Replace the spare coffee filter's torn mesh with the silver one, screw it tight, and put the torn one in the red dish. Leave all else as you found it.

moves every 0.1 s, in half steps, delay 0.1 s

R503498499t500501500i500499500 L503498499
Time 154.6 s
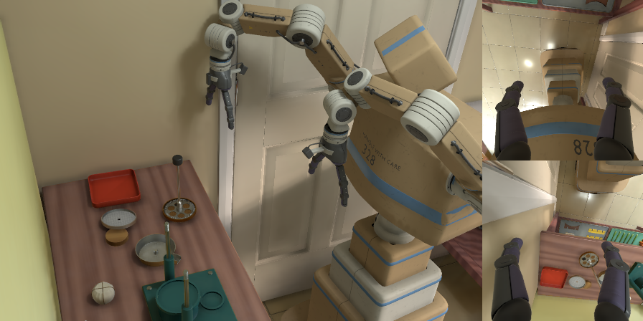C536 R491721612500600500546500411126t500426646i500574647e549651610 L563732544500600500453500589126t500575646i500426647e603654504

R512494501500504500500t500512500i500488500
R524486500500508500500
R546474500500516500500t500510499i500490499
R569462501502524501500t500507499i500490499
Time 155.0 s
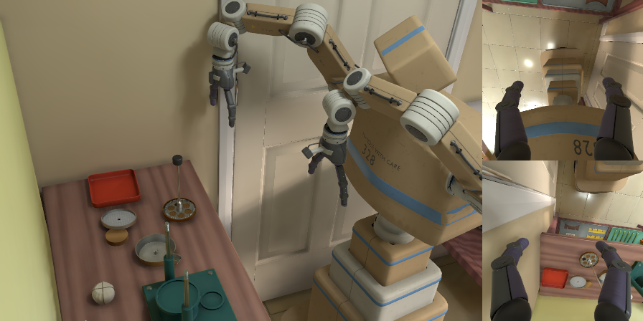C536 R496719612500600500541499409107t500438646i500561647e553649608 L563732544500600500453500589126t500575646i500426647e603655504

R584456504502530501500t500506500i500489500
R587454503500532500500t500506500i500488500e580470496
R574462504500528500500t500506500i500488500e569472508 L503498499
R554472503501520498500t500507500i500488500
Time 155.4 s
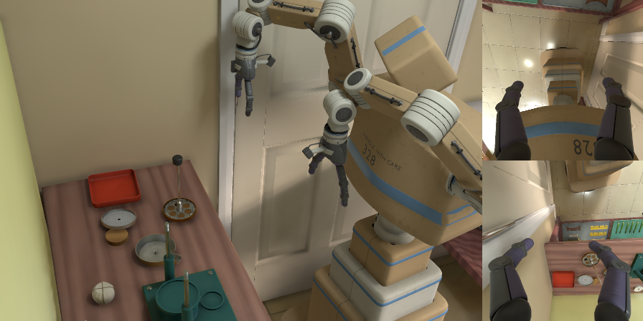C536 R510711613499600500522500403088t500445646i500550647e566644605 L564732544500600500453500589126t500575646i500426647e603655504

R530484499501512498500t500508500i500495500
R513492499t500508500i500495500
Rt500508500i500496500
Rt500508500
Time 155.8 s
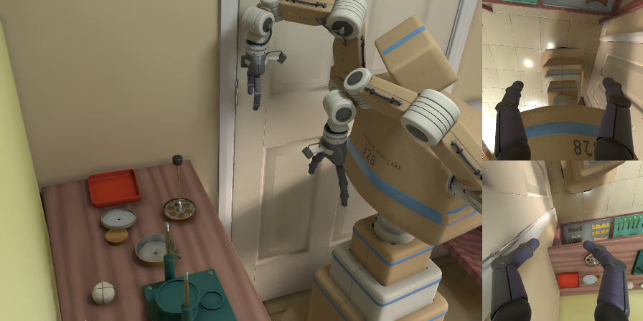C536 R515709613499600500515500401068t500456646i500540647e574642606 L563732544500600500453500589126t500575646i500426647e603655504

Rt500501500i500491499
Rt500514498i500474494
Rt500507499i500491499
R506494499t500500501i500508501
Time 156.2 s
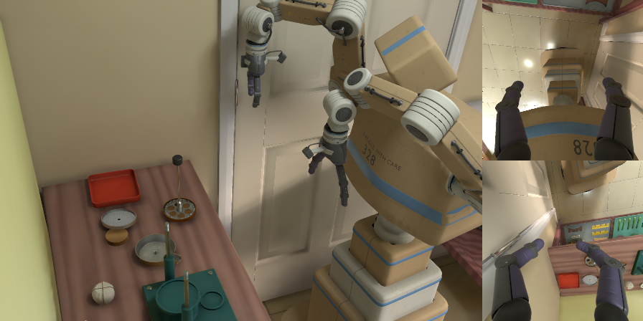C536 R515709613500600500515500401039t500467645i500523644e574642606 L563732544500600500453500589126t500575646i500426647e603655504

Rt500494501
R506496499
hold
hold
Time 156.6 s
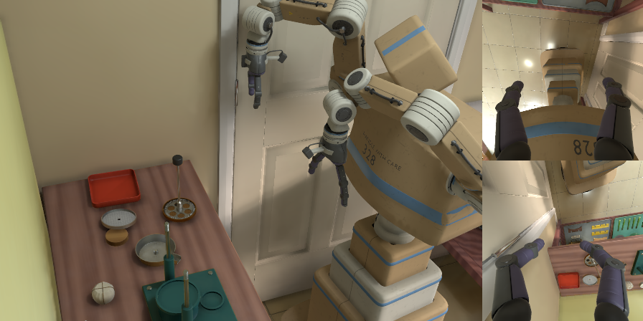C536 R516708613500600500515500401059t500461646i500537646e574641606 L563732544500600500453500589126t500575646i500426647e603655504

hold
B503502501
B509505501
B516509502
B522513504
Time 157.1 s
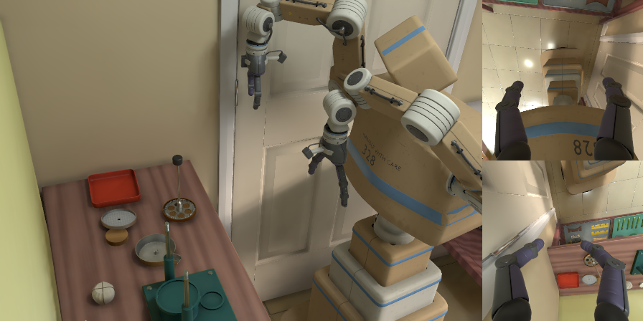C536 R515708612499600500515500401060t500461646i500537646e573641604 L563732543500600499453500588126t500575646i500426647e602655502

B528517505
B533521506
B538524507
B541525507
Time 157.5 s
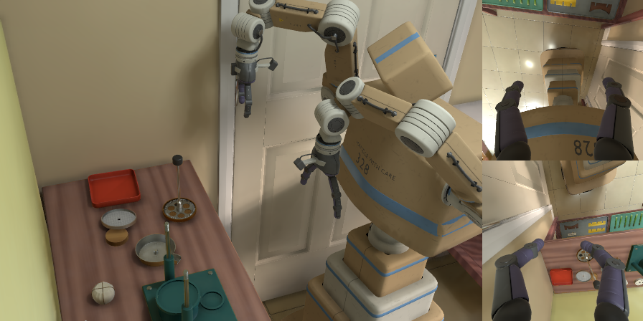C536 R507708599500600500517500401060t500461646i500537646e566641592 L556732530500600500452500588126t500575646i500426647e597655490

B545527507
B547529508
B547529508
B547529508
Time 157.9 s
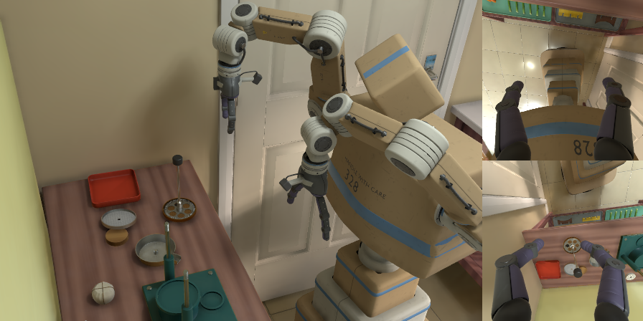C536 R494708574500600500519500402060t500461646i500537646e552641567 L545732507500600500450500587126t500575646i500426647e585655466

B546528508
B545527508
B541525507
B537523506
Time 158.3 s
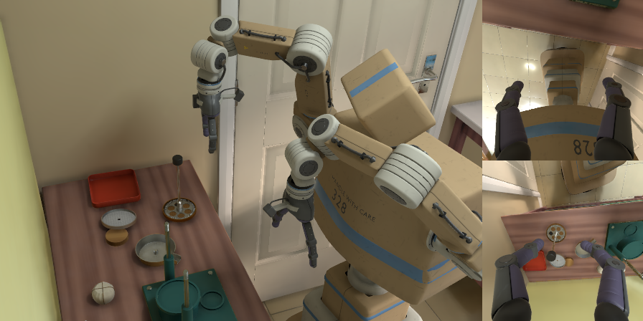C536 R484708554500600500521500402060t500461646i500537646e543641551 L536732488500600500448500586126t500575646i500426647e578655451

B532520506
B527517505
B521512504
B515509502
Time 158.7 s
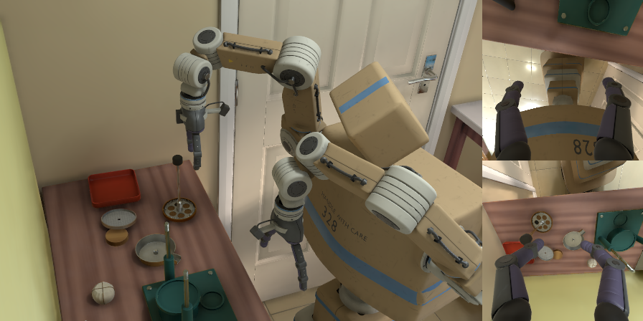C536 R476708537500600501523501403060t500461646i500537646e535641535 L529732472500600500447500585126t500575646i500426647e572654436

B507504501
hold
hold
hold
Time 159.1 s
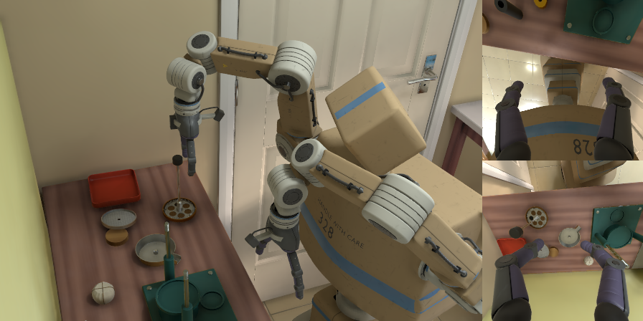C536 R474708533500600500523500403060t500461646i500537646e533641531 L527732468500600500446500584126t500575646i500426647e570654432

hold
hold
hold
hold
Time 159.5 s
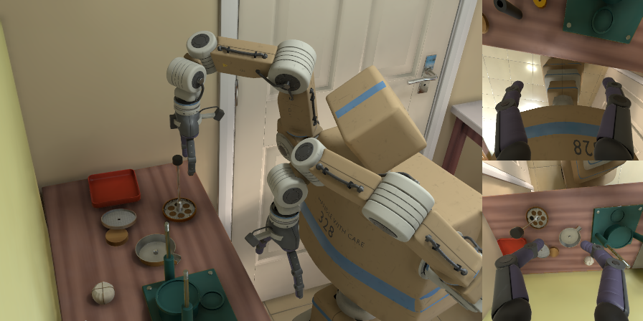C536 R474708533500600500523500403060t500461646i500537646e533641531 L527732468500600500446500584126t500575646i500426647e570655432

R500498510500504500500t500505500i500495500
R495502521500510500500
R489506538500518500500t500505500
R485506555500524500500t500505500i500496500
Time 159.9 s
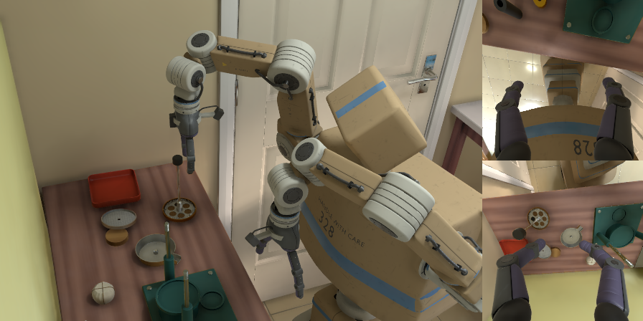C536 R473709535500600500520500402053t500465646i500534646e532641531 L527732468500600500446500584126t500575646i500426647e570655432

R480508569500530500500t500508498i500488498 L503498499
R477510576500534500500t500502500i500497500
R477510574500534500500t500512497i500484496
R481508564502528501500t500498501i500504501
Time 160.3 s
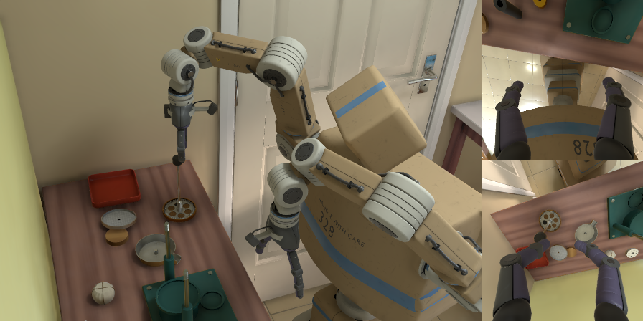C536 R469711549500600499499499400038t500471645i500526645e526641535 L527732468500600500446500584126t500575646i500426647e570655432

R487506547502520501500
R493502529502514501500
R499498512
hold
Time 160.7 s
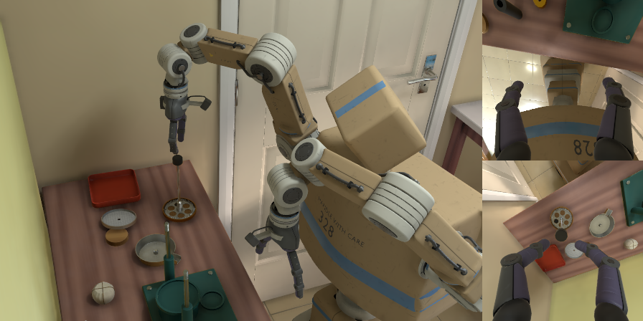C536 R465713560500600499483499401042t500470646i500529646e521641539 L527732468500600500446500584126t500575646i500426647e570655432

hold
hold
hold
hold
hold
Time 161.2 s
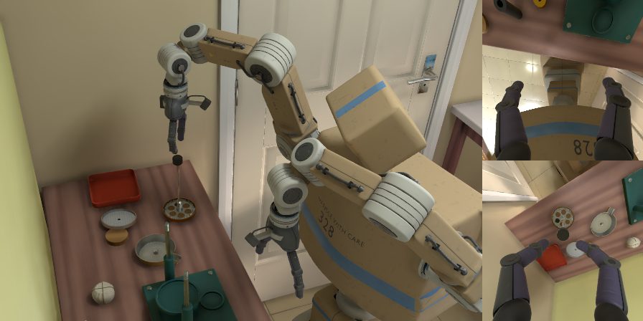C536 R465713560500600500483500402044t500470646i500530646e521641539 L527732468500600500446500584126t500575646i500426647e570655432

R503502499500496500500t500502500i500497500
R501508498500490500500t500507498i500490498
R501518498500482500500t500503499i500496499
R500528500500478500500t500498501i500502501
R501532498500480500500t500496501
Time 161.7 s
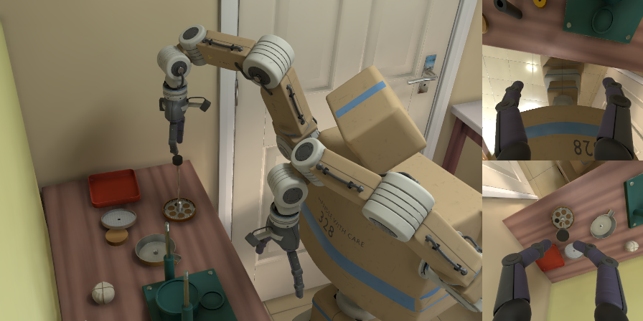C536 R465716560500600500492500400034t500474645i500524645e519643537 L527732468500600500446500584126t500575646i500426647e570655432

R501532498501486503500i500504501
R503530499501492503500
R503526499
R503518499500500500500
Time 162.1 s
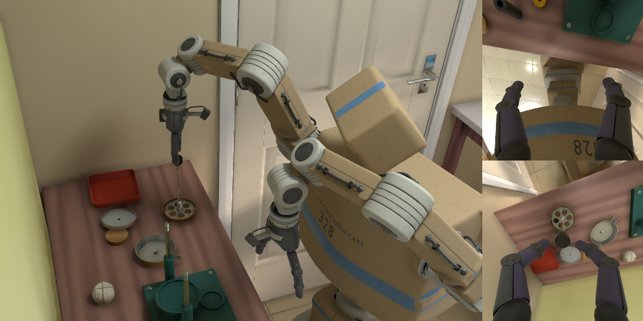C536 R464724560500600500501500400042t500470646i500529647e516646532 L527732468500600500446500584126t500575646i500426647e570655432

R503510499
hold
hold
hold
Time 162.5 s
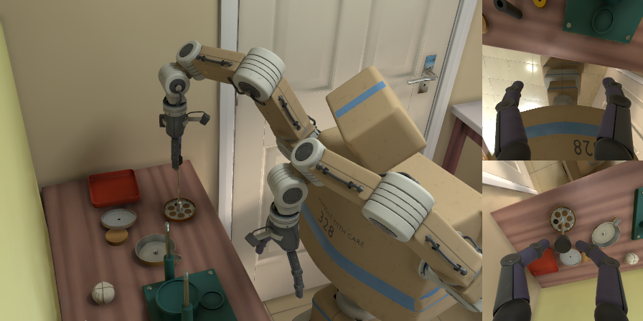C536 R464726560500600500501500400042t500470646i500529647e515647532 L527732468500600500446500584126t500575646i500426647e570655432

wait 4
R506496499t500504500i500495500
hold
Rt500504500i500495500
Rt500504500i500495500
Rt500504500i500495500
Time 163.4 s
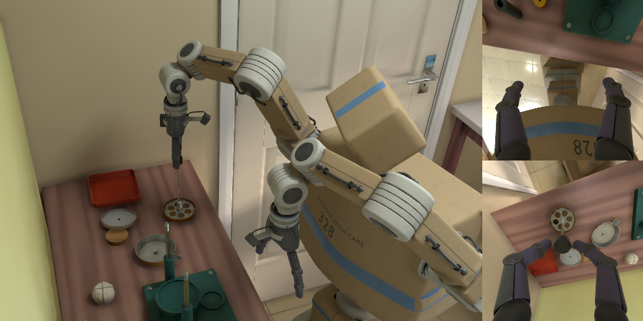C536 R465726560500600500501500400034t500474646i500525647e516647532 L527732468500600500446500584126t500575646i500426647e570655432

Rt500504500i500495500
Rt500504500i500495500
Rt500504500i500499500
Rt500506498i500490496
Rt500518492i500472486
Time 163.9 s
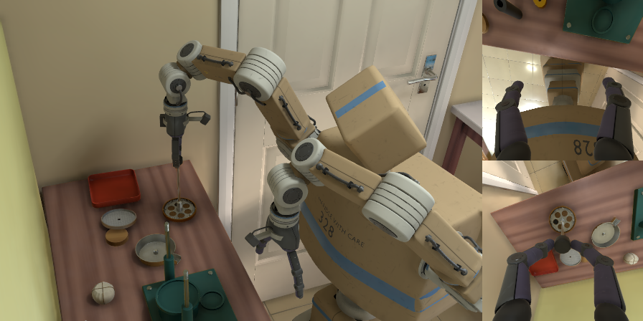C536 R465726560500600500501500400024t500480646i500520647e516647532 L527732468500600500446500584126t500575646i500426647e570655432

R504500498t500529485i500457474
R504504498t500531483i500455471
R503508499
R503510499500498500500
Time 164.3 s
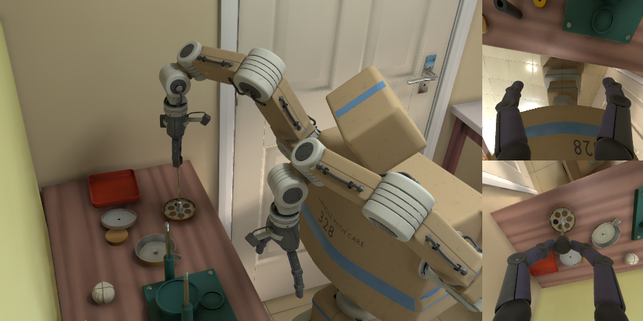C536 R465726560500600500501500400020t500481645i500518645e515647531 L527732468500600500446500584126t500575646i500426647e570655432

R503510499500488500500
R503510499500472500500i500456472
R504510498500454500500
R504510498501436498500
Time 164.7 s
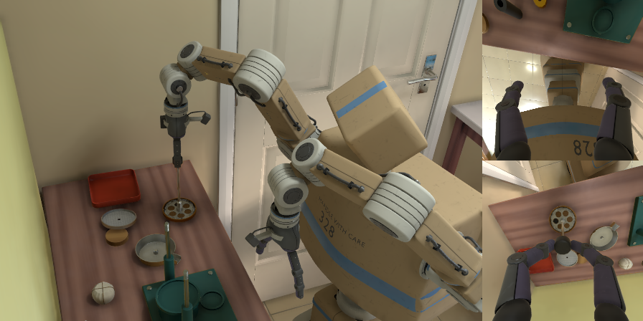C536 R465726560499600500520500402020t500481645i500518645e515648530 L527732468500600500446500584126t500575646i500426647e570655432

R503510499499416497500
R503510499499398497500
R503510499500390500500e485514490
R503510499500388500500
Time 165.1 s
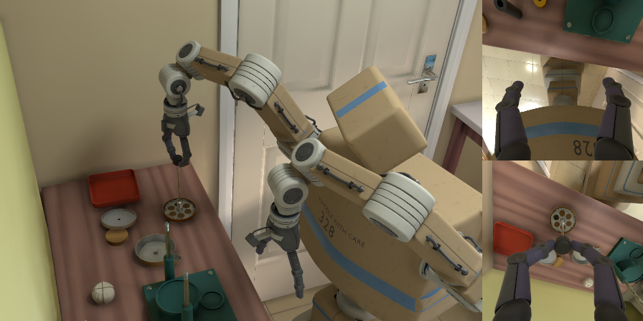C536 R465726560500600500577500436020t500481644i500518645e512649529 L527732468500600500446500584126t500575646i500426647e570655432

R503510499500386500500e492508494
R503510499500386500500e493504496
R503510499500390500500e490508493
R503510499501388498500e495506497
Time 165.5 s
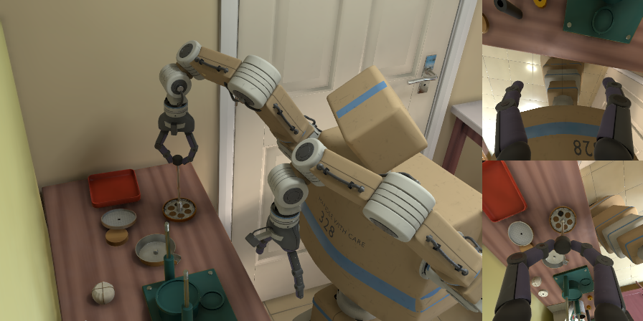C536 R465726560499600500600501501020t500481644i500518645e512650529 L527732468500600500446500584126t500575646i500426647e570655432

R503510499501388498500e495506497
R503510499500388500500e492508494
R503510499500386500500e495504497
R503510499500386500500e492506497
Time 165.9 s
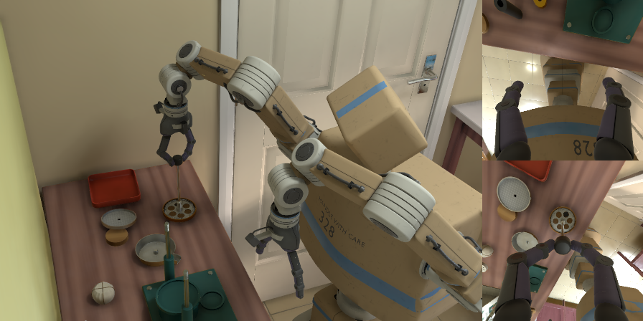C536 R465726560500600500560500580020t500482644i500518645e512650528 L527732468500600500446500584126t500575646i500426647e570655432

R503510499498390499500e492506497
R503510499500388500500e494504498
R503510499500388500500e492508494
R503510499500386500500e494504498
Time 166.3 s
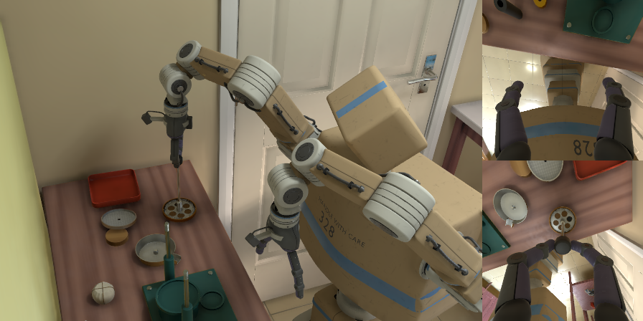C536 R465726560499600500496500600020t500482644i500518645e512650528 L527732468500600500446500584126t500575646i500426647e570655432

R503510499501386498500e492506497
R503510499501388498500e491508496
R503510499500390500500e494504498
R503510499498386499500e492506497
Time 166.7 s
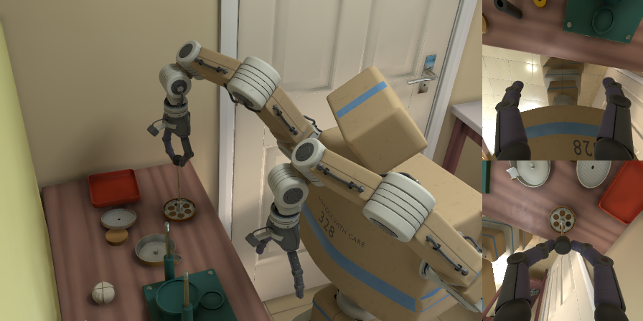C536 R465726560500600501425499566020t500482644i500518645e512650528 L527732468500600500446500584126t500575646i500426647e570655432

R503510499498388499500e486512493
R501510498501394498500e487510494
R503504499501432498500e499500502
R503498499500472500500
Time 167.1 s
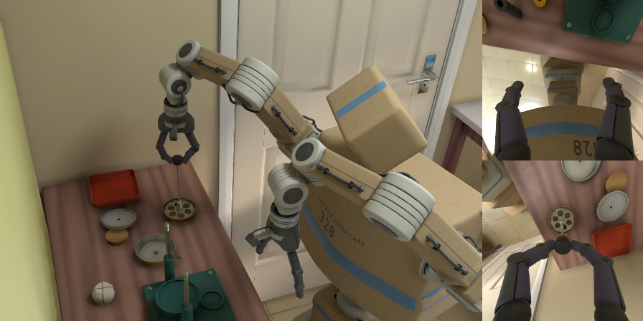C536 R465726560500600500400500497020t500482644i500518645e511651528 L527732468500600500446500584126t500575646i500426647e570655432

R503498499
hold
R504498498
hold
Rt500523489i500465481
Rt500508497i500487496
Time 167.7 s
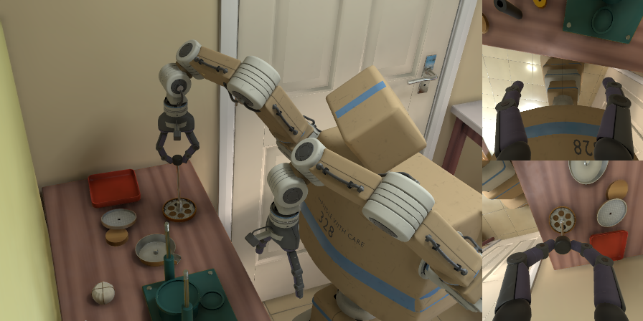C536 R465726560500600500400500492021t500481645i500518645e512650528 L527732468500600500446500584126t500575646i500426647e570655432

R503496499t500499500i500501500
Rt500497500i500503500
Rt500497500i500504500
Ri500502500
R503498499500508500500
R504496501500546500500t500499500i500503500
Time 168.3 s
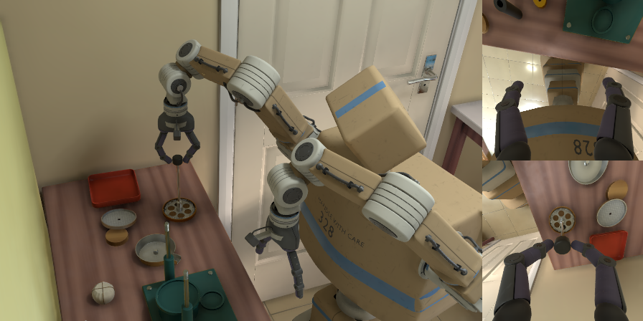C536 R465726560500600500400500493029t500477645i500522646e512650528 L527732468500600500446500584126t500575646i500426647e570655432

R504496501500586500500t500498501e508488513
R504498501500610500500t500497501i500503501
R503498499500612500500
R503496499500614500500
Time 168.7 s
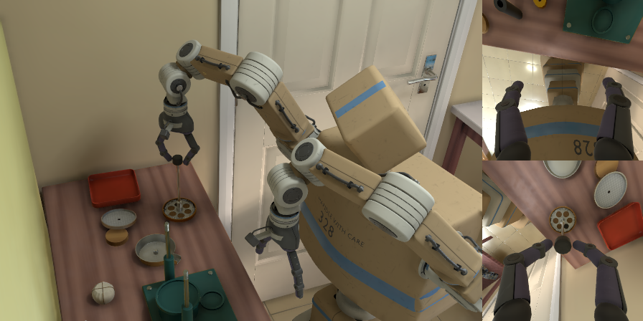C536 R465726560500600500414500551034t500475646i500525646e514648531 L527732468500600500446500584126t500575646i500426647e570654432

R503496499500614500500e513488516
R503496499500614500500
R504496498501616503500
R503496499502614501500
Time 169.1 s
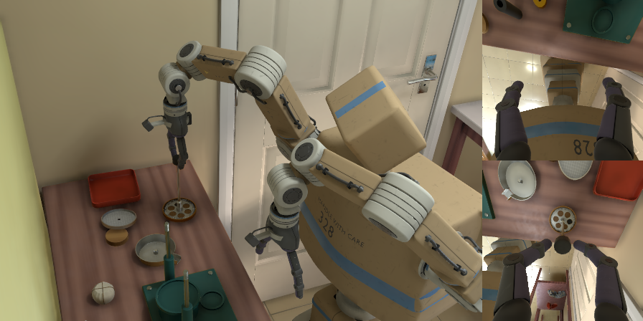C536 R465726560501600500469501595035t500474646i500526647e516646533 L527732468500600500446500584126t500575646i500426647e570655432

R503498499500614500500e510488517
R503498499500612500500
R504498501500614500500e501498506
R503496499500612500500
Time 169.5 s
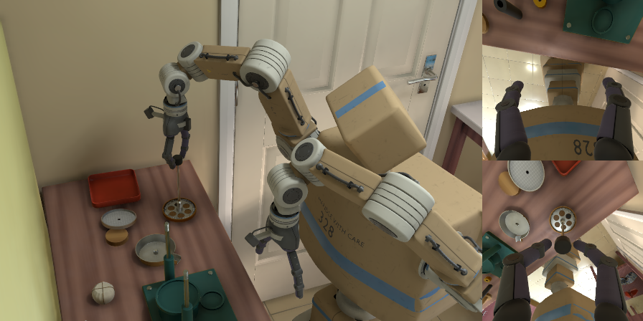C536 R465726560500600500550500587035t500474646i500526647e519643536 L527732468500600500446500584126t500575646i500426647e570655432

R501496498502612501500e497502498
R503496499502612501500
R503498499500614500500e495502497
R503498499499614502500
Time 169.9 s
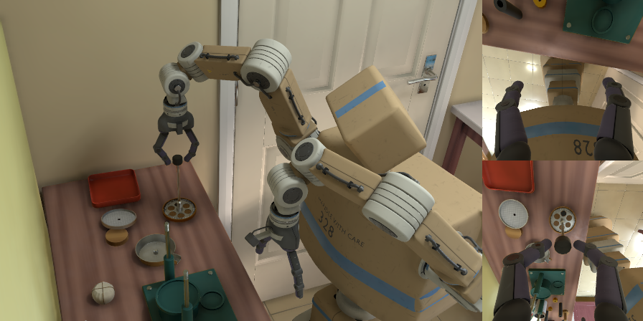C536 R465726560500600500597500524035t500474646i500526647e519643536 L527732468500600500446500584126t500575646i500426647e570655432

R503496499500612500500e496502499
R506496499500612500500
R503498499500614500500e494504498
R503496499500612500500
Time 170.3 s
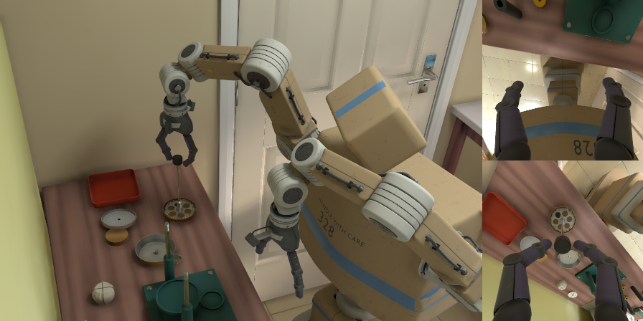C536 R465726560500600500583500444035t500474646i500526647e519643536 L527732468500600500446500584126t500575646i500426647e570655432

R503496499500612500500e493502500
R503496499500614500500
R503498499500614500500e494504498
R503498499499614502500
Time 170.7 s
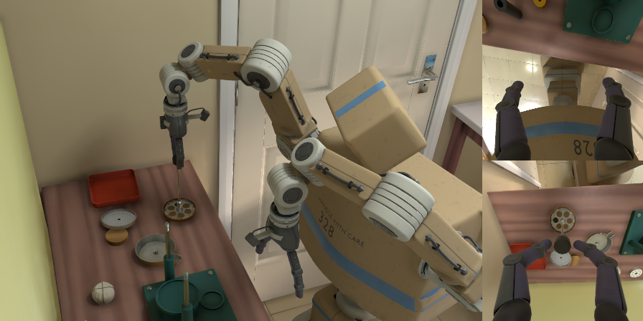C536 R465726560500600500505500400035t500474646i500526647e519643536 L527732468500600500446500584126t500575646i500426647e570655432

R503498499500612500500
R504496501500614500500
R504496501500606500500
R503496499500568500500
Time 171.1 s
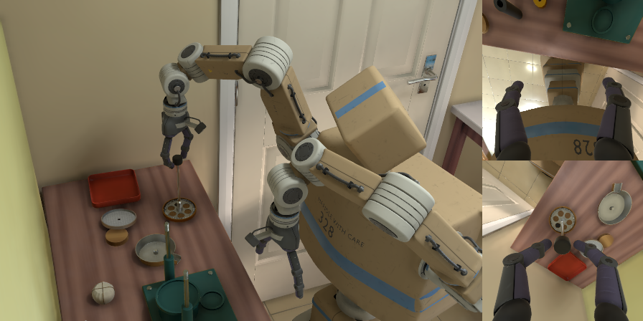C536 R465726560500600500431500428035t500474646i500526647e521642539 L527732468500600500446500584126t500575646i500426647e570655432

hold
hold
hold
Rt500504500i500495500
R503496499
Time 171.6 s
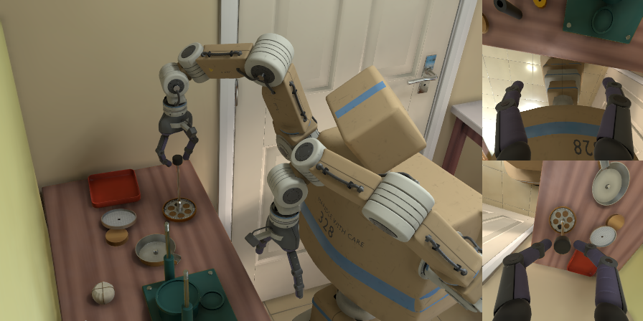C536 R464726560500600500418500443035t500474646i500526647e521642539 L527732468500600500446500584126t500575646i500426647e570655432

Rt500504500i500495500
R503496499t500504500i500495500
Rt500504500i500495500
Rt500501500i500498499
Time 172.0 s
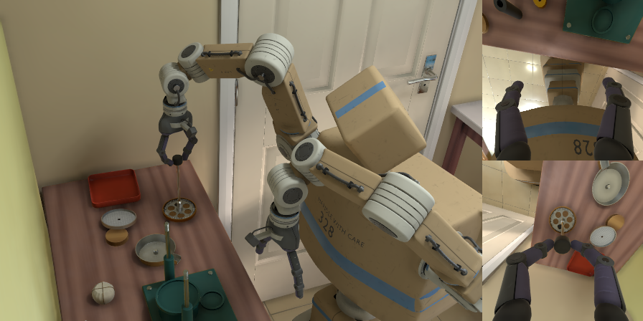C536 R464726560500600500418500443025t500479646i500520647e521642539 L527732468500600500446500584126t500575646i500426647e570655432

Rt500510496i500484493
Rt500520491i500470485
R503502499t500527487i500462478
R503504499499494502500
R503504499499456502500
R503504499500414500500
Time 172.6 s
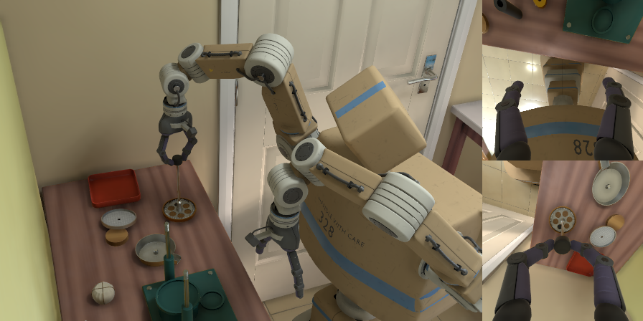C536 R464726560500600500419500442021t500481645i500518645e521642539 L527732468500600500446500584126t500575646i500426647e570655432

R503504499500392500500
R503504499500388500500
R503504499500388500500
R503504499500386500500
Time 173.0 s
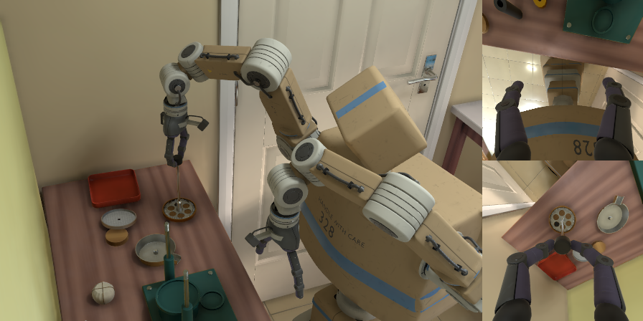C536 R464726560500600500474499403021t500481645i500518645e518644536 L527732468500600500446500584126t500575646i500426647e570655432

R503504499500388500500
R503504499500386500500
R503504499500388500500e486512485
R503504499500388500500
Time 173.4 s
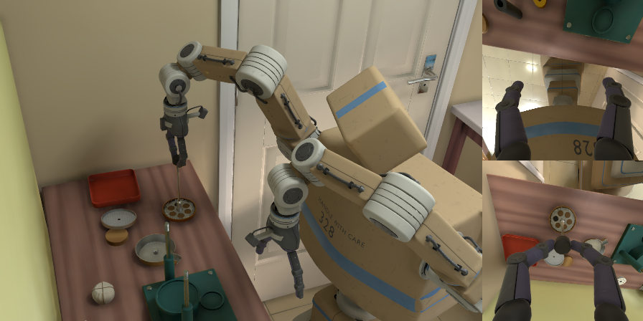C536 R464726560500600500553500415021t500481645i500518645e516646533 L527732468500600500446500584126t500575646i500426647e570655432

R503504499500388500500
R503504499502388501500
R503504499502388501500
R503504499500388500500e487512491
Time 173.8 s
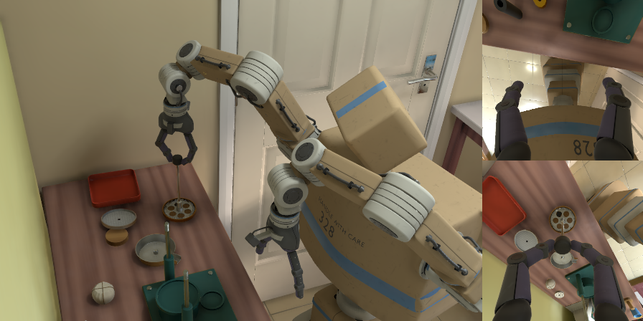C536 R464726560499600500599501489021t500481645i500518645e513649529 L527732468500600500446500584126t500575646i500426647e570655432

R503504499500386500500
R503504499500386500500e494504498
R503504499500386500500
R503504499500388500500e497500501
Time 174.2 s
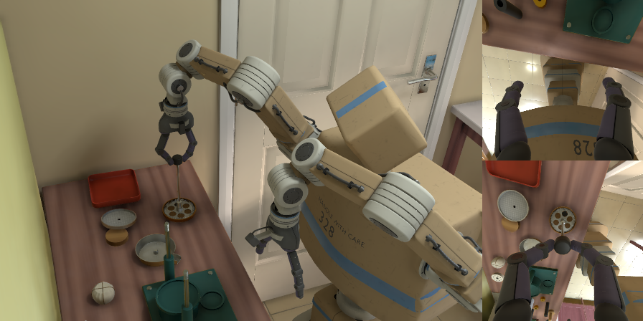C536 R465726560500600500577500564021t500481645i500518645e512650529 L527732468500600500446500584126t500575646i500426647e570655432

R501504498500386500500e499500502
R503504499500386500500
R503504499500388500500e496504499
R501504498500388500500
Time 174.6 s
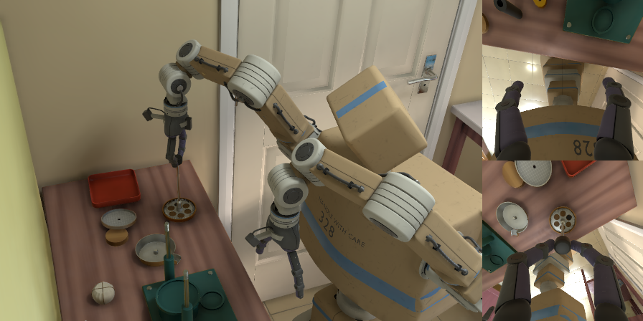C536 R465726560500600500516500599021t500481645i500518645e512650529 L527732468500600500446500584126t500575646i500426647e570655432

R503504499500388500500e497500501
R503504499500388500500e500500500
R504504498500386500500
R503504499500388500500e496504499
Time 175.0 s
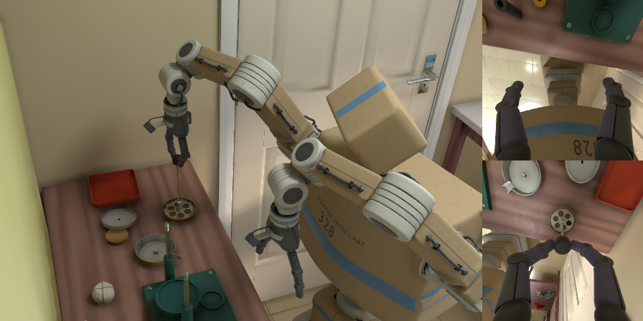C536 R464726560500600500440500580021t500481645i500518645e512650529 L527732468500600500446500584126t500575646i500426647e570655432

R501504498501388498500
R504504498500396500500e492506494
R504500498500434500500
R503498499500474500500
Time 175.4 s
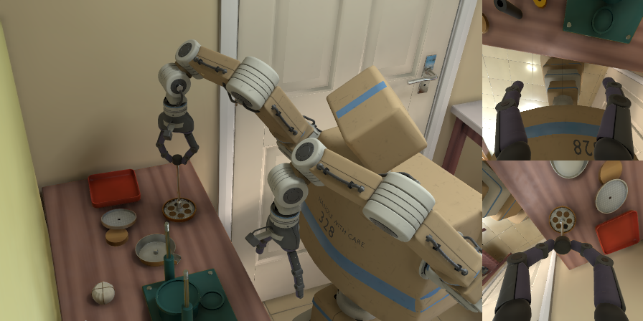C536 R464726560500600500400500507021t500481645i500518645e511650528 L527732468500600500446500584126t500575646i500426647e570655432

R503498499
hold
R504498498
hold
Rt500520492i500471487
R503496499t500507498i500489497
Rt500499500i500501500
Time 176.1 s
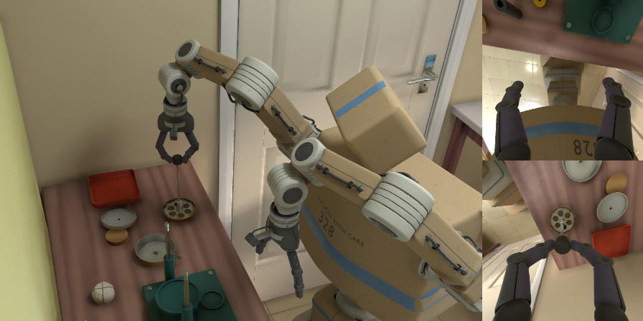C536 R464726560500600500400500502022t500480645i500518646e511650528 L527732468500600500446500584126t500575646i500426647e570655432

Rt500497500i500503500
Rt500496500i500504500
hold
R504496498500506500500t500499500i500503500
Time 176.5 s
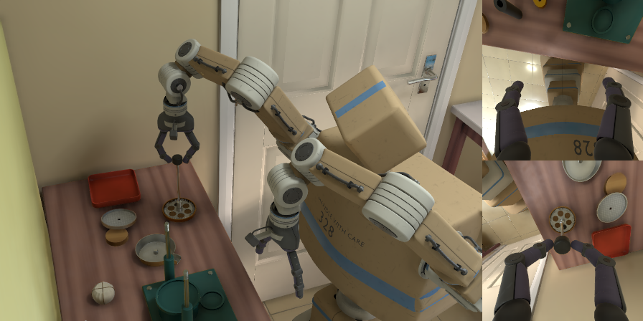C536 R464726560500600500400500502029t500476645i500522646e511650528 L527732468500600500446500584126t500575646i500426647e570655432

R504496498500544500500t500499500i500503500
R503496499500586500500t500498500
R504498501500606500500e510488514
R504498501500610500500i500501500
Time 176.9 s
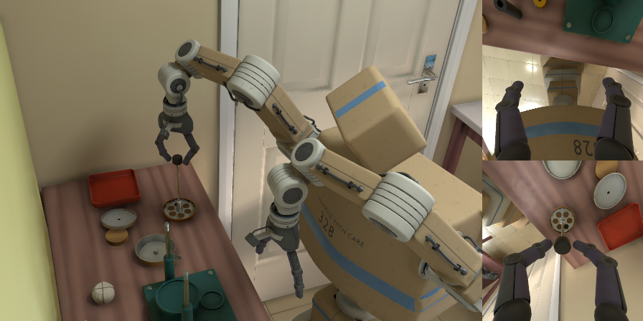C536 R464726560500600500409500541034t500475645i500525646e512650529 L527732468500600500446500584126t500575646i500426647e570654432

R503496499500612500500
R503496499500610500500
R503496499502610501500e513488513
R504498501502612501500
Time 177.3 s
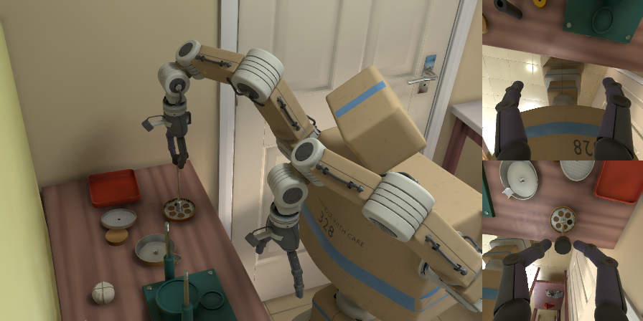C536 R464726560501600500467501594035t500474645i500525646e514647531 L527732468500600500446500584126t500575646i500426647e570655432

R503496499499610502500
R503496499499612502500
R503498499500610500500
R503498499500612500500e510490517
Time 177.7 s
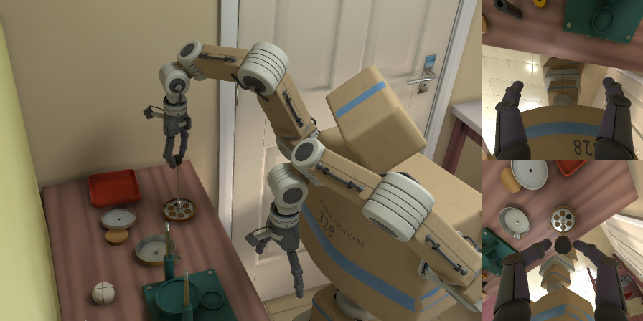C536 R464726560500600499545501589035t500474645i500525646e517645534 L527732468500600500446500584126t500575646i500426647e570655432

R503496499500610500500e503496509
R504496501500612500500
R503496499500610500500e495502497
R504496498500612500500
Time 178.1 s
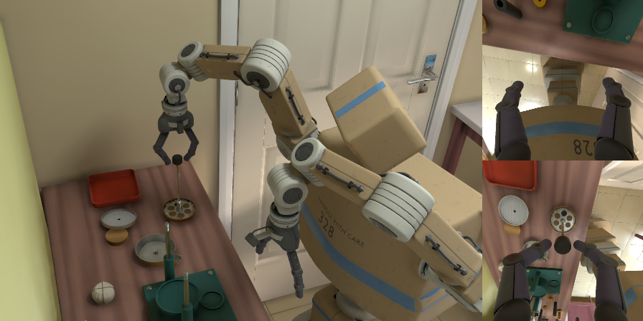C536 R464726560500600499598500519035t500474645i500526646e519643536 L527732468500600500446500584126t500575646i500426647e570655432

R503498499500608500500e495502497
R503498499500610500500
R503496499500612500500e496502502
R503496499500610500500
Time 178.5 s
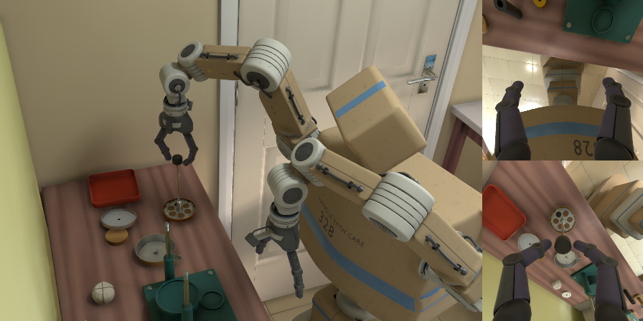C536 R464726560500600500587500452035t500474645i500526646e519643536 L527732468500600500446500584126t500575646i500426647e570654432

R503498499500610500500e496502499
R503498499500612500500
R503496499500612500500e494502498
R503496499500610500500
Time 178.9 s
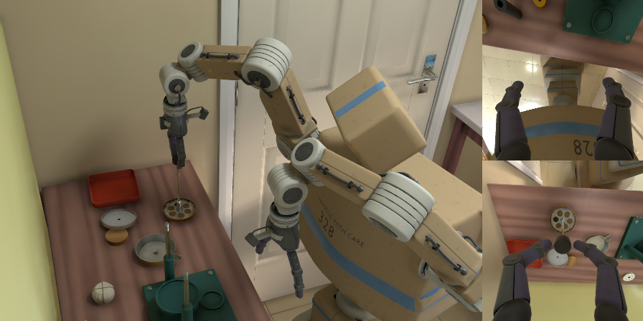C536 R464726560500600500516500401035t500474645i500526646e519643536 L527732468500600500446500584126t500575646i500426647e570655432

R503496499500612500500e494504498
R506498499500606500500
R504498498500566500500
R503496499499526502500
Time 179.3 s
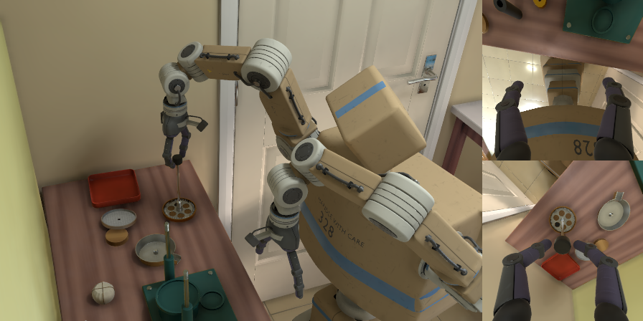C536 R465726560500600500452500412035t500474645i500526646e519643536 L527732468500600500446500584126t500575646i500426647e570655432

hold
hold
R503496499t500504500i500496500
R502494501
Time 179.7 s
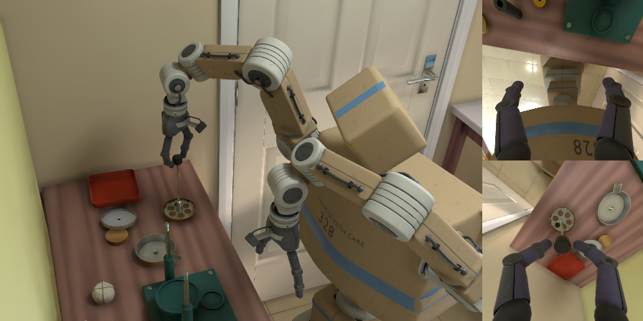C536 R464726560500600500448500415035t500474645i500525646e520643537 L527732468500600500446500584126t500575646i500426647e570655432

Ri500496500
Rt500504500i500496500
Ri500496500
Rt500504500i500496500
Rt500504499i500492498
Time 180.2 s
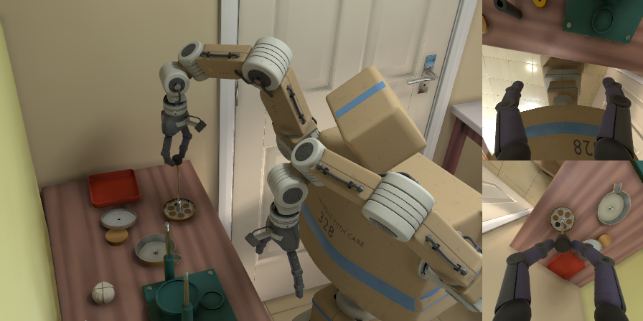C536 R464725560500600500448500414024t500480646i500520647e520643537 L527732468500600500446500584126t500575646i500426647e570655432

R503498499t500514494i500477490
R503504499t500524489i500465481
R503506499500492500500t500526487i500463479
R504506498500454500500i500463479
R504506498501414498500
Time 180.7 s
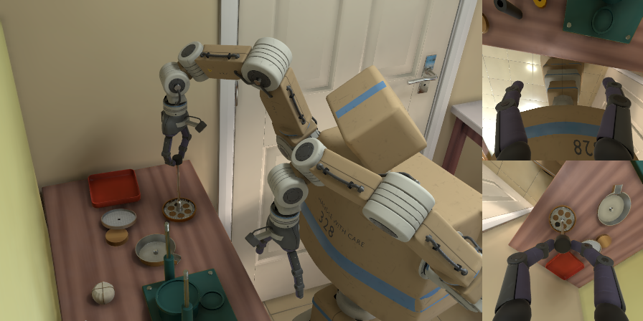C536 R464726560499600500454500411020t500482645i500518645e519643537 L527732468500600500446500584126t500575646i500426647e570655432

R503504499501394498500i500463480
R503504499500388500500
R504504501500388500500
R504504501500386500500
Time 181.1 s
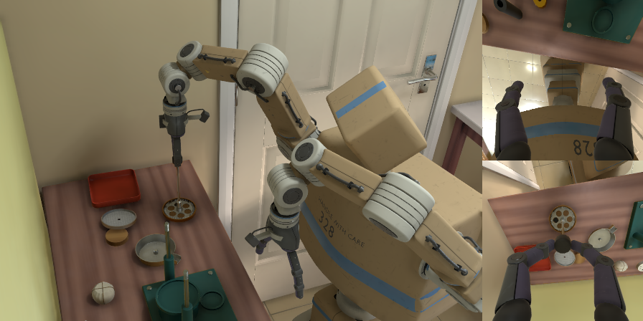C536 R464726560499600500526500404020t500482645i500518645e517645534 L527732468500600500446500584126t500575646i500426647e570655432

R504504501501386498500
R504504501501386498500
R504504501500386500500
R503506502500386500500
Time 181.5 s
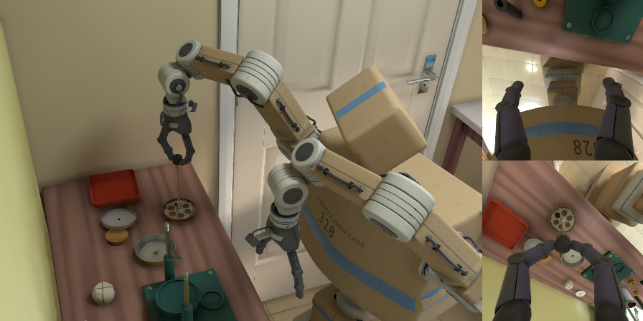C536 R464726560500600500592500462020t500482645i500518645e513648530 L527732468500600500446500584126t500575646i500426647e570655432

R503506502500386500500
R502504501500388500500e492506494
R502506501500386500500e498502499
R502506501500388500500
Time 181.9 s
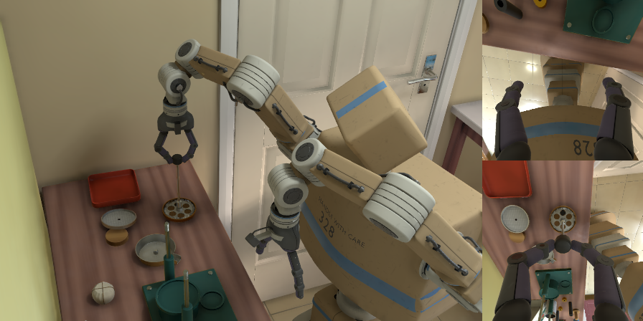C536 R464726560500600500595500532020t500482645i500518645e512650529 L527732468500600500446500584126t500575646i500426647e570655432

R502506501500388500500e497502498
R501506503500388500500
R501506503500386500500e499500502
R502506501500386500500
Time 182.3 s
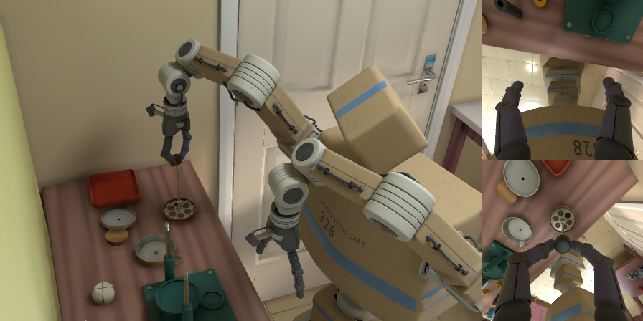C536 R464726560500600500532500595020t500482644i500518645e512650529 L527732468500600500446500584126t500575646i500426647e570655432

R502506501500388500500e495506497
R500506500500386500500e498502499
R500506500500386500500
R502506501500388500500e496502499
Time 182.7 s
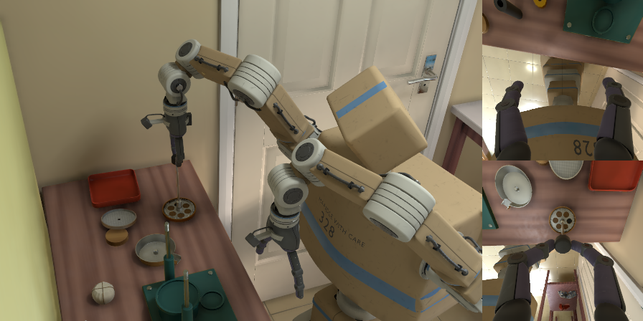C536 R464725560500600500454500589020t500482644i500518645e512650529 L527732468500600500446500584126t500575646i500426647e570655432

R503506499500386500500
R503506499500388500500e494504498
R501506498500390500500e496502502
R501506498500396500500
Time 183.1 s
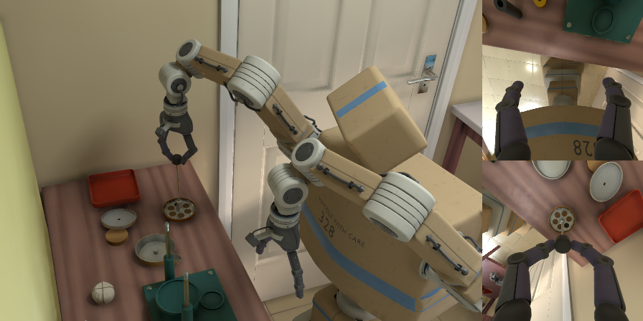C536 R464725560499600500404499529020t500482644i500518645e512650529 L527732468500600500446500584126t500575646i500426647e570655432

R503502499501430498500
R503500499501470498500
R501498498
hold
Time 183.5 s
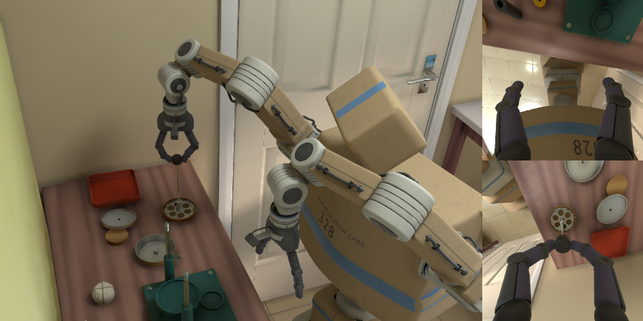C536 R464725560500600500400500498020t500482645i500518645e511650528 L527732468500600500446500584126t500575646i500426647e570655432

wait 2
Rt500513495i500480492
R504498498t500500499i500499500
Rt500498500i500502500
Rt500497500i500504500
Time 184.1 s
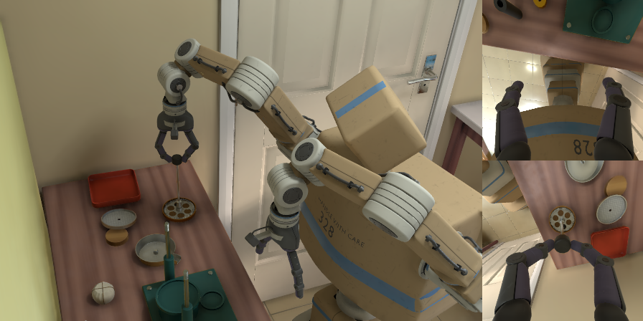C536 R464725560500600500400500498024t500479645i500520646e511650528 L527732468500600500446500584126t500575646i500426647e570655432

Rt500497500
R504496501500508500500t500498500
R504496501499546502500e505490511
R503496499499586502500t500499500i500502500
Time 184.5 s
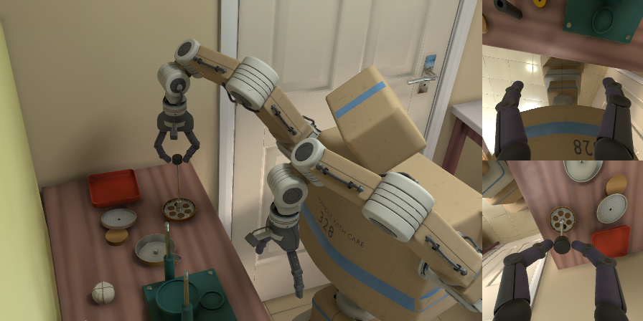C536 R464725560500600500400500503029t500476645i500522646e512650528 L527732468500600500446500584126t500575646i500426647e570655432

R503498499500608500500t500498501i500503501
R503498499500608500500t500498501e508490513
R503498499500612500500t500498501
R504496501500612500500i500501500
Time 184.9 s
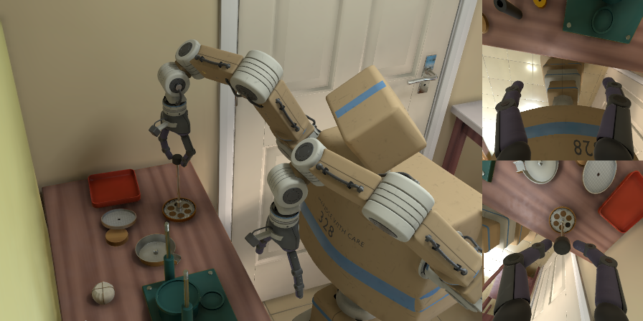C536 R464725560500600500430500571034t500474646i500525647e514648531 L527732468500600500446500584126t500575646i500426647e570654432

R504496501500610500500
R503496499502610501500e512488515
R503496499502612501500
R503496499500612500500
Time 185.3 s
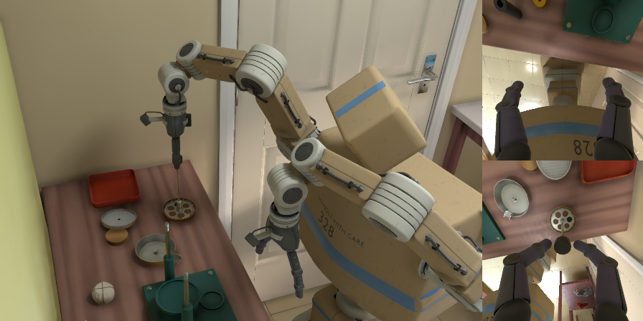C536 R464725560500600500502500600035t500474646i500526646e516645533 L527732468500600500446500584126t500575646i500426647e570654432

R503498499499612502500
R503498499500612500500
R503496499500610500500
R503496499500612500500e498502499
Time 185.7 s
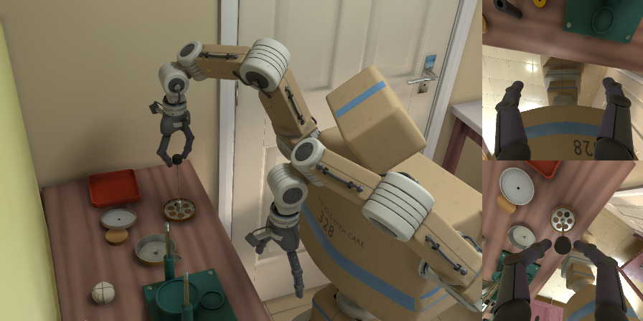C536 R464725560500600500574500567035t500474646i500526646e519643536 L527732468500600500446500584126t500575646i500426647e570654432

R506498499502610501500
R503498499502612501500e496504495
R503496499500612500500
R503496499500610500500e493502500
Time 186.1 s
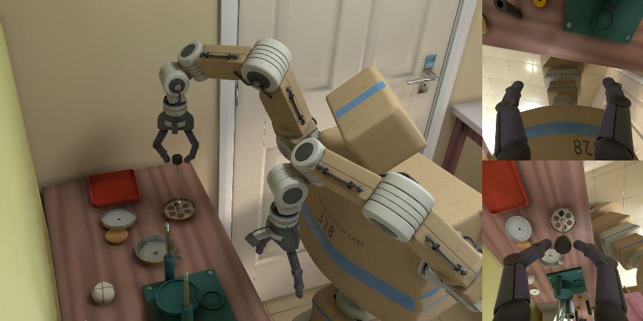C536 R464725560500600500600500493035t500474646i500526646e519643536 L527732468500600500446500584126t500575646i500426647e570655432

R503496499500610500500
R503498499500610500500e494504498
R503498499500612500500
R503496499500612500500e494502498
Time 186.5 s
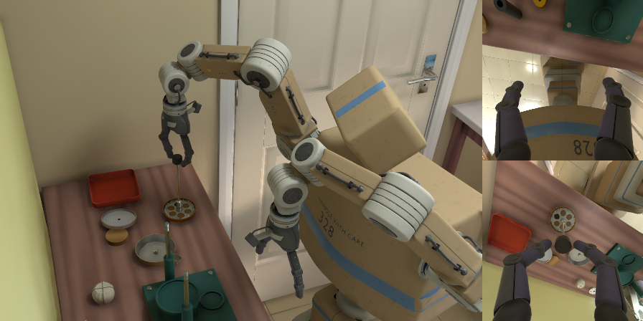C536 R464725560500600500556500417035t500474646i500526646e519643536 L527732468500600500446500584126t500575646i500426647e570655432

R503496499499612502500
R504498501500612500500e494502498
R504498501500612500500
R503496499500604500500
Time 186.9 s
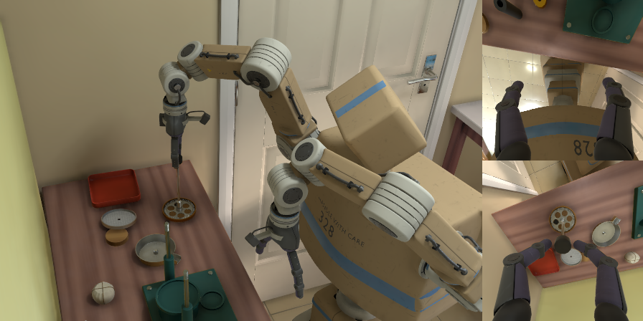C536 R464725560500600500479500402035t500474646i500526646e519643536 L527732468500600500446500584126t500575646i500426647e570655432

R503496499499566502500
R503496499500526500500
hold
hold
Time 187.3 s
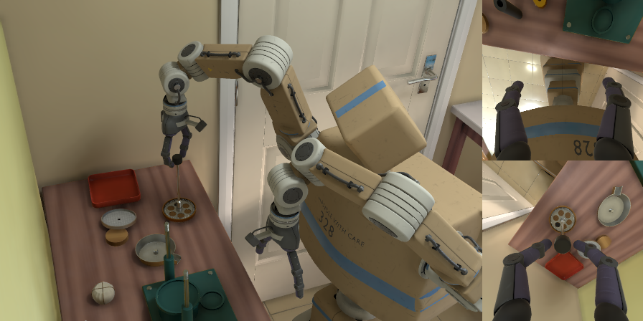C536 R464725560500600500451500413035t500474646i500526646e520642538 L527732468500600500446500584126t500575646i500426647e570654432

Rt500505500i500495500
R506496499
Rt500505500i500495500
Rt500505500i500495500
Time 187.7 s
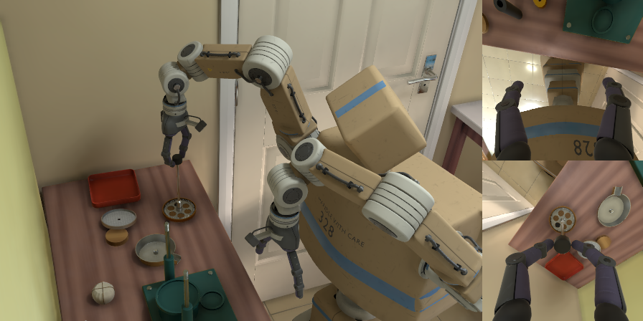C536 R464725560500600500452500413026t500478646i500521646e520642538 L527732468500600500446500584126t500575646i500426647e570654432

R503496499t500505500i500495500
Rt500505499i500493498
Rt500515494i500478491
Rt500524488i500465481
R503502499t500527486i500462478
R503506499500492500500t500527486i500461478
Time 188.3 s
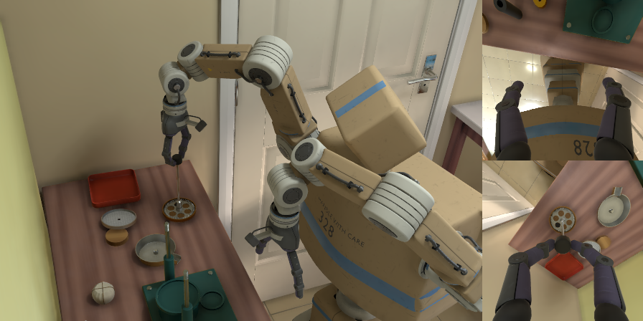C536 R464725560500600500452500412021t500482646i500519646e520642538 L527732468500600500446500584126t500575646i500426647e570655432

R503504499500456500500
R503504499500414500500
R501504498500394500500
R503504499500388500500
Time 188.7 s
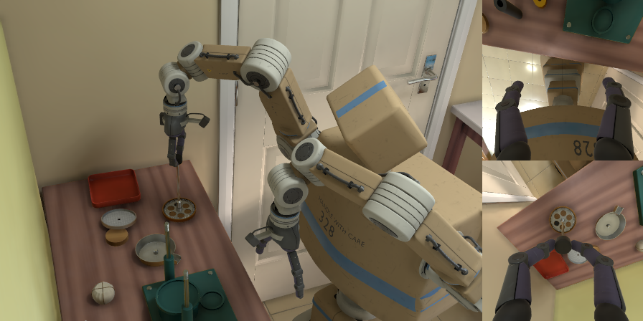C536 R464726560500600500490500400020t500482645i500519646e519643536 L527732468500600500446500584126t500575646i500426647e570655432

R503504499500388500500
R504504498500386500500
R504504498500388500500
R503504499500388500500
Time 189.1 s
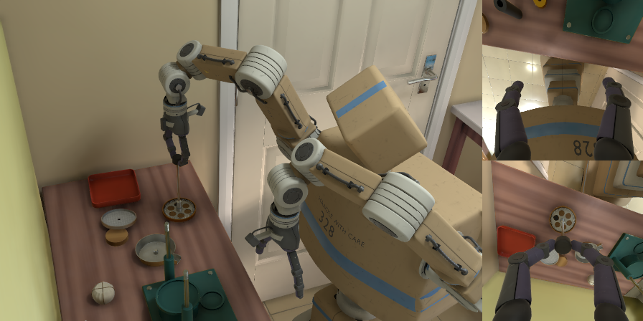C536 R464725560500600500565500424020t500482645i500519646e516646533 L527732468500600500446500584126t500575646i500426647e570655432

R503504499500388500500
R503504499500388500500
R504504498500388500500
R503504499500388500500e488514489
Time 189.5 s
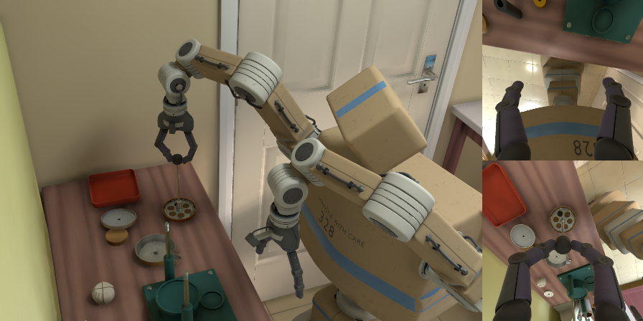C536 R464725560500600500600500493020t500482645i500519646e513648530 L527732468500600500446500584126t500575646i500426647e570655432

R503504499500386500500e493506496
R503504499500386500500e497502498
R503504499500388500500
R503504499500388500500e498502499
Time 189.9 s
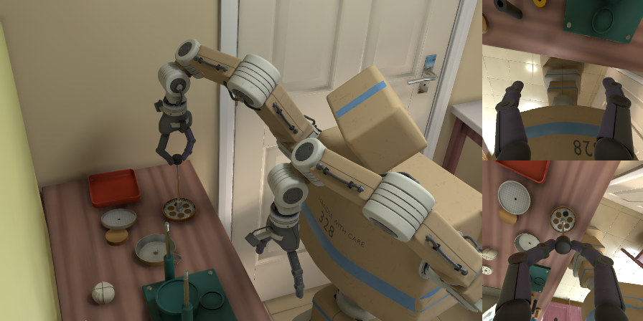C536 R464725560500600500567500574020t500482645i500519646e512650529 L527732468500600500446500584126t500575646i500426647e570654432

R503504499500386500500
R504504501500388500500e500500500
R503504499500388500500
R503504499500388500500e494504498
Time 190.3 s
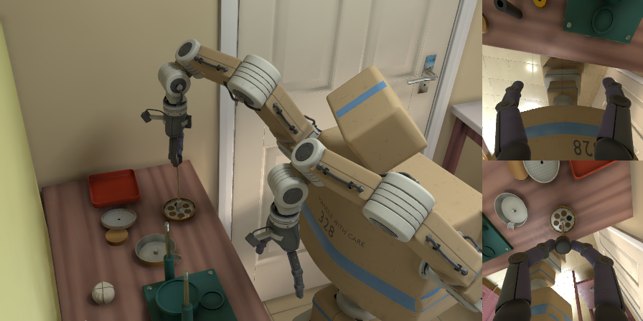C536 R464725560500600500493500600020t500482645i500519646e512650529 L527732468500600500446500584126t500575646i500426647e570655432

R503504499500388500500e497502501
R503504499500388500500
R502506501500386500500e496502502
R502506501500386500500
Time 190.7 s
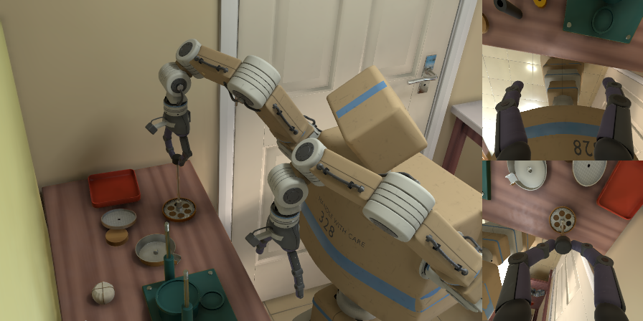C536 R464725560500600500423500564020t500482645i500519646e512650529 L527732468500600500446500584126t500575646i500426647e570655432

R503504499500386500500e492506497
R501504498500396500500
R501502498500432500500
R503498499500472500500e499498504
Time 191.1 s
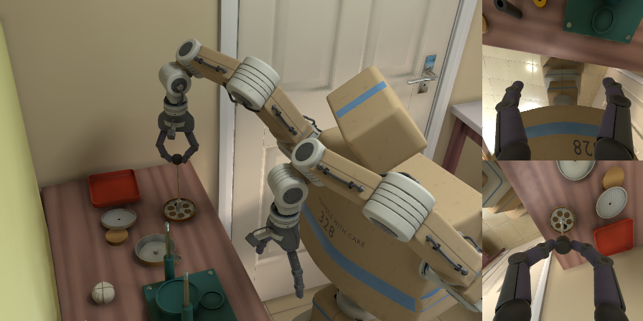C536 R464725560499600500400500504020t500482645i500519646e511650528 L527732468500600500446500584126t500575646i500426647e570655432

hold
hold
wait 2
R503498499t500514495i500479492
Rt500499500i500499500
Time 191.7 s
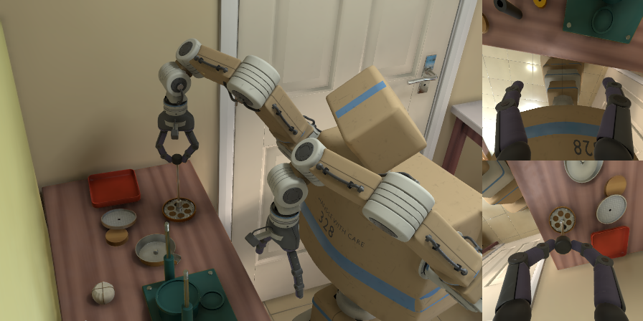C536 R464725560500600500400500499021t500481645i500519646e512650529 L527732468500600500446500584126t500575646i500426647e570655432

Rt500498500i500502500
R503498499t500497500i500504500
Rt500495500i500505500
R503498499500506500500t500494500i500505500
R503496499500544500500t500496500
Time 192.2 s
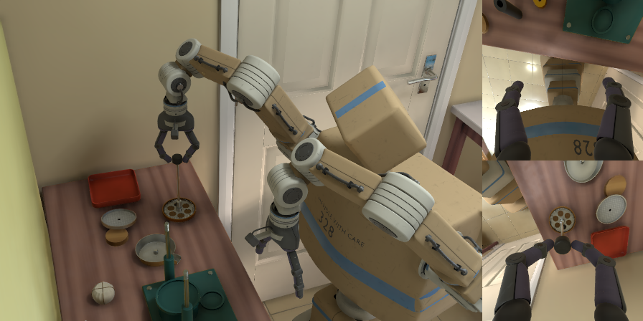C536 R464725560500600500400500499031t500476646i500524646e512650529 L527732468500600500446500584126t500575646i500426647e570655432

R503496499500586500500
R503496499500608500500e510488514
R503498499500610500500
R504496501500610500500
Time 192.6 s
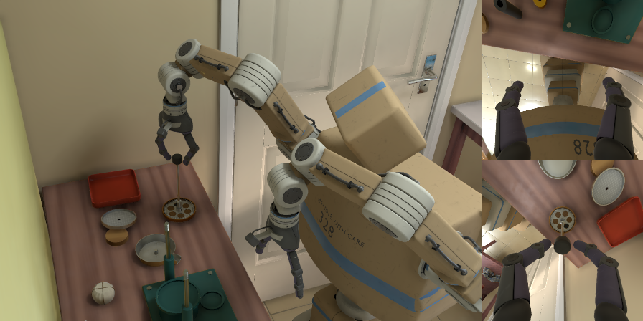C536 R464725560500600500412500548036t500473646i500526646e513648530 L527732468500600500446500584126t500575646i500426647e570655432

R504496501500612500500
R503496499500610500500e512488515
R503498499500612500500
R503498499502610501500
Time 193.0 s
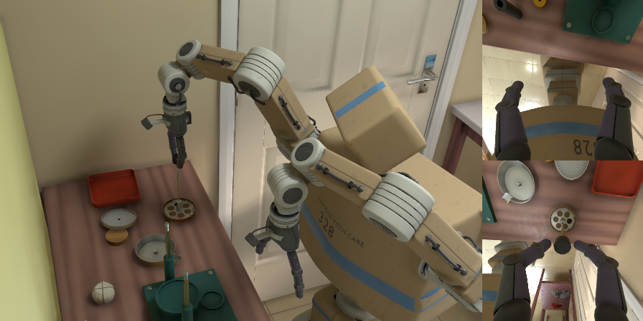C536 R464725560501600500474500597036t500473646i500526646e516646533 L527732468500600500446500584126t500575646i500426647e570655432

R503496499502612501500
R504496498500610500500e512488518
R503496499499610502500
R503496499502610501500e502498504
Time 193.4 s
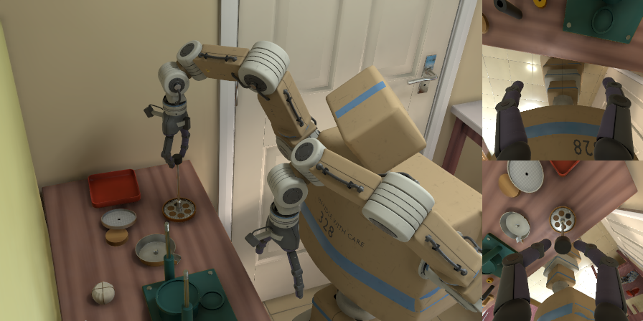C536 R464725560500600499559500580036t500473646i500526646e519643537 L527732468500600500446500584126t500575646i500426647e570655432

R503498499500612500500e494504494
R503498499500612500500
R503498499500610500500e496502499
R504496501500612500500
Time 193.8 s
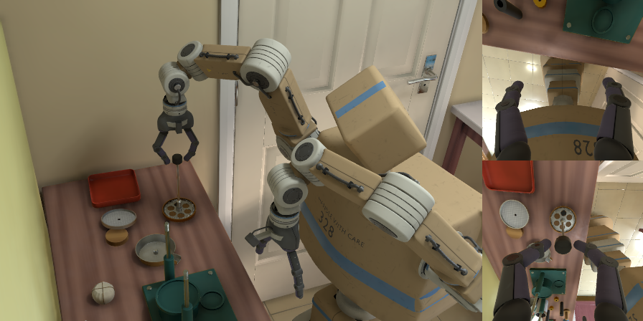C536 R464725560500600500597500523036t500473646i500526646e519643536 L527732468500600500446500584126t500575646i500426647e570655432

R503496499500610500500e495502497
R503496499500612500500
R503498499500612500500e497500501
R504498498500612500500e497502501
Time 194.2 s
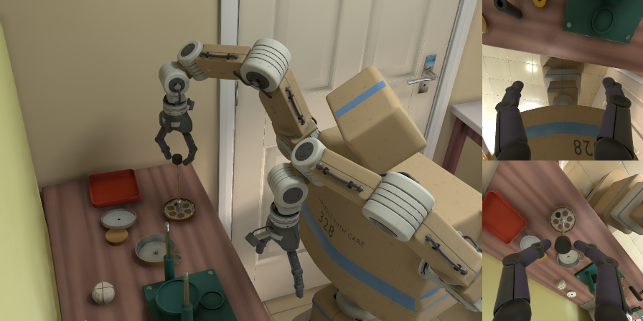C536 R464725560500600500584500446036t500473646i500526646e519643536 L527732468500600500446500584126t500575646i500426647e570654432

R503496499500610500500
R503496499500608500500e496502499
R504496501500612500500
R503498499500610500500e494504498
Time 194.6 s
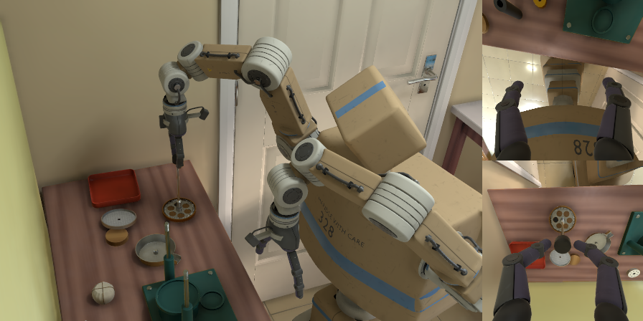C536 R464725560500600500519500402036t500473646i500526646e519643537 L527732468500600500446500584126t500575646i500426647e570655432

R503498499500602500500
R503496499500564500500
R504496501500528500500
hold
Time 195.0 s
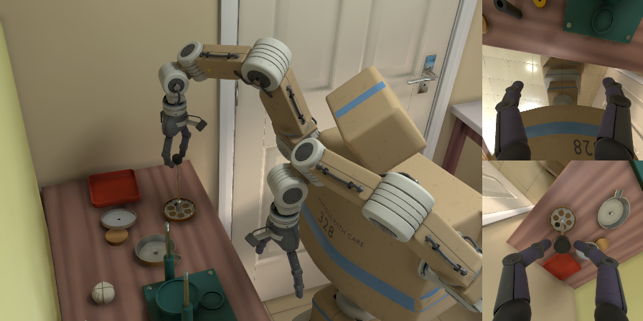C536 R464725560500600500453500412036t500473646i500526646e519643537 L527732468500600500446500584126t500575646i500426647e570655432

hold
R504496498t500504500i500496500
R504494498
Rt500504500i500496500
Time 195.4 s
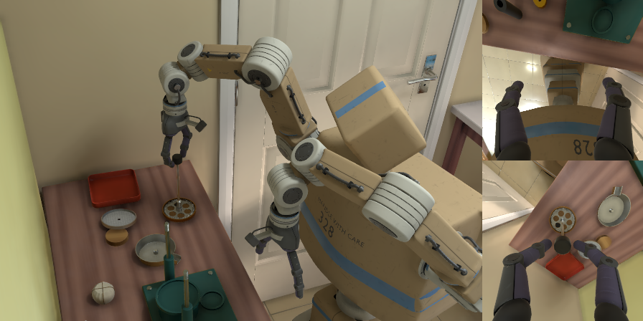C536 R464725560500600500451500413031t500476646i500524646e520643537 L527732468500600500446500584126t500575646i500426647e570655432

Rt500504500i500496500
Rt500504500i500496500
Rt500504500i500496500
Rt500501500i500499500
R503498499t500510496i500485494
R503502499t500520491i500470486
R503506499499492502500t500527487i500462479
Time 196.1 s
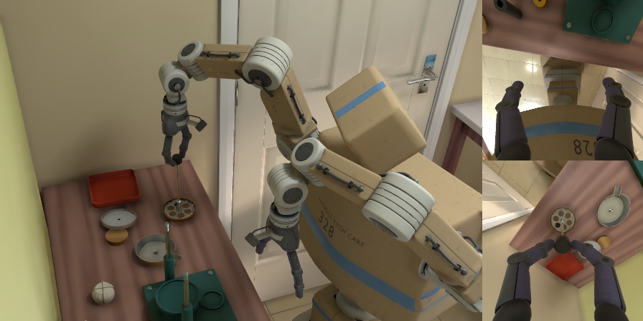C536 R464725560500600500451500413022t500480646i500519646e520643537 L527732468500600500446500584126t500575646i500426647e570655432

R503506499499456502500
R503504499500414500500
R501504498501392498500
R501504498500390500500
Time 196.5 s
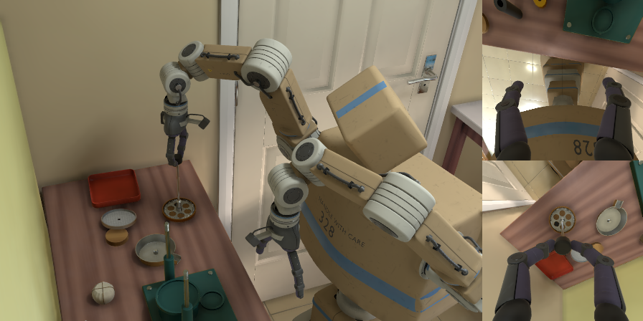C536 R465725560500600500490500401021t500482645i500519645e518644535 L527732468500600500446500584126t500575646i500426647e570655432

R503504499500388500500
R503504499500388500500
R501504498500386500500
R501504498500386500500
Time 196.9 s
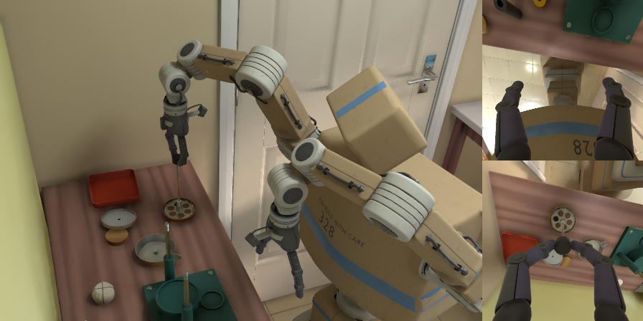C536 R464725560500600500556500417021t500482645i500519645e516646532 L527732468500600500446500584126t500575646i500426647e570655432

R504504498500388500500e487512487
R504504498500388500500
R504504498500386500500
R504504498500386500500
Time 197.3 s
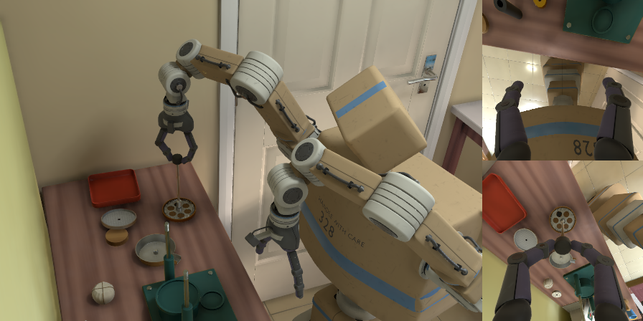C536 R464725560500600500599500483020t500482645i500519645e513648530 L527732468500600500446500584126t500575646i500426647e570655432

R504504498500388500500e495504497
R504504498500388500500
R504504498500388500500e497502501
R504504498500388500500e497502501
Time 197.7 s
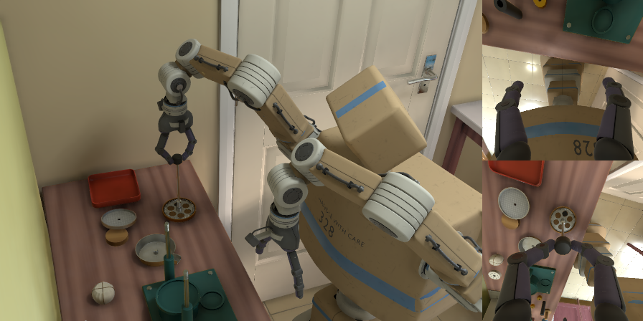C536 R464725560500600500580500560020t500482645i500519645e512650529 L527732468500600500446500584126t500575646i500426647e570655432

R504504498500386500500
R503504499500388500500e496502499
R503504499500388500500
R504506501500386500500e497500501
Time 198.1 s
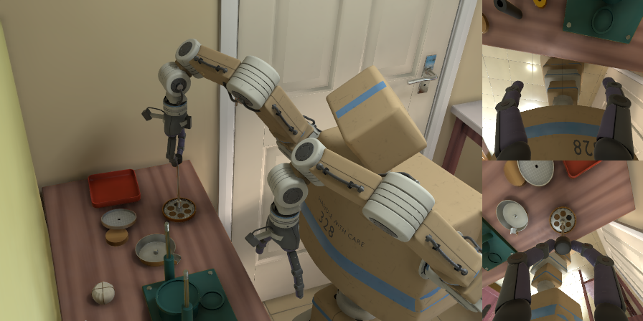C536 R464725560500600500513500599020t500482645i500519645e512650529 L527732468500600500446500584126t500575646i500426647e570655432

R504506501501386498500e498500499
R504504498501386498500
R503504499500386500500e496504499
R503506499500386500500
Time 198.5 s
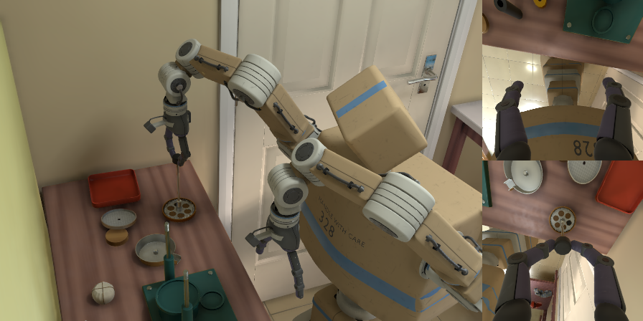C536 R464725560500600500429500570020t500482645i500519645e512650529 L527732468500600500446500584126t500575646i500426647e570655432

R504506501500390500500e491508496
R503504499500394500500e497502501
R503500499500432500500
R503498499501472498500
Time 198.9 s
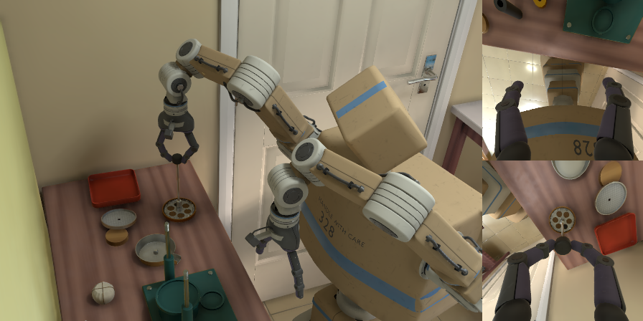C536 R464725560499600500400499503020t500482645i500519645e512650529 L527732468500600500446500584126t500575646i500426647e570655432

R503498499
R503498499500498500500
hold
R504498501
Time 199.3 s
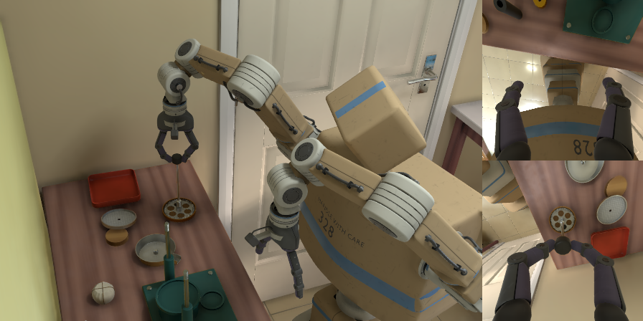C536 R464725560500600500400500498020t500482645i500519645e512650529 L527732468500600500446500584126t500575646i500426647e570655432

Rt500519492i500471487
R503496499t500507498i500489497
Rt500499500i500501500
Rt500497500i500503500
Rt500496500i500504500
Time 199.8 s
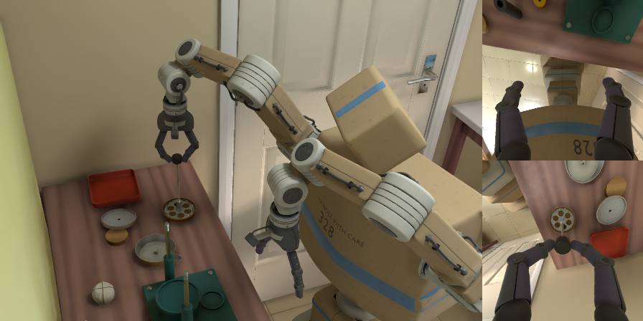C536 R464725560500600500400500497024t500480645i500520646e512650529 L527732468500600500446500584126t500575646i500426647e570655432

hold
R504496501500508500500
R504496501500544500500t500498500i500502500e506492509
R503496499500584500500t500498500
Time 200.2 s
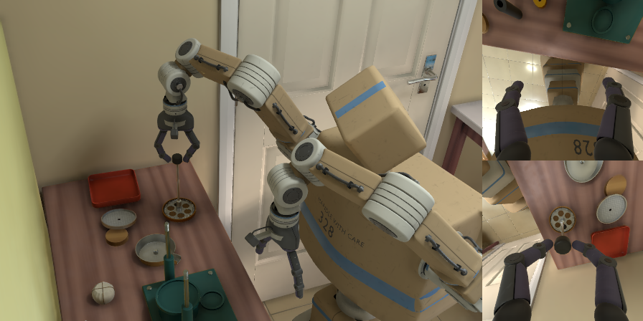C536 R464725560500600500400500510031t500476645i500524646e513649530 L527732468500600500446500584126t500575646i500426647e570655432

R503498499500604500500i500502500
R503498499500608500500t500499501
R504496498499608502500t500499501e513488513
R504496498500608500500
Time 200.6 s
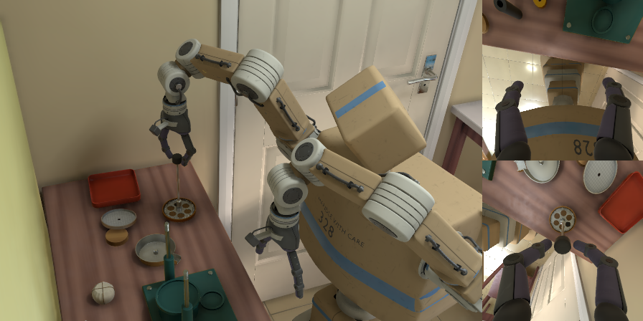C536 R464725560500600500436500576035t500474646i500526646e515647532 L527732468500600500446500584126t500575646i500426647e570655432

R504496501500606500500
R503498499502608501500e510490514
R503498499502610501500
R503496499500606500500
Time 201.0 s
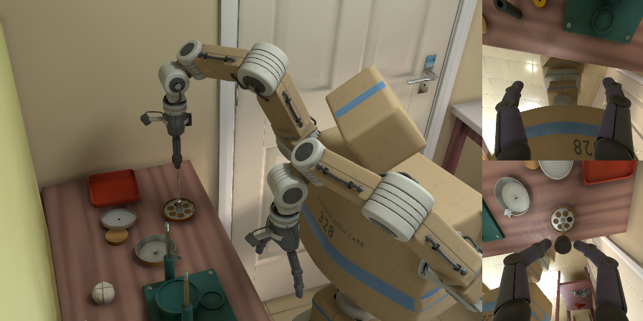C536 R464725560500600500499500600035t500474646i500526646e517645534 L527732468500600500446500584126t500575646i500426647e570655432

R503496499500606500500
R503496499500608500500e502498504
R503496499502608501500
R504498498502608501500e497502498
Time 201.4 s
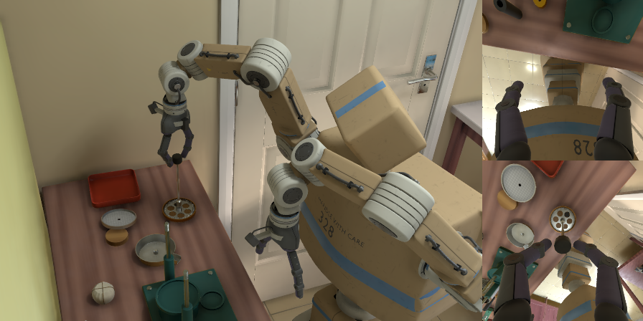C536 R464725560500600500570500572035t500474646i500526646e519643537 L527732468500600500446500584126t500575646i500426647e570655432

R504498498500606500500
R504498501500600500500e492504497
R504496501500564500500
R503496499500526500500
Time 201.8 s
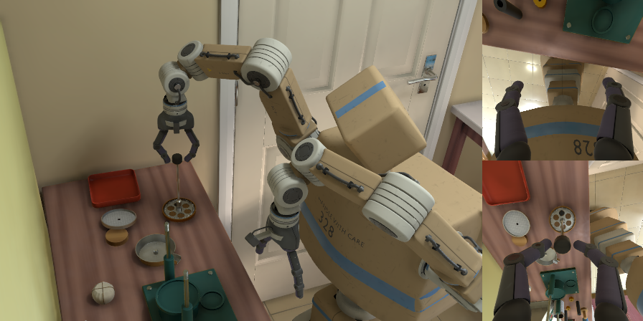C536 R465725560500600500600500504035t500474646i500526646e519643536 L527732468500600500446500584126t500575646i500426647e570655432

hold
hold
R503496499t500506500i500496501
hold
Rt500506499i500496500
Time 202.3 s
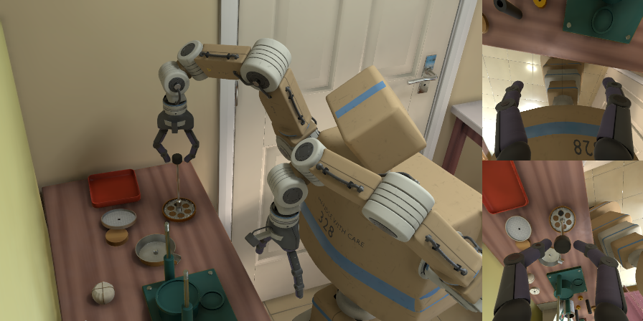C536 R464725560500600500600500502033t500475646i500525646e519643536 L527732468500600500446500584126t500575646i500426647e570655432

R503496499t500506500i500494500
Rt500505500i500494500
Rt500504498i500492497
Rt500514493i500477490
Rt500524488i500464481
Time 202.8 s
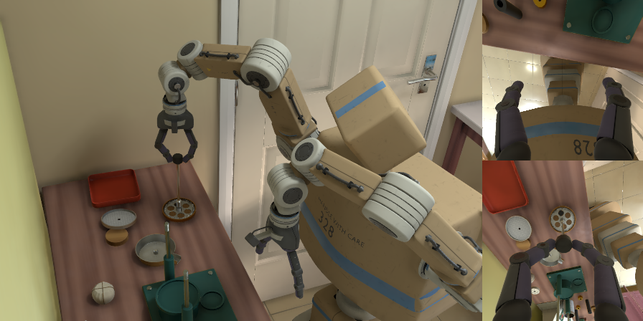C536 R464725560500600500600500502023t500481646i500520647e519643536 L527732468500600500446500584126t500575646i500426647e570655432

R503502499t500527486i500462479
R503506499500492500500i500462479
R503504499499456502500
R503502499499416502500
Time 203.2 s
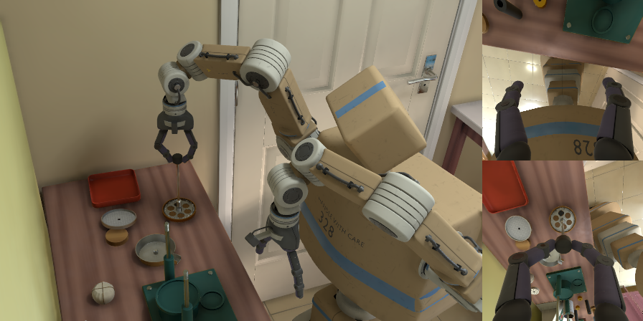C536 R464725560500600500600500504020t500483645i500519646e518644536 L527732468500600500446500584126t500575646i500426647e570655432

R503502499500396500500
R503502499502390501500
R503502499500390500500
R503502499500390500500e485512490
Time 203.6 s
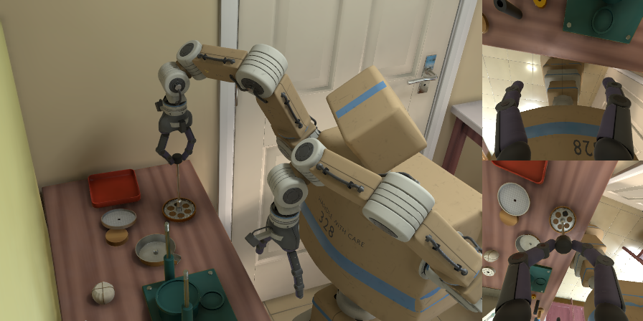C536 R464725560500600500575500566020t500483645i500519646e516646533 L527732468500600500446500584126t500575646i500426647e570655432

R503502499500390500500
R503502499499390502500
R503502499500390500500
R503502499500388500500e484512492
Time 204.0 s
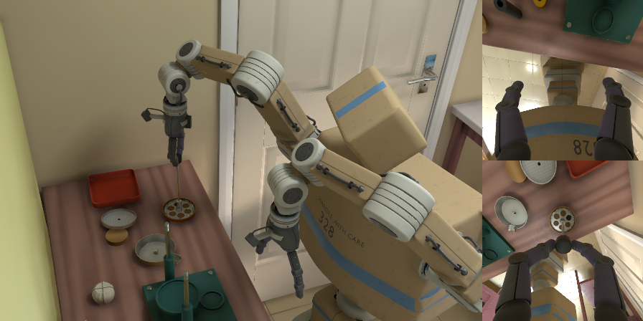C536 R464725560500600500497500600020t500483645i500519646e513649529 L527732468500600500446500584126t500575646i500426647e570655432

R501502498498390499500
R503502499498392499500e494502501
R503504499500390500500
R504502498500388500500e498500499
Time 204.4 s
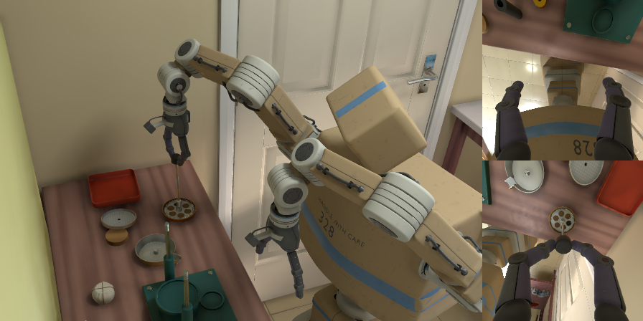C536 R464725560500600500435500576020t500483645i500519646e512650529 L527732468500600500446500584126t500575646i500426647e570655432

R504502498500390500500e499500502
R503502499500398500500
R503498499500432500500
R504492498
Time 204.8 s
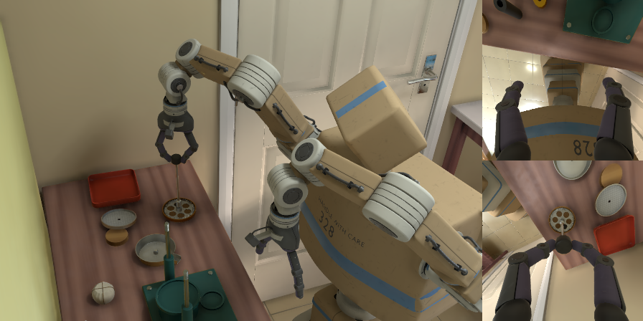C536 R464725560499600500400499507020t500483645i500519646e512650529 L527732468500600500446500584126t500575646i500426647e570655432

R504482498
R504474501500498500500
R504476501
R503482499
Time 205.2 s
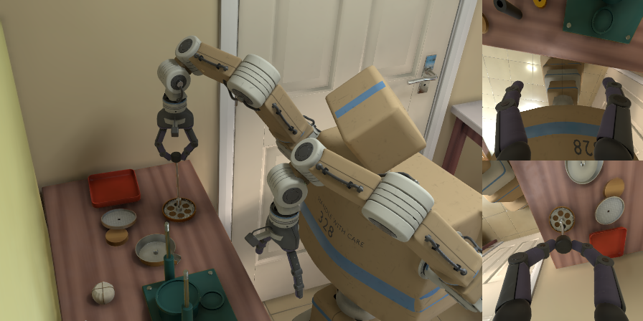C536 R464723560500600500400500496020t500483645i500519646e513649529 L527732468500600500446500584126t500575646i500426647e570655432

hold
hold
hold
hold
R504496501
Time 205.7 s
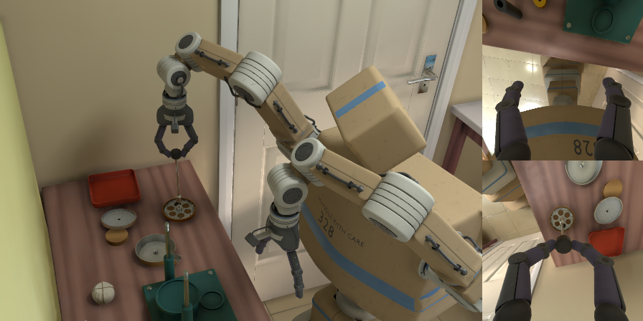C536 R464721560500600500400500496020t500483645i500519646e513648530 L527732468500600500446500584126t500575646i500426647e570655432

hold
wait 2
Re506492509
Re517484518
Re522480525
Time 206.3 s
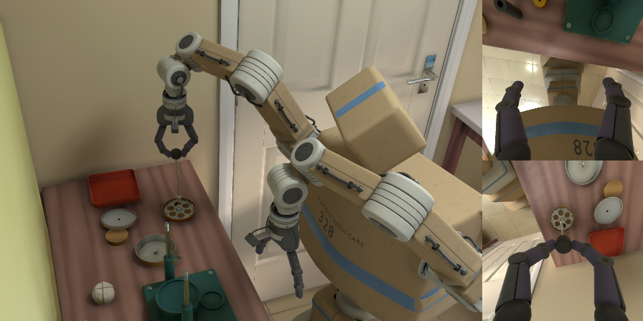C536 R464721560500600500400500496020t500483645i500519646e514648531 L527732468500600500446500584126t500575646i500426647e570655432

Re522480525
R504498491
R506502477500498500500e509496497
R509506458500496500500e512502482
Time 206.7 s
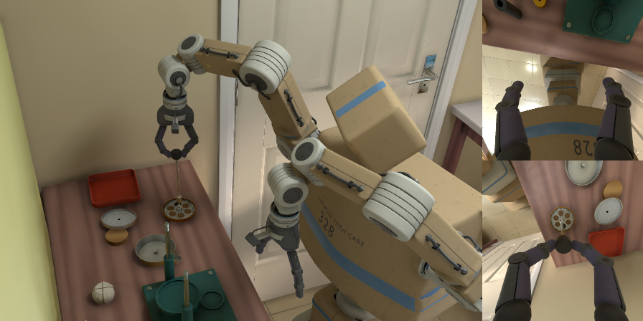C536 R464721559500600500400500496020t500483645i500519646e518644535 L527732468500600500446500584126t500575646i500426647e570654432

R511510437501494503500e517506471
R513514420501492503500
R517516407499492502500
R516518416497492501500
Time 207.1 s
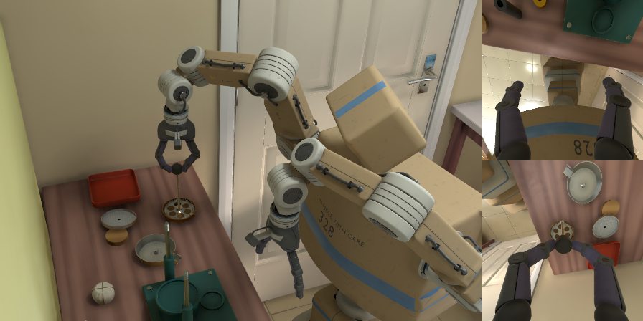C536 R466724545499600500400499491020t500483645i500519646e523645529 L527732468500600500446500584126t500575646i500426647e570655432

R514522430497494501500e511510473
R510524453499496502500e506506487
R507520476e503502495
R504516491499498502500
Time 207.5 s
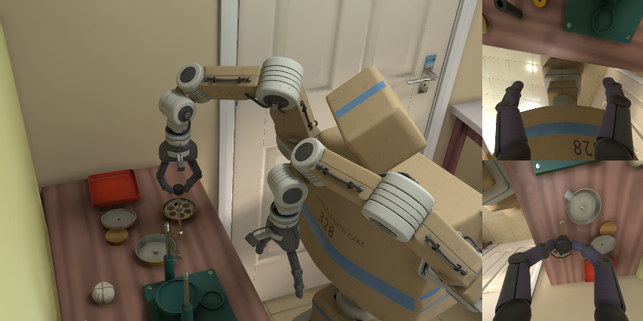C536 R468730531498600500401498487020t500483645i500519646e526647522 L527732468500600500446500584126t500575646i500426647e570655432

R502510497
R503504499
R503500499
hold
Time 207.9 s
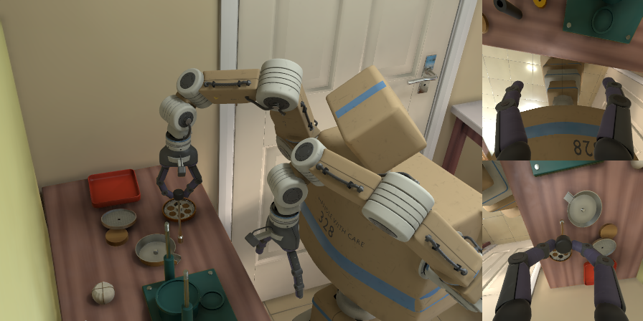C536 R468732531498600499401498486020t500483645i500519646e526648522 L527732468500600500446500584126t500575646i500426647e570654432

hold
Rt500523489i500465481
Rt500511496i500483494
Rt500499500i500500501
Rt500498500i500502500
R503496499t500496500i500504500
hold
Ri500503500
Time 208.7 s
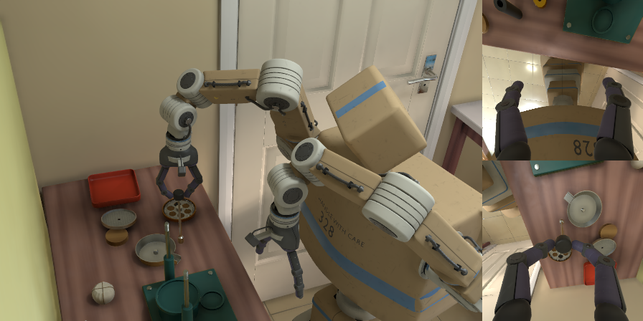C536 R468732531498600499401498486027t500479645i500522647e526648522 L527732468500600500446500584126t500575646i500426647e570655432

Rt500497500
hold
Rt500497501
R504496501t500493501i500506500
R504492501t500482501i500518500
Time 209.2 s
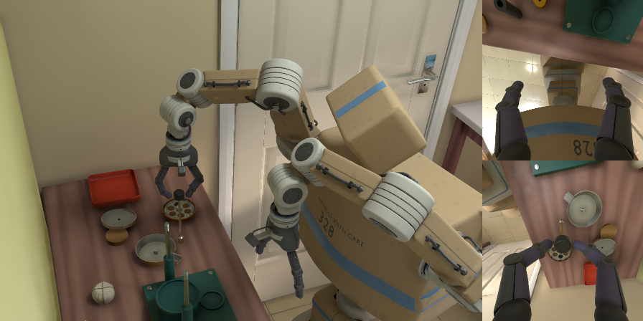C536 R468732531498600499401498486034t500475646i500525647e526648522 L527732468500600500446500584126t500575646i500426647e570655432

R503486499t500472500i500528500
R503476499t500471500i500533500
R503470499t500478499e498500503
R503470507500502500500t500488499e495500504
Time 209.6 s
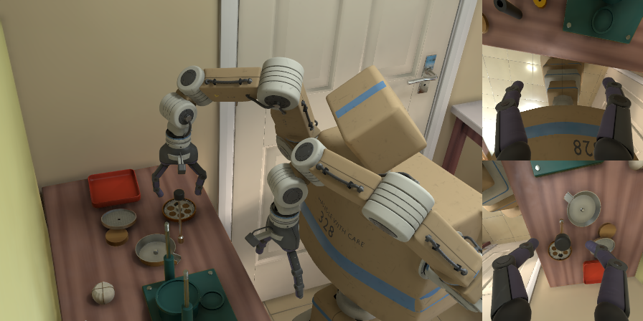C536 R468729531498600499401498486088t500447647i500551648e527647523 L527732468500600500446500584126t500575646i500426647e570655432

R501474513500504500500
R499488530500512500500
R497504547500518500500
R496528555501524498500
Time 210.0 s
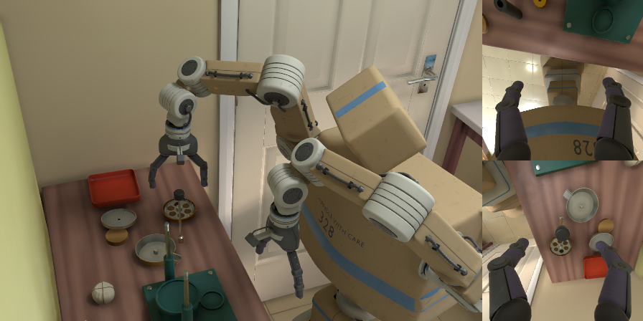C536 R467725534498600499400498490112t500436646i500564647e526646524 L527732468500600500446500584126t500575646i500426647e570655432

R495548557501528498500
R496564553501530498500
R498572549500530500500
R498578549500530500500e445524506
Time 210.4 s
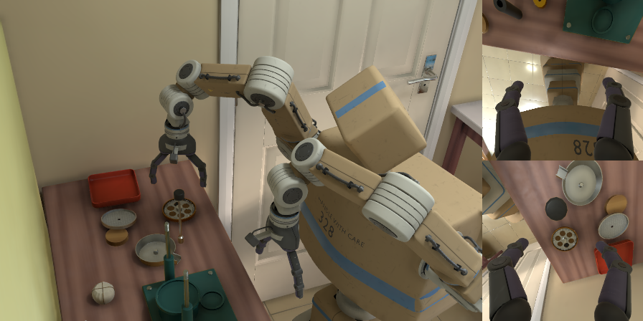C536 R466734546499600499400499509112t500435646i500564647e519649525 L527732468500600500446500584126t500575646i500426647e570655432

R499578548502530501500e442526511
R497572544503528499500e443528512
R499562538503524499500
R500548529500518500500
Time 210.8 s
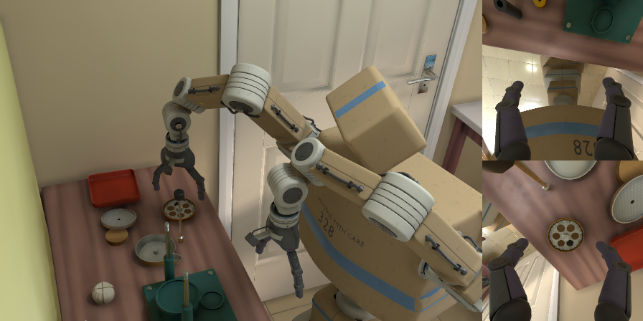C536 R465751556500600500405500531112t500435646i500564647e507654527 L527732468500600500446500584126t500575646i500426647e570654432

R501528520502512501500
R502510508502506501500
hold
hold
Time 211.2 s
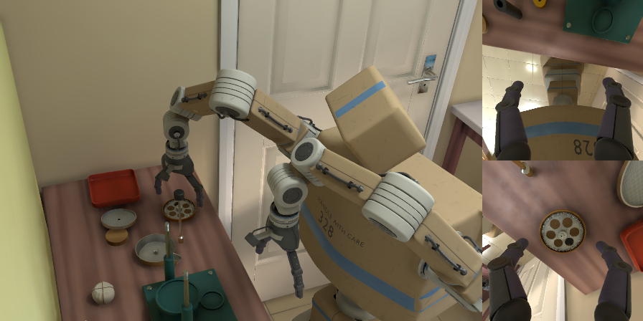C536 R465759561500600500408500540112t500435646i500564647e501658529 L527732468500600500446500584126t500575646i500426647e570655432

hold
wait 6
R501496498
hold
hold
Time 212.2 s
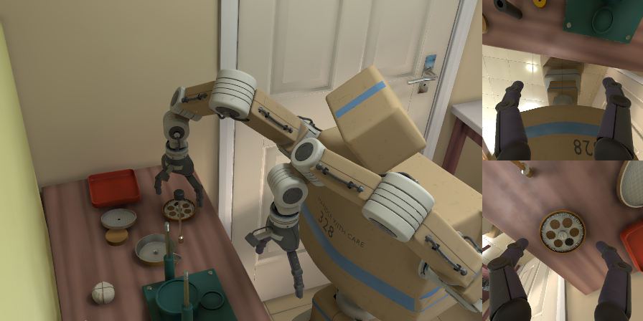C536 R464759560500600500408500540112t500435646i500564647e501658529 L527732468500600500446500584126t500575646i500426647e570655432

hold
R503504499
R503512499
R503522499
R501528498
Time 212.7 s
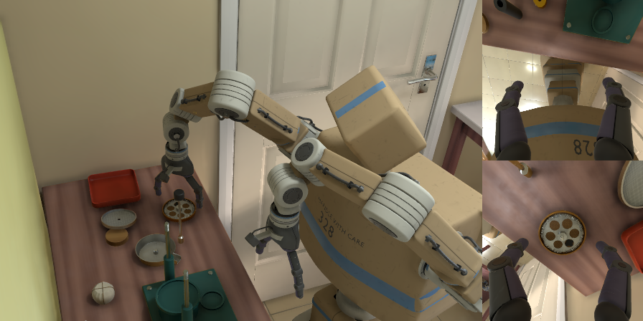C536 R464760560500600500408500540112t500435646i500564647e500658529 L527732468500600500446500584126t500575646i500426647e570655432

R502530497
R504528498
R503518499
R503508499
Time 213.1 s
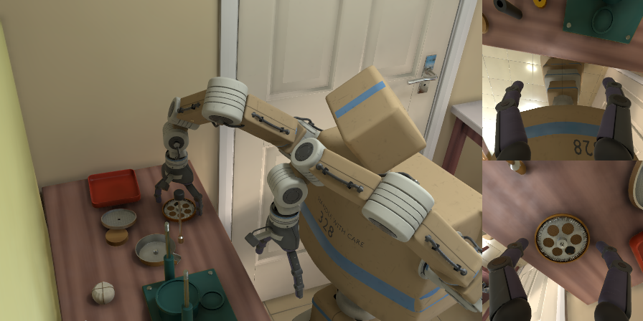C536 R464767560500600500408500540112t500435646i500564647e496662528 L527732468500600500446500584126t500575646i500426647e570655432

hold
R503498499
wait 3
R504498501t500506500i500496499
hold
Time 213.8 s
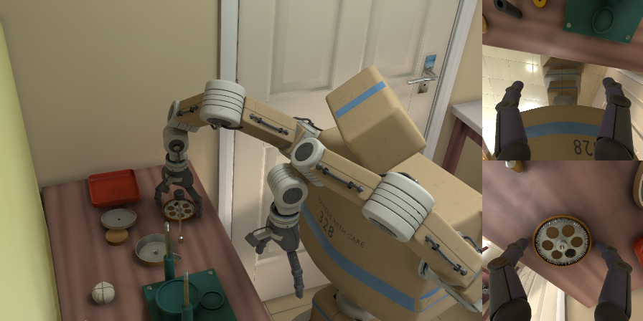C536 R464768560500600500408500540112t500436646i500564647e496663528 L527732468500600500446500584126t500575646i500426647e570655432

R503498502t500505500i500496500
Ri500494500
Rt500501500i500494500
Rt500502500i500495500
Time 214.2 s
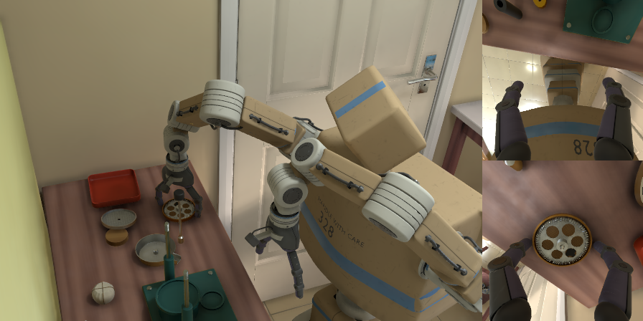C536 R464769560500600500408500540101t500441646i500558646e495664528 L527732468500600500446500584126t500575646i500426647e570655432

Rt500503500i500494500
Rt500503500i500494500
Rt500504500i500499500
Rt500503501i500494501
Rt500507501i500487501
Rt500511501i500480500
hold
Rt500514500i500481499
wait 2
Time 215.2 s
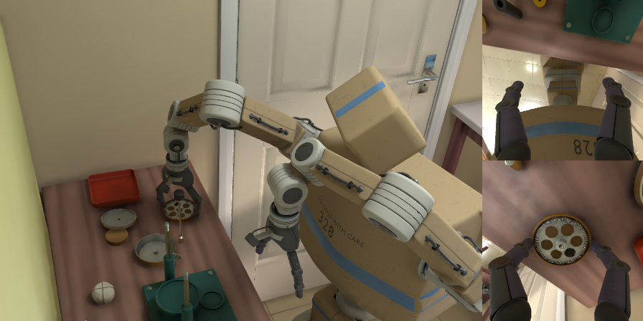C536 R464769560500600500408500540090t500445646i500551647e495664528 L527732468500600500446500584126t500575646i500426647e570655432

R503492499t500513500
R503484499
R503472499
R501462498
R502460501e518476510
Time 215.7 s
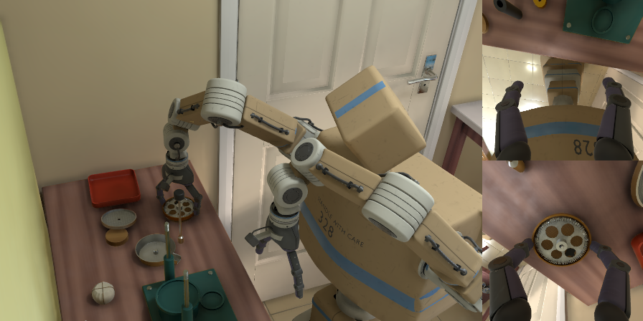C536 R464765560500600500408500540090t500445646i500551647e498661528 L527732468500600500446500584126t500575646i500426647e570655432

R500462507500502500500e514478515
R496466524500506500500
R490468544500510500500
R484482566500516500500
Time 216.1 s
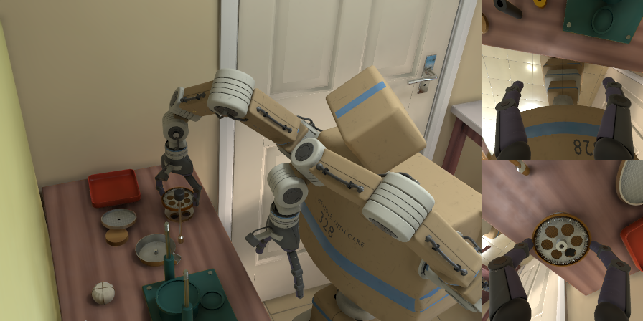C536 R463758563500600500409500542090t500445646i500551647e500657532 L527732468500600500446500584126t500575646i500426647e570655432

R482498584500520500500
R479520592500520500500
R479536592500520500500e448530576
R483544575502516501500e457532567
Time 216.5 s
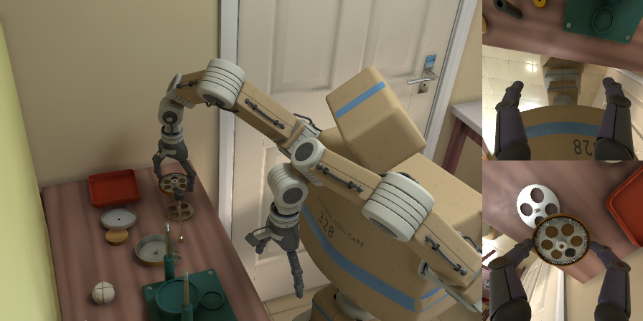C536 R459760581501600499416501554090t500445646i500551647e490660547 L527732468500600500446500584126t500575646i500426647e570655432

R488542557501512503500e465532551
R493532532501508503500e475528529
R499522516e483522515
R502512504e489514505
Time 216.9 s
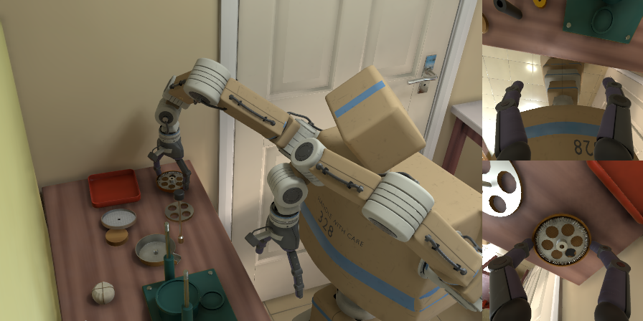C536 R456769592500600499421501561090t500445646i500551647e485666555 L527732468500600500446500584126t500575646i500426647e570655431

R503504499e494508501
Re497504501
hold
hold
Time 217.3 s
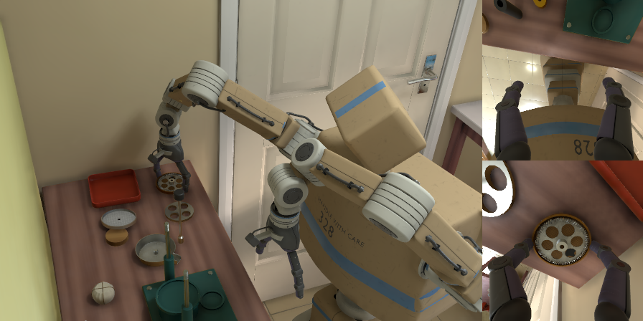C536 R456770592500600500421500561090t500445646i500551646e485666555 L527732468500600500446500584126t500575646i500426647e570655431

R503500499t500506500i500490500
R503502499t500501500i500500501
Rt500498500i500503500
Rt500497500i500505500
Rt500491500i500512500
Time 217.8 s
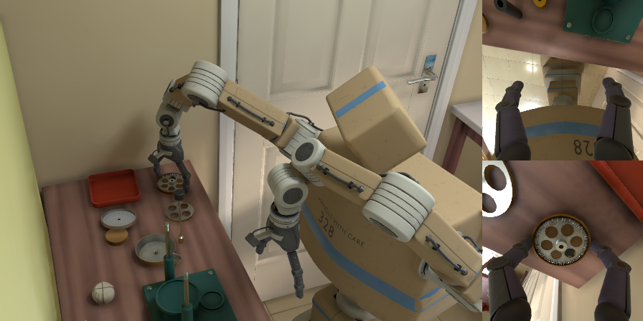C536 R456770592499600500421499561093t500442646i500551646e484666555 L527732468500600500446500584126t500575646i500426647e570655432

Rt500490500i500516500
Rt500494500i500517499
R503500499t500499500i500512499
R504492498t500501500i500507499
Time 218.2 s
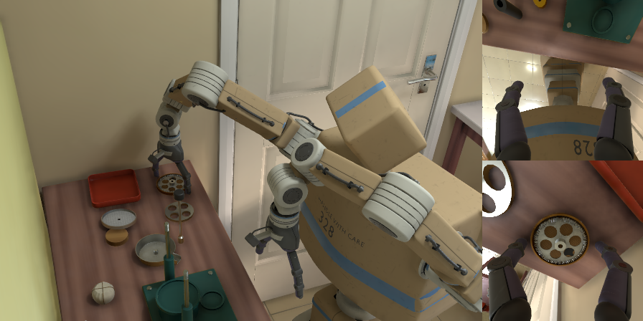C536 R456771592499600500421499561116t500433646i500565646e484667555 L527732468500600500446500584126t500575646i500426647e570655432

R504484498t500502501i500503500
R502470497500496500500t500503501i500496501
R497458493499492502500t500506501i500491503
R487456479497484501500t500501500i500494501
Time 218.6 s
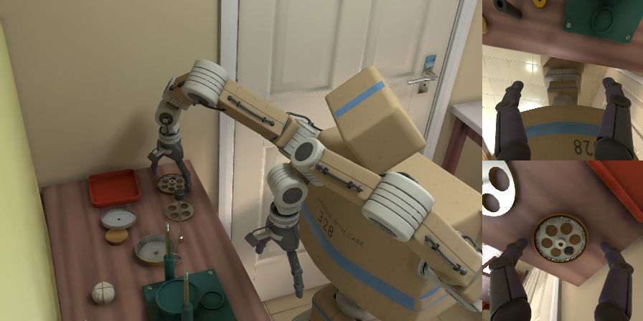C536 R456768592500600500420500560119t500435646i500571646e486665555 L527732468500600500446500584126t500575646i500426647e570655432

R474460463494476501500t500501500i500495501
R457472442493468503500t500505501i500490502
R446486427491464503500t500499500i500499500e497504498
R438494417491462503500t500503501i500493501
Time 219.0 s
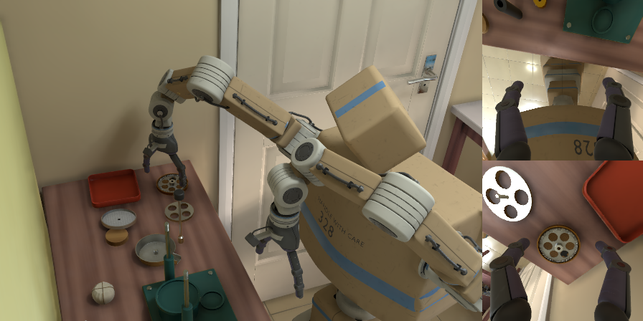C536 R450761585499600496412501547107t500438647i500562648e488662552 L527732468500600500446500584126t500575646i500426647e570655432

R438496417489462505500t500496499i500505498
R440496418489462505500e476534496
R439496415489462505500e471544497
R441498419492464504500i500502499e467552502
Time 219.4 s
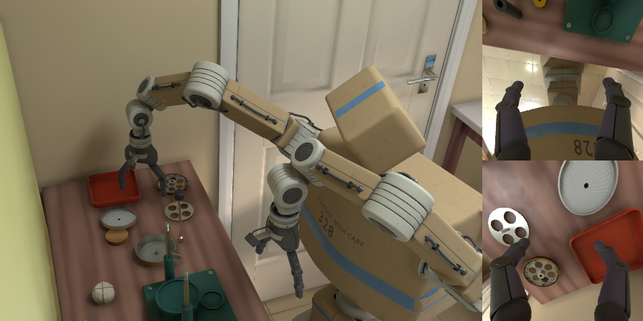C536 R435760565499599489401501517110t500436646i500563647e483669551 L527732468500600500446500584126t500575646i500426647e570655432

R449498429492468504500e467554509
R464498449492476504500
R480496469493484503500
R491496484
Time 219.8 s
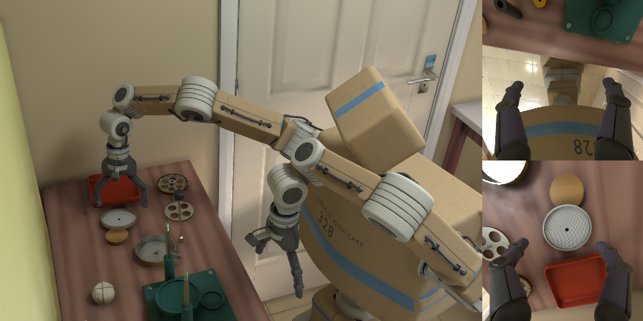C536 R425760553500599484400499498111t500436646i500564646e479675552 L527732468500600500446500584126t500575646i500426647e570654432

hold
hold
hold
hold
hold
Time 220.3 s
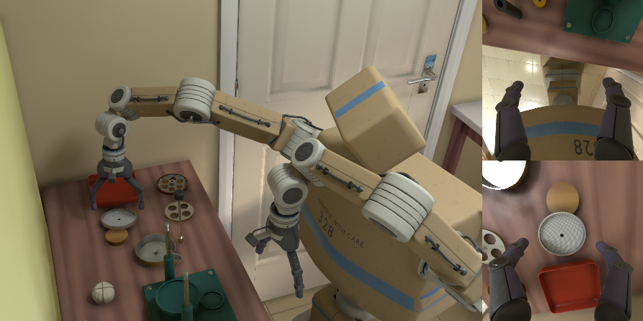C536 R423760551500598483400499494111t500436646i500564646e479677553 L527732468500600500446500584126t500575646i500426647e570654431

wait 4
R506498499
hold
hold
R504496501
hold
R506502499
R505510496
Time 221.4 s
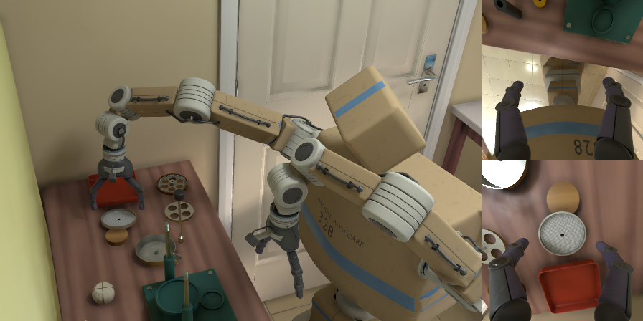C536 R424760551500598483400499494111t500436646i500564646e479677553 L527732468500600500446500584126t500575646i500426647e570654432

R505520496
R503526495
R504528493
R504526493e490530490
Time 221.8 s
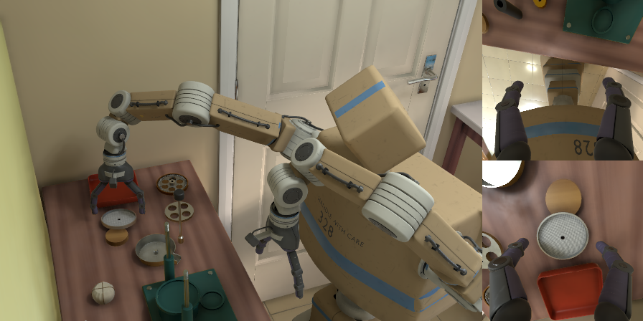C536 R424765551500598483400499495111t500436646i500564646e478679552 L527732468500600500446500584126t500575646i500426647e570654432

R505516496
R504508498
R504500498500500500500
hold
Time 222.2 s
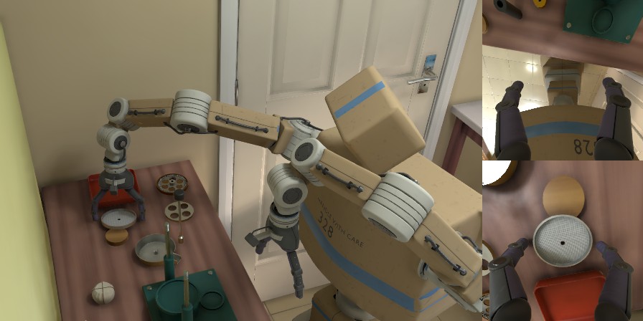C536 R424769550500598483400499495111t500436646i500564646e476683550 L527732468500600500446500584126t500575646i500426647e570655432

hold
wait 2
R504498501t500506500i500494500
hold
Ri500494500
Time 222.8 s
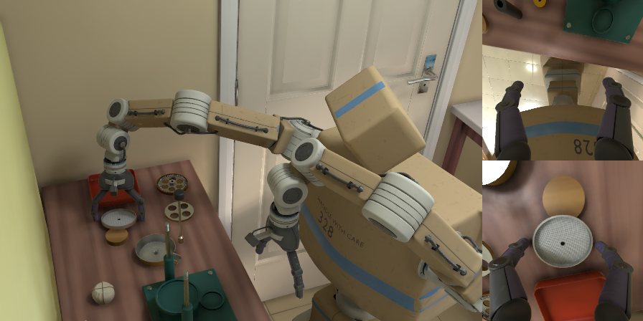C536 R424769550500599483400499495103t500440646i500559646e476683550 L527732468500600500446500584126t500575646i500426647e570655432

R503498499t500502500i500494500
Ri500494500
Rt500502500i500494500
Rt500503500i500494500
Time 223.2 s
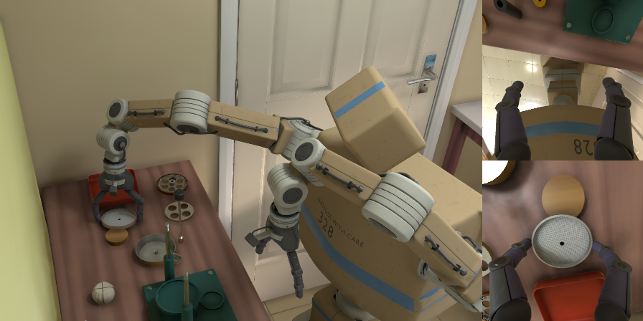C536 R423770550500599483400499495095t500442646i500554646e476683550 L527732468500600500446500584126t500575646i500426647e570655432

Rt500504500i500494500
Rt500502501i500495501
Rt500507501i500488501
Rt500512501i500482500
Ri500482500
Rt500514500i500480499
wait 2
R506492499
R506488499
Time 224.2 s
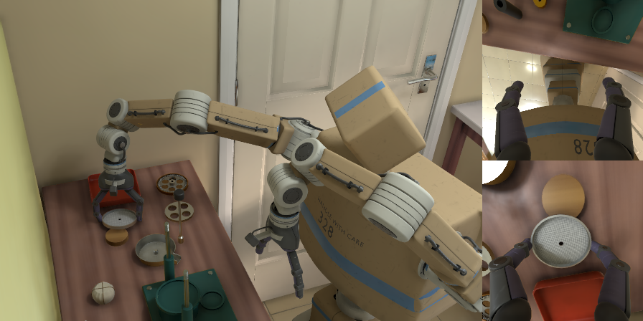C536 R424770550500599483400499495089t500444646i500550647e476683550 L527732468500600500446500584126t500575646i500426647e570655432

R506480499
R507474500
R513472502503506499500
R521474505506514499500
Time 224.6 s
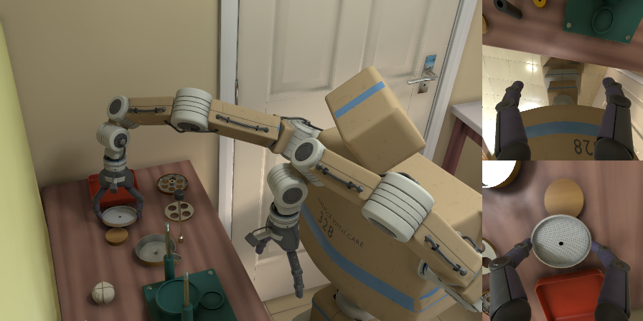C536 R424766550500599483400499495089t500444646i500550647e478680549 L527732468500600500446500584126t500575646i500426647e570655432

R533476505509522497500
R543480508511526498500
R551482510514532497500
R553484511514534497500
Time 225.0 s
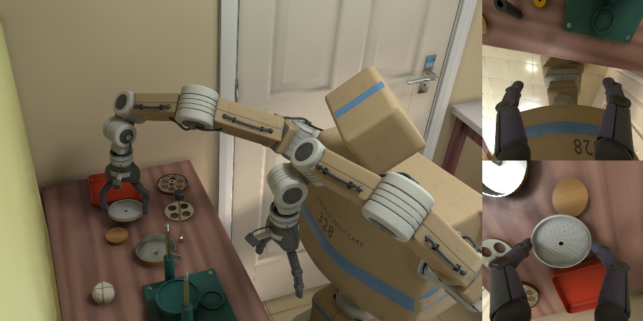C536 R431762551499599489401500511089t500444646i500550647e483674539 L527732468500600500446500584126t500575646i500426647e570655432

R548486511514532497500
R541488511511528498500
R532490507508520496500
R521492505507512497500
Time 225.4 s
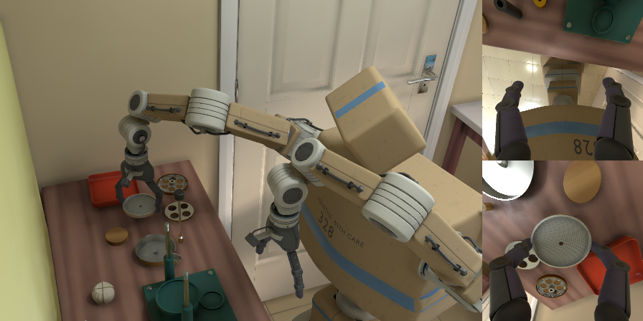C536 R440760554499600498406500533089t500444646i500550647e488670531 L527732468500600500446500584126t500575646i500426647e570655432

hold
R506496499
hold
hold
hold
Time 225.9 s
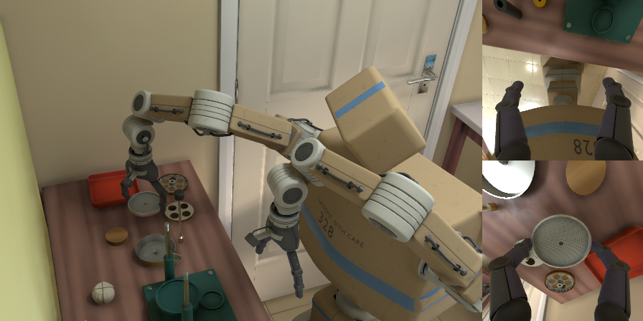C536 R441759554500600500407500536089t500444646i500550647e489670530 L527732468500600500446500584126t500575646i500426647e570655432

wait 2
R515496503
R529498507e509490494
R550498512499502502500
R568500517
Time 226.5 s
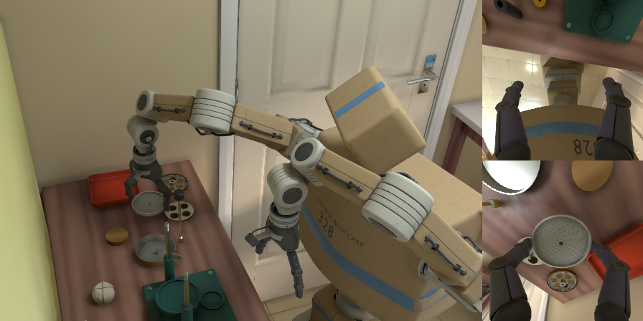C536 R445759555500600500407500536089t500444646i500550647e490669529 L527732468500600500446500584126t500575646i500426647e570655432

R579502522498500499500
R578504521
R563506518
R543508512
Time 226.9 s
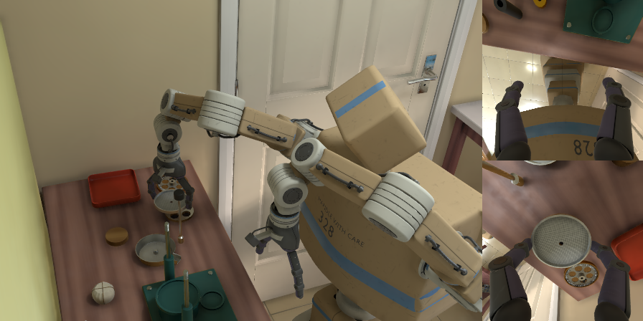C536 R462761560499600499407500537089t500444646i500550647e495667523 L527732468500600500446500584126t500575646i500426647e570654432

R523508506
R509506501
hold
hold
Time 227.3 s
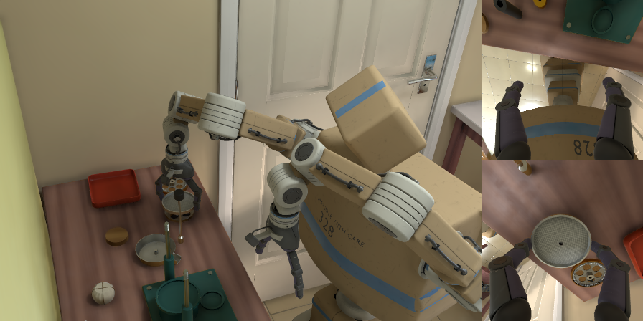C536 R464763560500600499407500537089t500444646i500550647e495668522 L527732468500600500446500584126t500575646i500426647e570654432

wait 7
R502496501
hold
hold
hold
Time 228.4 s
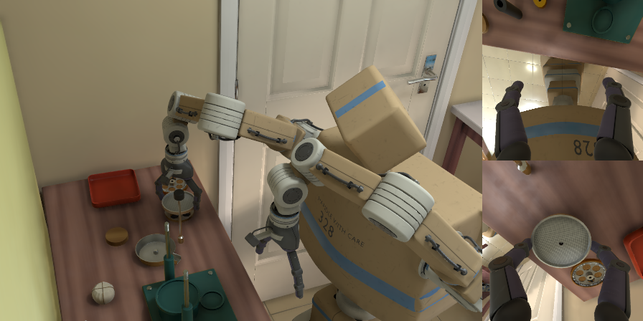C536 R464763560500600499407501537089t500444646i500550647e495668522 L527732468500600500446500584126t500575646i500426647e570654432

hold
R503498499501500503500
R503500499
R503502499
R503506499
R503510499
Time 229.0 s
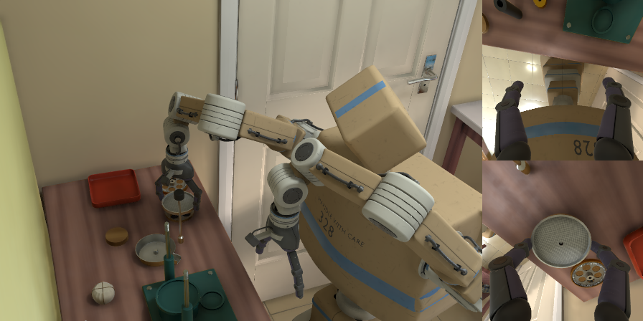C536 R464764560499600499407500537089t500444646i500550647e495669522 L527732468500600500446500584126t500575646i500426647e570654432

R503514499
R503516499
R503516499
R503514499
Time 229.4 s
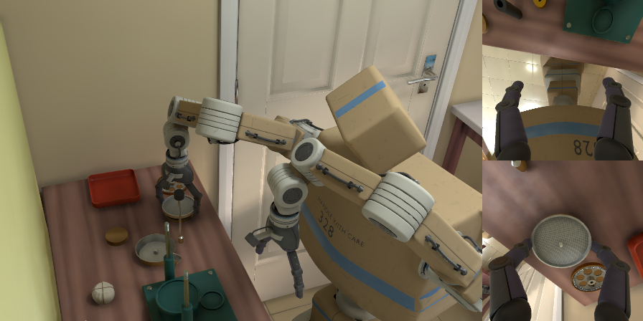C536 R464767560499600499407500537089t500444646i500550647e493671522 L527732468500600500446500584126t500575646i500426647e570654432

R503506499
R503502499
hold
hold
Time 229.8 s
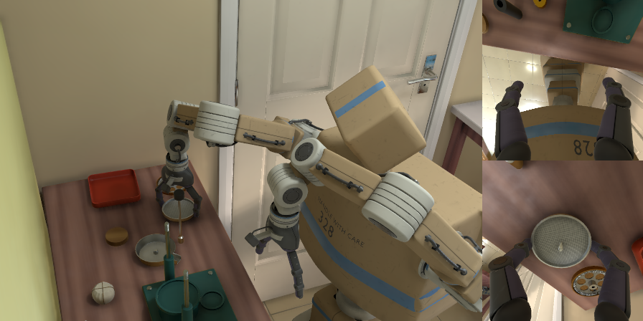C536 R464769560499600499407500537089t500444646i500550647e492672522 L527732468500600500446500584126t500575646i500426647e570654432

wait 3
R503498499t500507501i500490500
Rt500499500i500500501
Rt500498500i500502500
R503498499t500496500i500504500
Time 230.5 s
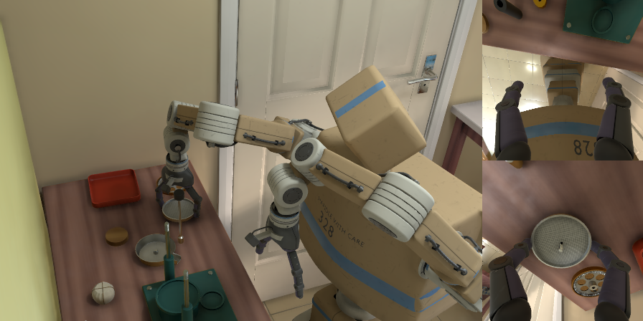C536 R464769560499600499407500537091t500444646i500551647e492673522 L527732468500600500446500584126t500575646i500426647e570654432

Rt500492500i500510500
Rt500494500
Rt500498500i500506500
Rt500501500
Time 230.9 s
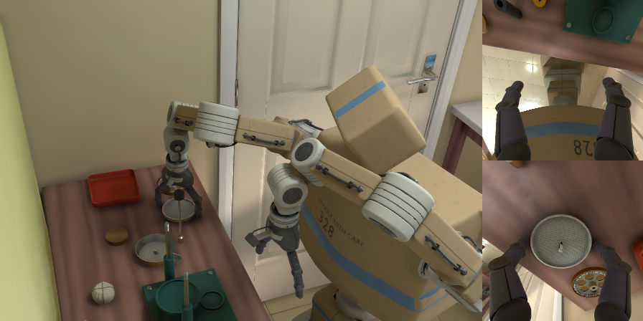C536 R464770560499600499407500537109t500436646i500561647e492673522 L527732468500600500446500584126t500575646i500426647e570654432

R503490499t500502500
R503482499e506486506
R503472499
R502466501
R502470501
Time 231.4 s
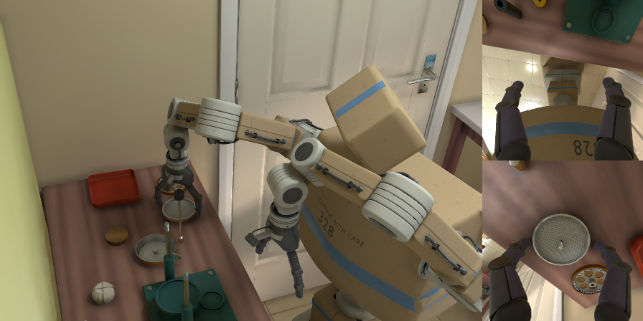C536 R464767560499600499407500537107t500438646i500561647e494670522 L527732468500600500446500584126t500575646i500426647e570654432

R503478499
R503488499
hold
R503496499
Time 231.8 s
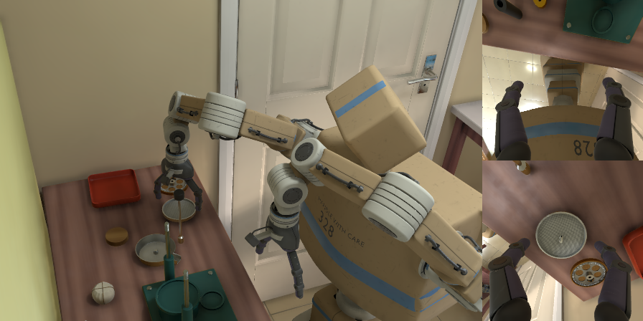C536 R464763560499600499407500537107t500438646i500562647e495668522 L527732468500600500446500584126t500575646i500426647e570654432

hold
Rt500505500i500496500
R503492499t500511500i500490500
R501488503t500511500i500490500
R499482512500502500500t500508500i500490500
R497480522500504500500t500504500i500489500
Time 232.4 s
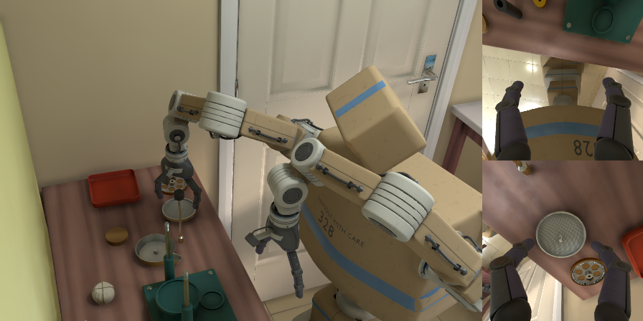C536 R464762561499600499407500537090t500447646i500554647e496667523 L527732468500600500446500584126t500575646i500426647e570654432

R494480534500508500500t500504500i500489500
R491482545500510500500t500505500i500489500
R490488551500510500500t500507500i500489500
R490494551501510498500t500508500i500488500
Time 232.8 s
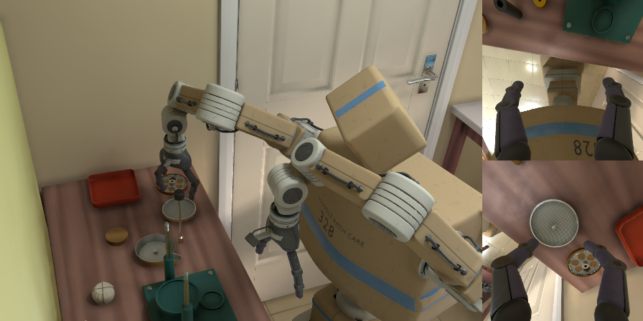C536 R462758568499600499409500542071t500453646i500541647e494665528 L527732468500600500446500584126t500575646i500426647e570654432

R490500554503510499500t500507500i500488500
R490504554502512501500t500511500i500493500
R490506554502512501500t500512500i500494500e478506550
R489506553500510500500t500512500i500496500
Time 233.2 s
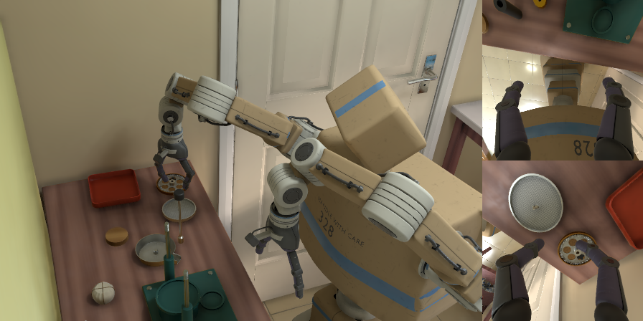C536 R459759579500600499412500548048t500463646i500528647e489666537 L527732468500600500446500584126t500575646i500426647e570654432

R489506548500508500500t500502499i500492498
R491504545502508501500t500504500i500498500
R495502533502508501500
R498500521i500502500
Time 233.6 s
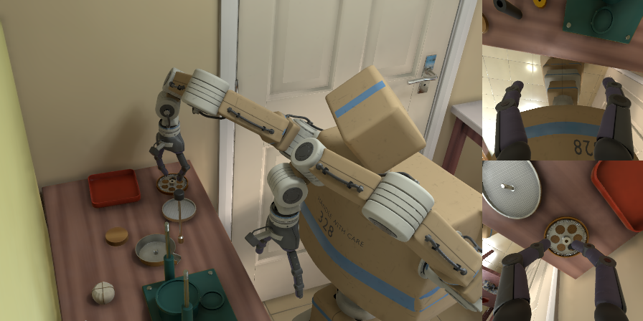C536 R457761589500600499416501554033t500472646i500522646e485667547 L527732468500600500446500584126t500575646i500426647e570655432

Ri500501500
R502498501
hold
hold
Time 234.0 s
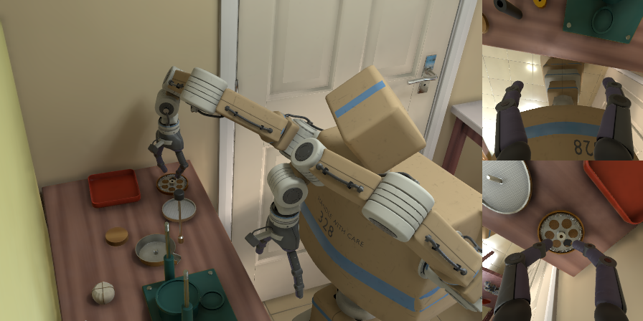C536 R456761592500600500417500556032t500476646i500524647e484668549 L527732468500600500446500584126t500575646i500426647e570655431

R503496499
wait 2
R504506498
R504516498
R506526499
R506532499
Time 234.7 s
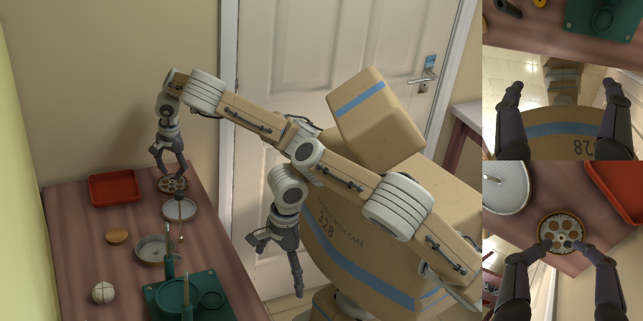C536 R456763592500600500417500556032t500476646i500524647e483669549 L527732468500600500446500584126t500575646i500426647e570655432

R507526497
R504514498
R503504499
hold
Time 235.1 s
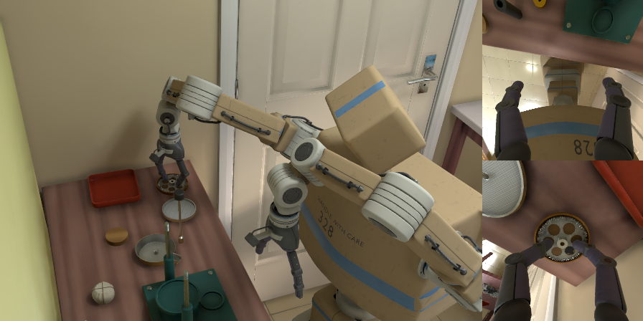C536 R457769592500600500417500556032t500476646i500524647e481672549 L527732468500600500446500584126t500575646i500426647e570655432

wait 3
R504498498t500506500i500495500
hold
Rt500506500i500495500
R503500499t500506500i500495500
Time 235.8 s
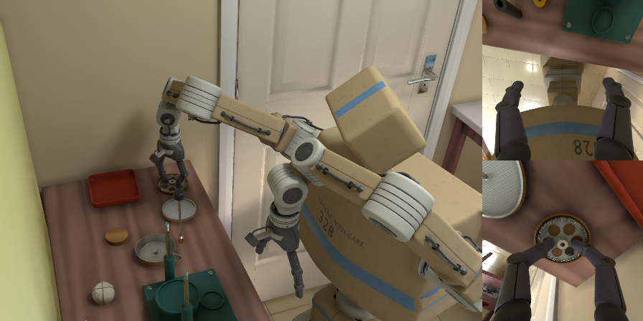C536 R457769592500600500417500556024t500480646i500521647e481673549 L527732468500600500446500584126t500575646i500426647e570655432

Rt500505500i500495500
Rt500505500i500495500
Rt500505500i500499500
Rt500504498i500495498
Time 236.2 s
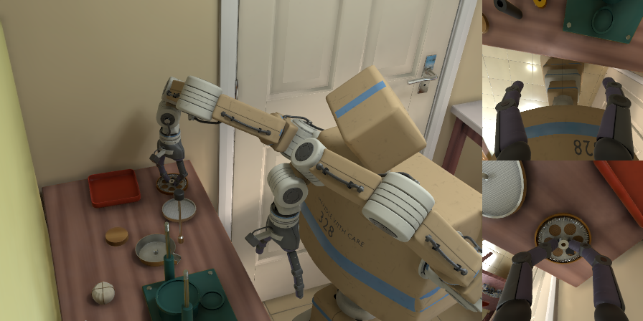C536 R457769592500600500417500556015t500486647i500518647e481673549 L527732468500600500446500584126t500575646i500426647e570655432

Rt500508496i500487495
Rt500511494i500480491
Rt500512495i500480492
hold
hold
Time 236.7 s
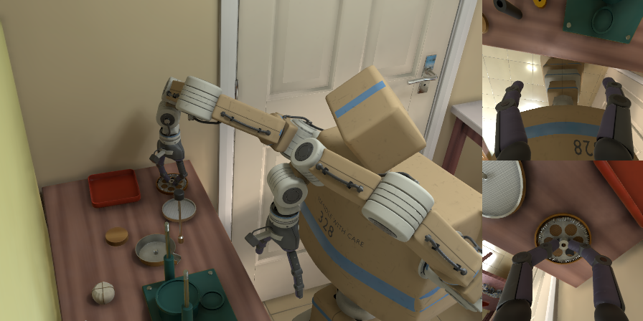C536 R457769592500600500417500556012t500487645i500516646e481673549 L527732468500600500446500584126t500575646i500426647e570655432

R503494499
R503488499
R503480499
R503472499
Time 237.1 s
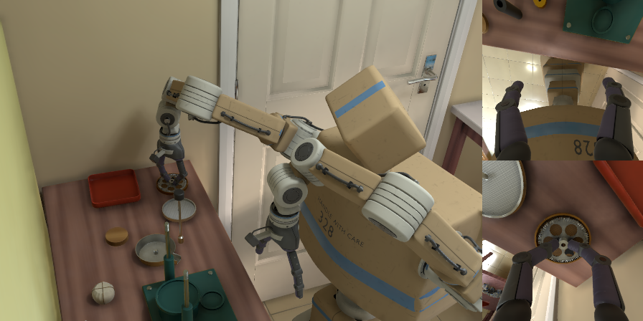C536 R457769592500600500417500556012t500487646i500515646e481672549 L527732468500600500446500584126t500575646i500426647e570655432

R504470493
R506470485500498500500
R511474466500494500500e518482474
R517476446500488500500e523482455
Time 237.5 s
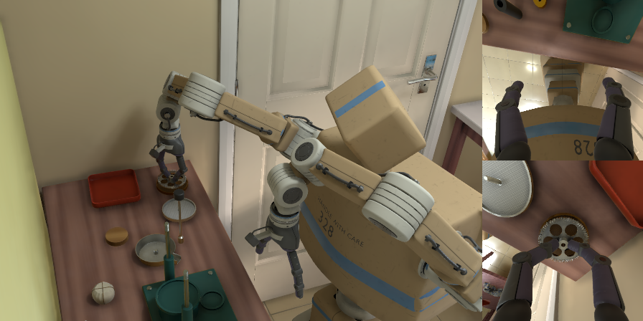C536 R457763590500600500417500555012t500487646i500515646e485668546 L527732468500600500446500584126t500575646i500426647e570655432

R523478424500484500500e530486434
R526482409500482500500e536490425
R527490407500482500500
R525494413500482500500
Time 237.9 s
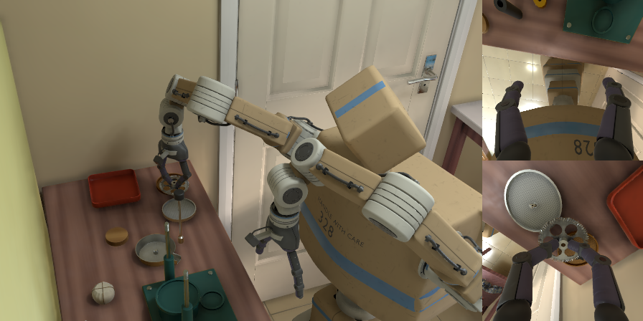C536 R460760576500600500412500547012t500487646i500515646e490666534 L527732468500600500446500584126t500575646i500426647e570655432

R520502434498486499500
R513504456498492499500
R507506478498496499500
R506504492
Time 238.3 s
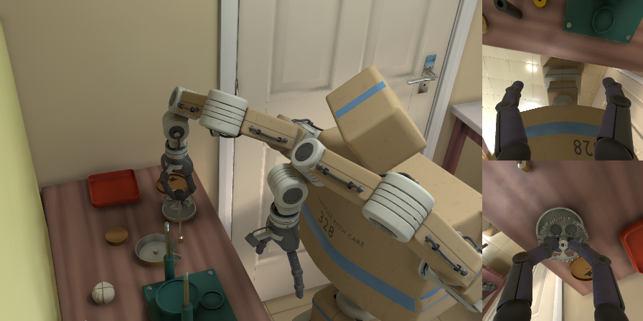C536 R464760560500600500407500537012t500487646i500515646e497667522 L527732468500600500446500584126t500575646i500426647e570655432

hold
hold
hold
hold
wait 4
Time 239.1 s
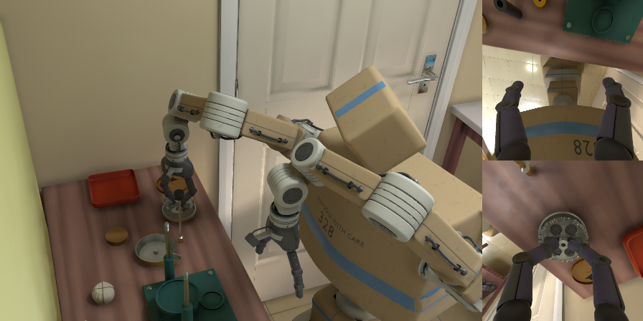C536 R464761560500600500407500537012t500487646i500515646e496667522 L527732468500600500446500584126t500575646i500426647e570655432

hold
R503498499i500483493
R504500498
R504504498
R503506499
R503510499
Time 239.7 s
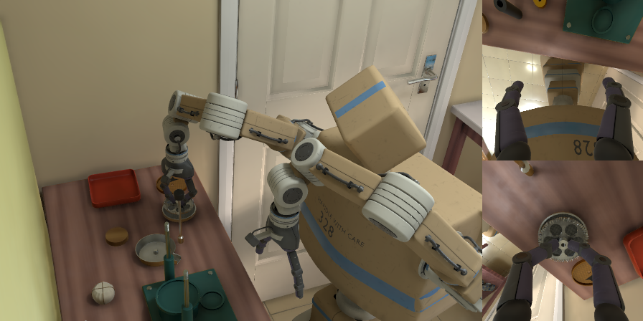C536 R464762560500600500407500537012t500487646i500515646e496668522 L527732468500600500446500584126t500575646i500426647e570655432

R503514499
R504516501
R503514499
R503508499
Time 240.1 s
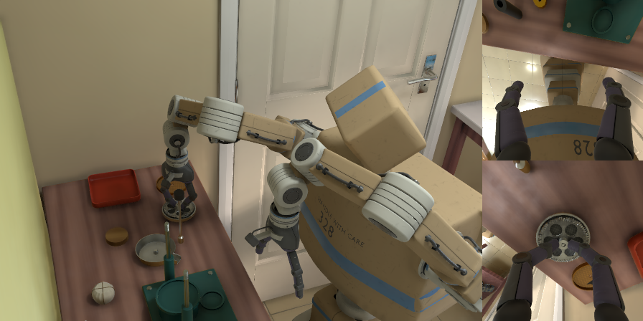C536 R464766560500600500407501537012t500487646i500515646e495670522 L527732468500600500446500584126t500575646i500426647e570655432

R503502499
R503498499500500500500
hold
hold
hold
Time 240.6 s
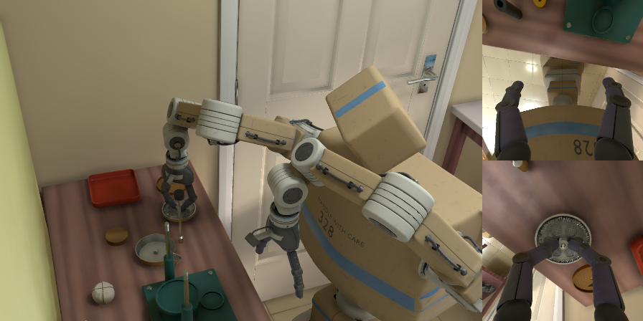C536 R464767560501600500407501537012t500487646i500515646e494671521 L527732468500600500446500584126t500575646i500426647e570655432

hold
R503498499t500506498i500491497
Rt500499500i500499500
R503498499t500498500i500502500
Rt500496500i500504500
Rt500489500i500511500
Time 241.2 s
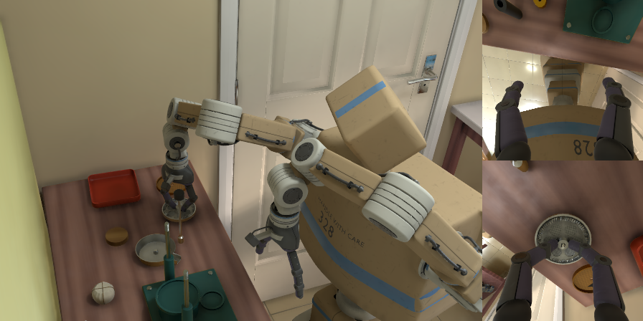C536 R464767560501600500407501537015t500485646i500517646e494671521 L527732468500600500446500584126t500575646i500426647e570655432

Rt500482500i500516500
R503488499t500482499i500515500
R504472498500498500500t500489499i500513500
R503448492500494500500t500499500i500503500e525468502
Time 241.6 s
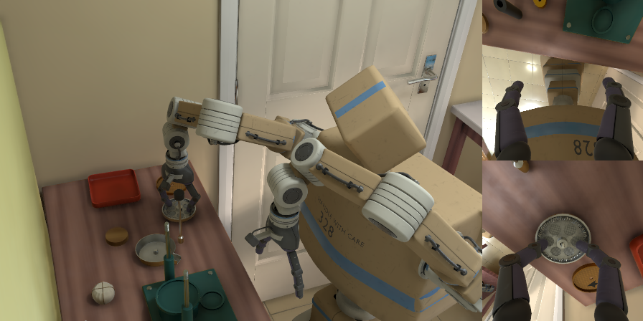C536 R464766560501600499407501537049t500466645i500531646e494671521 L527732468500600500446500584126t500575646i500426647e570655432

R502428482500488500500t500504501i500498501
R502410472500482500500i500496501
R502400465500476500500
R501398460500474500500t500501500i500498500
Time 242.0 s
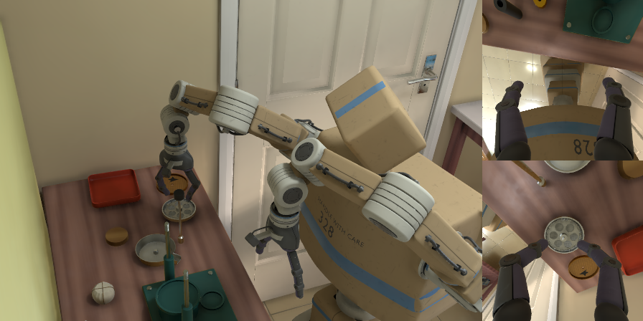C536 R464748555500600500403500525046t500469646i500531647e505660520 L527732468500600500446500584126t500575646i500426647e570655432

R501398455500472500500e552456509
R504406447500470500500e555450518
R510418439500470500500e553458519
R514440432500474500500e546470514
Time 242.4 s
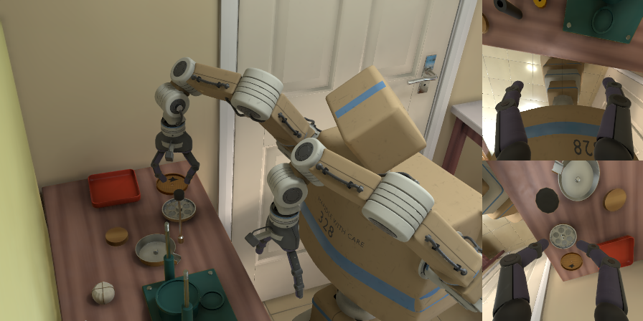C536 R465728544500600500400500504045t500469646i500530647e517651522 L527732468500600500446500584126t500575646i500426647e570655432

R518458430500476500500e539480507
R518472442498482499500
R512484460498488499500
R506494480
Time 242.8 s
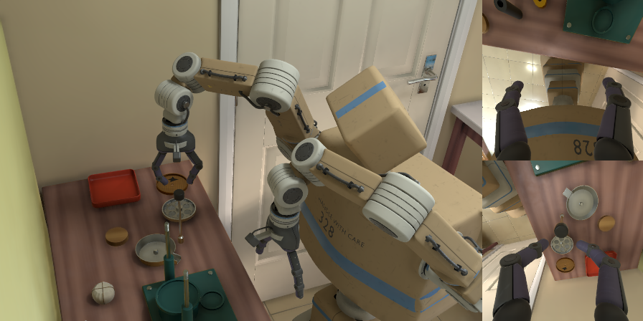C536 R467722532500600500400500491045t500469646i500530647e523648522 L527732468500600500446500584126t500575646i500426647e570655432

R503496495
R504498501499500502500
hold
hold
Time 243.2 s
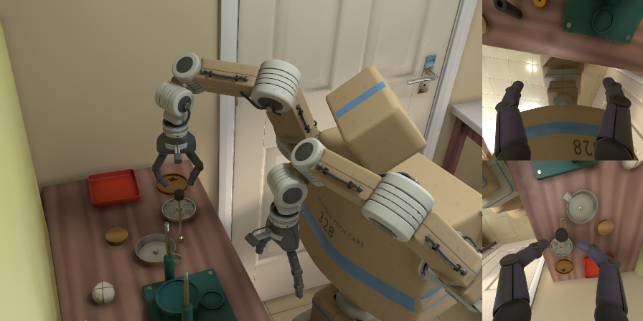C536 R467722531500600500401500489045t500469646i500530647e524648522 L527732468500600500446500584126t500575646i500426647e570655432

hold
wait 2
R503496499e502490516
Re504484522
R503500499
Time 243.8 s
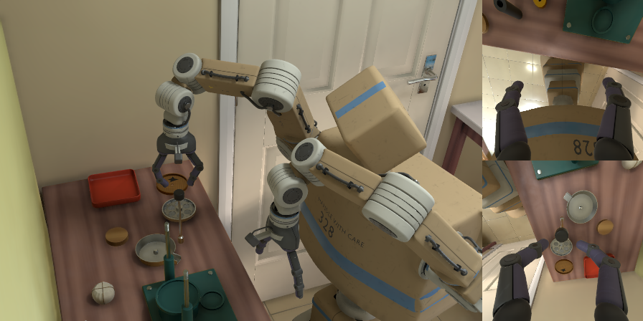C536 R467722531500600500401500489045t500469646i500530647e525647524 L527732468500600500446500584126t500575646i500426647e570655432

R506508499
R504516498
R504524498
R504528498e494508491
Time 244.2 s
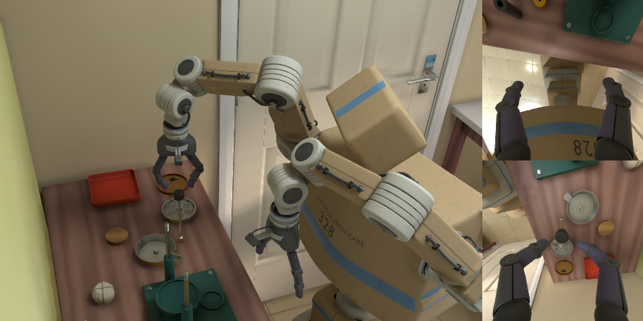C536 R467724531500600500401500489045t500469646i500530647e525647523 L527732468500600500446500584126t500575646i500426647e570655432

R506528499e495504497
R506520499e496502499
R504510501e496500502
R503504499e495500504
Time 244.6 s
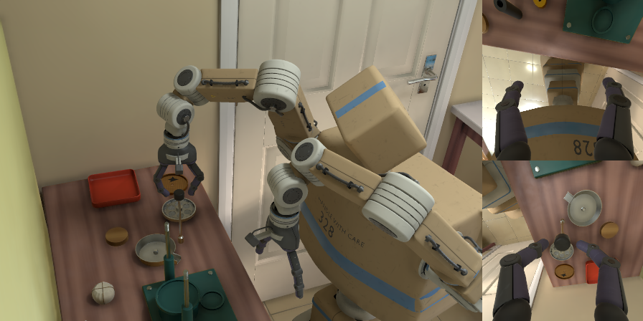C536 R468731531500600500401500489045t500469646i500530647e525648522 L527732468500600500446500584126t500575646i500426647e570655432

hold
hold
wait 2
R504498501t500505500i500494500
R504500501
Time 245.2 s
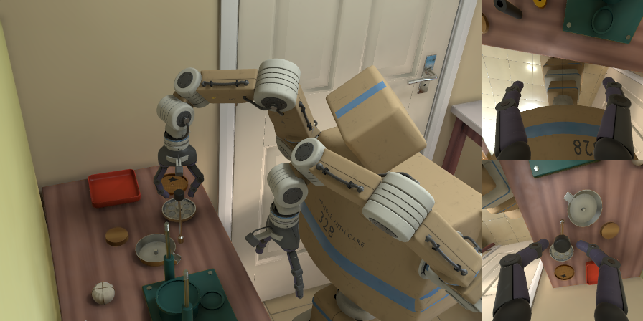C536 R468731531500600500401500489044t500469646i500530647e525648522 L527732468500600500446500584126t500575646i500426647e570655432

Rt500505500i500494500
Rt500505500i500494500
Rt500505500i500494500
Rt500505500i500494500
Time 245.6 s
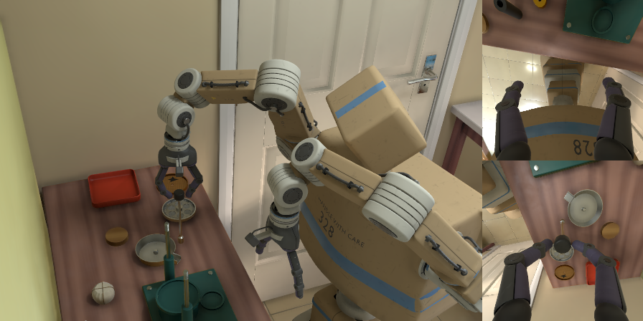C536 R468732531500600500401500489030t500476646i500523647e525648522 L527732468500600500446500584126t500575646i500426647e570655432

Rt500505500i500494500
Rt500501500i500498499
Rt500510496i500483493
Rt500520491i500469485
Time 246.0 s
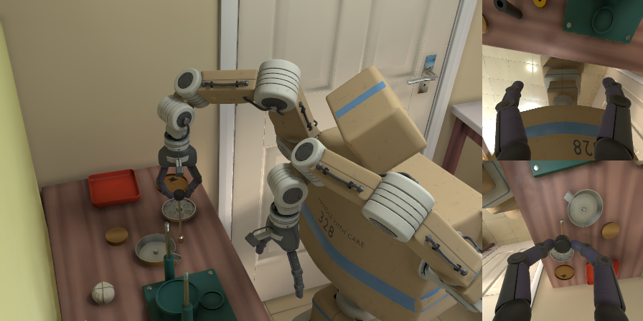C536 R468731531500600500401500489024t500479646i500520647e525648522 L527732468500600500446500584126t500575646i500426647e570655432

Rt500527486i500461477
Ri500462478
Rt500527487i500462478
Rt500526488
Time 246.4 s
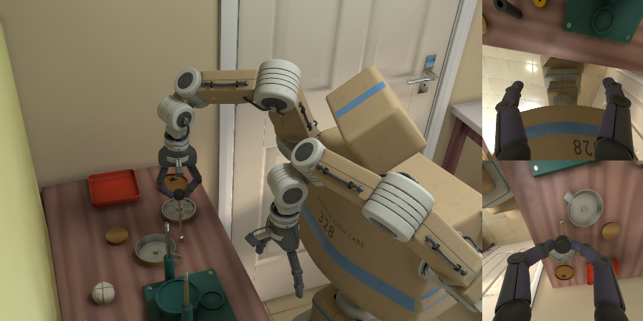C536 R468732531500600500401500489020t500481645i500518646e525648522 L527732468500600500446500584126t500575646i500426647e570655432

R503496499
R503490499
R503484502
R503478517500502500500
R501472537500504500500
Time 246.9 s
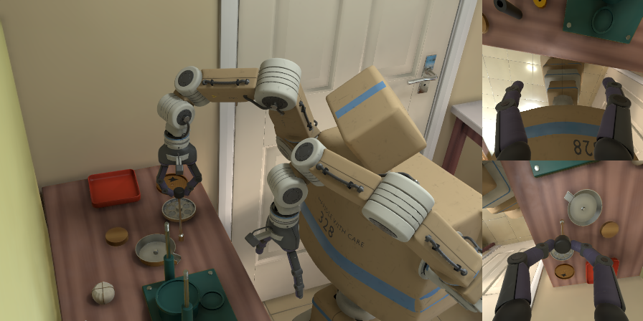C536 R468730531500600500401500490020t500481645i500518646e525648522 L527732468500600500446500584126t500575646i500426647e570655432

R502470564500506500500e486494517
R502470583500506500500
R502474590500508500500
R502478586500508500500e473498525
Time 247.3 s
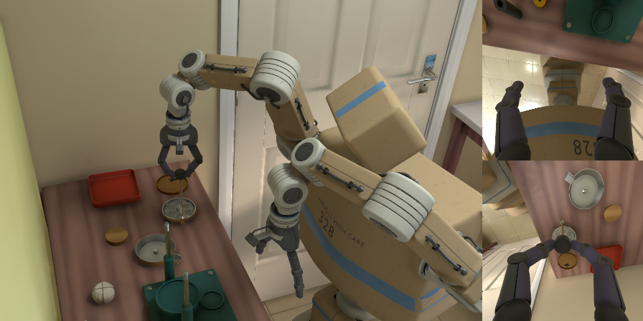C536 R468724546500600499400500494020t500481645i500518646e523646526 L527732468500600500446500584126t500575646i500426647e570655432

R502484564503506499500e474504514
R502488543503504499500e477506506
R502492518
hold
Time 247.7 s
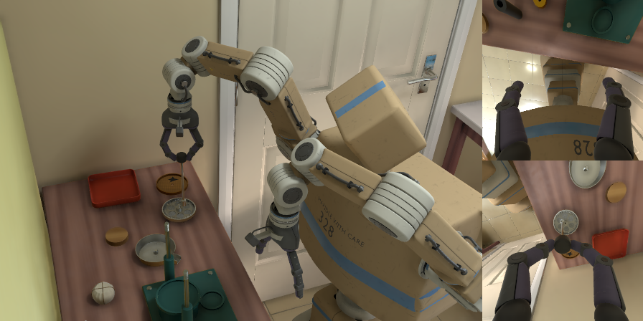C536 R468722558500600500400500498020t500481645i500518646e519646531 L527732468500600500446500584126t500575646i500426647e570655432

hold
hold
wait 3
R502498501
R498498503
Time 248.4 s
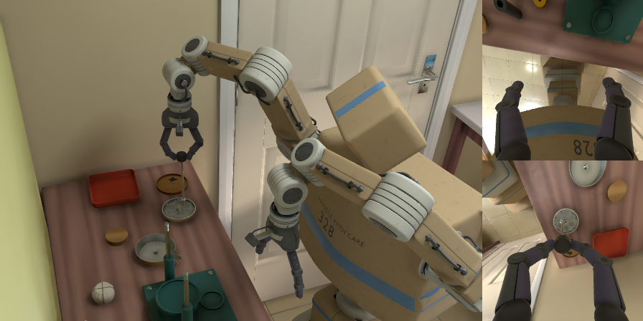C536 R467722558500600500400500498020t500481645i500518646e519646531 L527732468500600500446500584126t500575646i500426647e570655432

R493500507
R490502508501500503500
R490502508
R495500504
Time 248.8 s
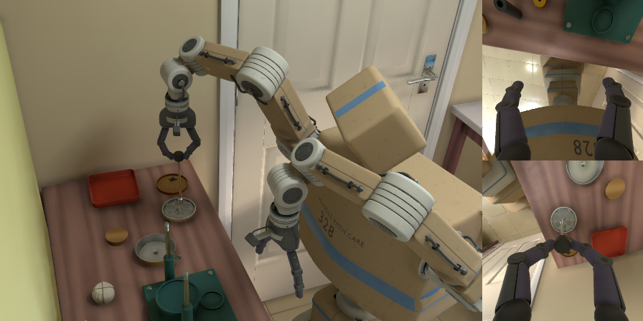C536 R465722560499600500400499498020t500481645i500518646e517646531 L527732468500600500446500584126t500575646i500426647e570655432

R499498502
hold
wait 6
R503498499
R503502499
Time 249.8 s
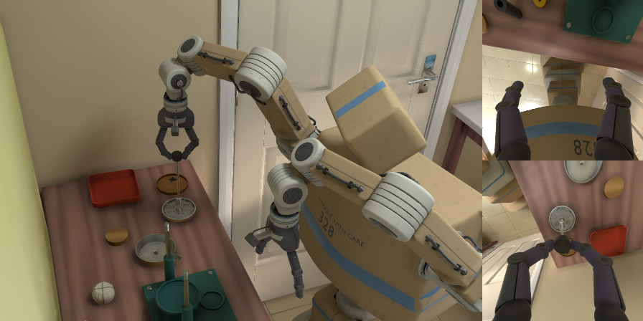C536 R464723560499600500400499498020t500481645i500518646e516646532 L527732468500600500446500584126t500575646i500426647e570655432

R503506499
R503508499
R503506499
R504504501
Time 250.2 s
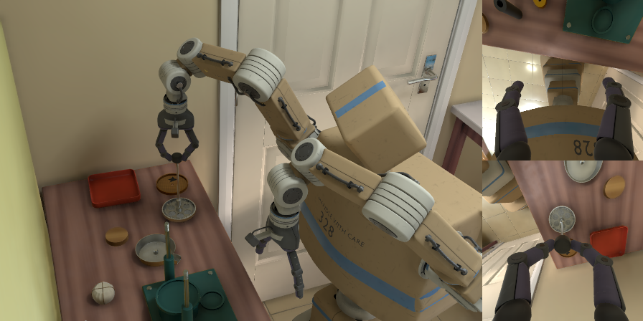C536 R464724560499600500400499498020t500481645i500518646e515647531 L527732468500600500446500584126t500575646i500426647e570655432

R504502501
hold
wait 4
R504502498
R504506498500508500500
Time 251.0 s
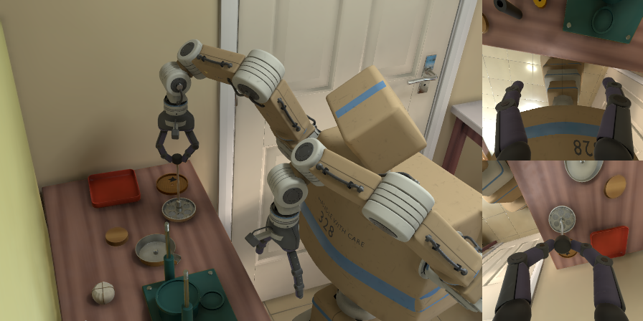C536 R464725560499600500400499498020t500481645i500518646e515647531 L527732468500600500446500584126t500575646i500426647e570655432

R503506499498544499500
R503504499497586501500
R503504499497608501500e508492513
R504504498498614499500
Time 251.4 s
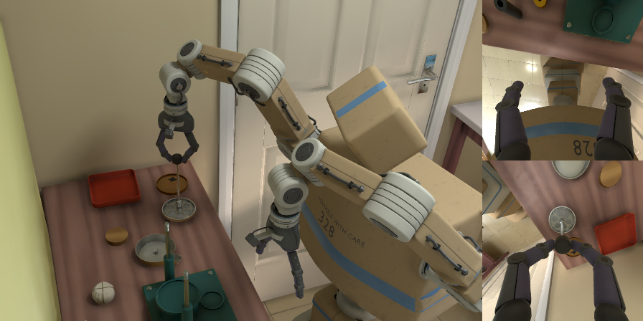C536 R464725560499600500407499537020t500481645i500518646e516646532 L527732468500600500446500584126t500575646i500426647e570655432

R503504499498614499500
R501504498500616500500e508490513
R503504499500612500500
R503504499497612501500
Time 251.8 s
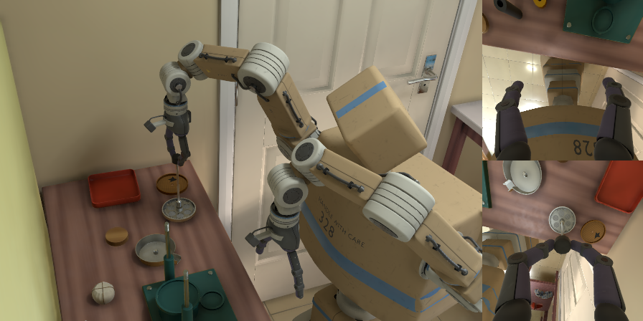C536 R464725560499600500455500589020t500481645i500518646e518644535 L527732468500600500446500584126t500575646i500426647e570655432

R503504499497616501500e499500504
R503504499500612500500
R503504499500614500500e495504497
R502504501498614499500
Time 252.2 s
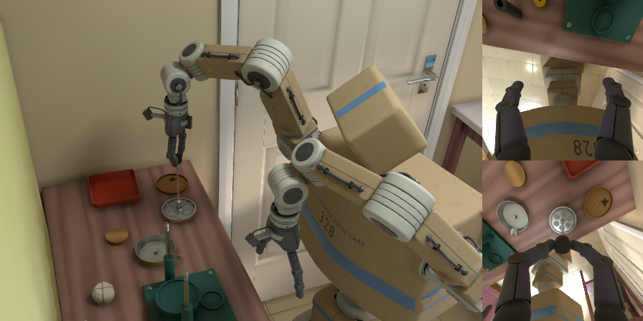C536 R464725560499600500533501594020t500481645i500518646e519643536 L527732468500600500446500584126t500575646i500426647e570655432

R502504501498612499500e492504497
R502504501500614500500
R502504501500612500500e494504494
R502504501497614501500
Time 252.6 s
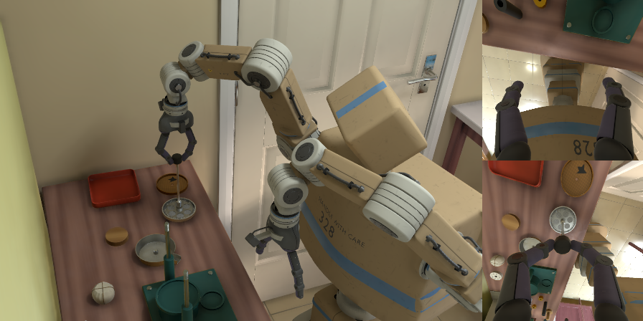C536 R464725560499600500595501531020t500481645i500518646e519643536 L527732468500600500446500584126t500575646i500426647e570655432

R502504501497614501500e494502498
R503504502498612499500
R502504501498616499500e493504496
R504504501500614500500
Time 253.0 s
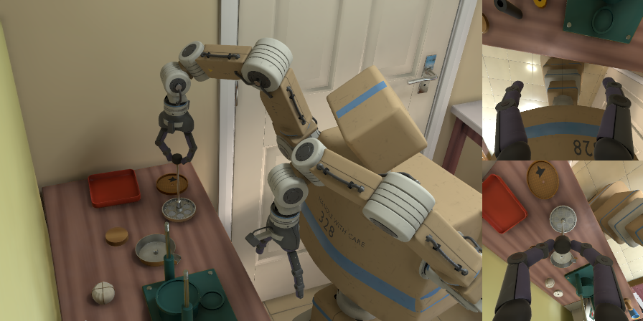C536 R464725560499600499592501462020t500481645i500518646e519643537 L527732468500600500446500584126t500575646i500426647e570655432

R504504501500614500500e494506494
R504504501498614499500
R504504501498614499500e494502501
R504504501498612499500e491504496
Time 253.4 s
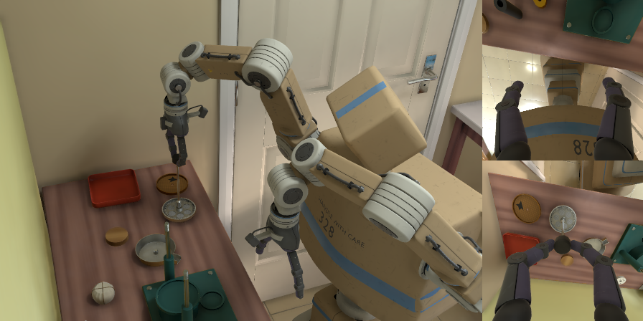C536 R464725560499600500526500403020t500481645i500518646e520643537 L527732468500600500446500584126t500575646i500426647e570655432

R504504501498614499500
R504504501498614499500e492504497
R504504501498614499500
R504502498498606499500
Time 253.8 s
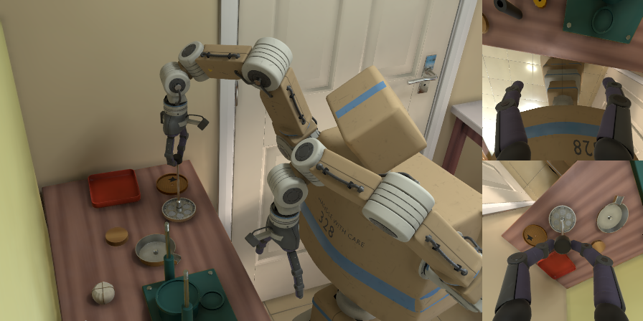C536 R464726560499600500457499410020t500481645i500518646e519643537 L527732468500600500446500584126t500575646i500426647e570655432

R506500499500570500500
R504498501500526500500
hold
R504498498
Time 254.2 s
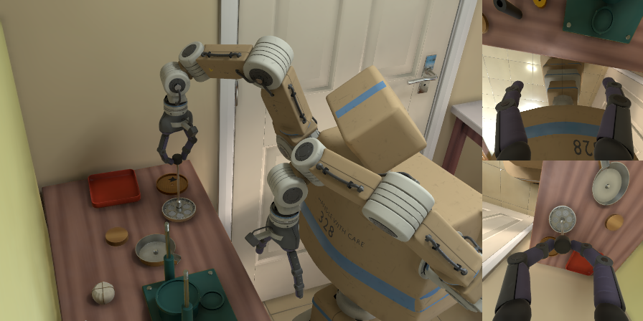C536 R464725560499600500419499442020t500481645i500518646e520642538 L527732468500600500446500584126t500575646i500426647e570655432

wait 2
Rt500520492i500470486
R503496499t500507498i500489497
Rt500499500i500501500
Rt500497500i500503500
Rt500495500i500504500
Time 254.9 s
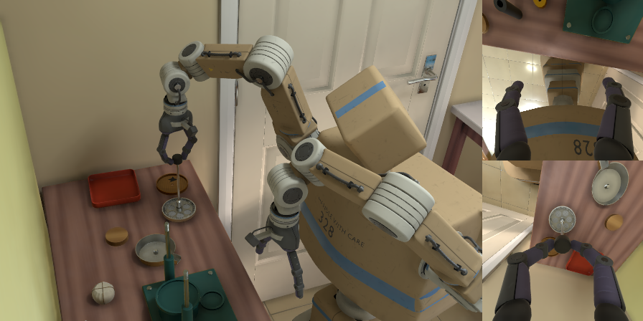C536 R464725560499600500419499442023t500480646i500519647e520642538 L527732468500600500446500584126t500575646i500426647e570655432

R503498499500494500500t500494500i500506500
R503496499500456500500t500496500
R503496499502416501500i500503500
R503496499502396501500
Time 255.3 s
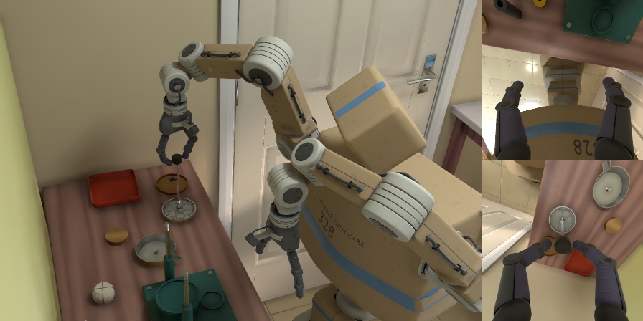C536 R464725560500600500427499432035t500474646i500525647e520643537 L527732468500600500446500584126t500575646i500426647e570655432

R503498499502388501500
R503498499500386500500
R504498501500386500500
R503496499502388501500
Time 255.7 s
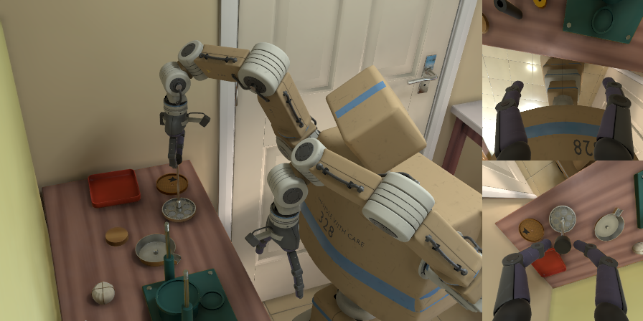C536 R464725560499600500506500400036t500473646i500526647e517646533 L527732468500600500446500584126t500575646i500426647e570655432

R503496499502390501500e490510490
R504498498502392501500
R504498501500390500500
R504496501502390501500
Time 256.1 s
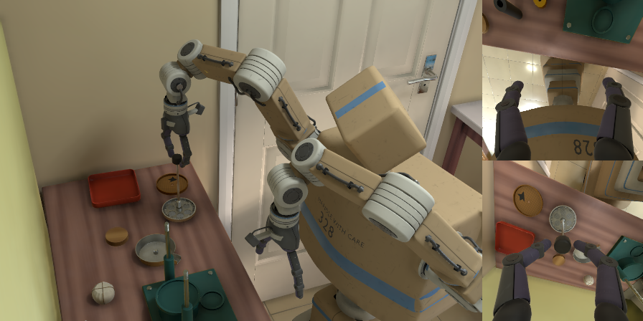C536 R464725560499600500576501435036t500473646i500526647e514648531 L527732468500600500446500584126t500575646i500426647e570655432

R503496499502388501500
R503498499502390501500
R503498499503390499500e496500502
R503498499503390499500
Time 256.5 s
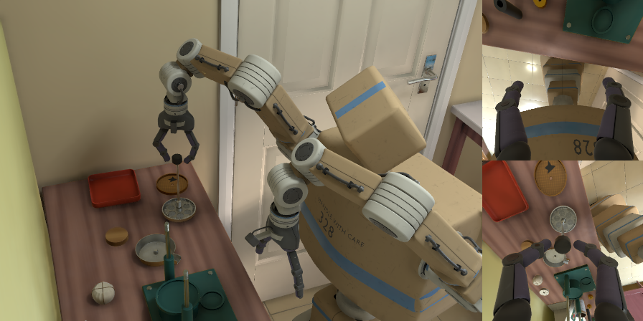C536 R464725560499600500600501500036t500473646i500526647e512650529 L527732468500600500446500584126t500575646i500426647e570655432

R506496499500388500500e496500502
R504496501500390500500e498498503
R503498499502390501500
R503498499502390501500e501500503
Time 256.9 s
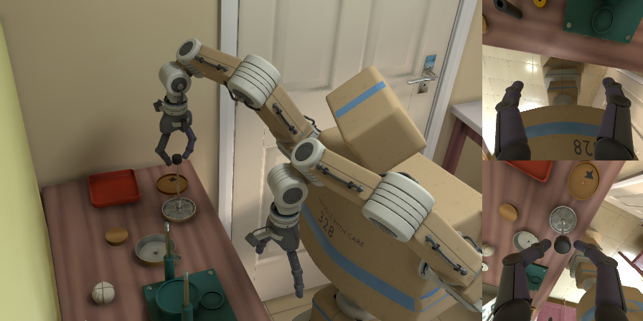C536 R464725560499600500562501579036t500473646i500526647e512650529 L527732468500600500446500584126t500575646i500426647e570654432

R503498499502390501500
R503496499500388500500e496502502
R503496499502390501500e498498503
R503496499502390501500
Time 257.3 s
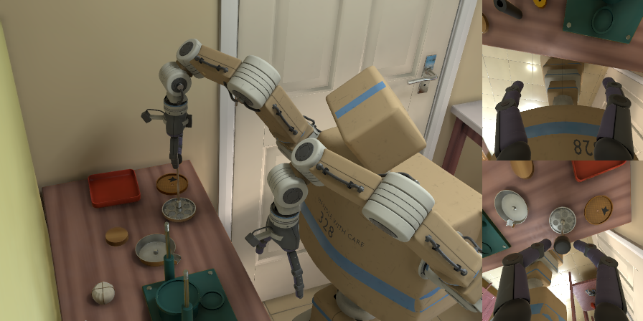C536 R464725560499600500486500599036t500473646i500526647e513649529 L527732468500600500446500584126t500575646i500426647e570655432

R504496501502388501500e501498503
R503498499500388500500
R504498498500394500500e493504500
R503498499502436501500
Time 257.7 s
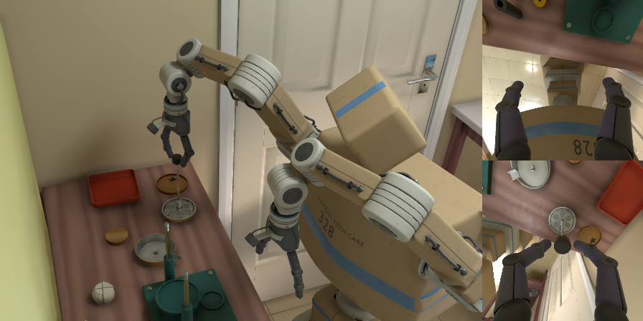C536 R464725560499600499425500566036t500473646i500526647e512649529 L527732468500600500446500584126t500575646i500426647e570655432

R503496499502476501500
hold
R504496501500500500500
hold
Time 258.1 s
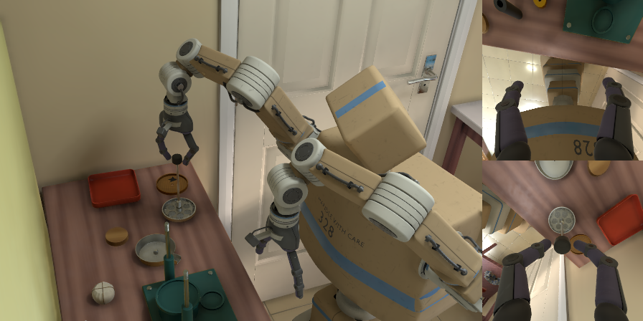C536 R464725560499600500409499542036t500473646i500526647e512650528 L527732468500600500446500584126t500575646i500426647e570655432

Rt500504500i500495500
hold
R504496501t500504501i500495500
Rt500504501i500495500
Rt500504500i500495500
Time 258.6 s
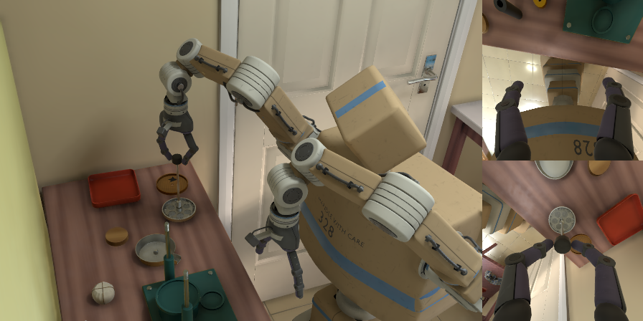C536 R464725560499600500409499542027t500478646i500521647e512650528 L527732468500600500446500584126t500575646i500426647e570655432

R503496499t500506500i500499500
Rt500506498i500491497
Rt500516493i500475489
Rt500525487i500462479
R503502499t500527486i500461477
R503506499500508500500i500461477
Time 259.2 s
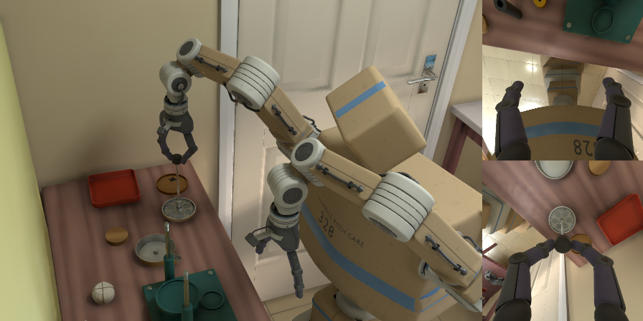C536 R464725560499600500409499542021t500481646i500519646e512650528 L527732468500600500446500584126t500575646i500426647e570655432

R503504499500544500500i500461478
R503504499498584499500
R503504499498606499500e507490512
R503504499498612499500
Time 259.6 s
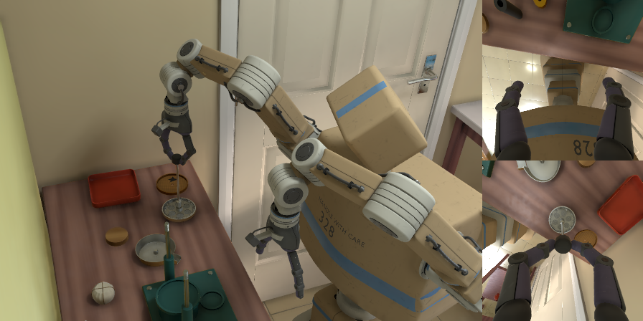C536 R465726560499600500432500574020t500482645i500519646e513649530 L527732468500600500446500584126t500575646i500426647e570655432

R503504499500614500500
R502504501500610500500
R502504501497610501500e510490514
R502504501497614501500
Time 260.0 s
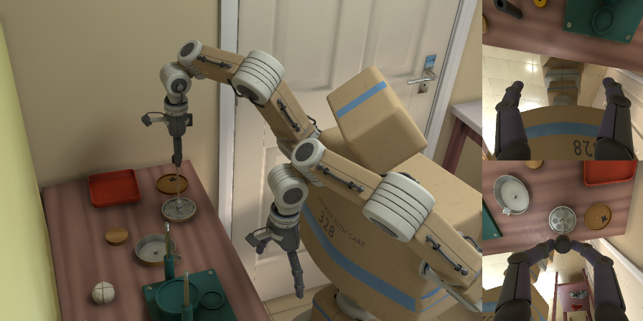C536 R465726560499600500495500600020t500482645i500519646e514647531 L527732468500600500446500584126t500575646i500426647e570655432

R502504501498610499500
R502504501498610499500
R503504502500612500500e510490514
R503504502500614500500
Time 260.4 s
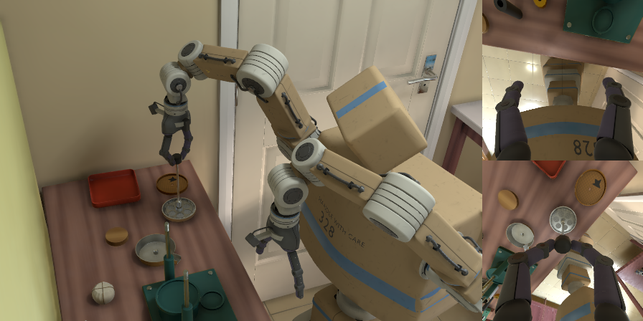C536 R464726560499600499568501573020t500482645i500518646e517645534 L527732468500600500446500584126t500575646i500426647e570655432

R504504501498612499500
R504504501498612499500e499500504
R503504502498612499500
R503504502500612500500e493504496
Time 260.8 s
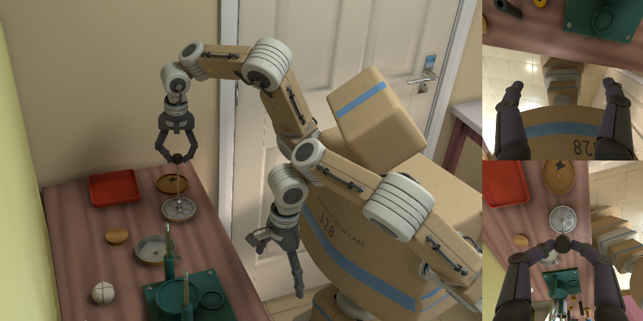C536 R464726560499600500600501492020t500482645i500518646e519643537 L527732468500600500446500584126t500575646i500426647e570655432

R504504501500614500500
R503504499498610499500e495502497
R504504501498610499500
R504504501498612499500e493504496
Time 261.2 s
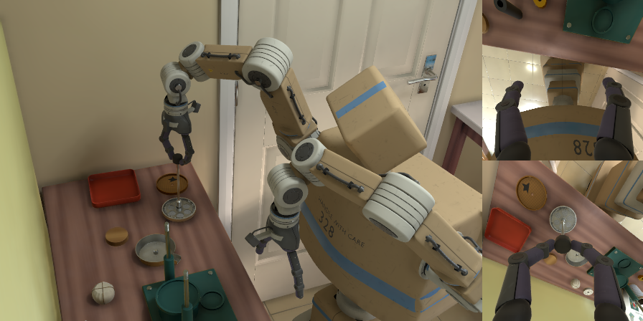C536 R464726560499600500563500422020t500482645i500519646e519643537 L527732468500600500446500584126t500575646i500426647e570655432

R504504501498610499500
R504504501498612499500e496502499
R504502501500610500500e494504494
R506502499500610500500
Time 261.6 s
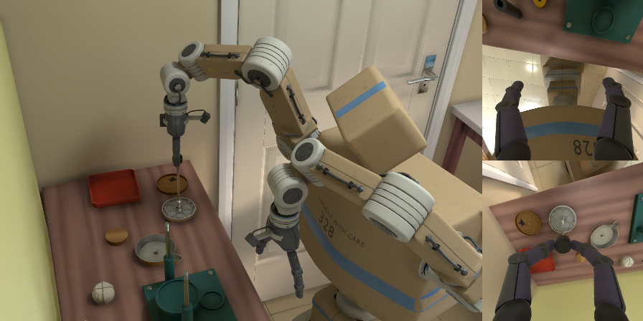C536 R464726560499600499488499401020t500482645i500519646e519643537 L527732468500600500446500584126t500575646i500426647e570655432

R506502499498610499500
R506502499498604499500
R504502501500566500500
R506500499500526500500
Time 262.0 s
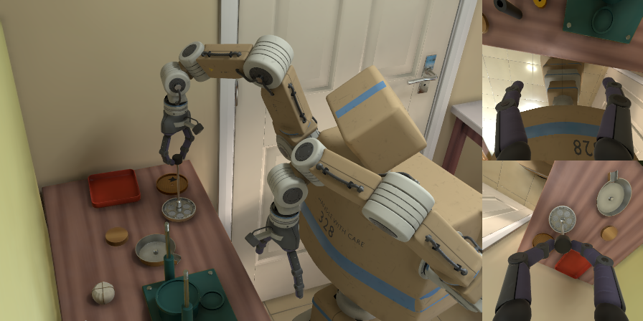C536 R464726560499600500428499431020t500482645i500519646e520642538 L527732468500600500446500584126t500575646i500426647e570655432

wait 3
R504498498t500514495i500479492
Rt500499500i500499500
R503498499t500498500i500502500
Rt500496500i500503500
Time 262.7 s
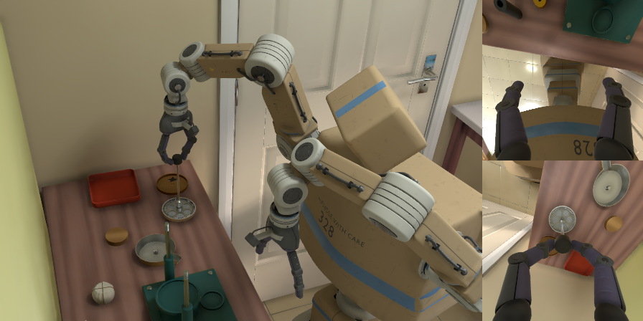C536 R464725560499600500421499439022t500481646i500519646e521642539 L527732468500600500446500584126t500575646i500426647e570655432

Rt500495500i500505500
R506498499500494500500t500495500i500505500
R504496501500456500500
R503496499500414500500
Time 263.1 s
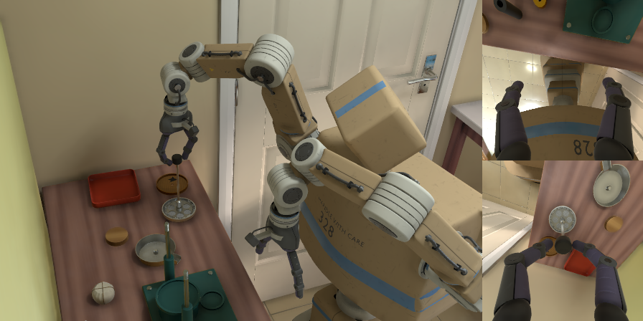C536 R464726560499600500422499438033t500475646i500524646e521642538 L527732468500600500446500584126t500575646i500426647e570655432

R501498498502392501500
R503498499502388501500
R504496501502388501500
R503496499502388501500
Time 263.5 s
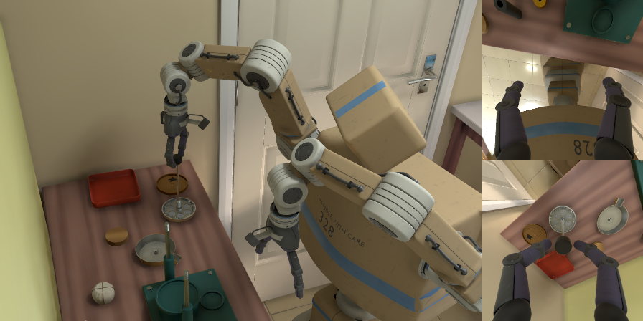C536 R464726560499600500479499402036t500474646i500526646e519644535 L527732468500600500446500584126t500575646i500426647e570655432

R503498499502390501500
R503498499503390499500
R504496498501390498500e487508494
R504496498500390500500
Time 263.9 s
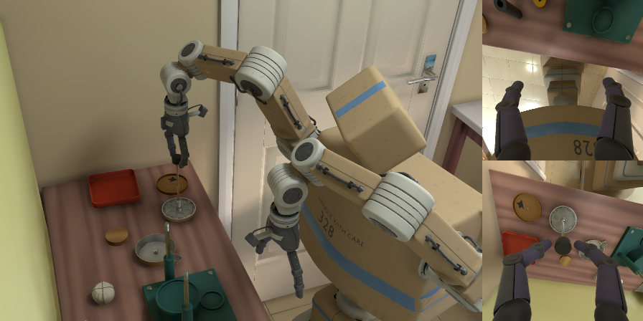C536 R464726560499600500557501418036t500474646i500526646e516646532 L527732468500600500446500584126t500575646i500426647e570655432

R504498501500390500500
R504498501502390501500
R503498499502390501500
R503496499502388501500
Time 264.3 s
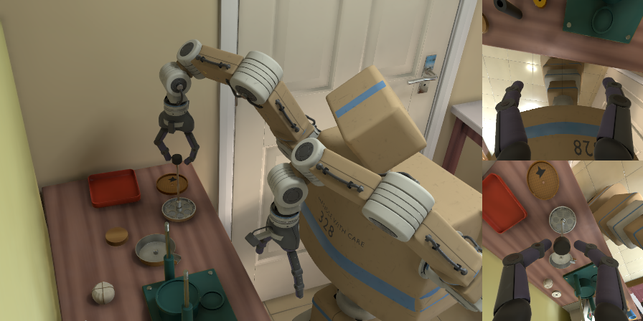C536 R464726560499600500599501483036t500474646i500526646e513648530 L527732468500600500446500584126t500575646i500426647e570654432

R503496499502388501500e494502501
R503498499500388500500e501498506
R503498499500388500500
R503496499502390501500e499500502
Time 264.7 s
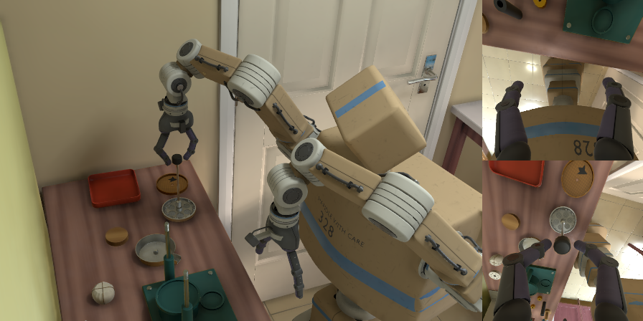C536 R464726560499600500580501560036t500474646i500526646e512649529 L527732468500600500446500584126t500575646i500426647e570655432

R503496499502390501500
R506496499502390501500e499498502
R504498501502388501500e498500503
R503498499500390500500
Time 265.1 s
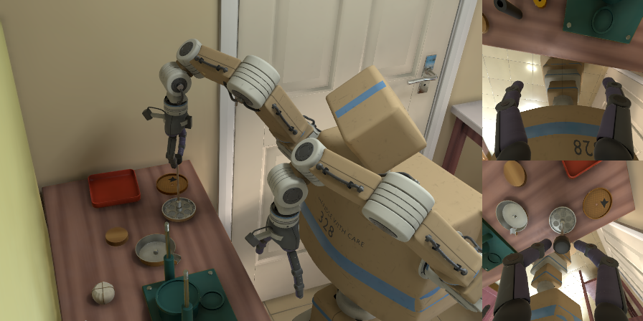C536 R464726560499600500513500599036t500474646i500526646e512650529 L527732468500600500446500584126t500575646i500426647e570654432

R503498499502388501500e498500503
R503496499502388501500
R506496499502388501500e501498503
R503496499502396501500e499498504
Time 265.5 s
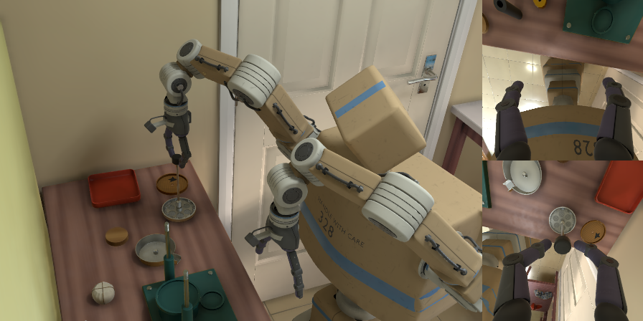C536 R464726560499600500438500578036t500474646i500526646e512650529 L527732468500600500446500584126t500575646i500426647e570655432

R503498499500434500500
hold
hold
R503496499
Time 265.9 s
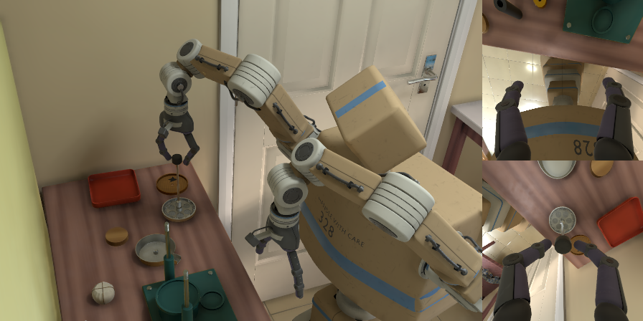C536 R464726560499600499408499538036t500474646i500526646e512649529 L527732468500600500446500584126t500575646i500426647e570655432

Rt500504500i500496500
R503496499
R501494498t500504500i500496500
Rt500504500i500496500
Rt500504500i500496500
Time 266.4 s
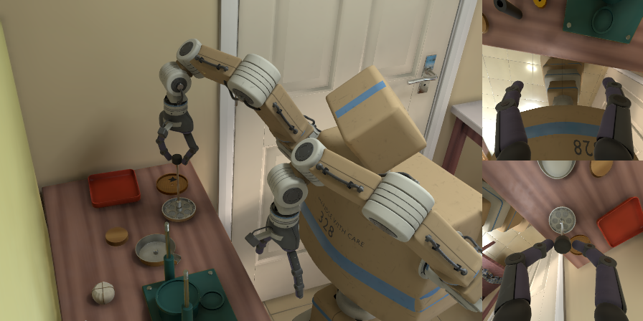C536 R464725560499600499408499539029t500478646i500523646e512649529 L527732468500600500446500584126t500575646i500426647e570655432

Rt500499500i500496500
Rt500501500i500499500
Rt500511496i500485494
R503498499t500522491i500472487
R503502499t500528486i500463479
R503506499500506500500t500526487i500464480
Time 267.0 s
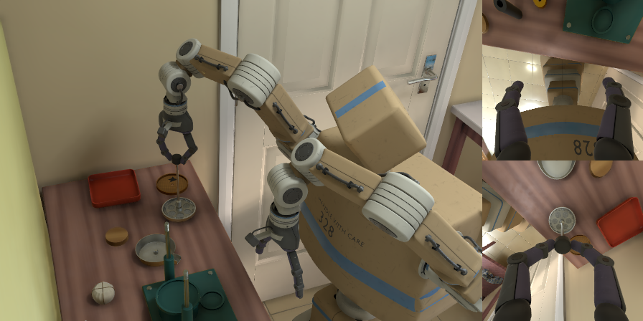C536 R464725560499600499408499539021t500481645i500519646e512649529 L527732468500600500446500584126t500575646i500426647e570655432

R503506499500544500500i500463480
R503504499500586500500
R503504499500606500500e509492508
R503504499498614499500
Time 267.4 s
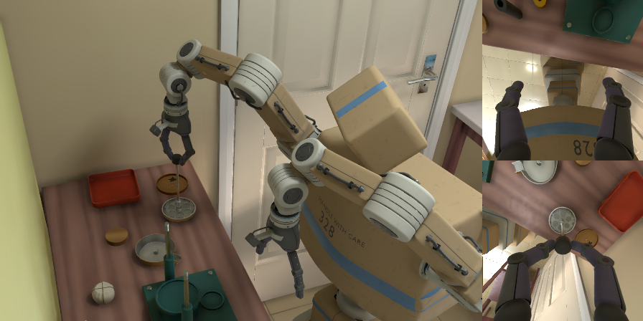C536 R464726560499600500430499572020t500482645i500519645e513649530 L527732468500600500446500584126t500575646i500426647e570655432

R503504499498612499500
R502504501498614499500
R503504499500614500500e509490511
R503504499500612500500
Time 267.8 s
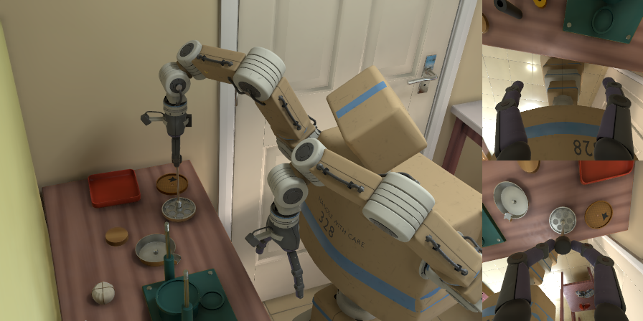C536 R464726560499600500504500600020t500482645i500519645e515647532 L527732468500600500446500584126t500575646i500426647e570655432

R503504499497612501500
R503504499497612501500
R504504501498612499500e509492516
R503504499498612499500
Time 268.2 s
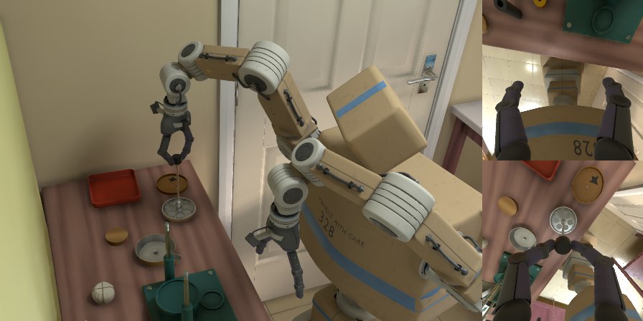C536 R464726560499600500575501566020t500482645i500519645e518644535 L527732468500600500446500584126t500575646i500426647e570655432

R503504499500612500500e499500502
R503504499500614500500e493504493
R503504499500614500500
R503504499497612501500e497502501
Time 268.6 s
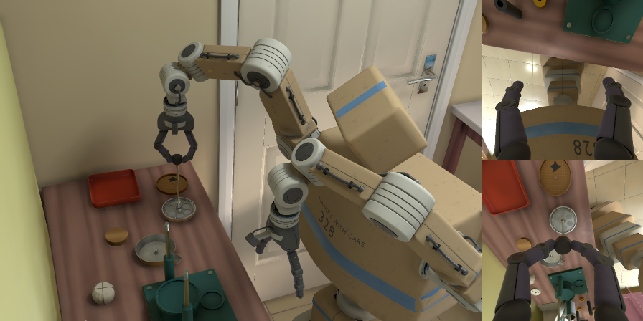C536 R464726560499600500600501492020t500482645i500519645e519643536 L527732468500600500446500584126t500575646i500426647e570655432

R504504501497614501500e495504497
R503504499498612499500
R503504499498614499500e493504496
R503504499500614500500
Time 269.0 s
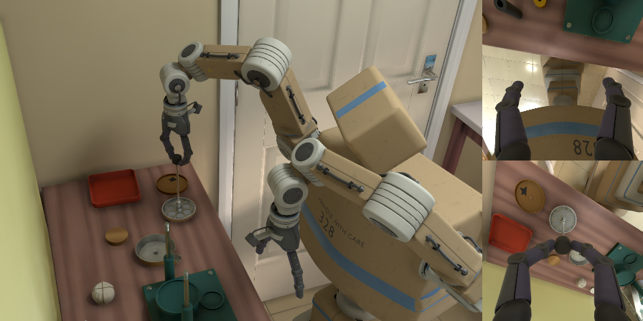C536 R464726560499600499555500416020t500482645i500519645e519643537 L527732468500600500446500584126t500575646i500426647e570655432

R503504499500612500500e494504494
R503504499498612499500
R503504499498614499500e493504496
R503504499498614499500
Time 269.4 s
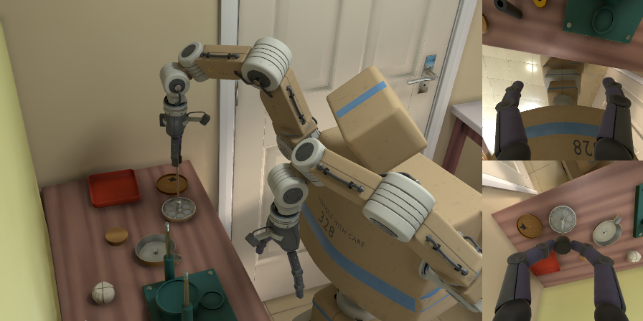C536 R464726560499600499487499401020t500482645i500519645e519643537 L527732468500600500446500584126t500575646i500426647e570655432

R503504499500612500500
R503502499500606500500
R503500499499570502500
R503498499
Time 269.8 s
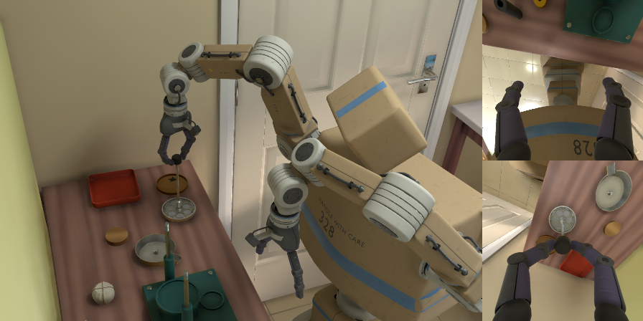C536 R464726560499600500423499437020t500482645i500519645e520642538 L527732468500600500446500584126t500575646i500426647e570655432

R503498499500506500500
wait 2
R503496499t500520492i500471487
Rt500507498i500490497
R503496499t500499500i500501500
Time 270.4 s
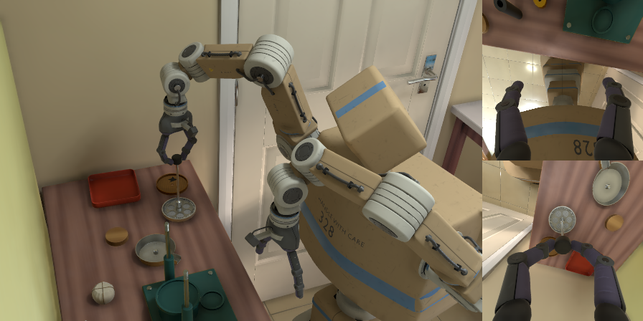C536 R464726560499600500419499441021t500481645i500519646e521642539 L527732468500600500446500584126t500575646i500426647e570655432

Rt500497500i500503500
Rt500496500i500503500
R503498499500492500500
R503496499500454500500i500502500
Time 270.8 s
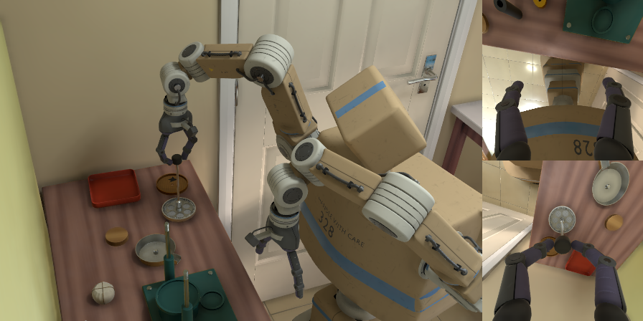C536 R464726560499600500420499439029t500477645i500522646e520642538 L527732468500600500446500584126t500575646i500426647e570655432

R503496499502414501500t500498500i500502500
R503498499502394501500i500503500
R503498499502392501500t500498501i500502501
R503496499500390500500i500502501
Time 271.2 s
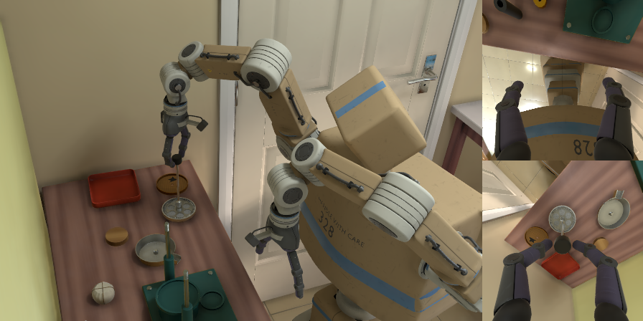C536 R464726560499600500467499406033t500475645i500525646e519643536 L527732468500600500446500584126t500575646i500426647e570655432

R503496499500388500500
R504498501502386501500
R506498499502390501500
R504496498503388499500
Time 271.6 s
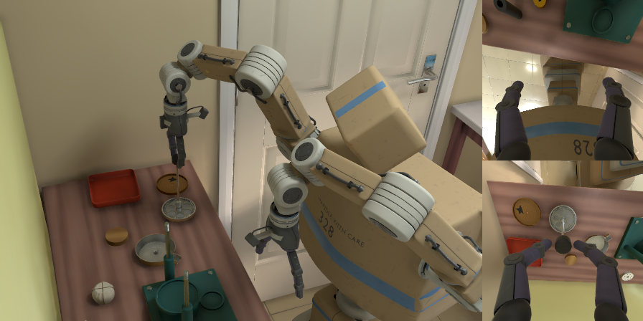C536 R464726560499600499555500416035t500474646i500526647e516646532 L527732468500600500446500584126t500575646i500426647e570655432

R503496499503390499500e487510494
R503498499502390501500
R503498499500388500500
R503496499500388500500
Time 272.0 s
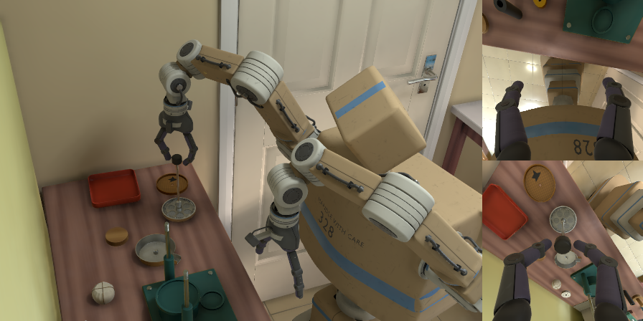C536 R464726560499600500598501481035t500474646i500526647e513649530 L527732468500600500446500584126t500575646i500426647e570655432

R504498501502390501500
R504498501502390501500e497500498
R503498499502388501500
R503496499500390500500e499498504
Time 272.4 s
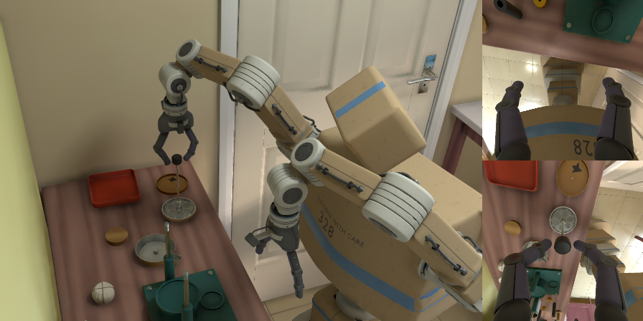C536 R464726560499600500587501549035t500474646i500526647e512650529 L527732468500600500446500584126t500575646i500426647e570655432

R503498499502388501500e499500504
R503496499502386501500
R504496501502388501500e499500502
R504498498500390500500
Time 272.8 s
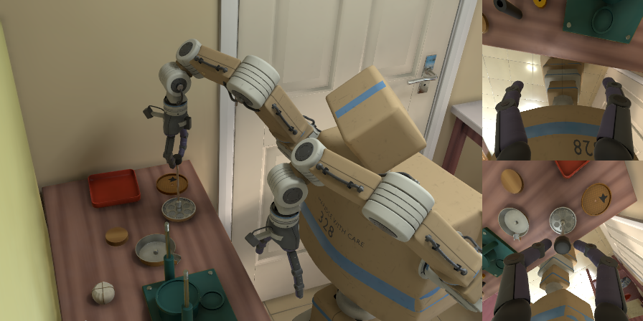C536 R464726560499600500515500599035t500474646i500526647e512650529 L527732468500600500446500584126t500575646i500426647e570655432

R504498498500388500500e499498504
R503496499502390501500e501498503
R504496501502390501500
R504496501502390501500e497502501
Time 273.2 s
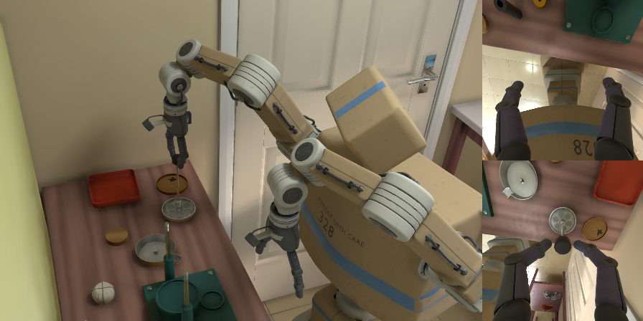C536 R464726560499600500439500579035t500474646i500526647e512650529 L527732468500600500446500584126t500575646i500426647e570655432

R503498499502396501500
R503498499500436500500e496500502
R503498499500474500500
R503496499
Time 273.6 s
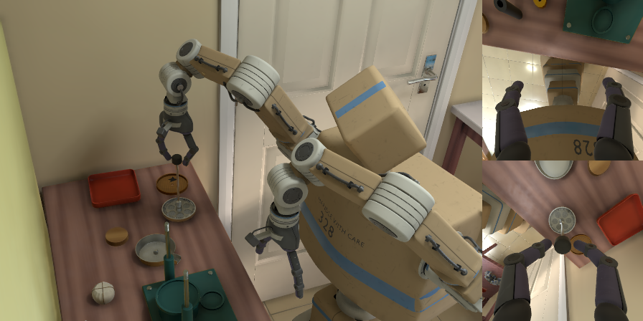C536 R464726560499600499408499540035t500474646i500526647e512650529 L527732468500600500446500584126t500575646i500426647e570654432

hold
Rt500506500i500495500
R503496499
Rt500506500i500495500
R503496499i500495500
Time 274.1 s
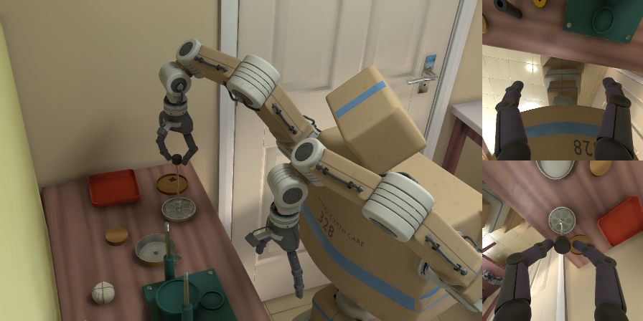C536 R464726560499600499408499540027t500479646i500522647e512650529 L527732468500600500446500584126t500575646i500426647e570655432

Rt500500499i500495500
Rt500506498i500492498
Rt500518493i500478491
R503496499t500528487i500466481
Rt500529486i500462478
R503500499i500461478
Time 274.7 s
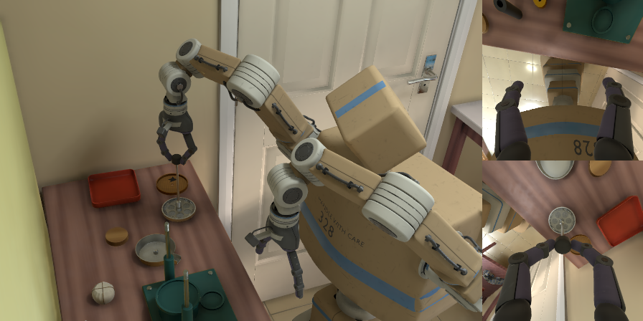C536 R464725560499600499408499540021t500482646i500519647e512650529 L527732468500600500446500584126t500575646i500426647e570655432

R504506501500508500500
R504506501500544500500
R502504501500586500500
R502504501498606499500e508492510
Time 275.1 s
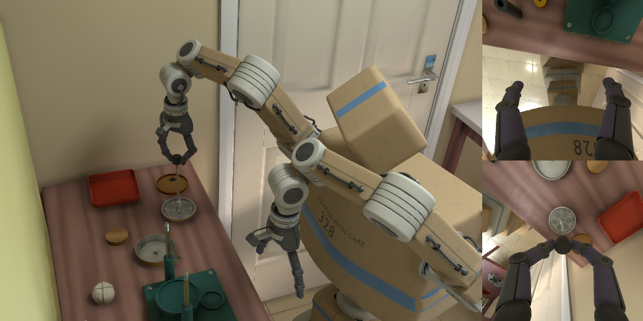C536 R464726560499600500419499558020t500482646i500519646e512649529 L527732468500600500446500584126t500575646i500426647e570655432

R502504501498612499500
R502504501498614499500
R502504501500614500500e509490511
R502504501500612500500
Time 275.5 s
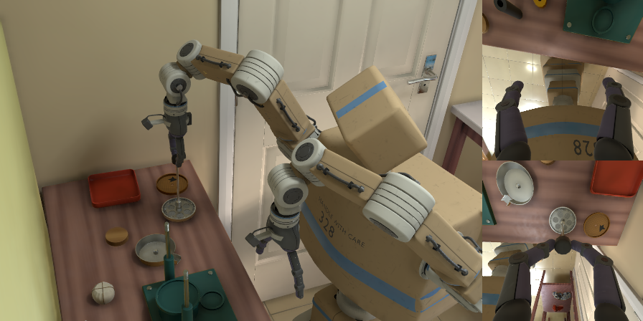C536 R464726560499600499476500597020t500482646i500519646e514647531 L527732468500600500446500584126t500575646i500426647e570655432

R502504501498612499500
R503504502498612499500
R503504502500610500500
R503504499500614500500e510490514
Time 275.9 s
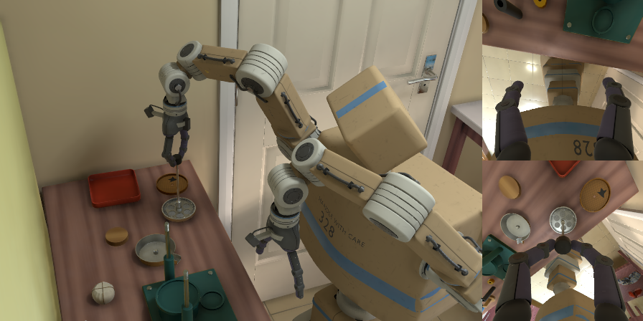C536 R464726560499600500561501579020t500482646i500519646e517645534 L527732468500600500446500584126t500575646i500426647e570655432

R503504499497612501500
R504504501497612501500e501498506
R504504501500614500500
R503504499500614500500e493504496
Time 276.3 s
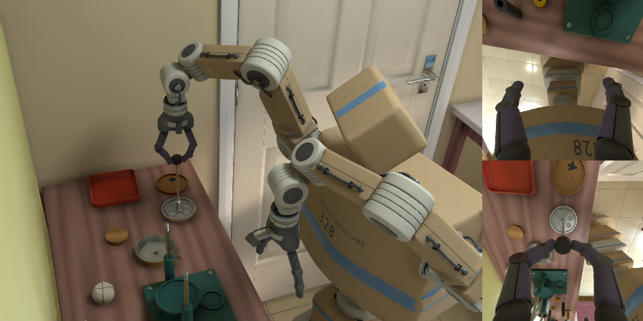C536 R464726560499600499599501512020t500482646i500519646e519643536 L527732468500600500446500584126t500575646i500426647e570655432

R503504499498616499500
R504502501498612499500e492504497
R504502501500610500500
R503504499500612500500e495504497
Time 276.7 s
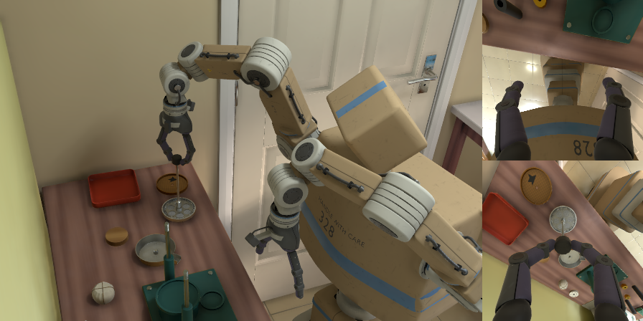C536 R464726560499600499583500444020t500482646i500519646e519643537 L527732468500600500446500584126t500575646i500426647e570655432

R503502499497612501500
R503502499497610501500e494504498
R503504499498614499500
R503502499500614500500e495502497
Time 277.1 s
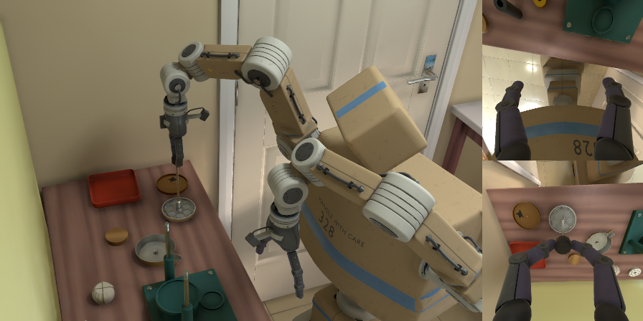C536 R464726560499600499518499402020t500482646i500519646e519643537 L527732468500600500446500584126t500575646i500426647e570655432

R503502499500612500500e493502496
R503502499498612499500
R503502499498608499500
R503500499500568500500
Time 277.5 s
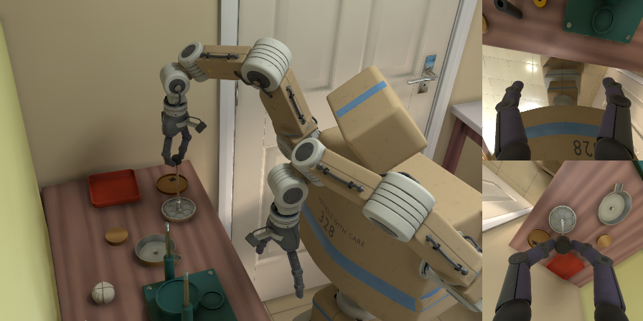C536 R464726560499600500441499420020t500482646i500519646e519643537 L527732468500600500446500584126t500575646i500426647e570654432

R503498499
hold
hold
R503498499t500515494i500479491
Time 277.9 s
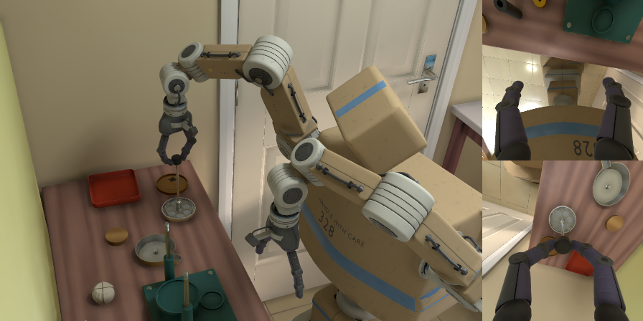C536 R464726560499600500420499440021t500482646i500519646e520642538 L527732468500600500446500584126t500575646i500426647e570655432

R503496499t500499500i500499500
Rt500498500i500502500
Rt500496500i500503500
Rt500494500i500506500
R503498499499494502500t500494500i500506500
R503498499500456500500t500497500i500504500
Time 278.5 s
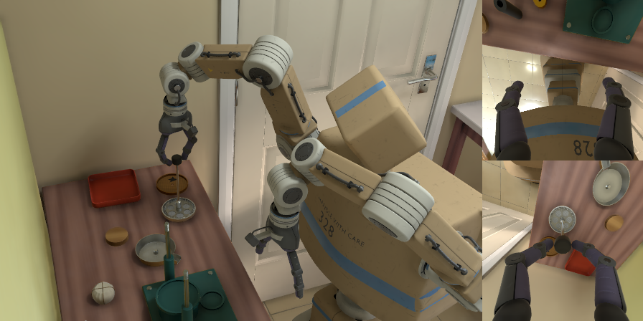C536 R464726560499600500420499440032t500475646i500524647e520642538 L527732468500600500446500584126t500575646i500426647e570654432

R503496499500414500500t500499500i500501500
R503496499502394501500
R504496501502390501500
R504496501502392501500
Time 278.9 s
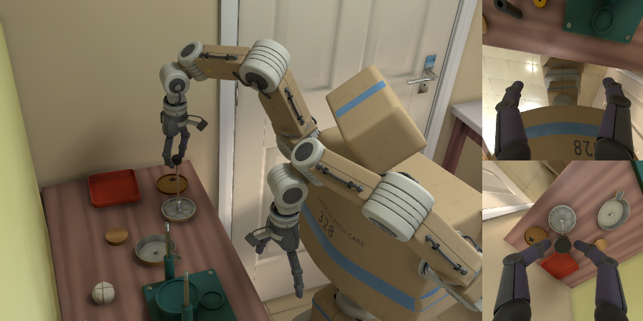C536 R464726560499600500469499405036t500473646i500526647e518644536 L527732468500600500446500584126t500575646i500426647e570654432

R503498499502390501500
R503498499502388501500
R503498499503388499500
R503496499503390499500
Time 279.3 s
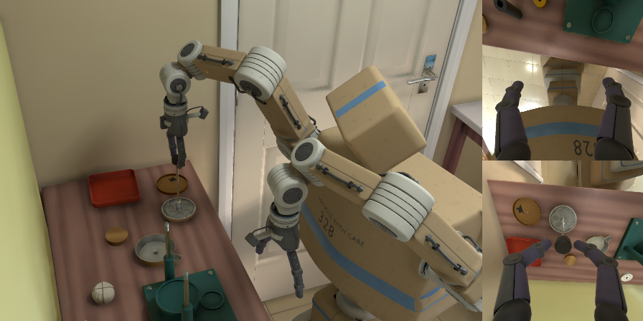C536 R464726560499600500546500411036t500473646i500526647e516646532 L527732468500600500446500584126t500575646i500426647e570654432

R503496499500388500500e487510494
R503498499500388500500
R504498501502388501500
R504498498502390501500
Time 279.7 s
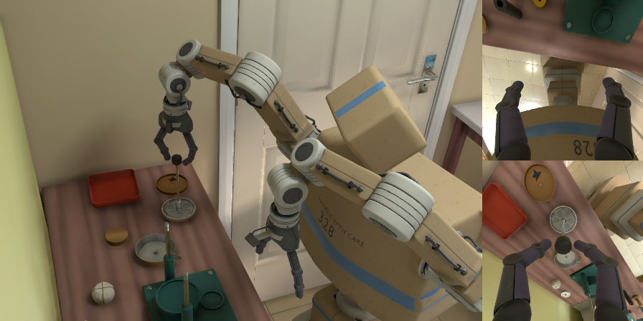C536 R464726560499600499596501472036t500473646i500526647e513648530 L527732468500600500446500584126t500575646i500426647e570655432

R504496498502390501500e494504501
R503496499502388501500e498498506
R504496501500388500500
R504498501502388501500e496500502
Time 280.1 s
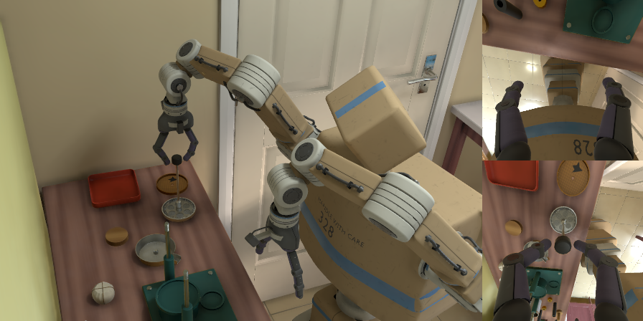C536 R464726560499600499586501550036t500473646i500526647e512650529 L527732468500600500446500584126t500575646i500426647e570655432

R503498499502390501500
R503496499502388501500e501498503
R503498499503390499500e499498504
R503498499502388501500
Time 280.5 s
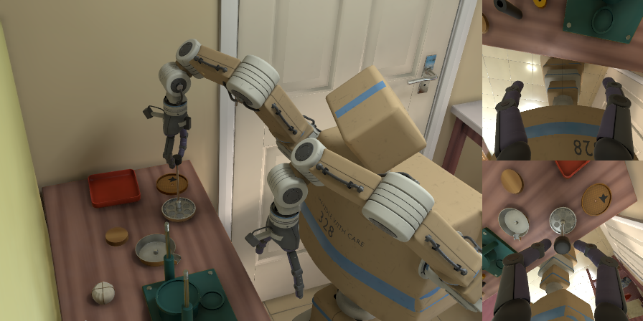C536 R464726560499600500515500599036t500473646i500526647e512649529 L527732468500600500446500584126t500575646i500426647e570654432

R503496499502388501500e497502501
R503496499502390501500
R504498501500390500500e499498504
R503498499500388500500e499498504
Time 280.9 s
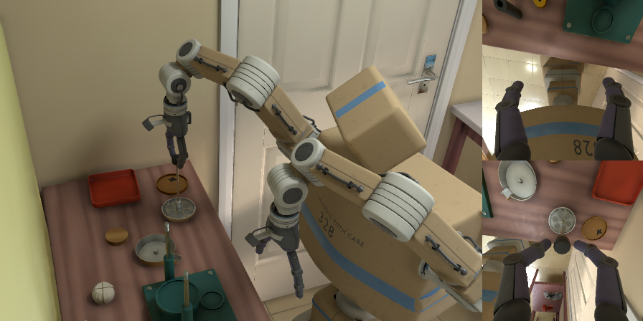C536 R464726560499600500446499584036t500473646i500526647e512650529 L527732468500600500446500584126t500575646i500426647e570655432

R504496498502398501500
R503496499502434501500
hold
hold
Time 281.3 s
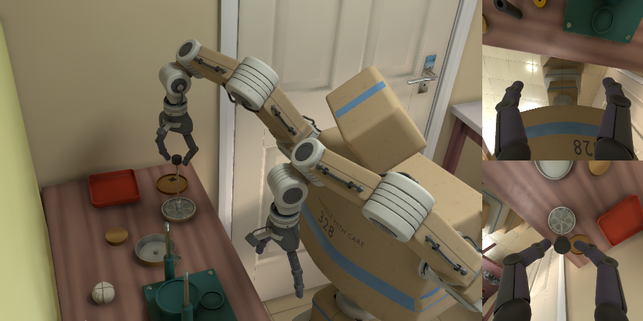C536 R464726560499600500408499540036t500473646i500526647e511650528 L527732468500600500446500584126t500575646i500426647e570655432

hold
R506496499500500500500t500505500i500495500
hold
Rt500505500i500495500
R503496499t500505500i500495500
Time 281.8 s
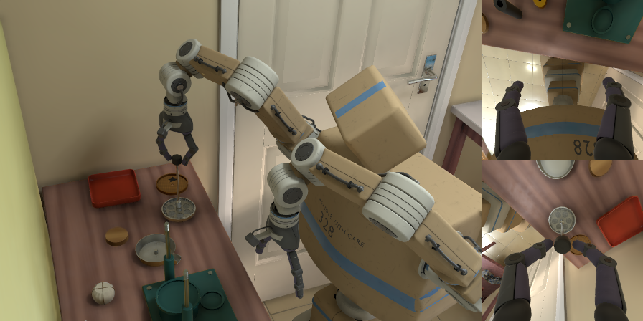C536 R464726560499600500408499540029t500477646i500523647e511650528 L527732468500600500446500584126t500575646i500426647e570655432

Rt500505500i500495500
Rt500501500i500498500
Rt500513495i500481492
Rt500525488i500464481
R503502499t500533481i500455470
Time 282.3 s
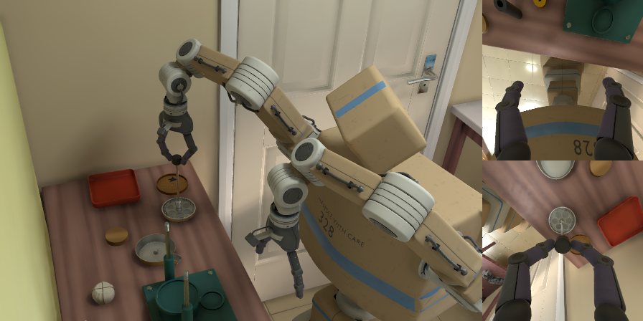C536 R464726560499600499408499540021t500481646i500519646e511650528 L527732468500600500446500584126t500575646i500426647e570655432

R503506499t500532482i500456471
R503508499t500532482i500455471
R503512499500508500500t500531483
R502512501500542500500i500455472e499500502
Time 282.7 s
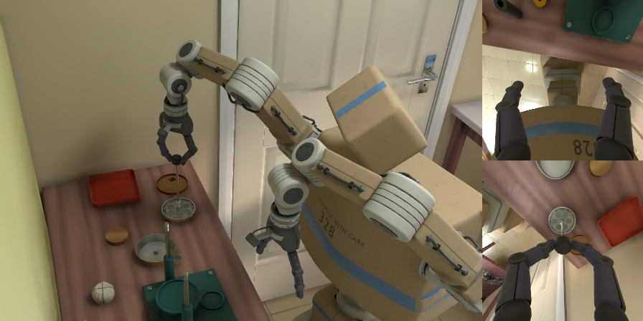C536 R464726560498600500408499540020t500482645i500519646e511651528 L527732468500600500446500584126t500575646i500426647e570655432

R502512501498582499500e503496507
R502512501498600499500e504494508
R502512501498606499500
R502512501498608499500
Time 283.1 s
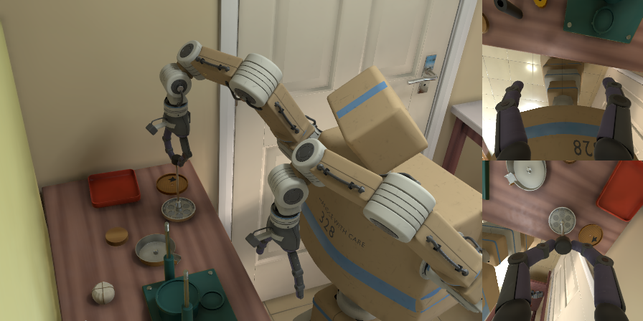C536 R464726560498600500444499583020t500482645i500519646e513649529 L527732468500600500446500584126t500575646i500426647e570655432

R503512502498608499500
R503510502498608499500
R502510501497608498500e505492513
R503512502497606498500e506490516
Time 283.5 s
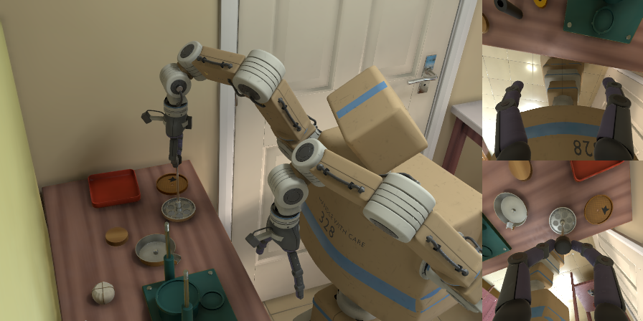C536 R464726560499600500528500596020t500482645i500519645e515647532 L527732468500600500446500584126t500575646i500426647e570655432

R504510501498606499500e507492512
R504510501498606499500e504494508
R504510501498606499500e503494509
R504510501498606499500e504494512
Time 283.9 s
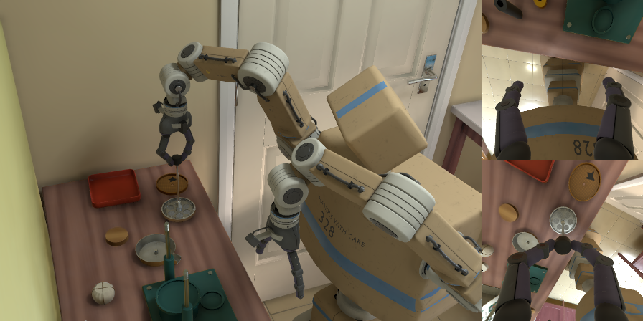C536 R464726560499600500581501558020t500482645i500518645e517645534 L527732468500600500446500584126t500575646i500426647e570655432

R504510501498606499500e502498508
R504510501498606499500e496504499
R504510501498608499500e494502498
R504510501498608499500e492504494
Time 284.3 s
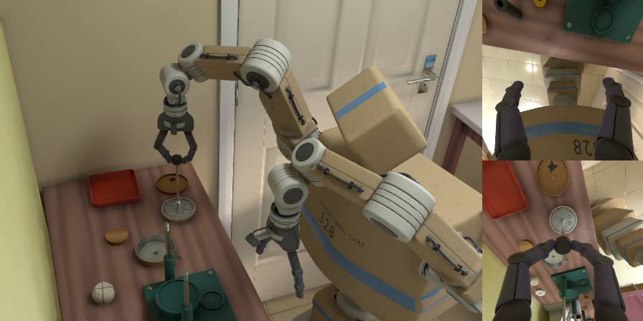C536 R464726560499600500597501476020t500482645i500518645e518643537 L527732468500600500446500584126t500575646i500426647e570655432

R504510501500608500500
R503510499500608500500e494504494
R504510501498608499500e493504496
R504510501498606499500e494504498
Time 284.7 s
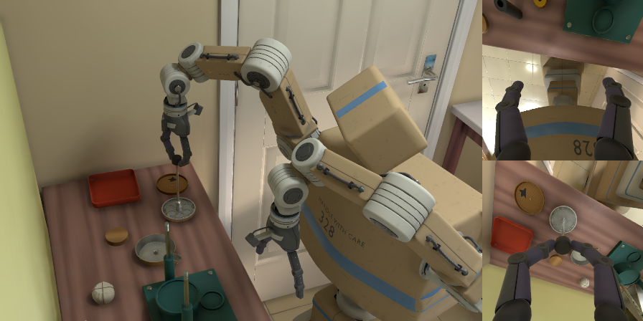C536 R464726560499600500553500415020t500482645i500519645e519643536 L527732468500600500446500584126t500575646i500426647e570655432

R503510499498608499500e493506496
R503510499498606499500e494502498
R503510499498604499500e492504494
R503510499498596499500e492504494
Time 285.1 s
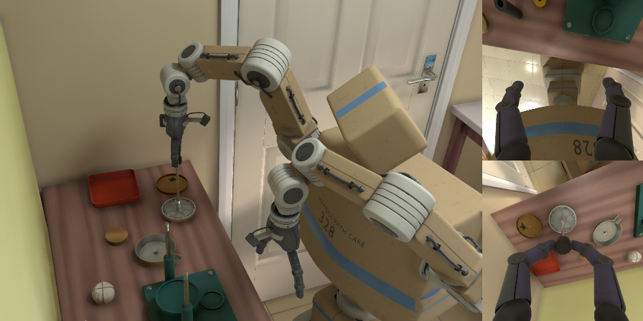C536 R464726560499600500489499401020t500482645i500519645e519643537 L527732468500600500446500584126t500575646i500426647e570655432

R503510499500588500500e496502499
R503510499500574500500
R503510499498562499500
R503510499498548499500
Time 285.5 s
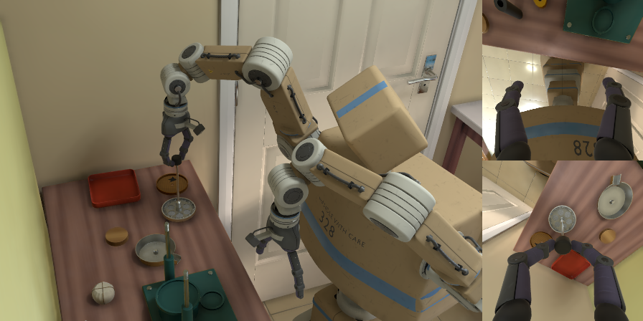C536 R464726560499600500436499423020t500482645i500519645e519643537 L527732468500600500446500584126t500575646i500426647e570655432

R503508499498536499500
R503504499500522500500
R503498499500510500500
hold
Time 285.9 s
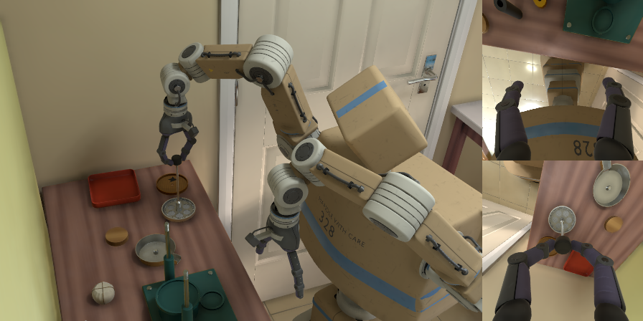C536 R464726560499600500421499439020t500482645i500519646e520642538 L527732468500600500446500584126t500575646i500426647e570655432

hold
R504498501
hold
Rt500525488i500464481
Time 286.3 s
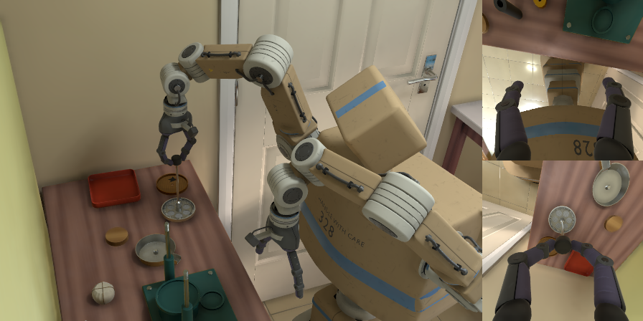C536 R464726560499600499420499440020t500482645i500519646e520642538 L527732468500600500446500584126t500575646i500426647e570655432

Rt500509497i500486496
R503496499t500499500i500501500
Rt500497500i500503500
Rt500495500i500504500
hold
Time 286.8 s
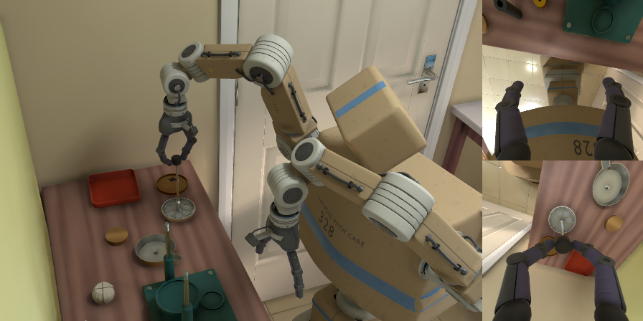C536 R464726560499600500420499440026t500479645i500522646e520642538 L527732468500600500446500584126t500575646i500426647e570654432

R506498499500494500500t500498500
R506498499500462500500t500498500i500502500
R503496499502426501500i500502500
R501496498502406501500
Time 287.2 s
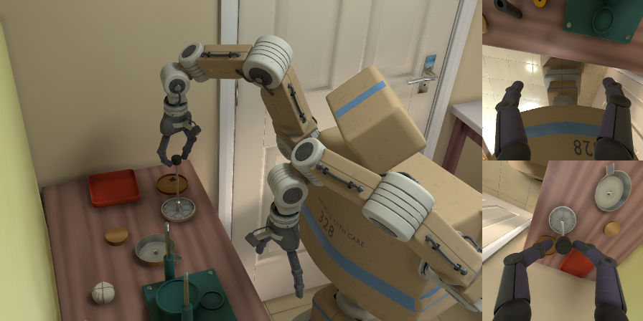C536 R464726560499600499433499426033t500475645i500524646e520642538 L527732468500600500446500584126t500575646i500426647e570654432

R503496499502404501500t500499500
R503498499500404500500
R503498499500404500500
R503498499503404499500
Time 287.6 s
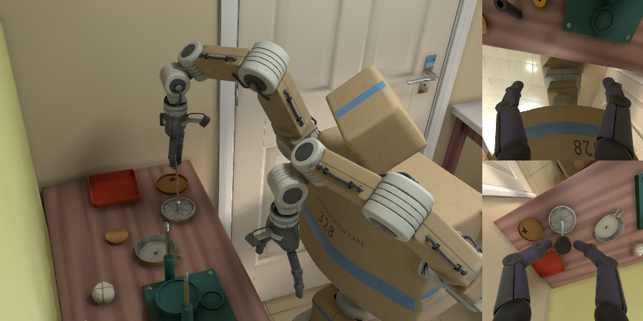C536 R464726560499600499496499400035t500474645i500525646e518644535 L527732468500600500446500584126t500575646i500426647e570654432

R503496499502406501500
R503496499502404501500e490508493
R504498501502404501500
R504498501502404501500
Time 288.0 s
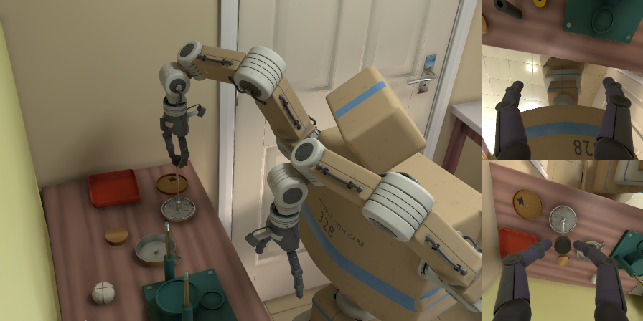C536 R464726560499600500561500421035t500474645i500526646e516646532 L527732468500600500446500584126t500575646i500426647e570655432

R503496499500410500500
R503496499500444500500
hold
R503498499502496501500
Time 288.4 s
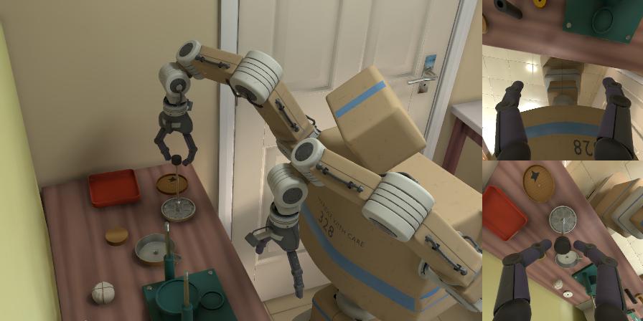C536 R464726560499600499592501461035t500474645i500526646e514648531 L527732468500600500446500584126t500575646i500426647e570655432

hold
R504496498500500500500
Rt500504500i500495500
hold
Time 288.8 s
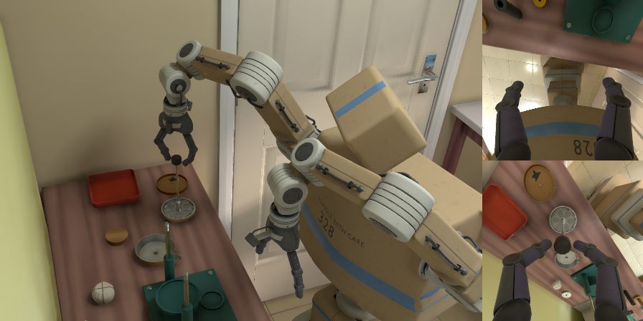C536 R464726560499600500592501461033t500475645i500525646e514648530 L527732468500600500446500584126t500575646i500426647e570655432

R503496499
Rt500503501i500495500
Rt500503500
Rt500501500i500499500
Rt500511496i500483493
Rt500524489i500466482
Rt500532483i500456471
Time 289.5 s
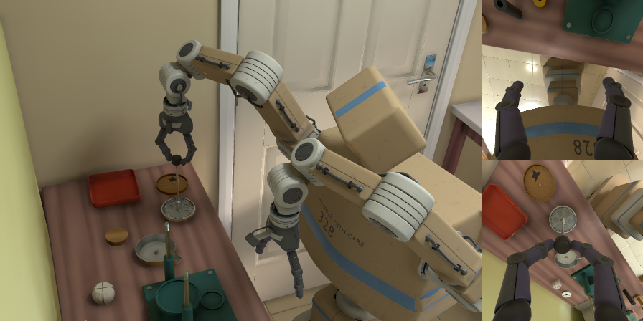C536 R464726560499600500592501461021t500480645i500518646e514648530 L527732468500600500446500584126t500575646i500426647e570655432

R504500498i500457472
R504504498t500531483i500456472
R503508499
R503512499500506500500
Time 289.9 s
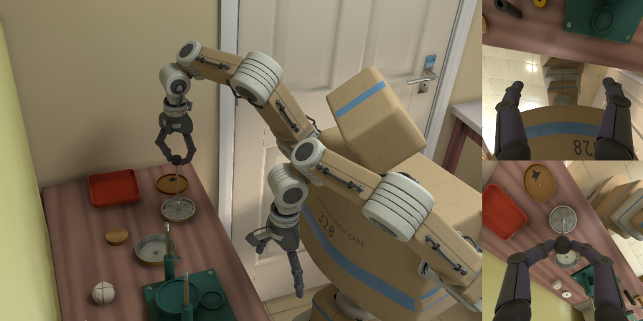C536 R464726560499600500592501461020t500481645i500518645e514648530 L527732468500600500446500584126t500575646i500426647e570654432

R503512499500532500500
R504512498498560499500
R503512499498576499500
R503512499498580499500e503494509
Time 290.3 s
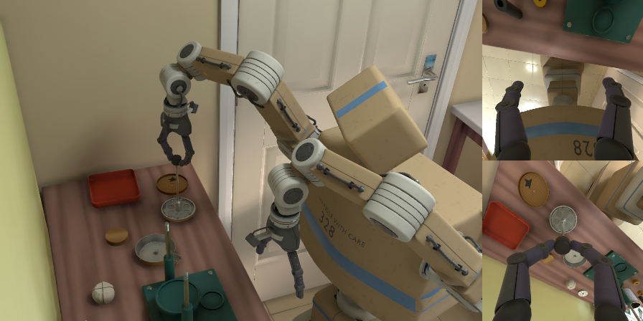C536 R464727560498600500573501432020t500482644i500518645e514648531 L527732468500600500446500584126t500575646i500426647e570655432

R504512498498584499500
R504512498498584499500
R503512499498574499500
R503512499498562499500
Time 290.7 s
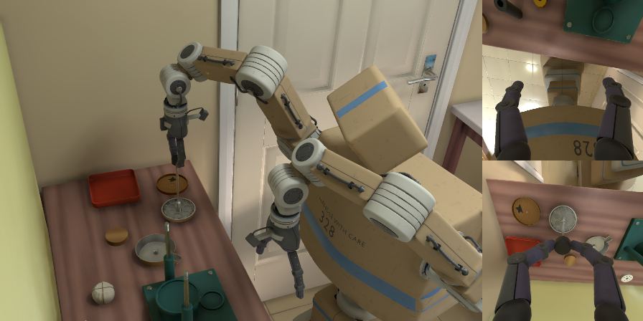C536 R464727560498600500532500405020t500482644i500518645e516646532 L527732468500600500446500584126t500575646i500426647e570655432

R503512502498550499500
R504510501498540499500
R504504501498524499500
R504498501
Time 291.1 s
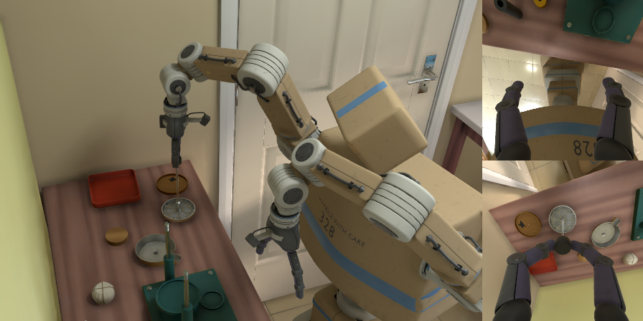C536 R464726560498600500501500400020t500482644i500518645e517645534 L527732468500600500446500584126t500575646i500426647e570655432

R502496501501504498500
hold
hold
hold
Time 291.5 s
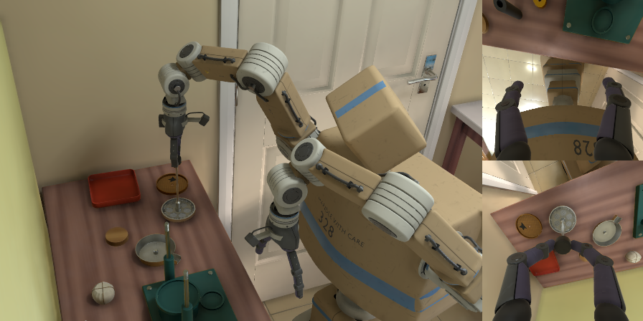C536 R464726560499600500498500400020t500482644i500518645e517645534 L527732468500600500446500584126t500575646i500426647e570655432

R506498499t500516493i500475489
R506500499t500501500i500499500
Rt500498500i500502500
R503500499t500496500i500504500
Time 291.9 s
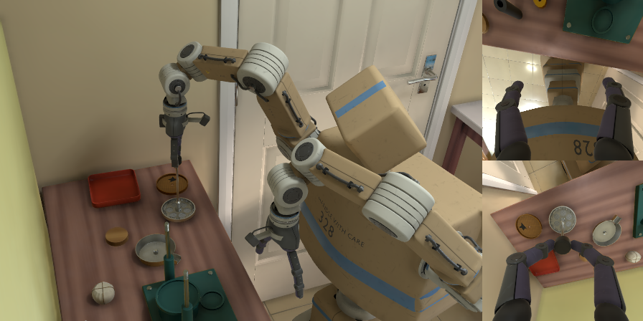C536 R464726560499600500498500400024t500480645i500520646e517645534 L527732468500600500446500584126t500575646i500426647e570654432

Rt500489500i500511500
Rt500474501i500526500
Rt500467501i500533500
Rt500469500i500533500
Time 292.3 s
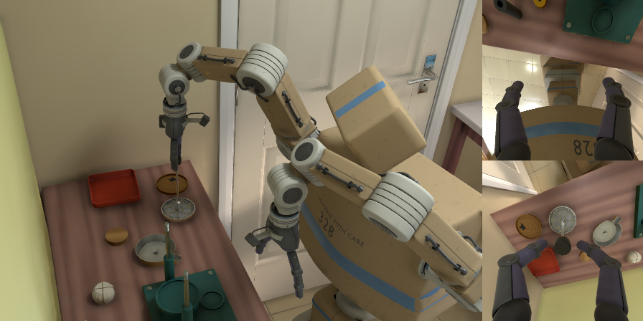C536 R464727560499600500498500400059t500461646i500537647e517645534 L527732468500600500446500584126t500575646i500426647e570655432

R503490499t500481500
R503482499t500491500
R502474501499502502500
R498474506499504502500
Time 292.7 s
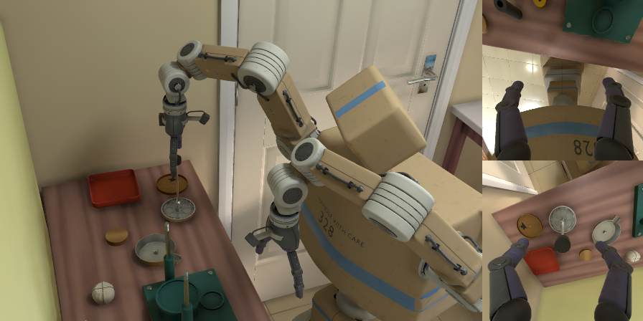C536 R464725560499600500498500400111t500436646i500563646e518644534 L527732468500600500446500584126t500575646i500426647e570654432

R489490517501508503500
R479514527502514504500
R469544539502522504500
R464566546503528507500
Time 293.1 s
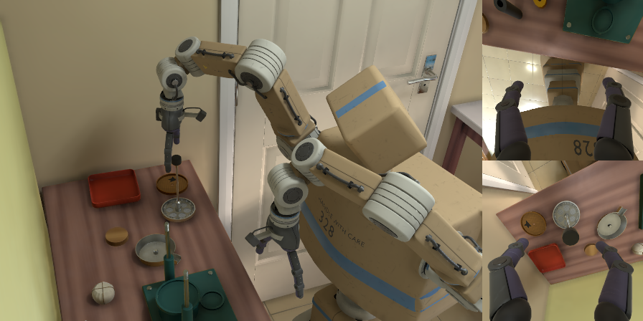C536 R460725564497600500490500401112t500435646i500564646e516644537 L527732468500600500446500584126t500575646i500426647e570655432

R469578554503530509500
R480580559503530509500
R497578561503532509500
R510580564503532509500e453530524
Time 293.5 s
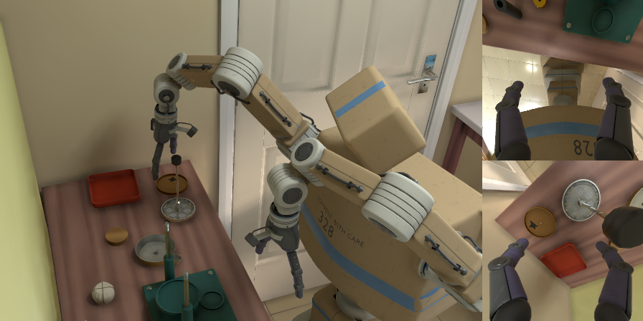C536 R454742576493600503469500405112t500435646i500564646e504650540 L527732468500600500446500584126t500575646i500426647e570654432

R519574561503528507500e458528527
R521566555503526507500e460528526
R518548541504520505500
R513528523502512504500
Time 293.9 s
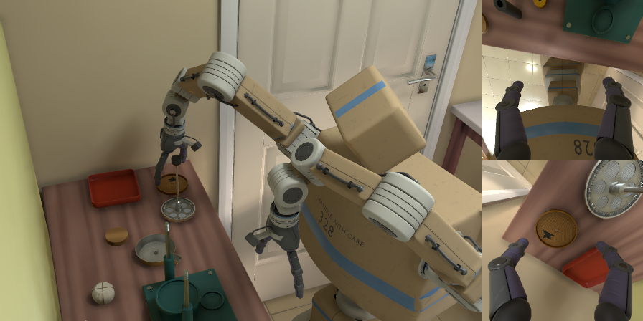C536 R457758589489599506450500413112t500435646i500564646e495656546 L527732468500600500446500584126t500575646i500426647e570655432

R508512510
hold
hold
hold
hold
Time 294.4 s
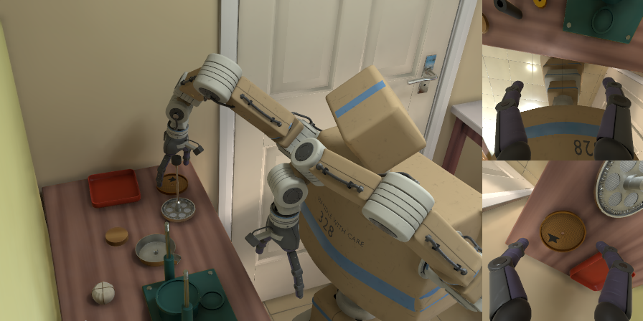C536 R458761591488599507447500415112t500435646i500564646e492658547 L527732468500600500446500584126t500575646i500426647e570654431

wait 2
R502502501
R502510501
R499522502
R499528502
R499530502
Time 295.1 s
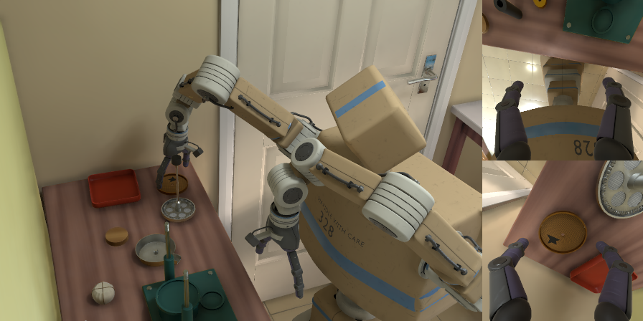C536 R457764591488599507447500415112t500435646i500564646e489661548 L527732468500600500446500584126t500575646i500426647e570655432

R499526502
R500518500
R501508498
R503500499
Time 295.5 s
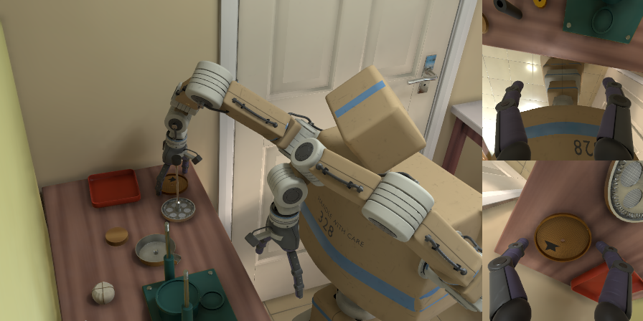C536 R457770591488599507447500415112t500435646i500564646e487664549 L527732468500600500446500584126t500575646i500426647e570654431

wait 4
R503498499t500508500i500494500
hold
R504498498i500494500
Rt500502500i500494500
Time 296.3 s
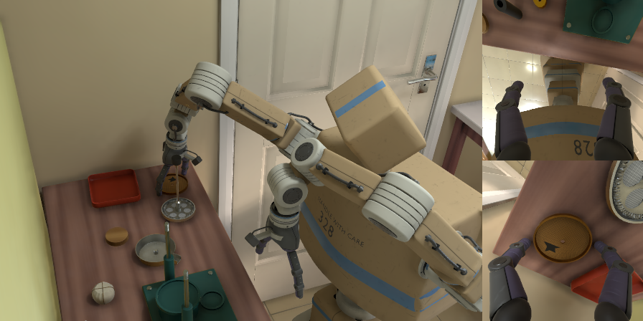C536 R457770591488599507447500415101t500441646i500559646e487664549 L527732468500600500446500584126t500575646i500426647e570654432

Ri500494500
Rt500501500i500494500
Rt500503500i500493501
Rt500504500i500493501
Rt500504500i500493501
R502498501t500501501i500494501
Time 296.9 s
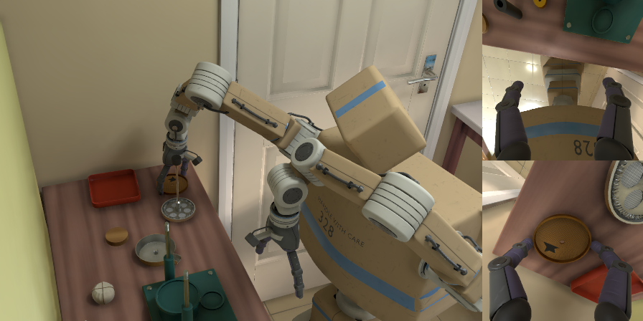C536 R457770591488599507447500415093t500444646i500554646e487664549 L527732468500600500446500584126t500575646i500426647e570655432

Rt500506501i500487501
Rt500511501i500480500
Rt500512501
Rt500513500i500480499
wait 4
R503494499
R503488499
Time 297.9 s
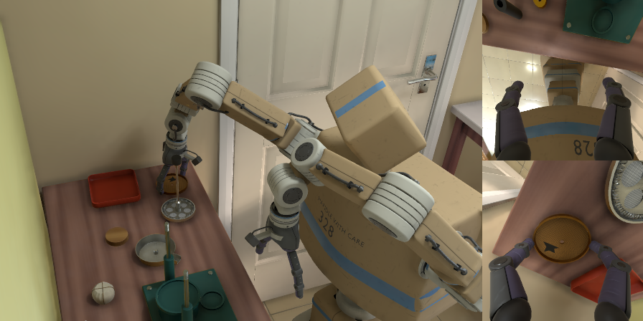C536 R457770591488599507447500415090t500445646i500552646e487664549 L527732468500600500446500584126t500575646i500426647e570655432

R503478499
R503470499
R500468500
R492472497
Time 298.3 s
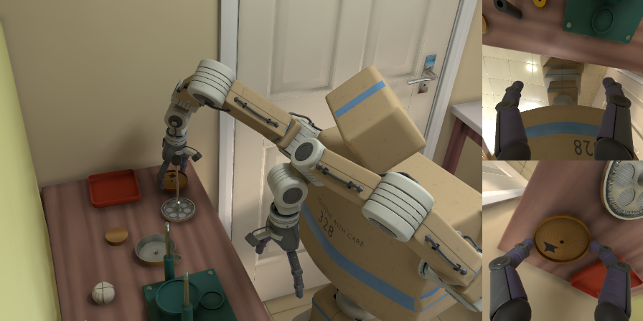C536 R456766591488599507447500415090t500445646i500552646e489662548 L527732468500600500446500584126t500575646i500426647e570654432

R471478493500498500500
R450484488
R425490483500496500500
R407494480500494500500
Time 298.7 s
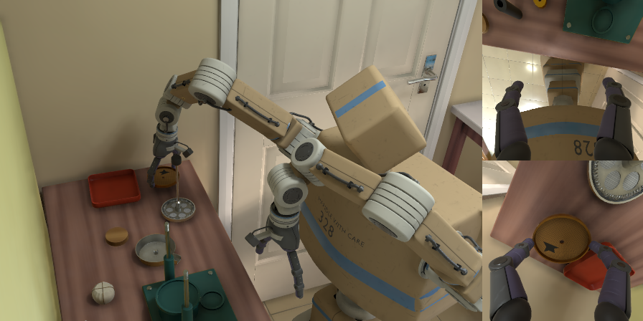C536 R448762590488599507448500415090t500445646i500552646e489661548 L527732468500600500446500584126t500575646i500426647e570655432

R398494477500494500500
R396494475501494503500
R404494478501494503500
R414494481501494503500
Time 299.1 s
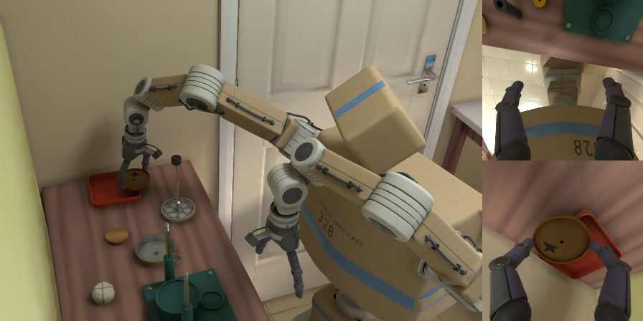C536 R424762585489599507453501412090t500445646i500552646e482671556 L527732468500600500446500584126t500575646i500426647e570654431

R439494487
R462494491499498502500
R482494495
hold
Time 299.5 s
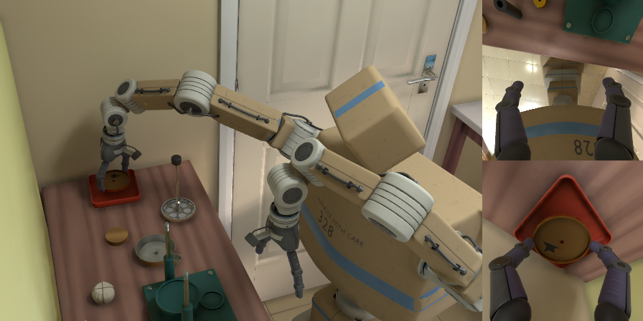C536 R414761583489599506454501411090t500445646i500552646e478677561 L527732468500600500446500584126t500575646i500426647e570654431

hold
R506496499501498503500
hold
R503496499
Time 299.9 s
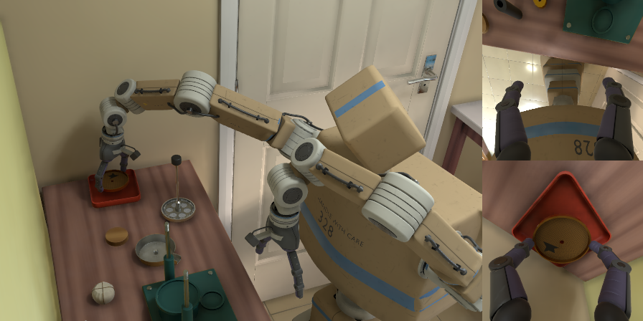C536 R414761583487599507455500411090t500445646i500552646e479676561 L527732468500600500446500584126t500575646i500426647e570654431

hold
hold
hold
R507500497
R509504497498500499500
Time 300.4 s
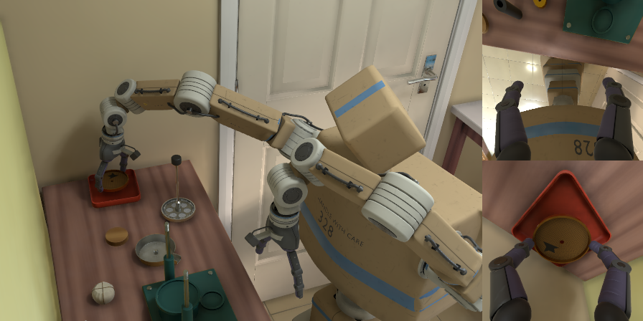C536 R414761583487599506455500411090t500445646i500552646e479676560 L527732468500600500446500584126t500575646i500426647e570654431

R511512498
R511520498
R507524497
R504522498
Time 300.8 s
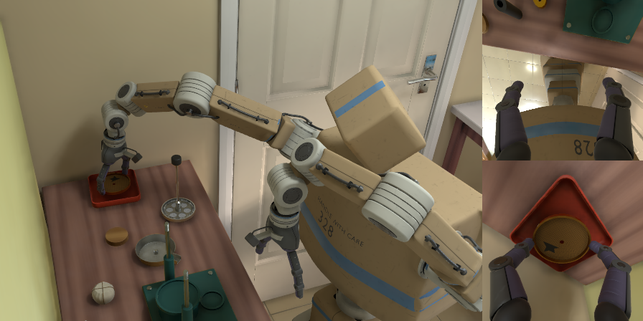C536 R415765582488599506455500411090t500445646i500552646e478677560 L527732468500600500446500584126t500575646i500426647e570654431

R506514499
R504506501
hold
hold
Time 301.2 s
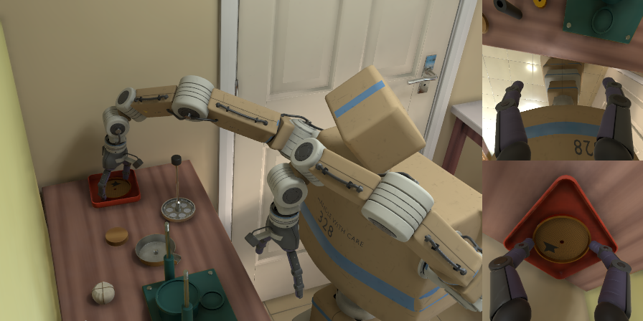C536 R415769582488599506455500411090t500445646i500552646e477679560 L527732468500600500446500584126t500575646i500426647e570654431

hold
R504498498t500506500i500490500
Rt500501500i500500501
Rt500498500i500502500
Rt500496500i500504500
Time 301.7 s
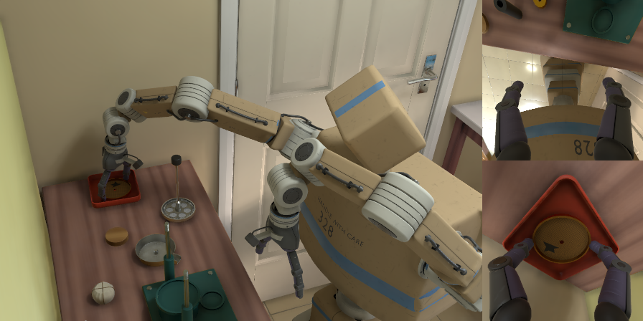C536 R415769582488599506455500411092t500444646i500553647e477679559 L527732468500600500446500584126t500575646i500426647e570654431

Rt500493500i500508500
Rt500495500
Rt500499500
Ri500501500
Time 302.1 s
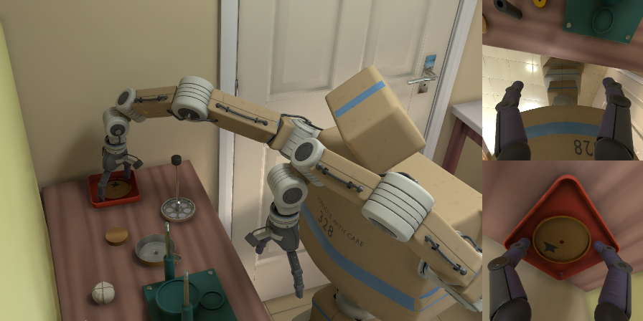C536 R415769582488599506455500411106t500438646i500561647e477679560 L527732468500600500446500584126t500575646i500426647e570654431

R504492501
R504484501
R504474501
R506464499
R509452497
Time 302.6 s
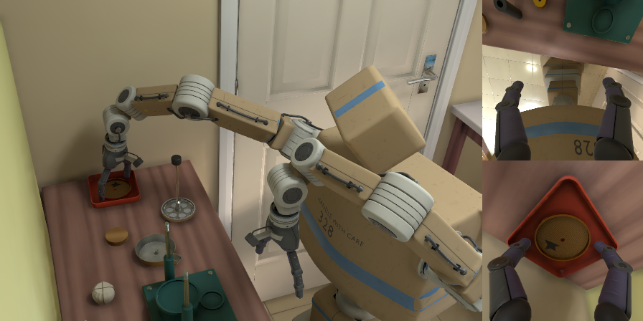C536 R415766582488599506455500411105t500439646i500561647e478677560 L527732468500600500446500584126t500575646i500426647e570654431

R518442495
R528432495
R536426493
R538428494
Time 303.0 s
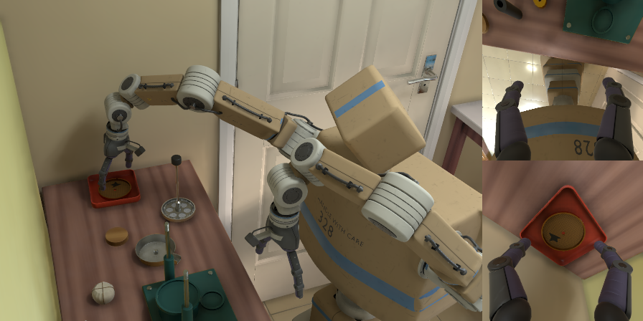C536 R418756582488599506455499411105t500439646i500561647e482670558 L527732468500600500446500584126t500575646i500426647e570654431

R533434494
R524454497
R517470497
R510484500
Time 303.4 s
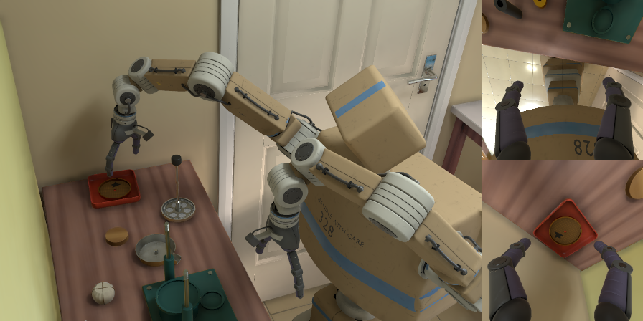C536 R425742581488599506455499411105t500439646i500561647e489660555 L527732468500600500446500584126t500575646i500426647e570654432

hold
hold
hold
hold
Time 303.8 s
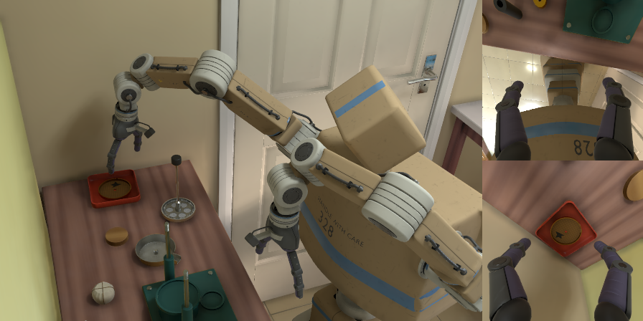C536 R425741581488599506455500411105t500439646i500561647e489660555 L527732468500600500446500584126t500575646i500426647e570654431

hold
hold
hold
hold
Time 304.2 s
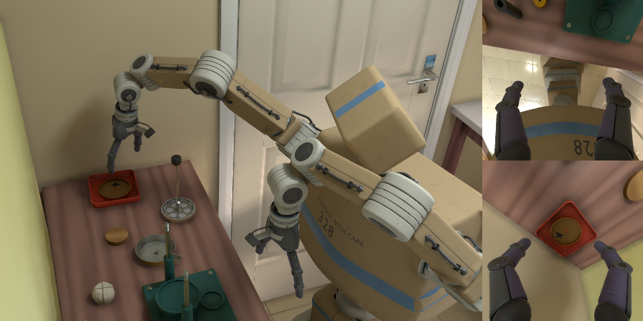C536 R425742581488599506455500411105t500439646i500561647e489660555 L527732468500600500446500584126t500575646i500426647e570654431

hold
hold
hold
hold
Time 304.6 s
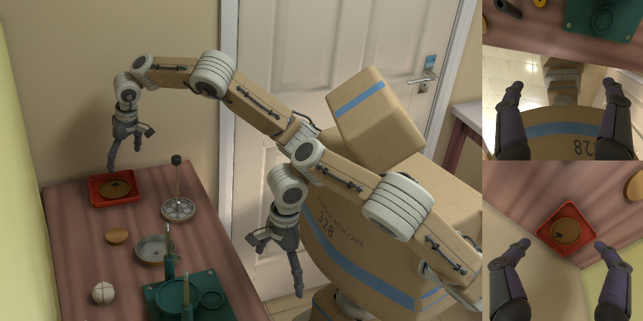C536 R425742581488599506455500411105t500439646i500561647e489660555 L527732468500600500446500584126t500575646i500426647e570654431

done
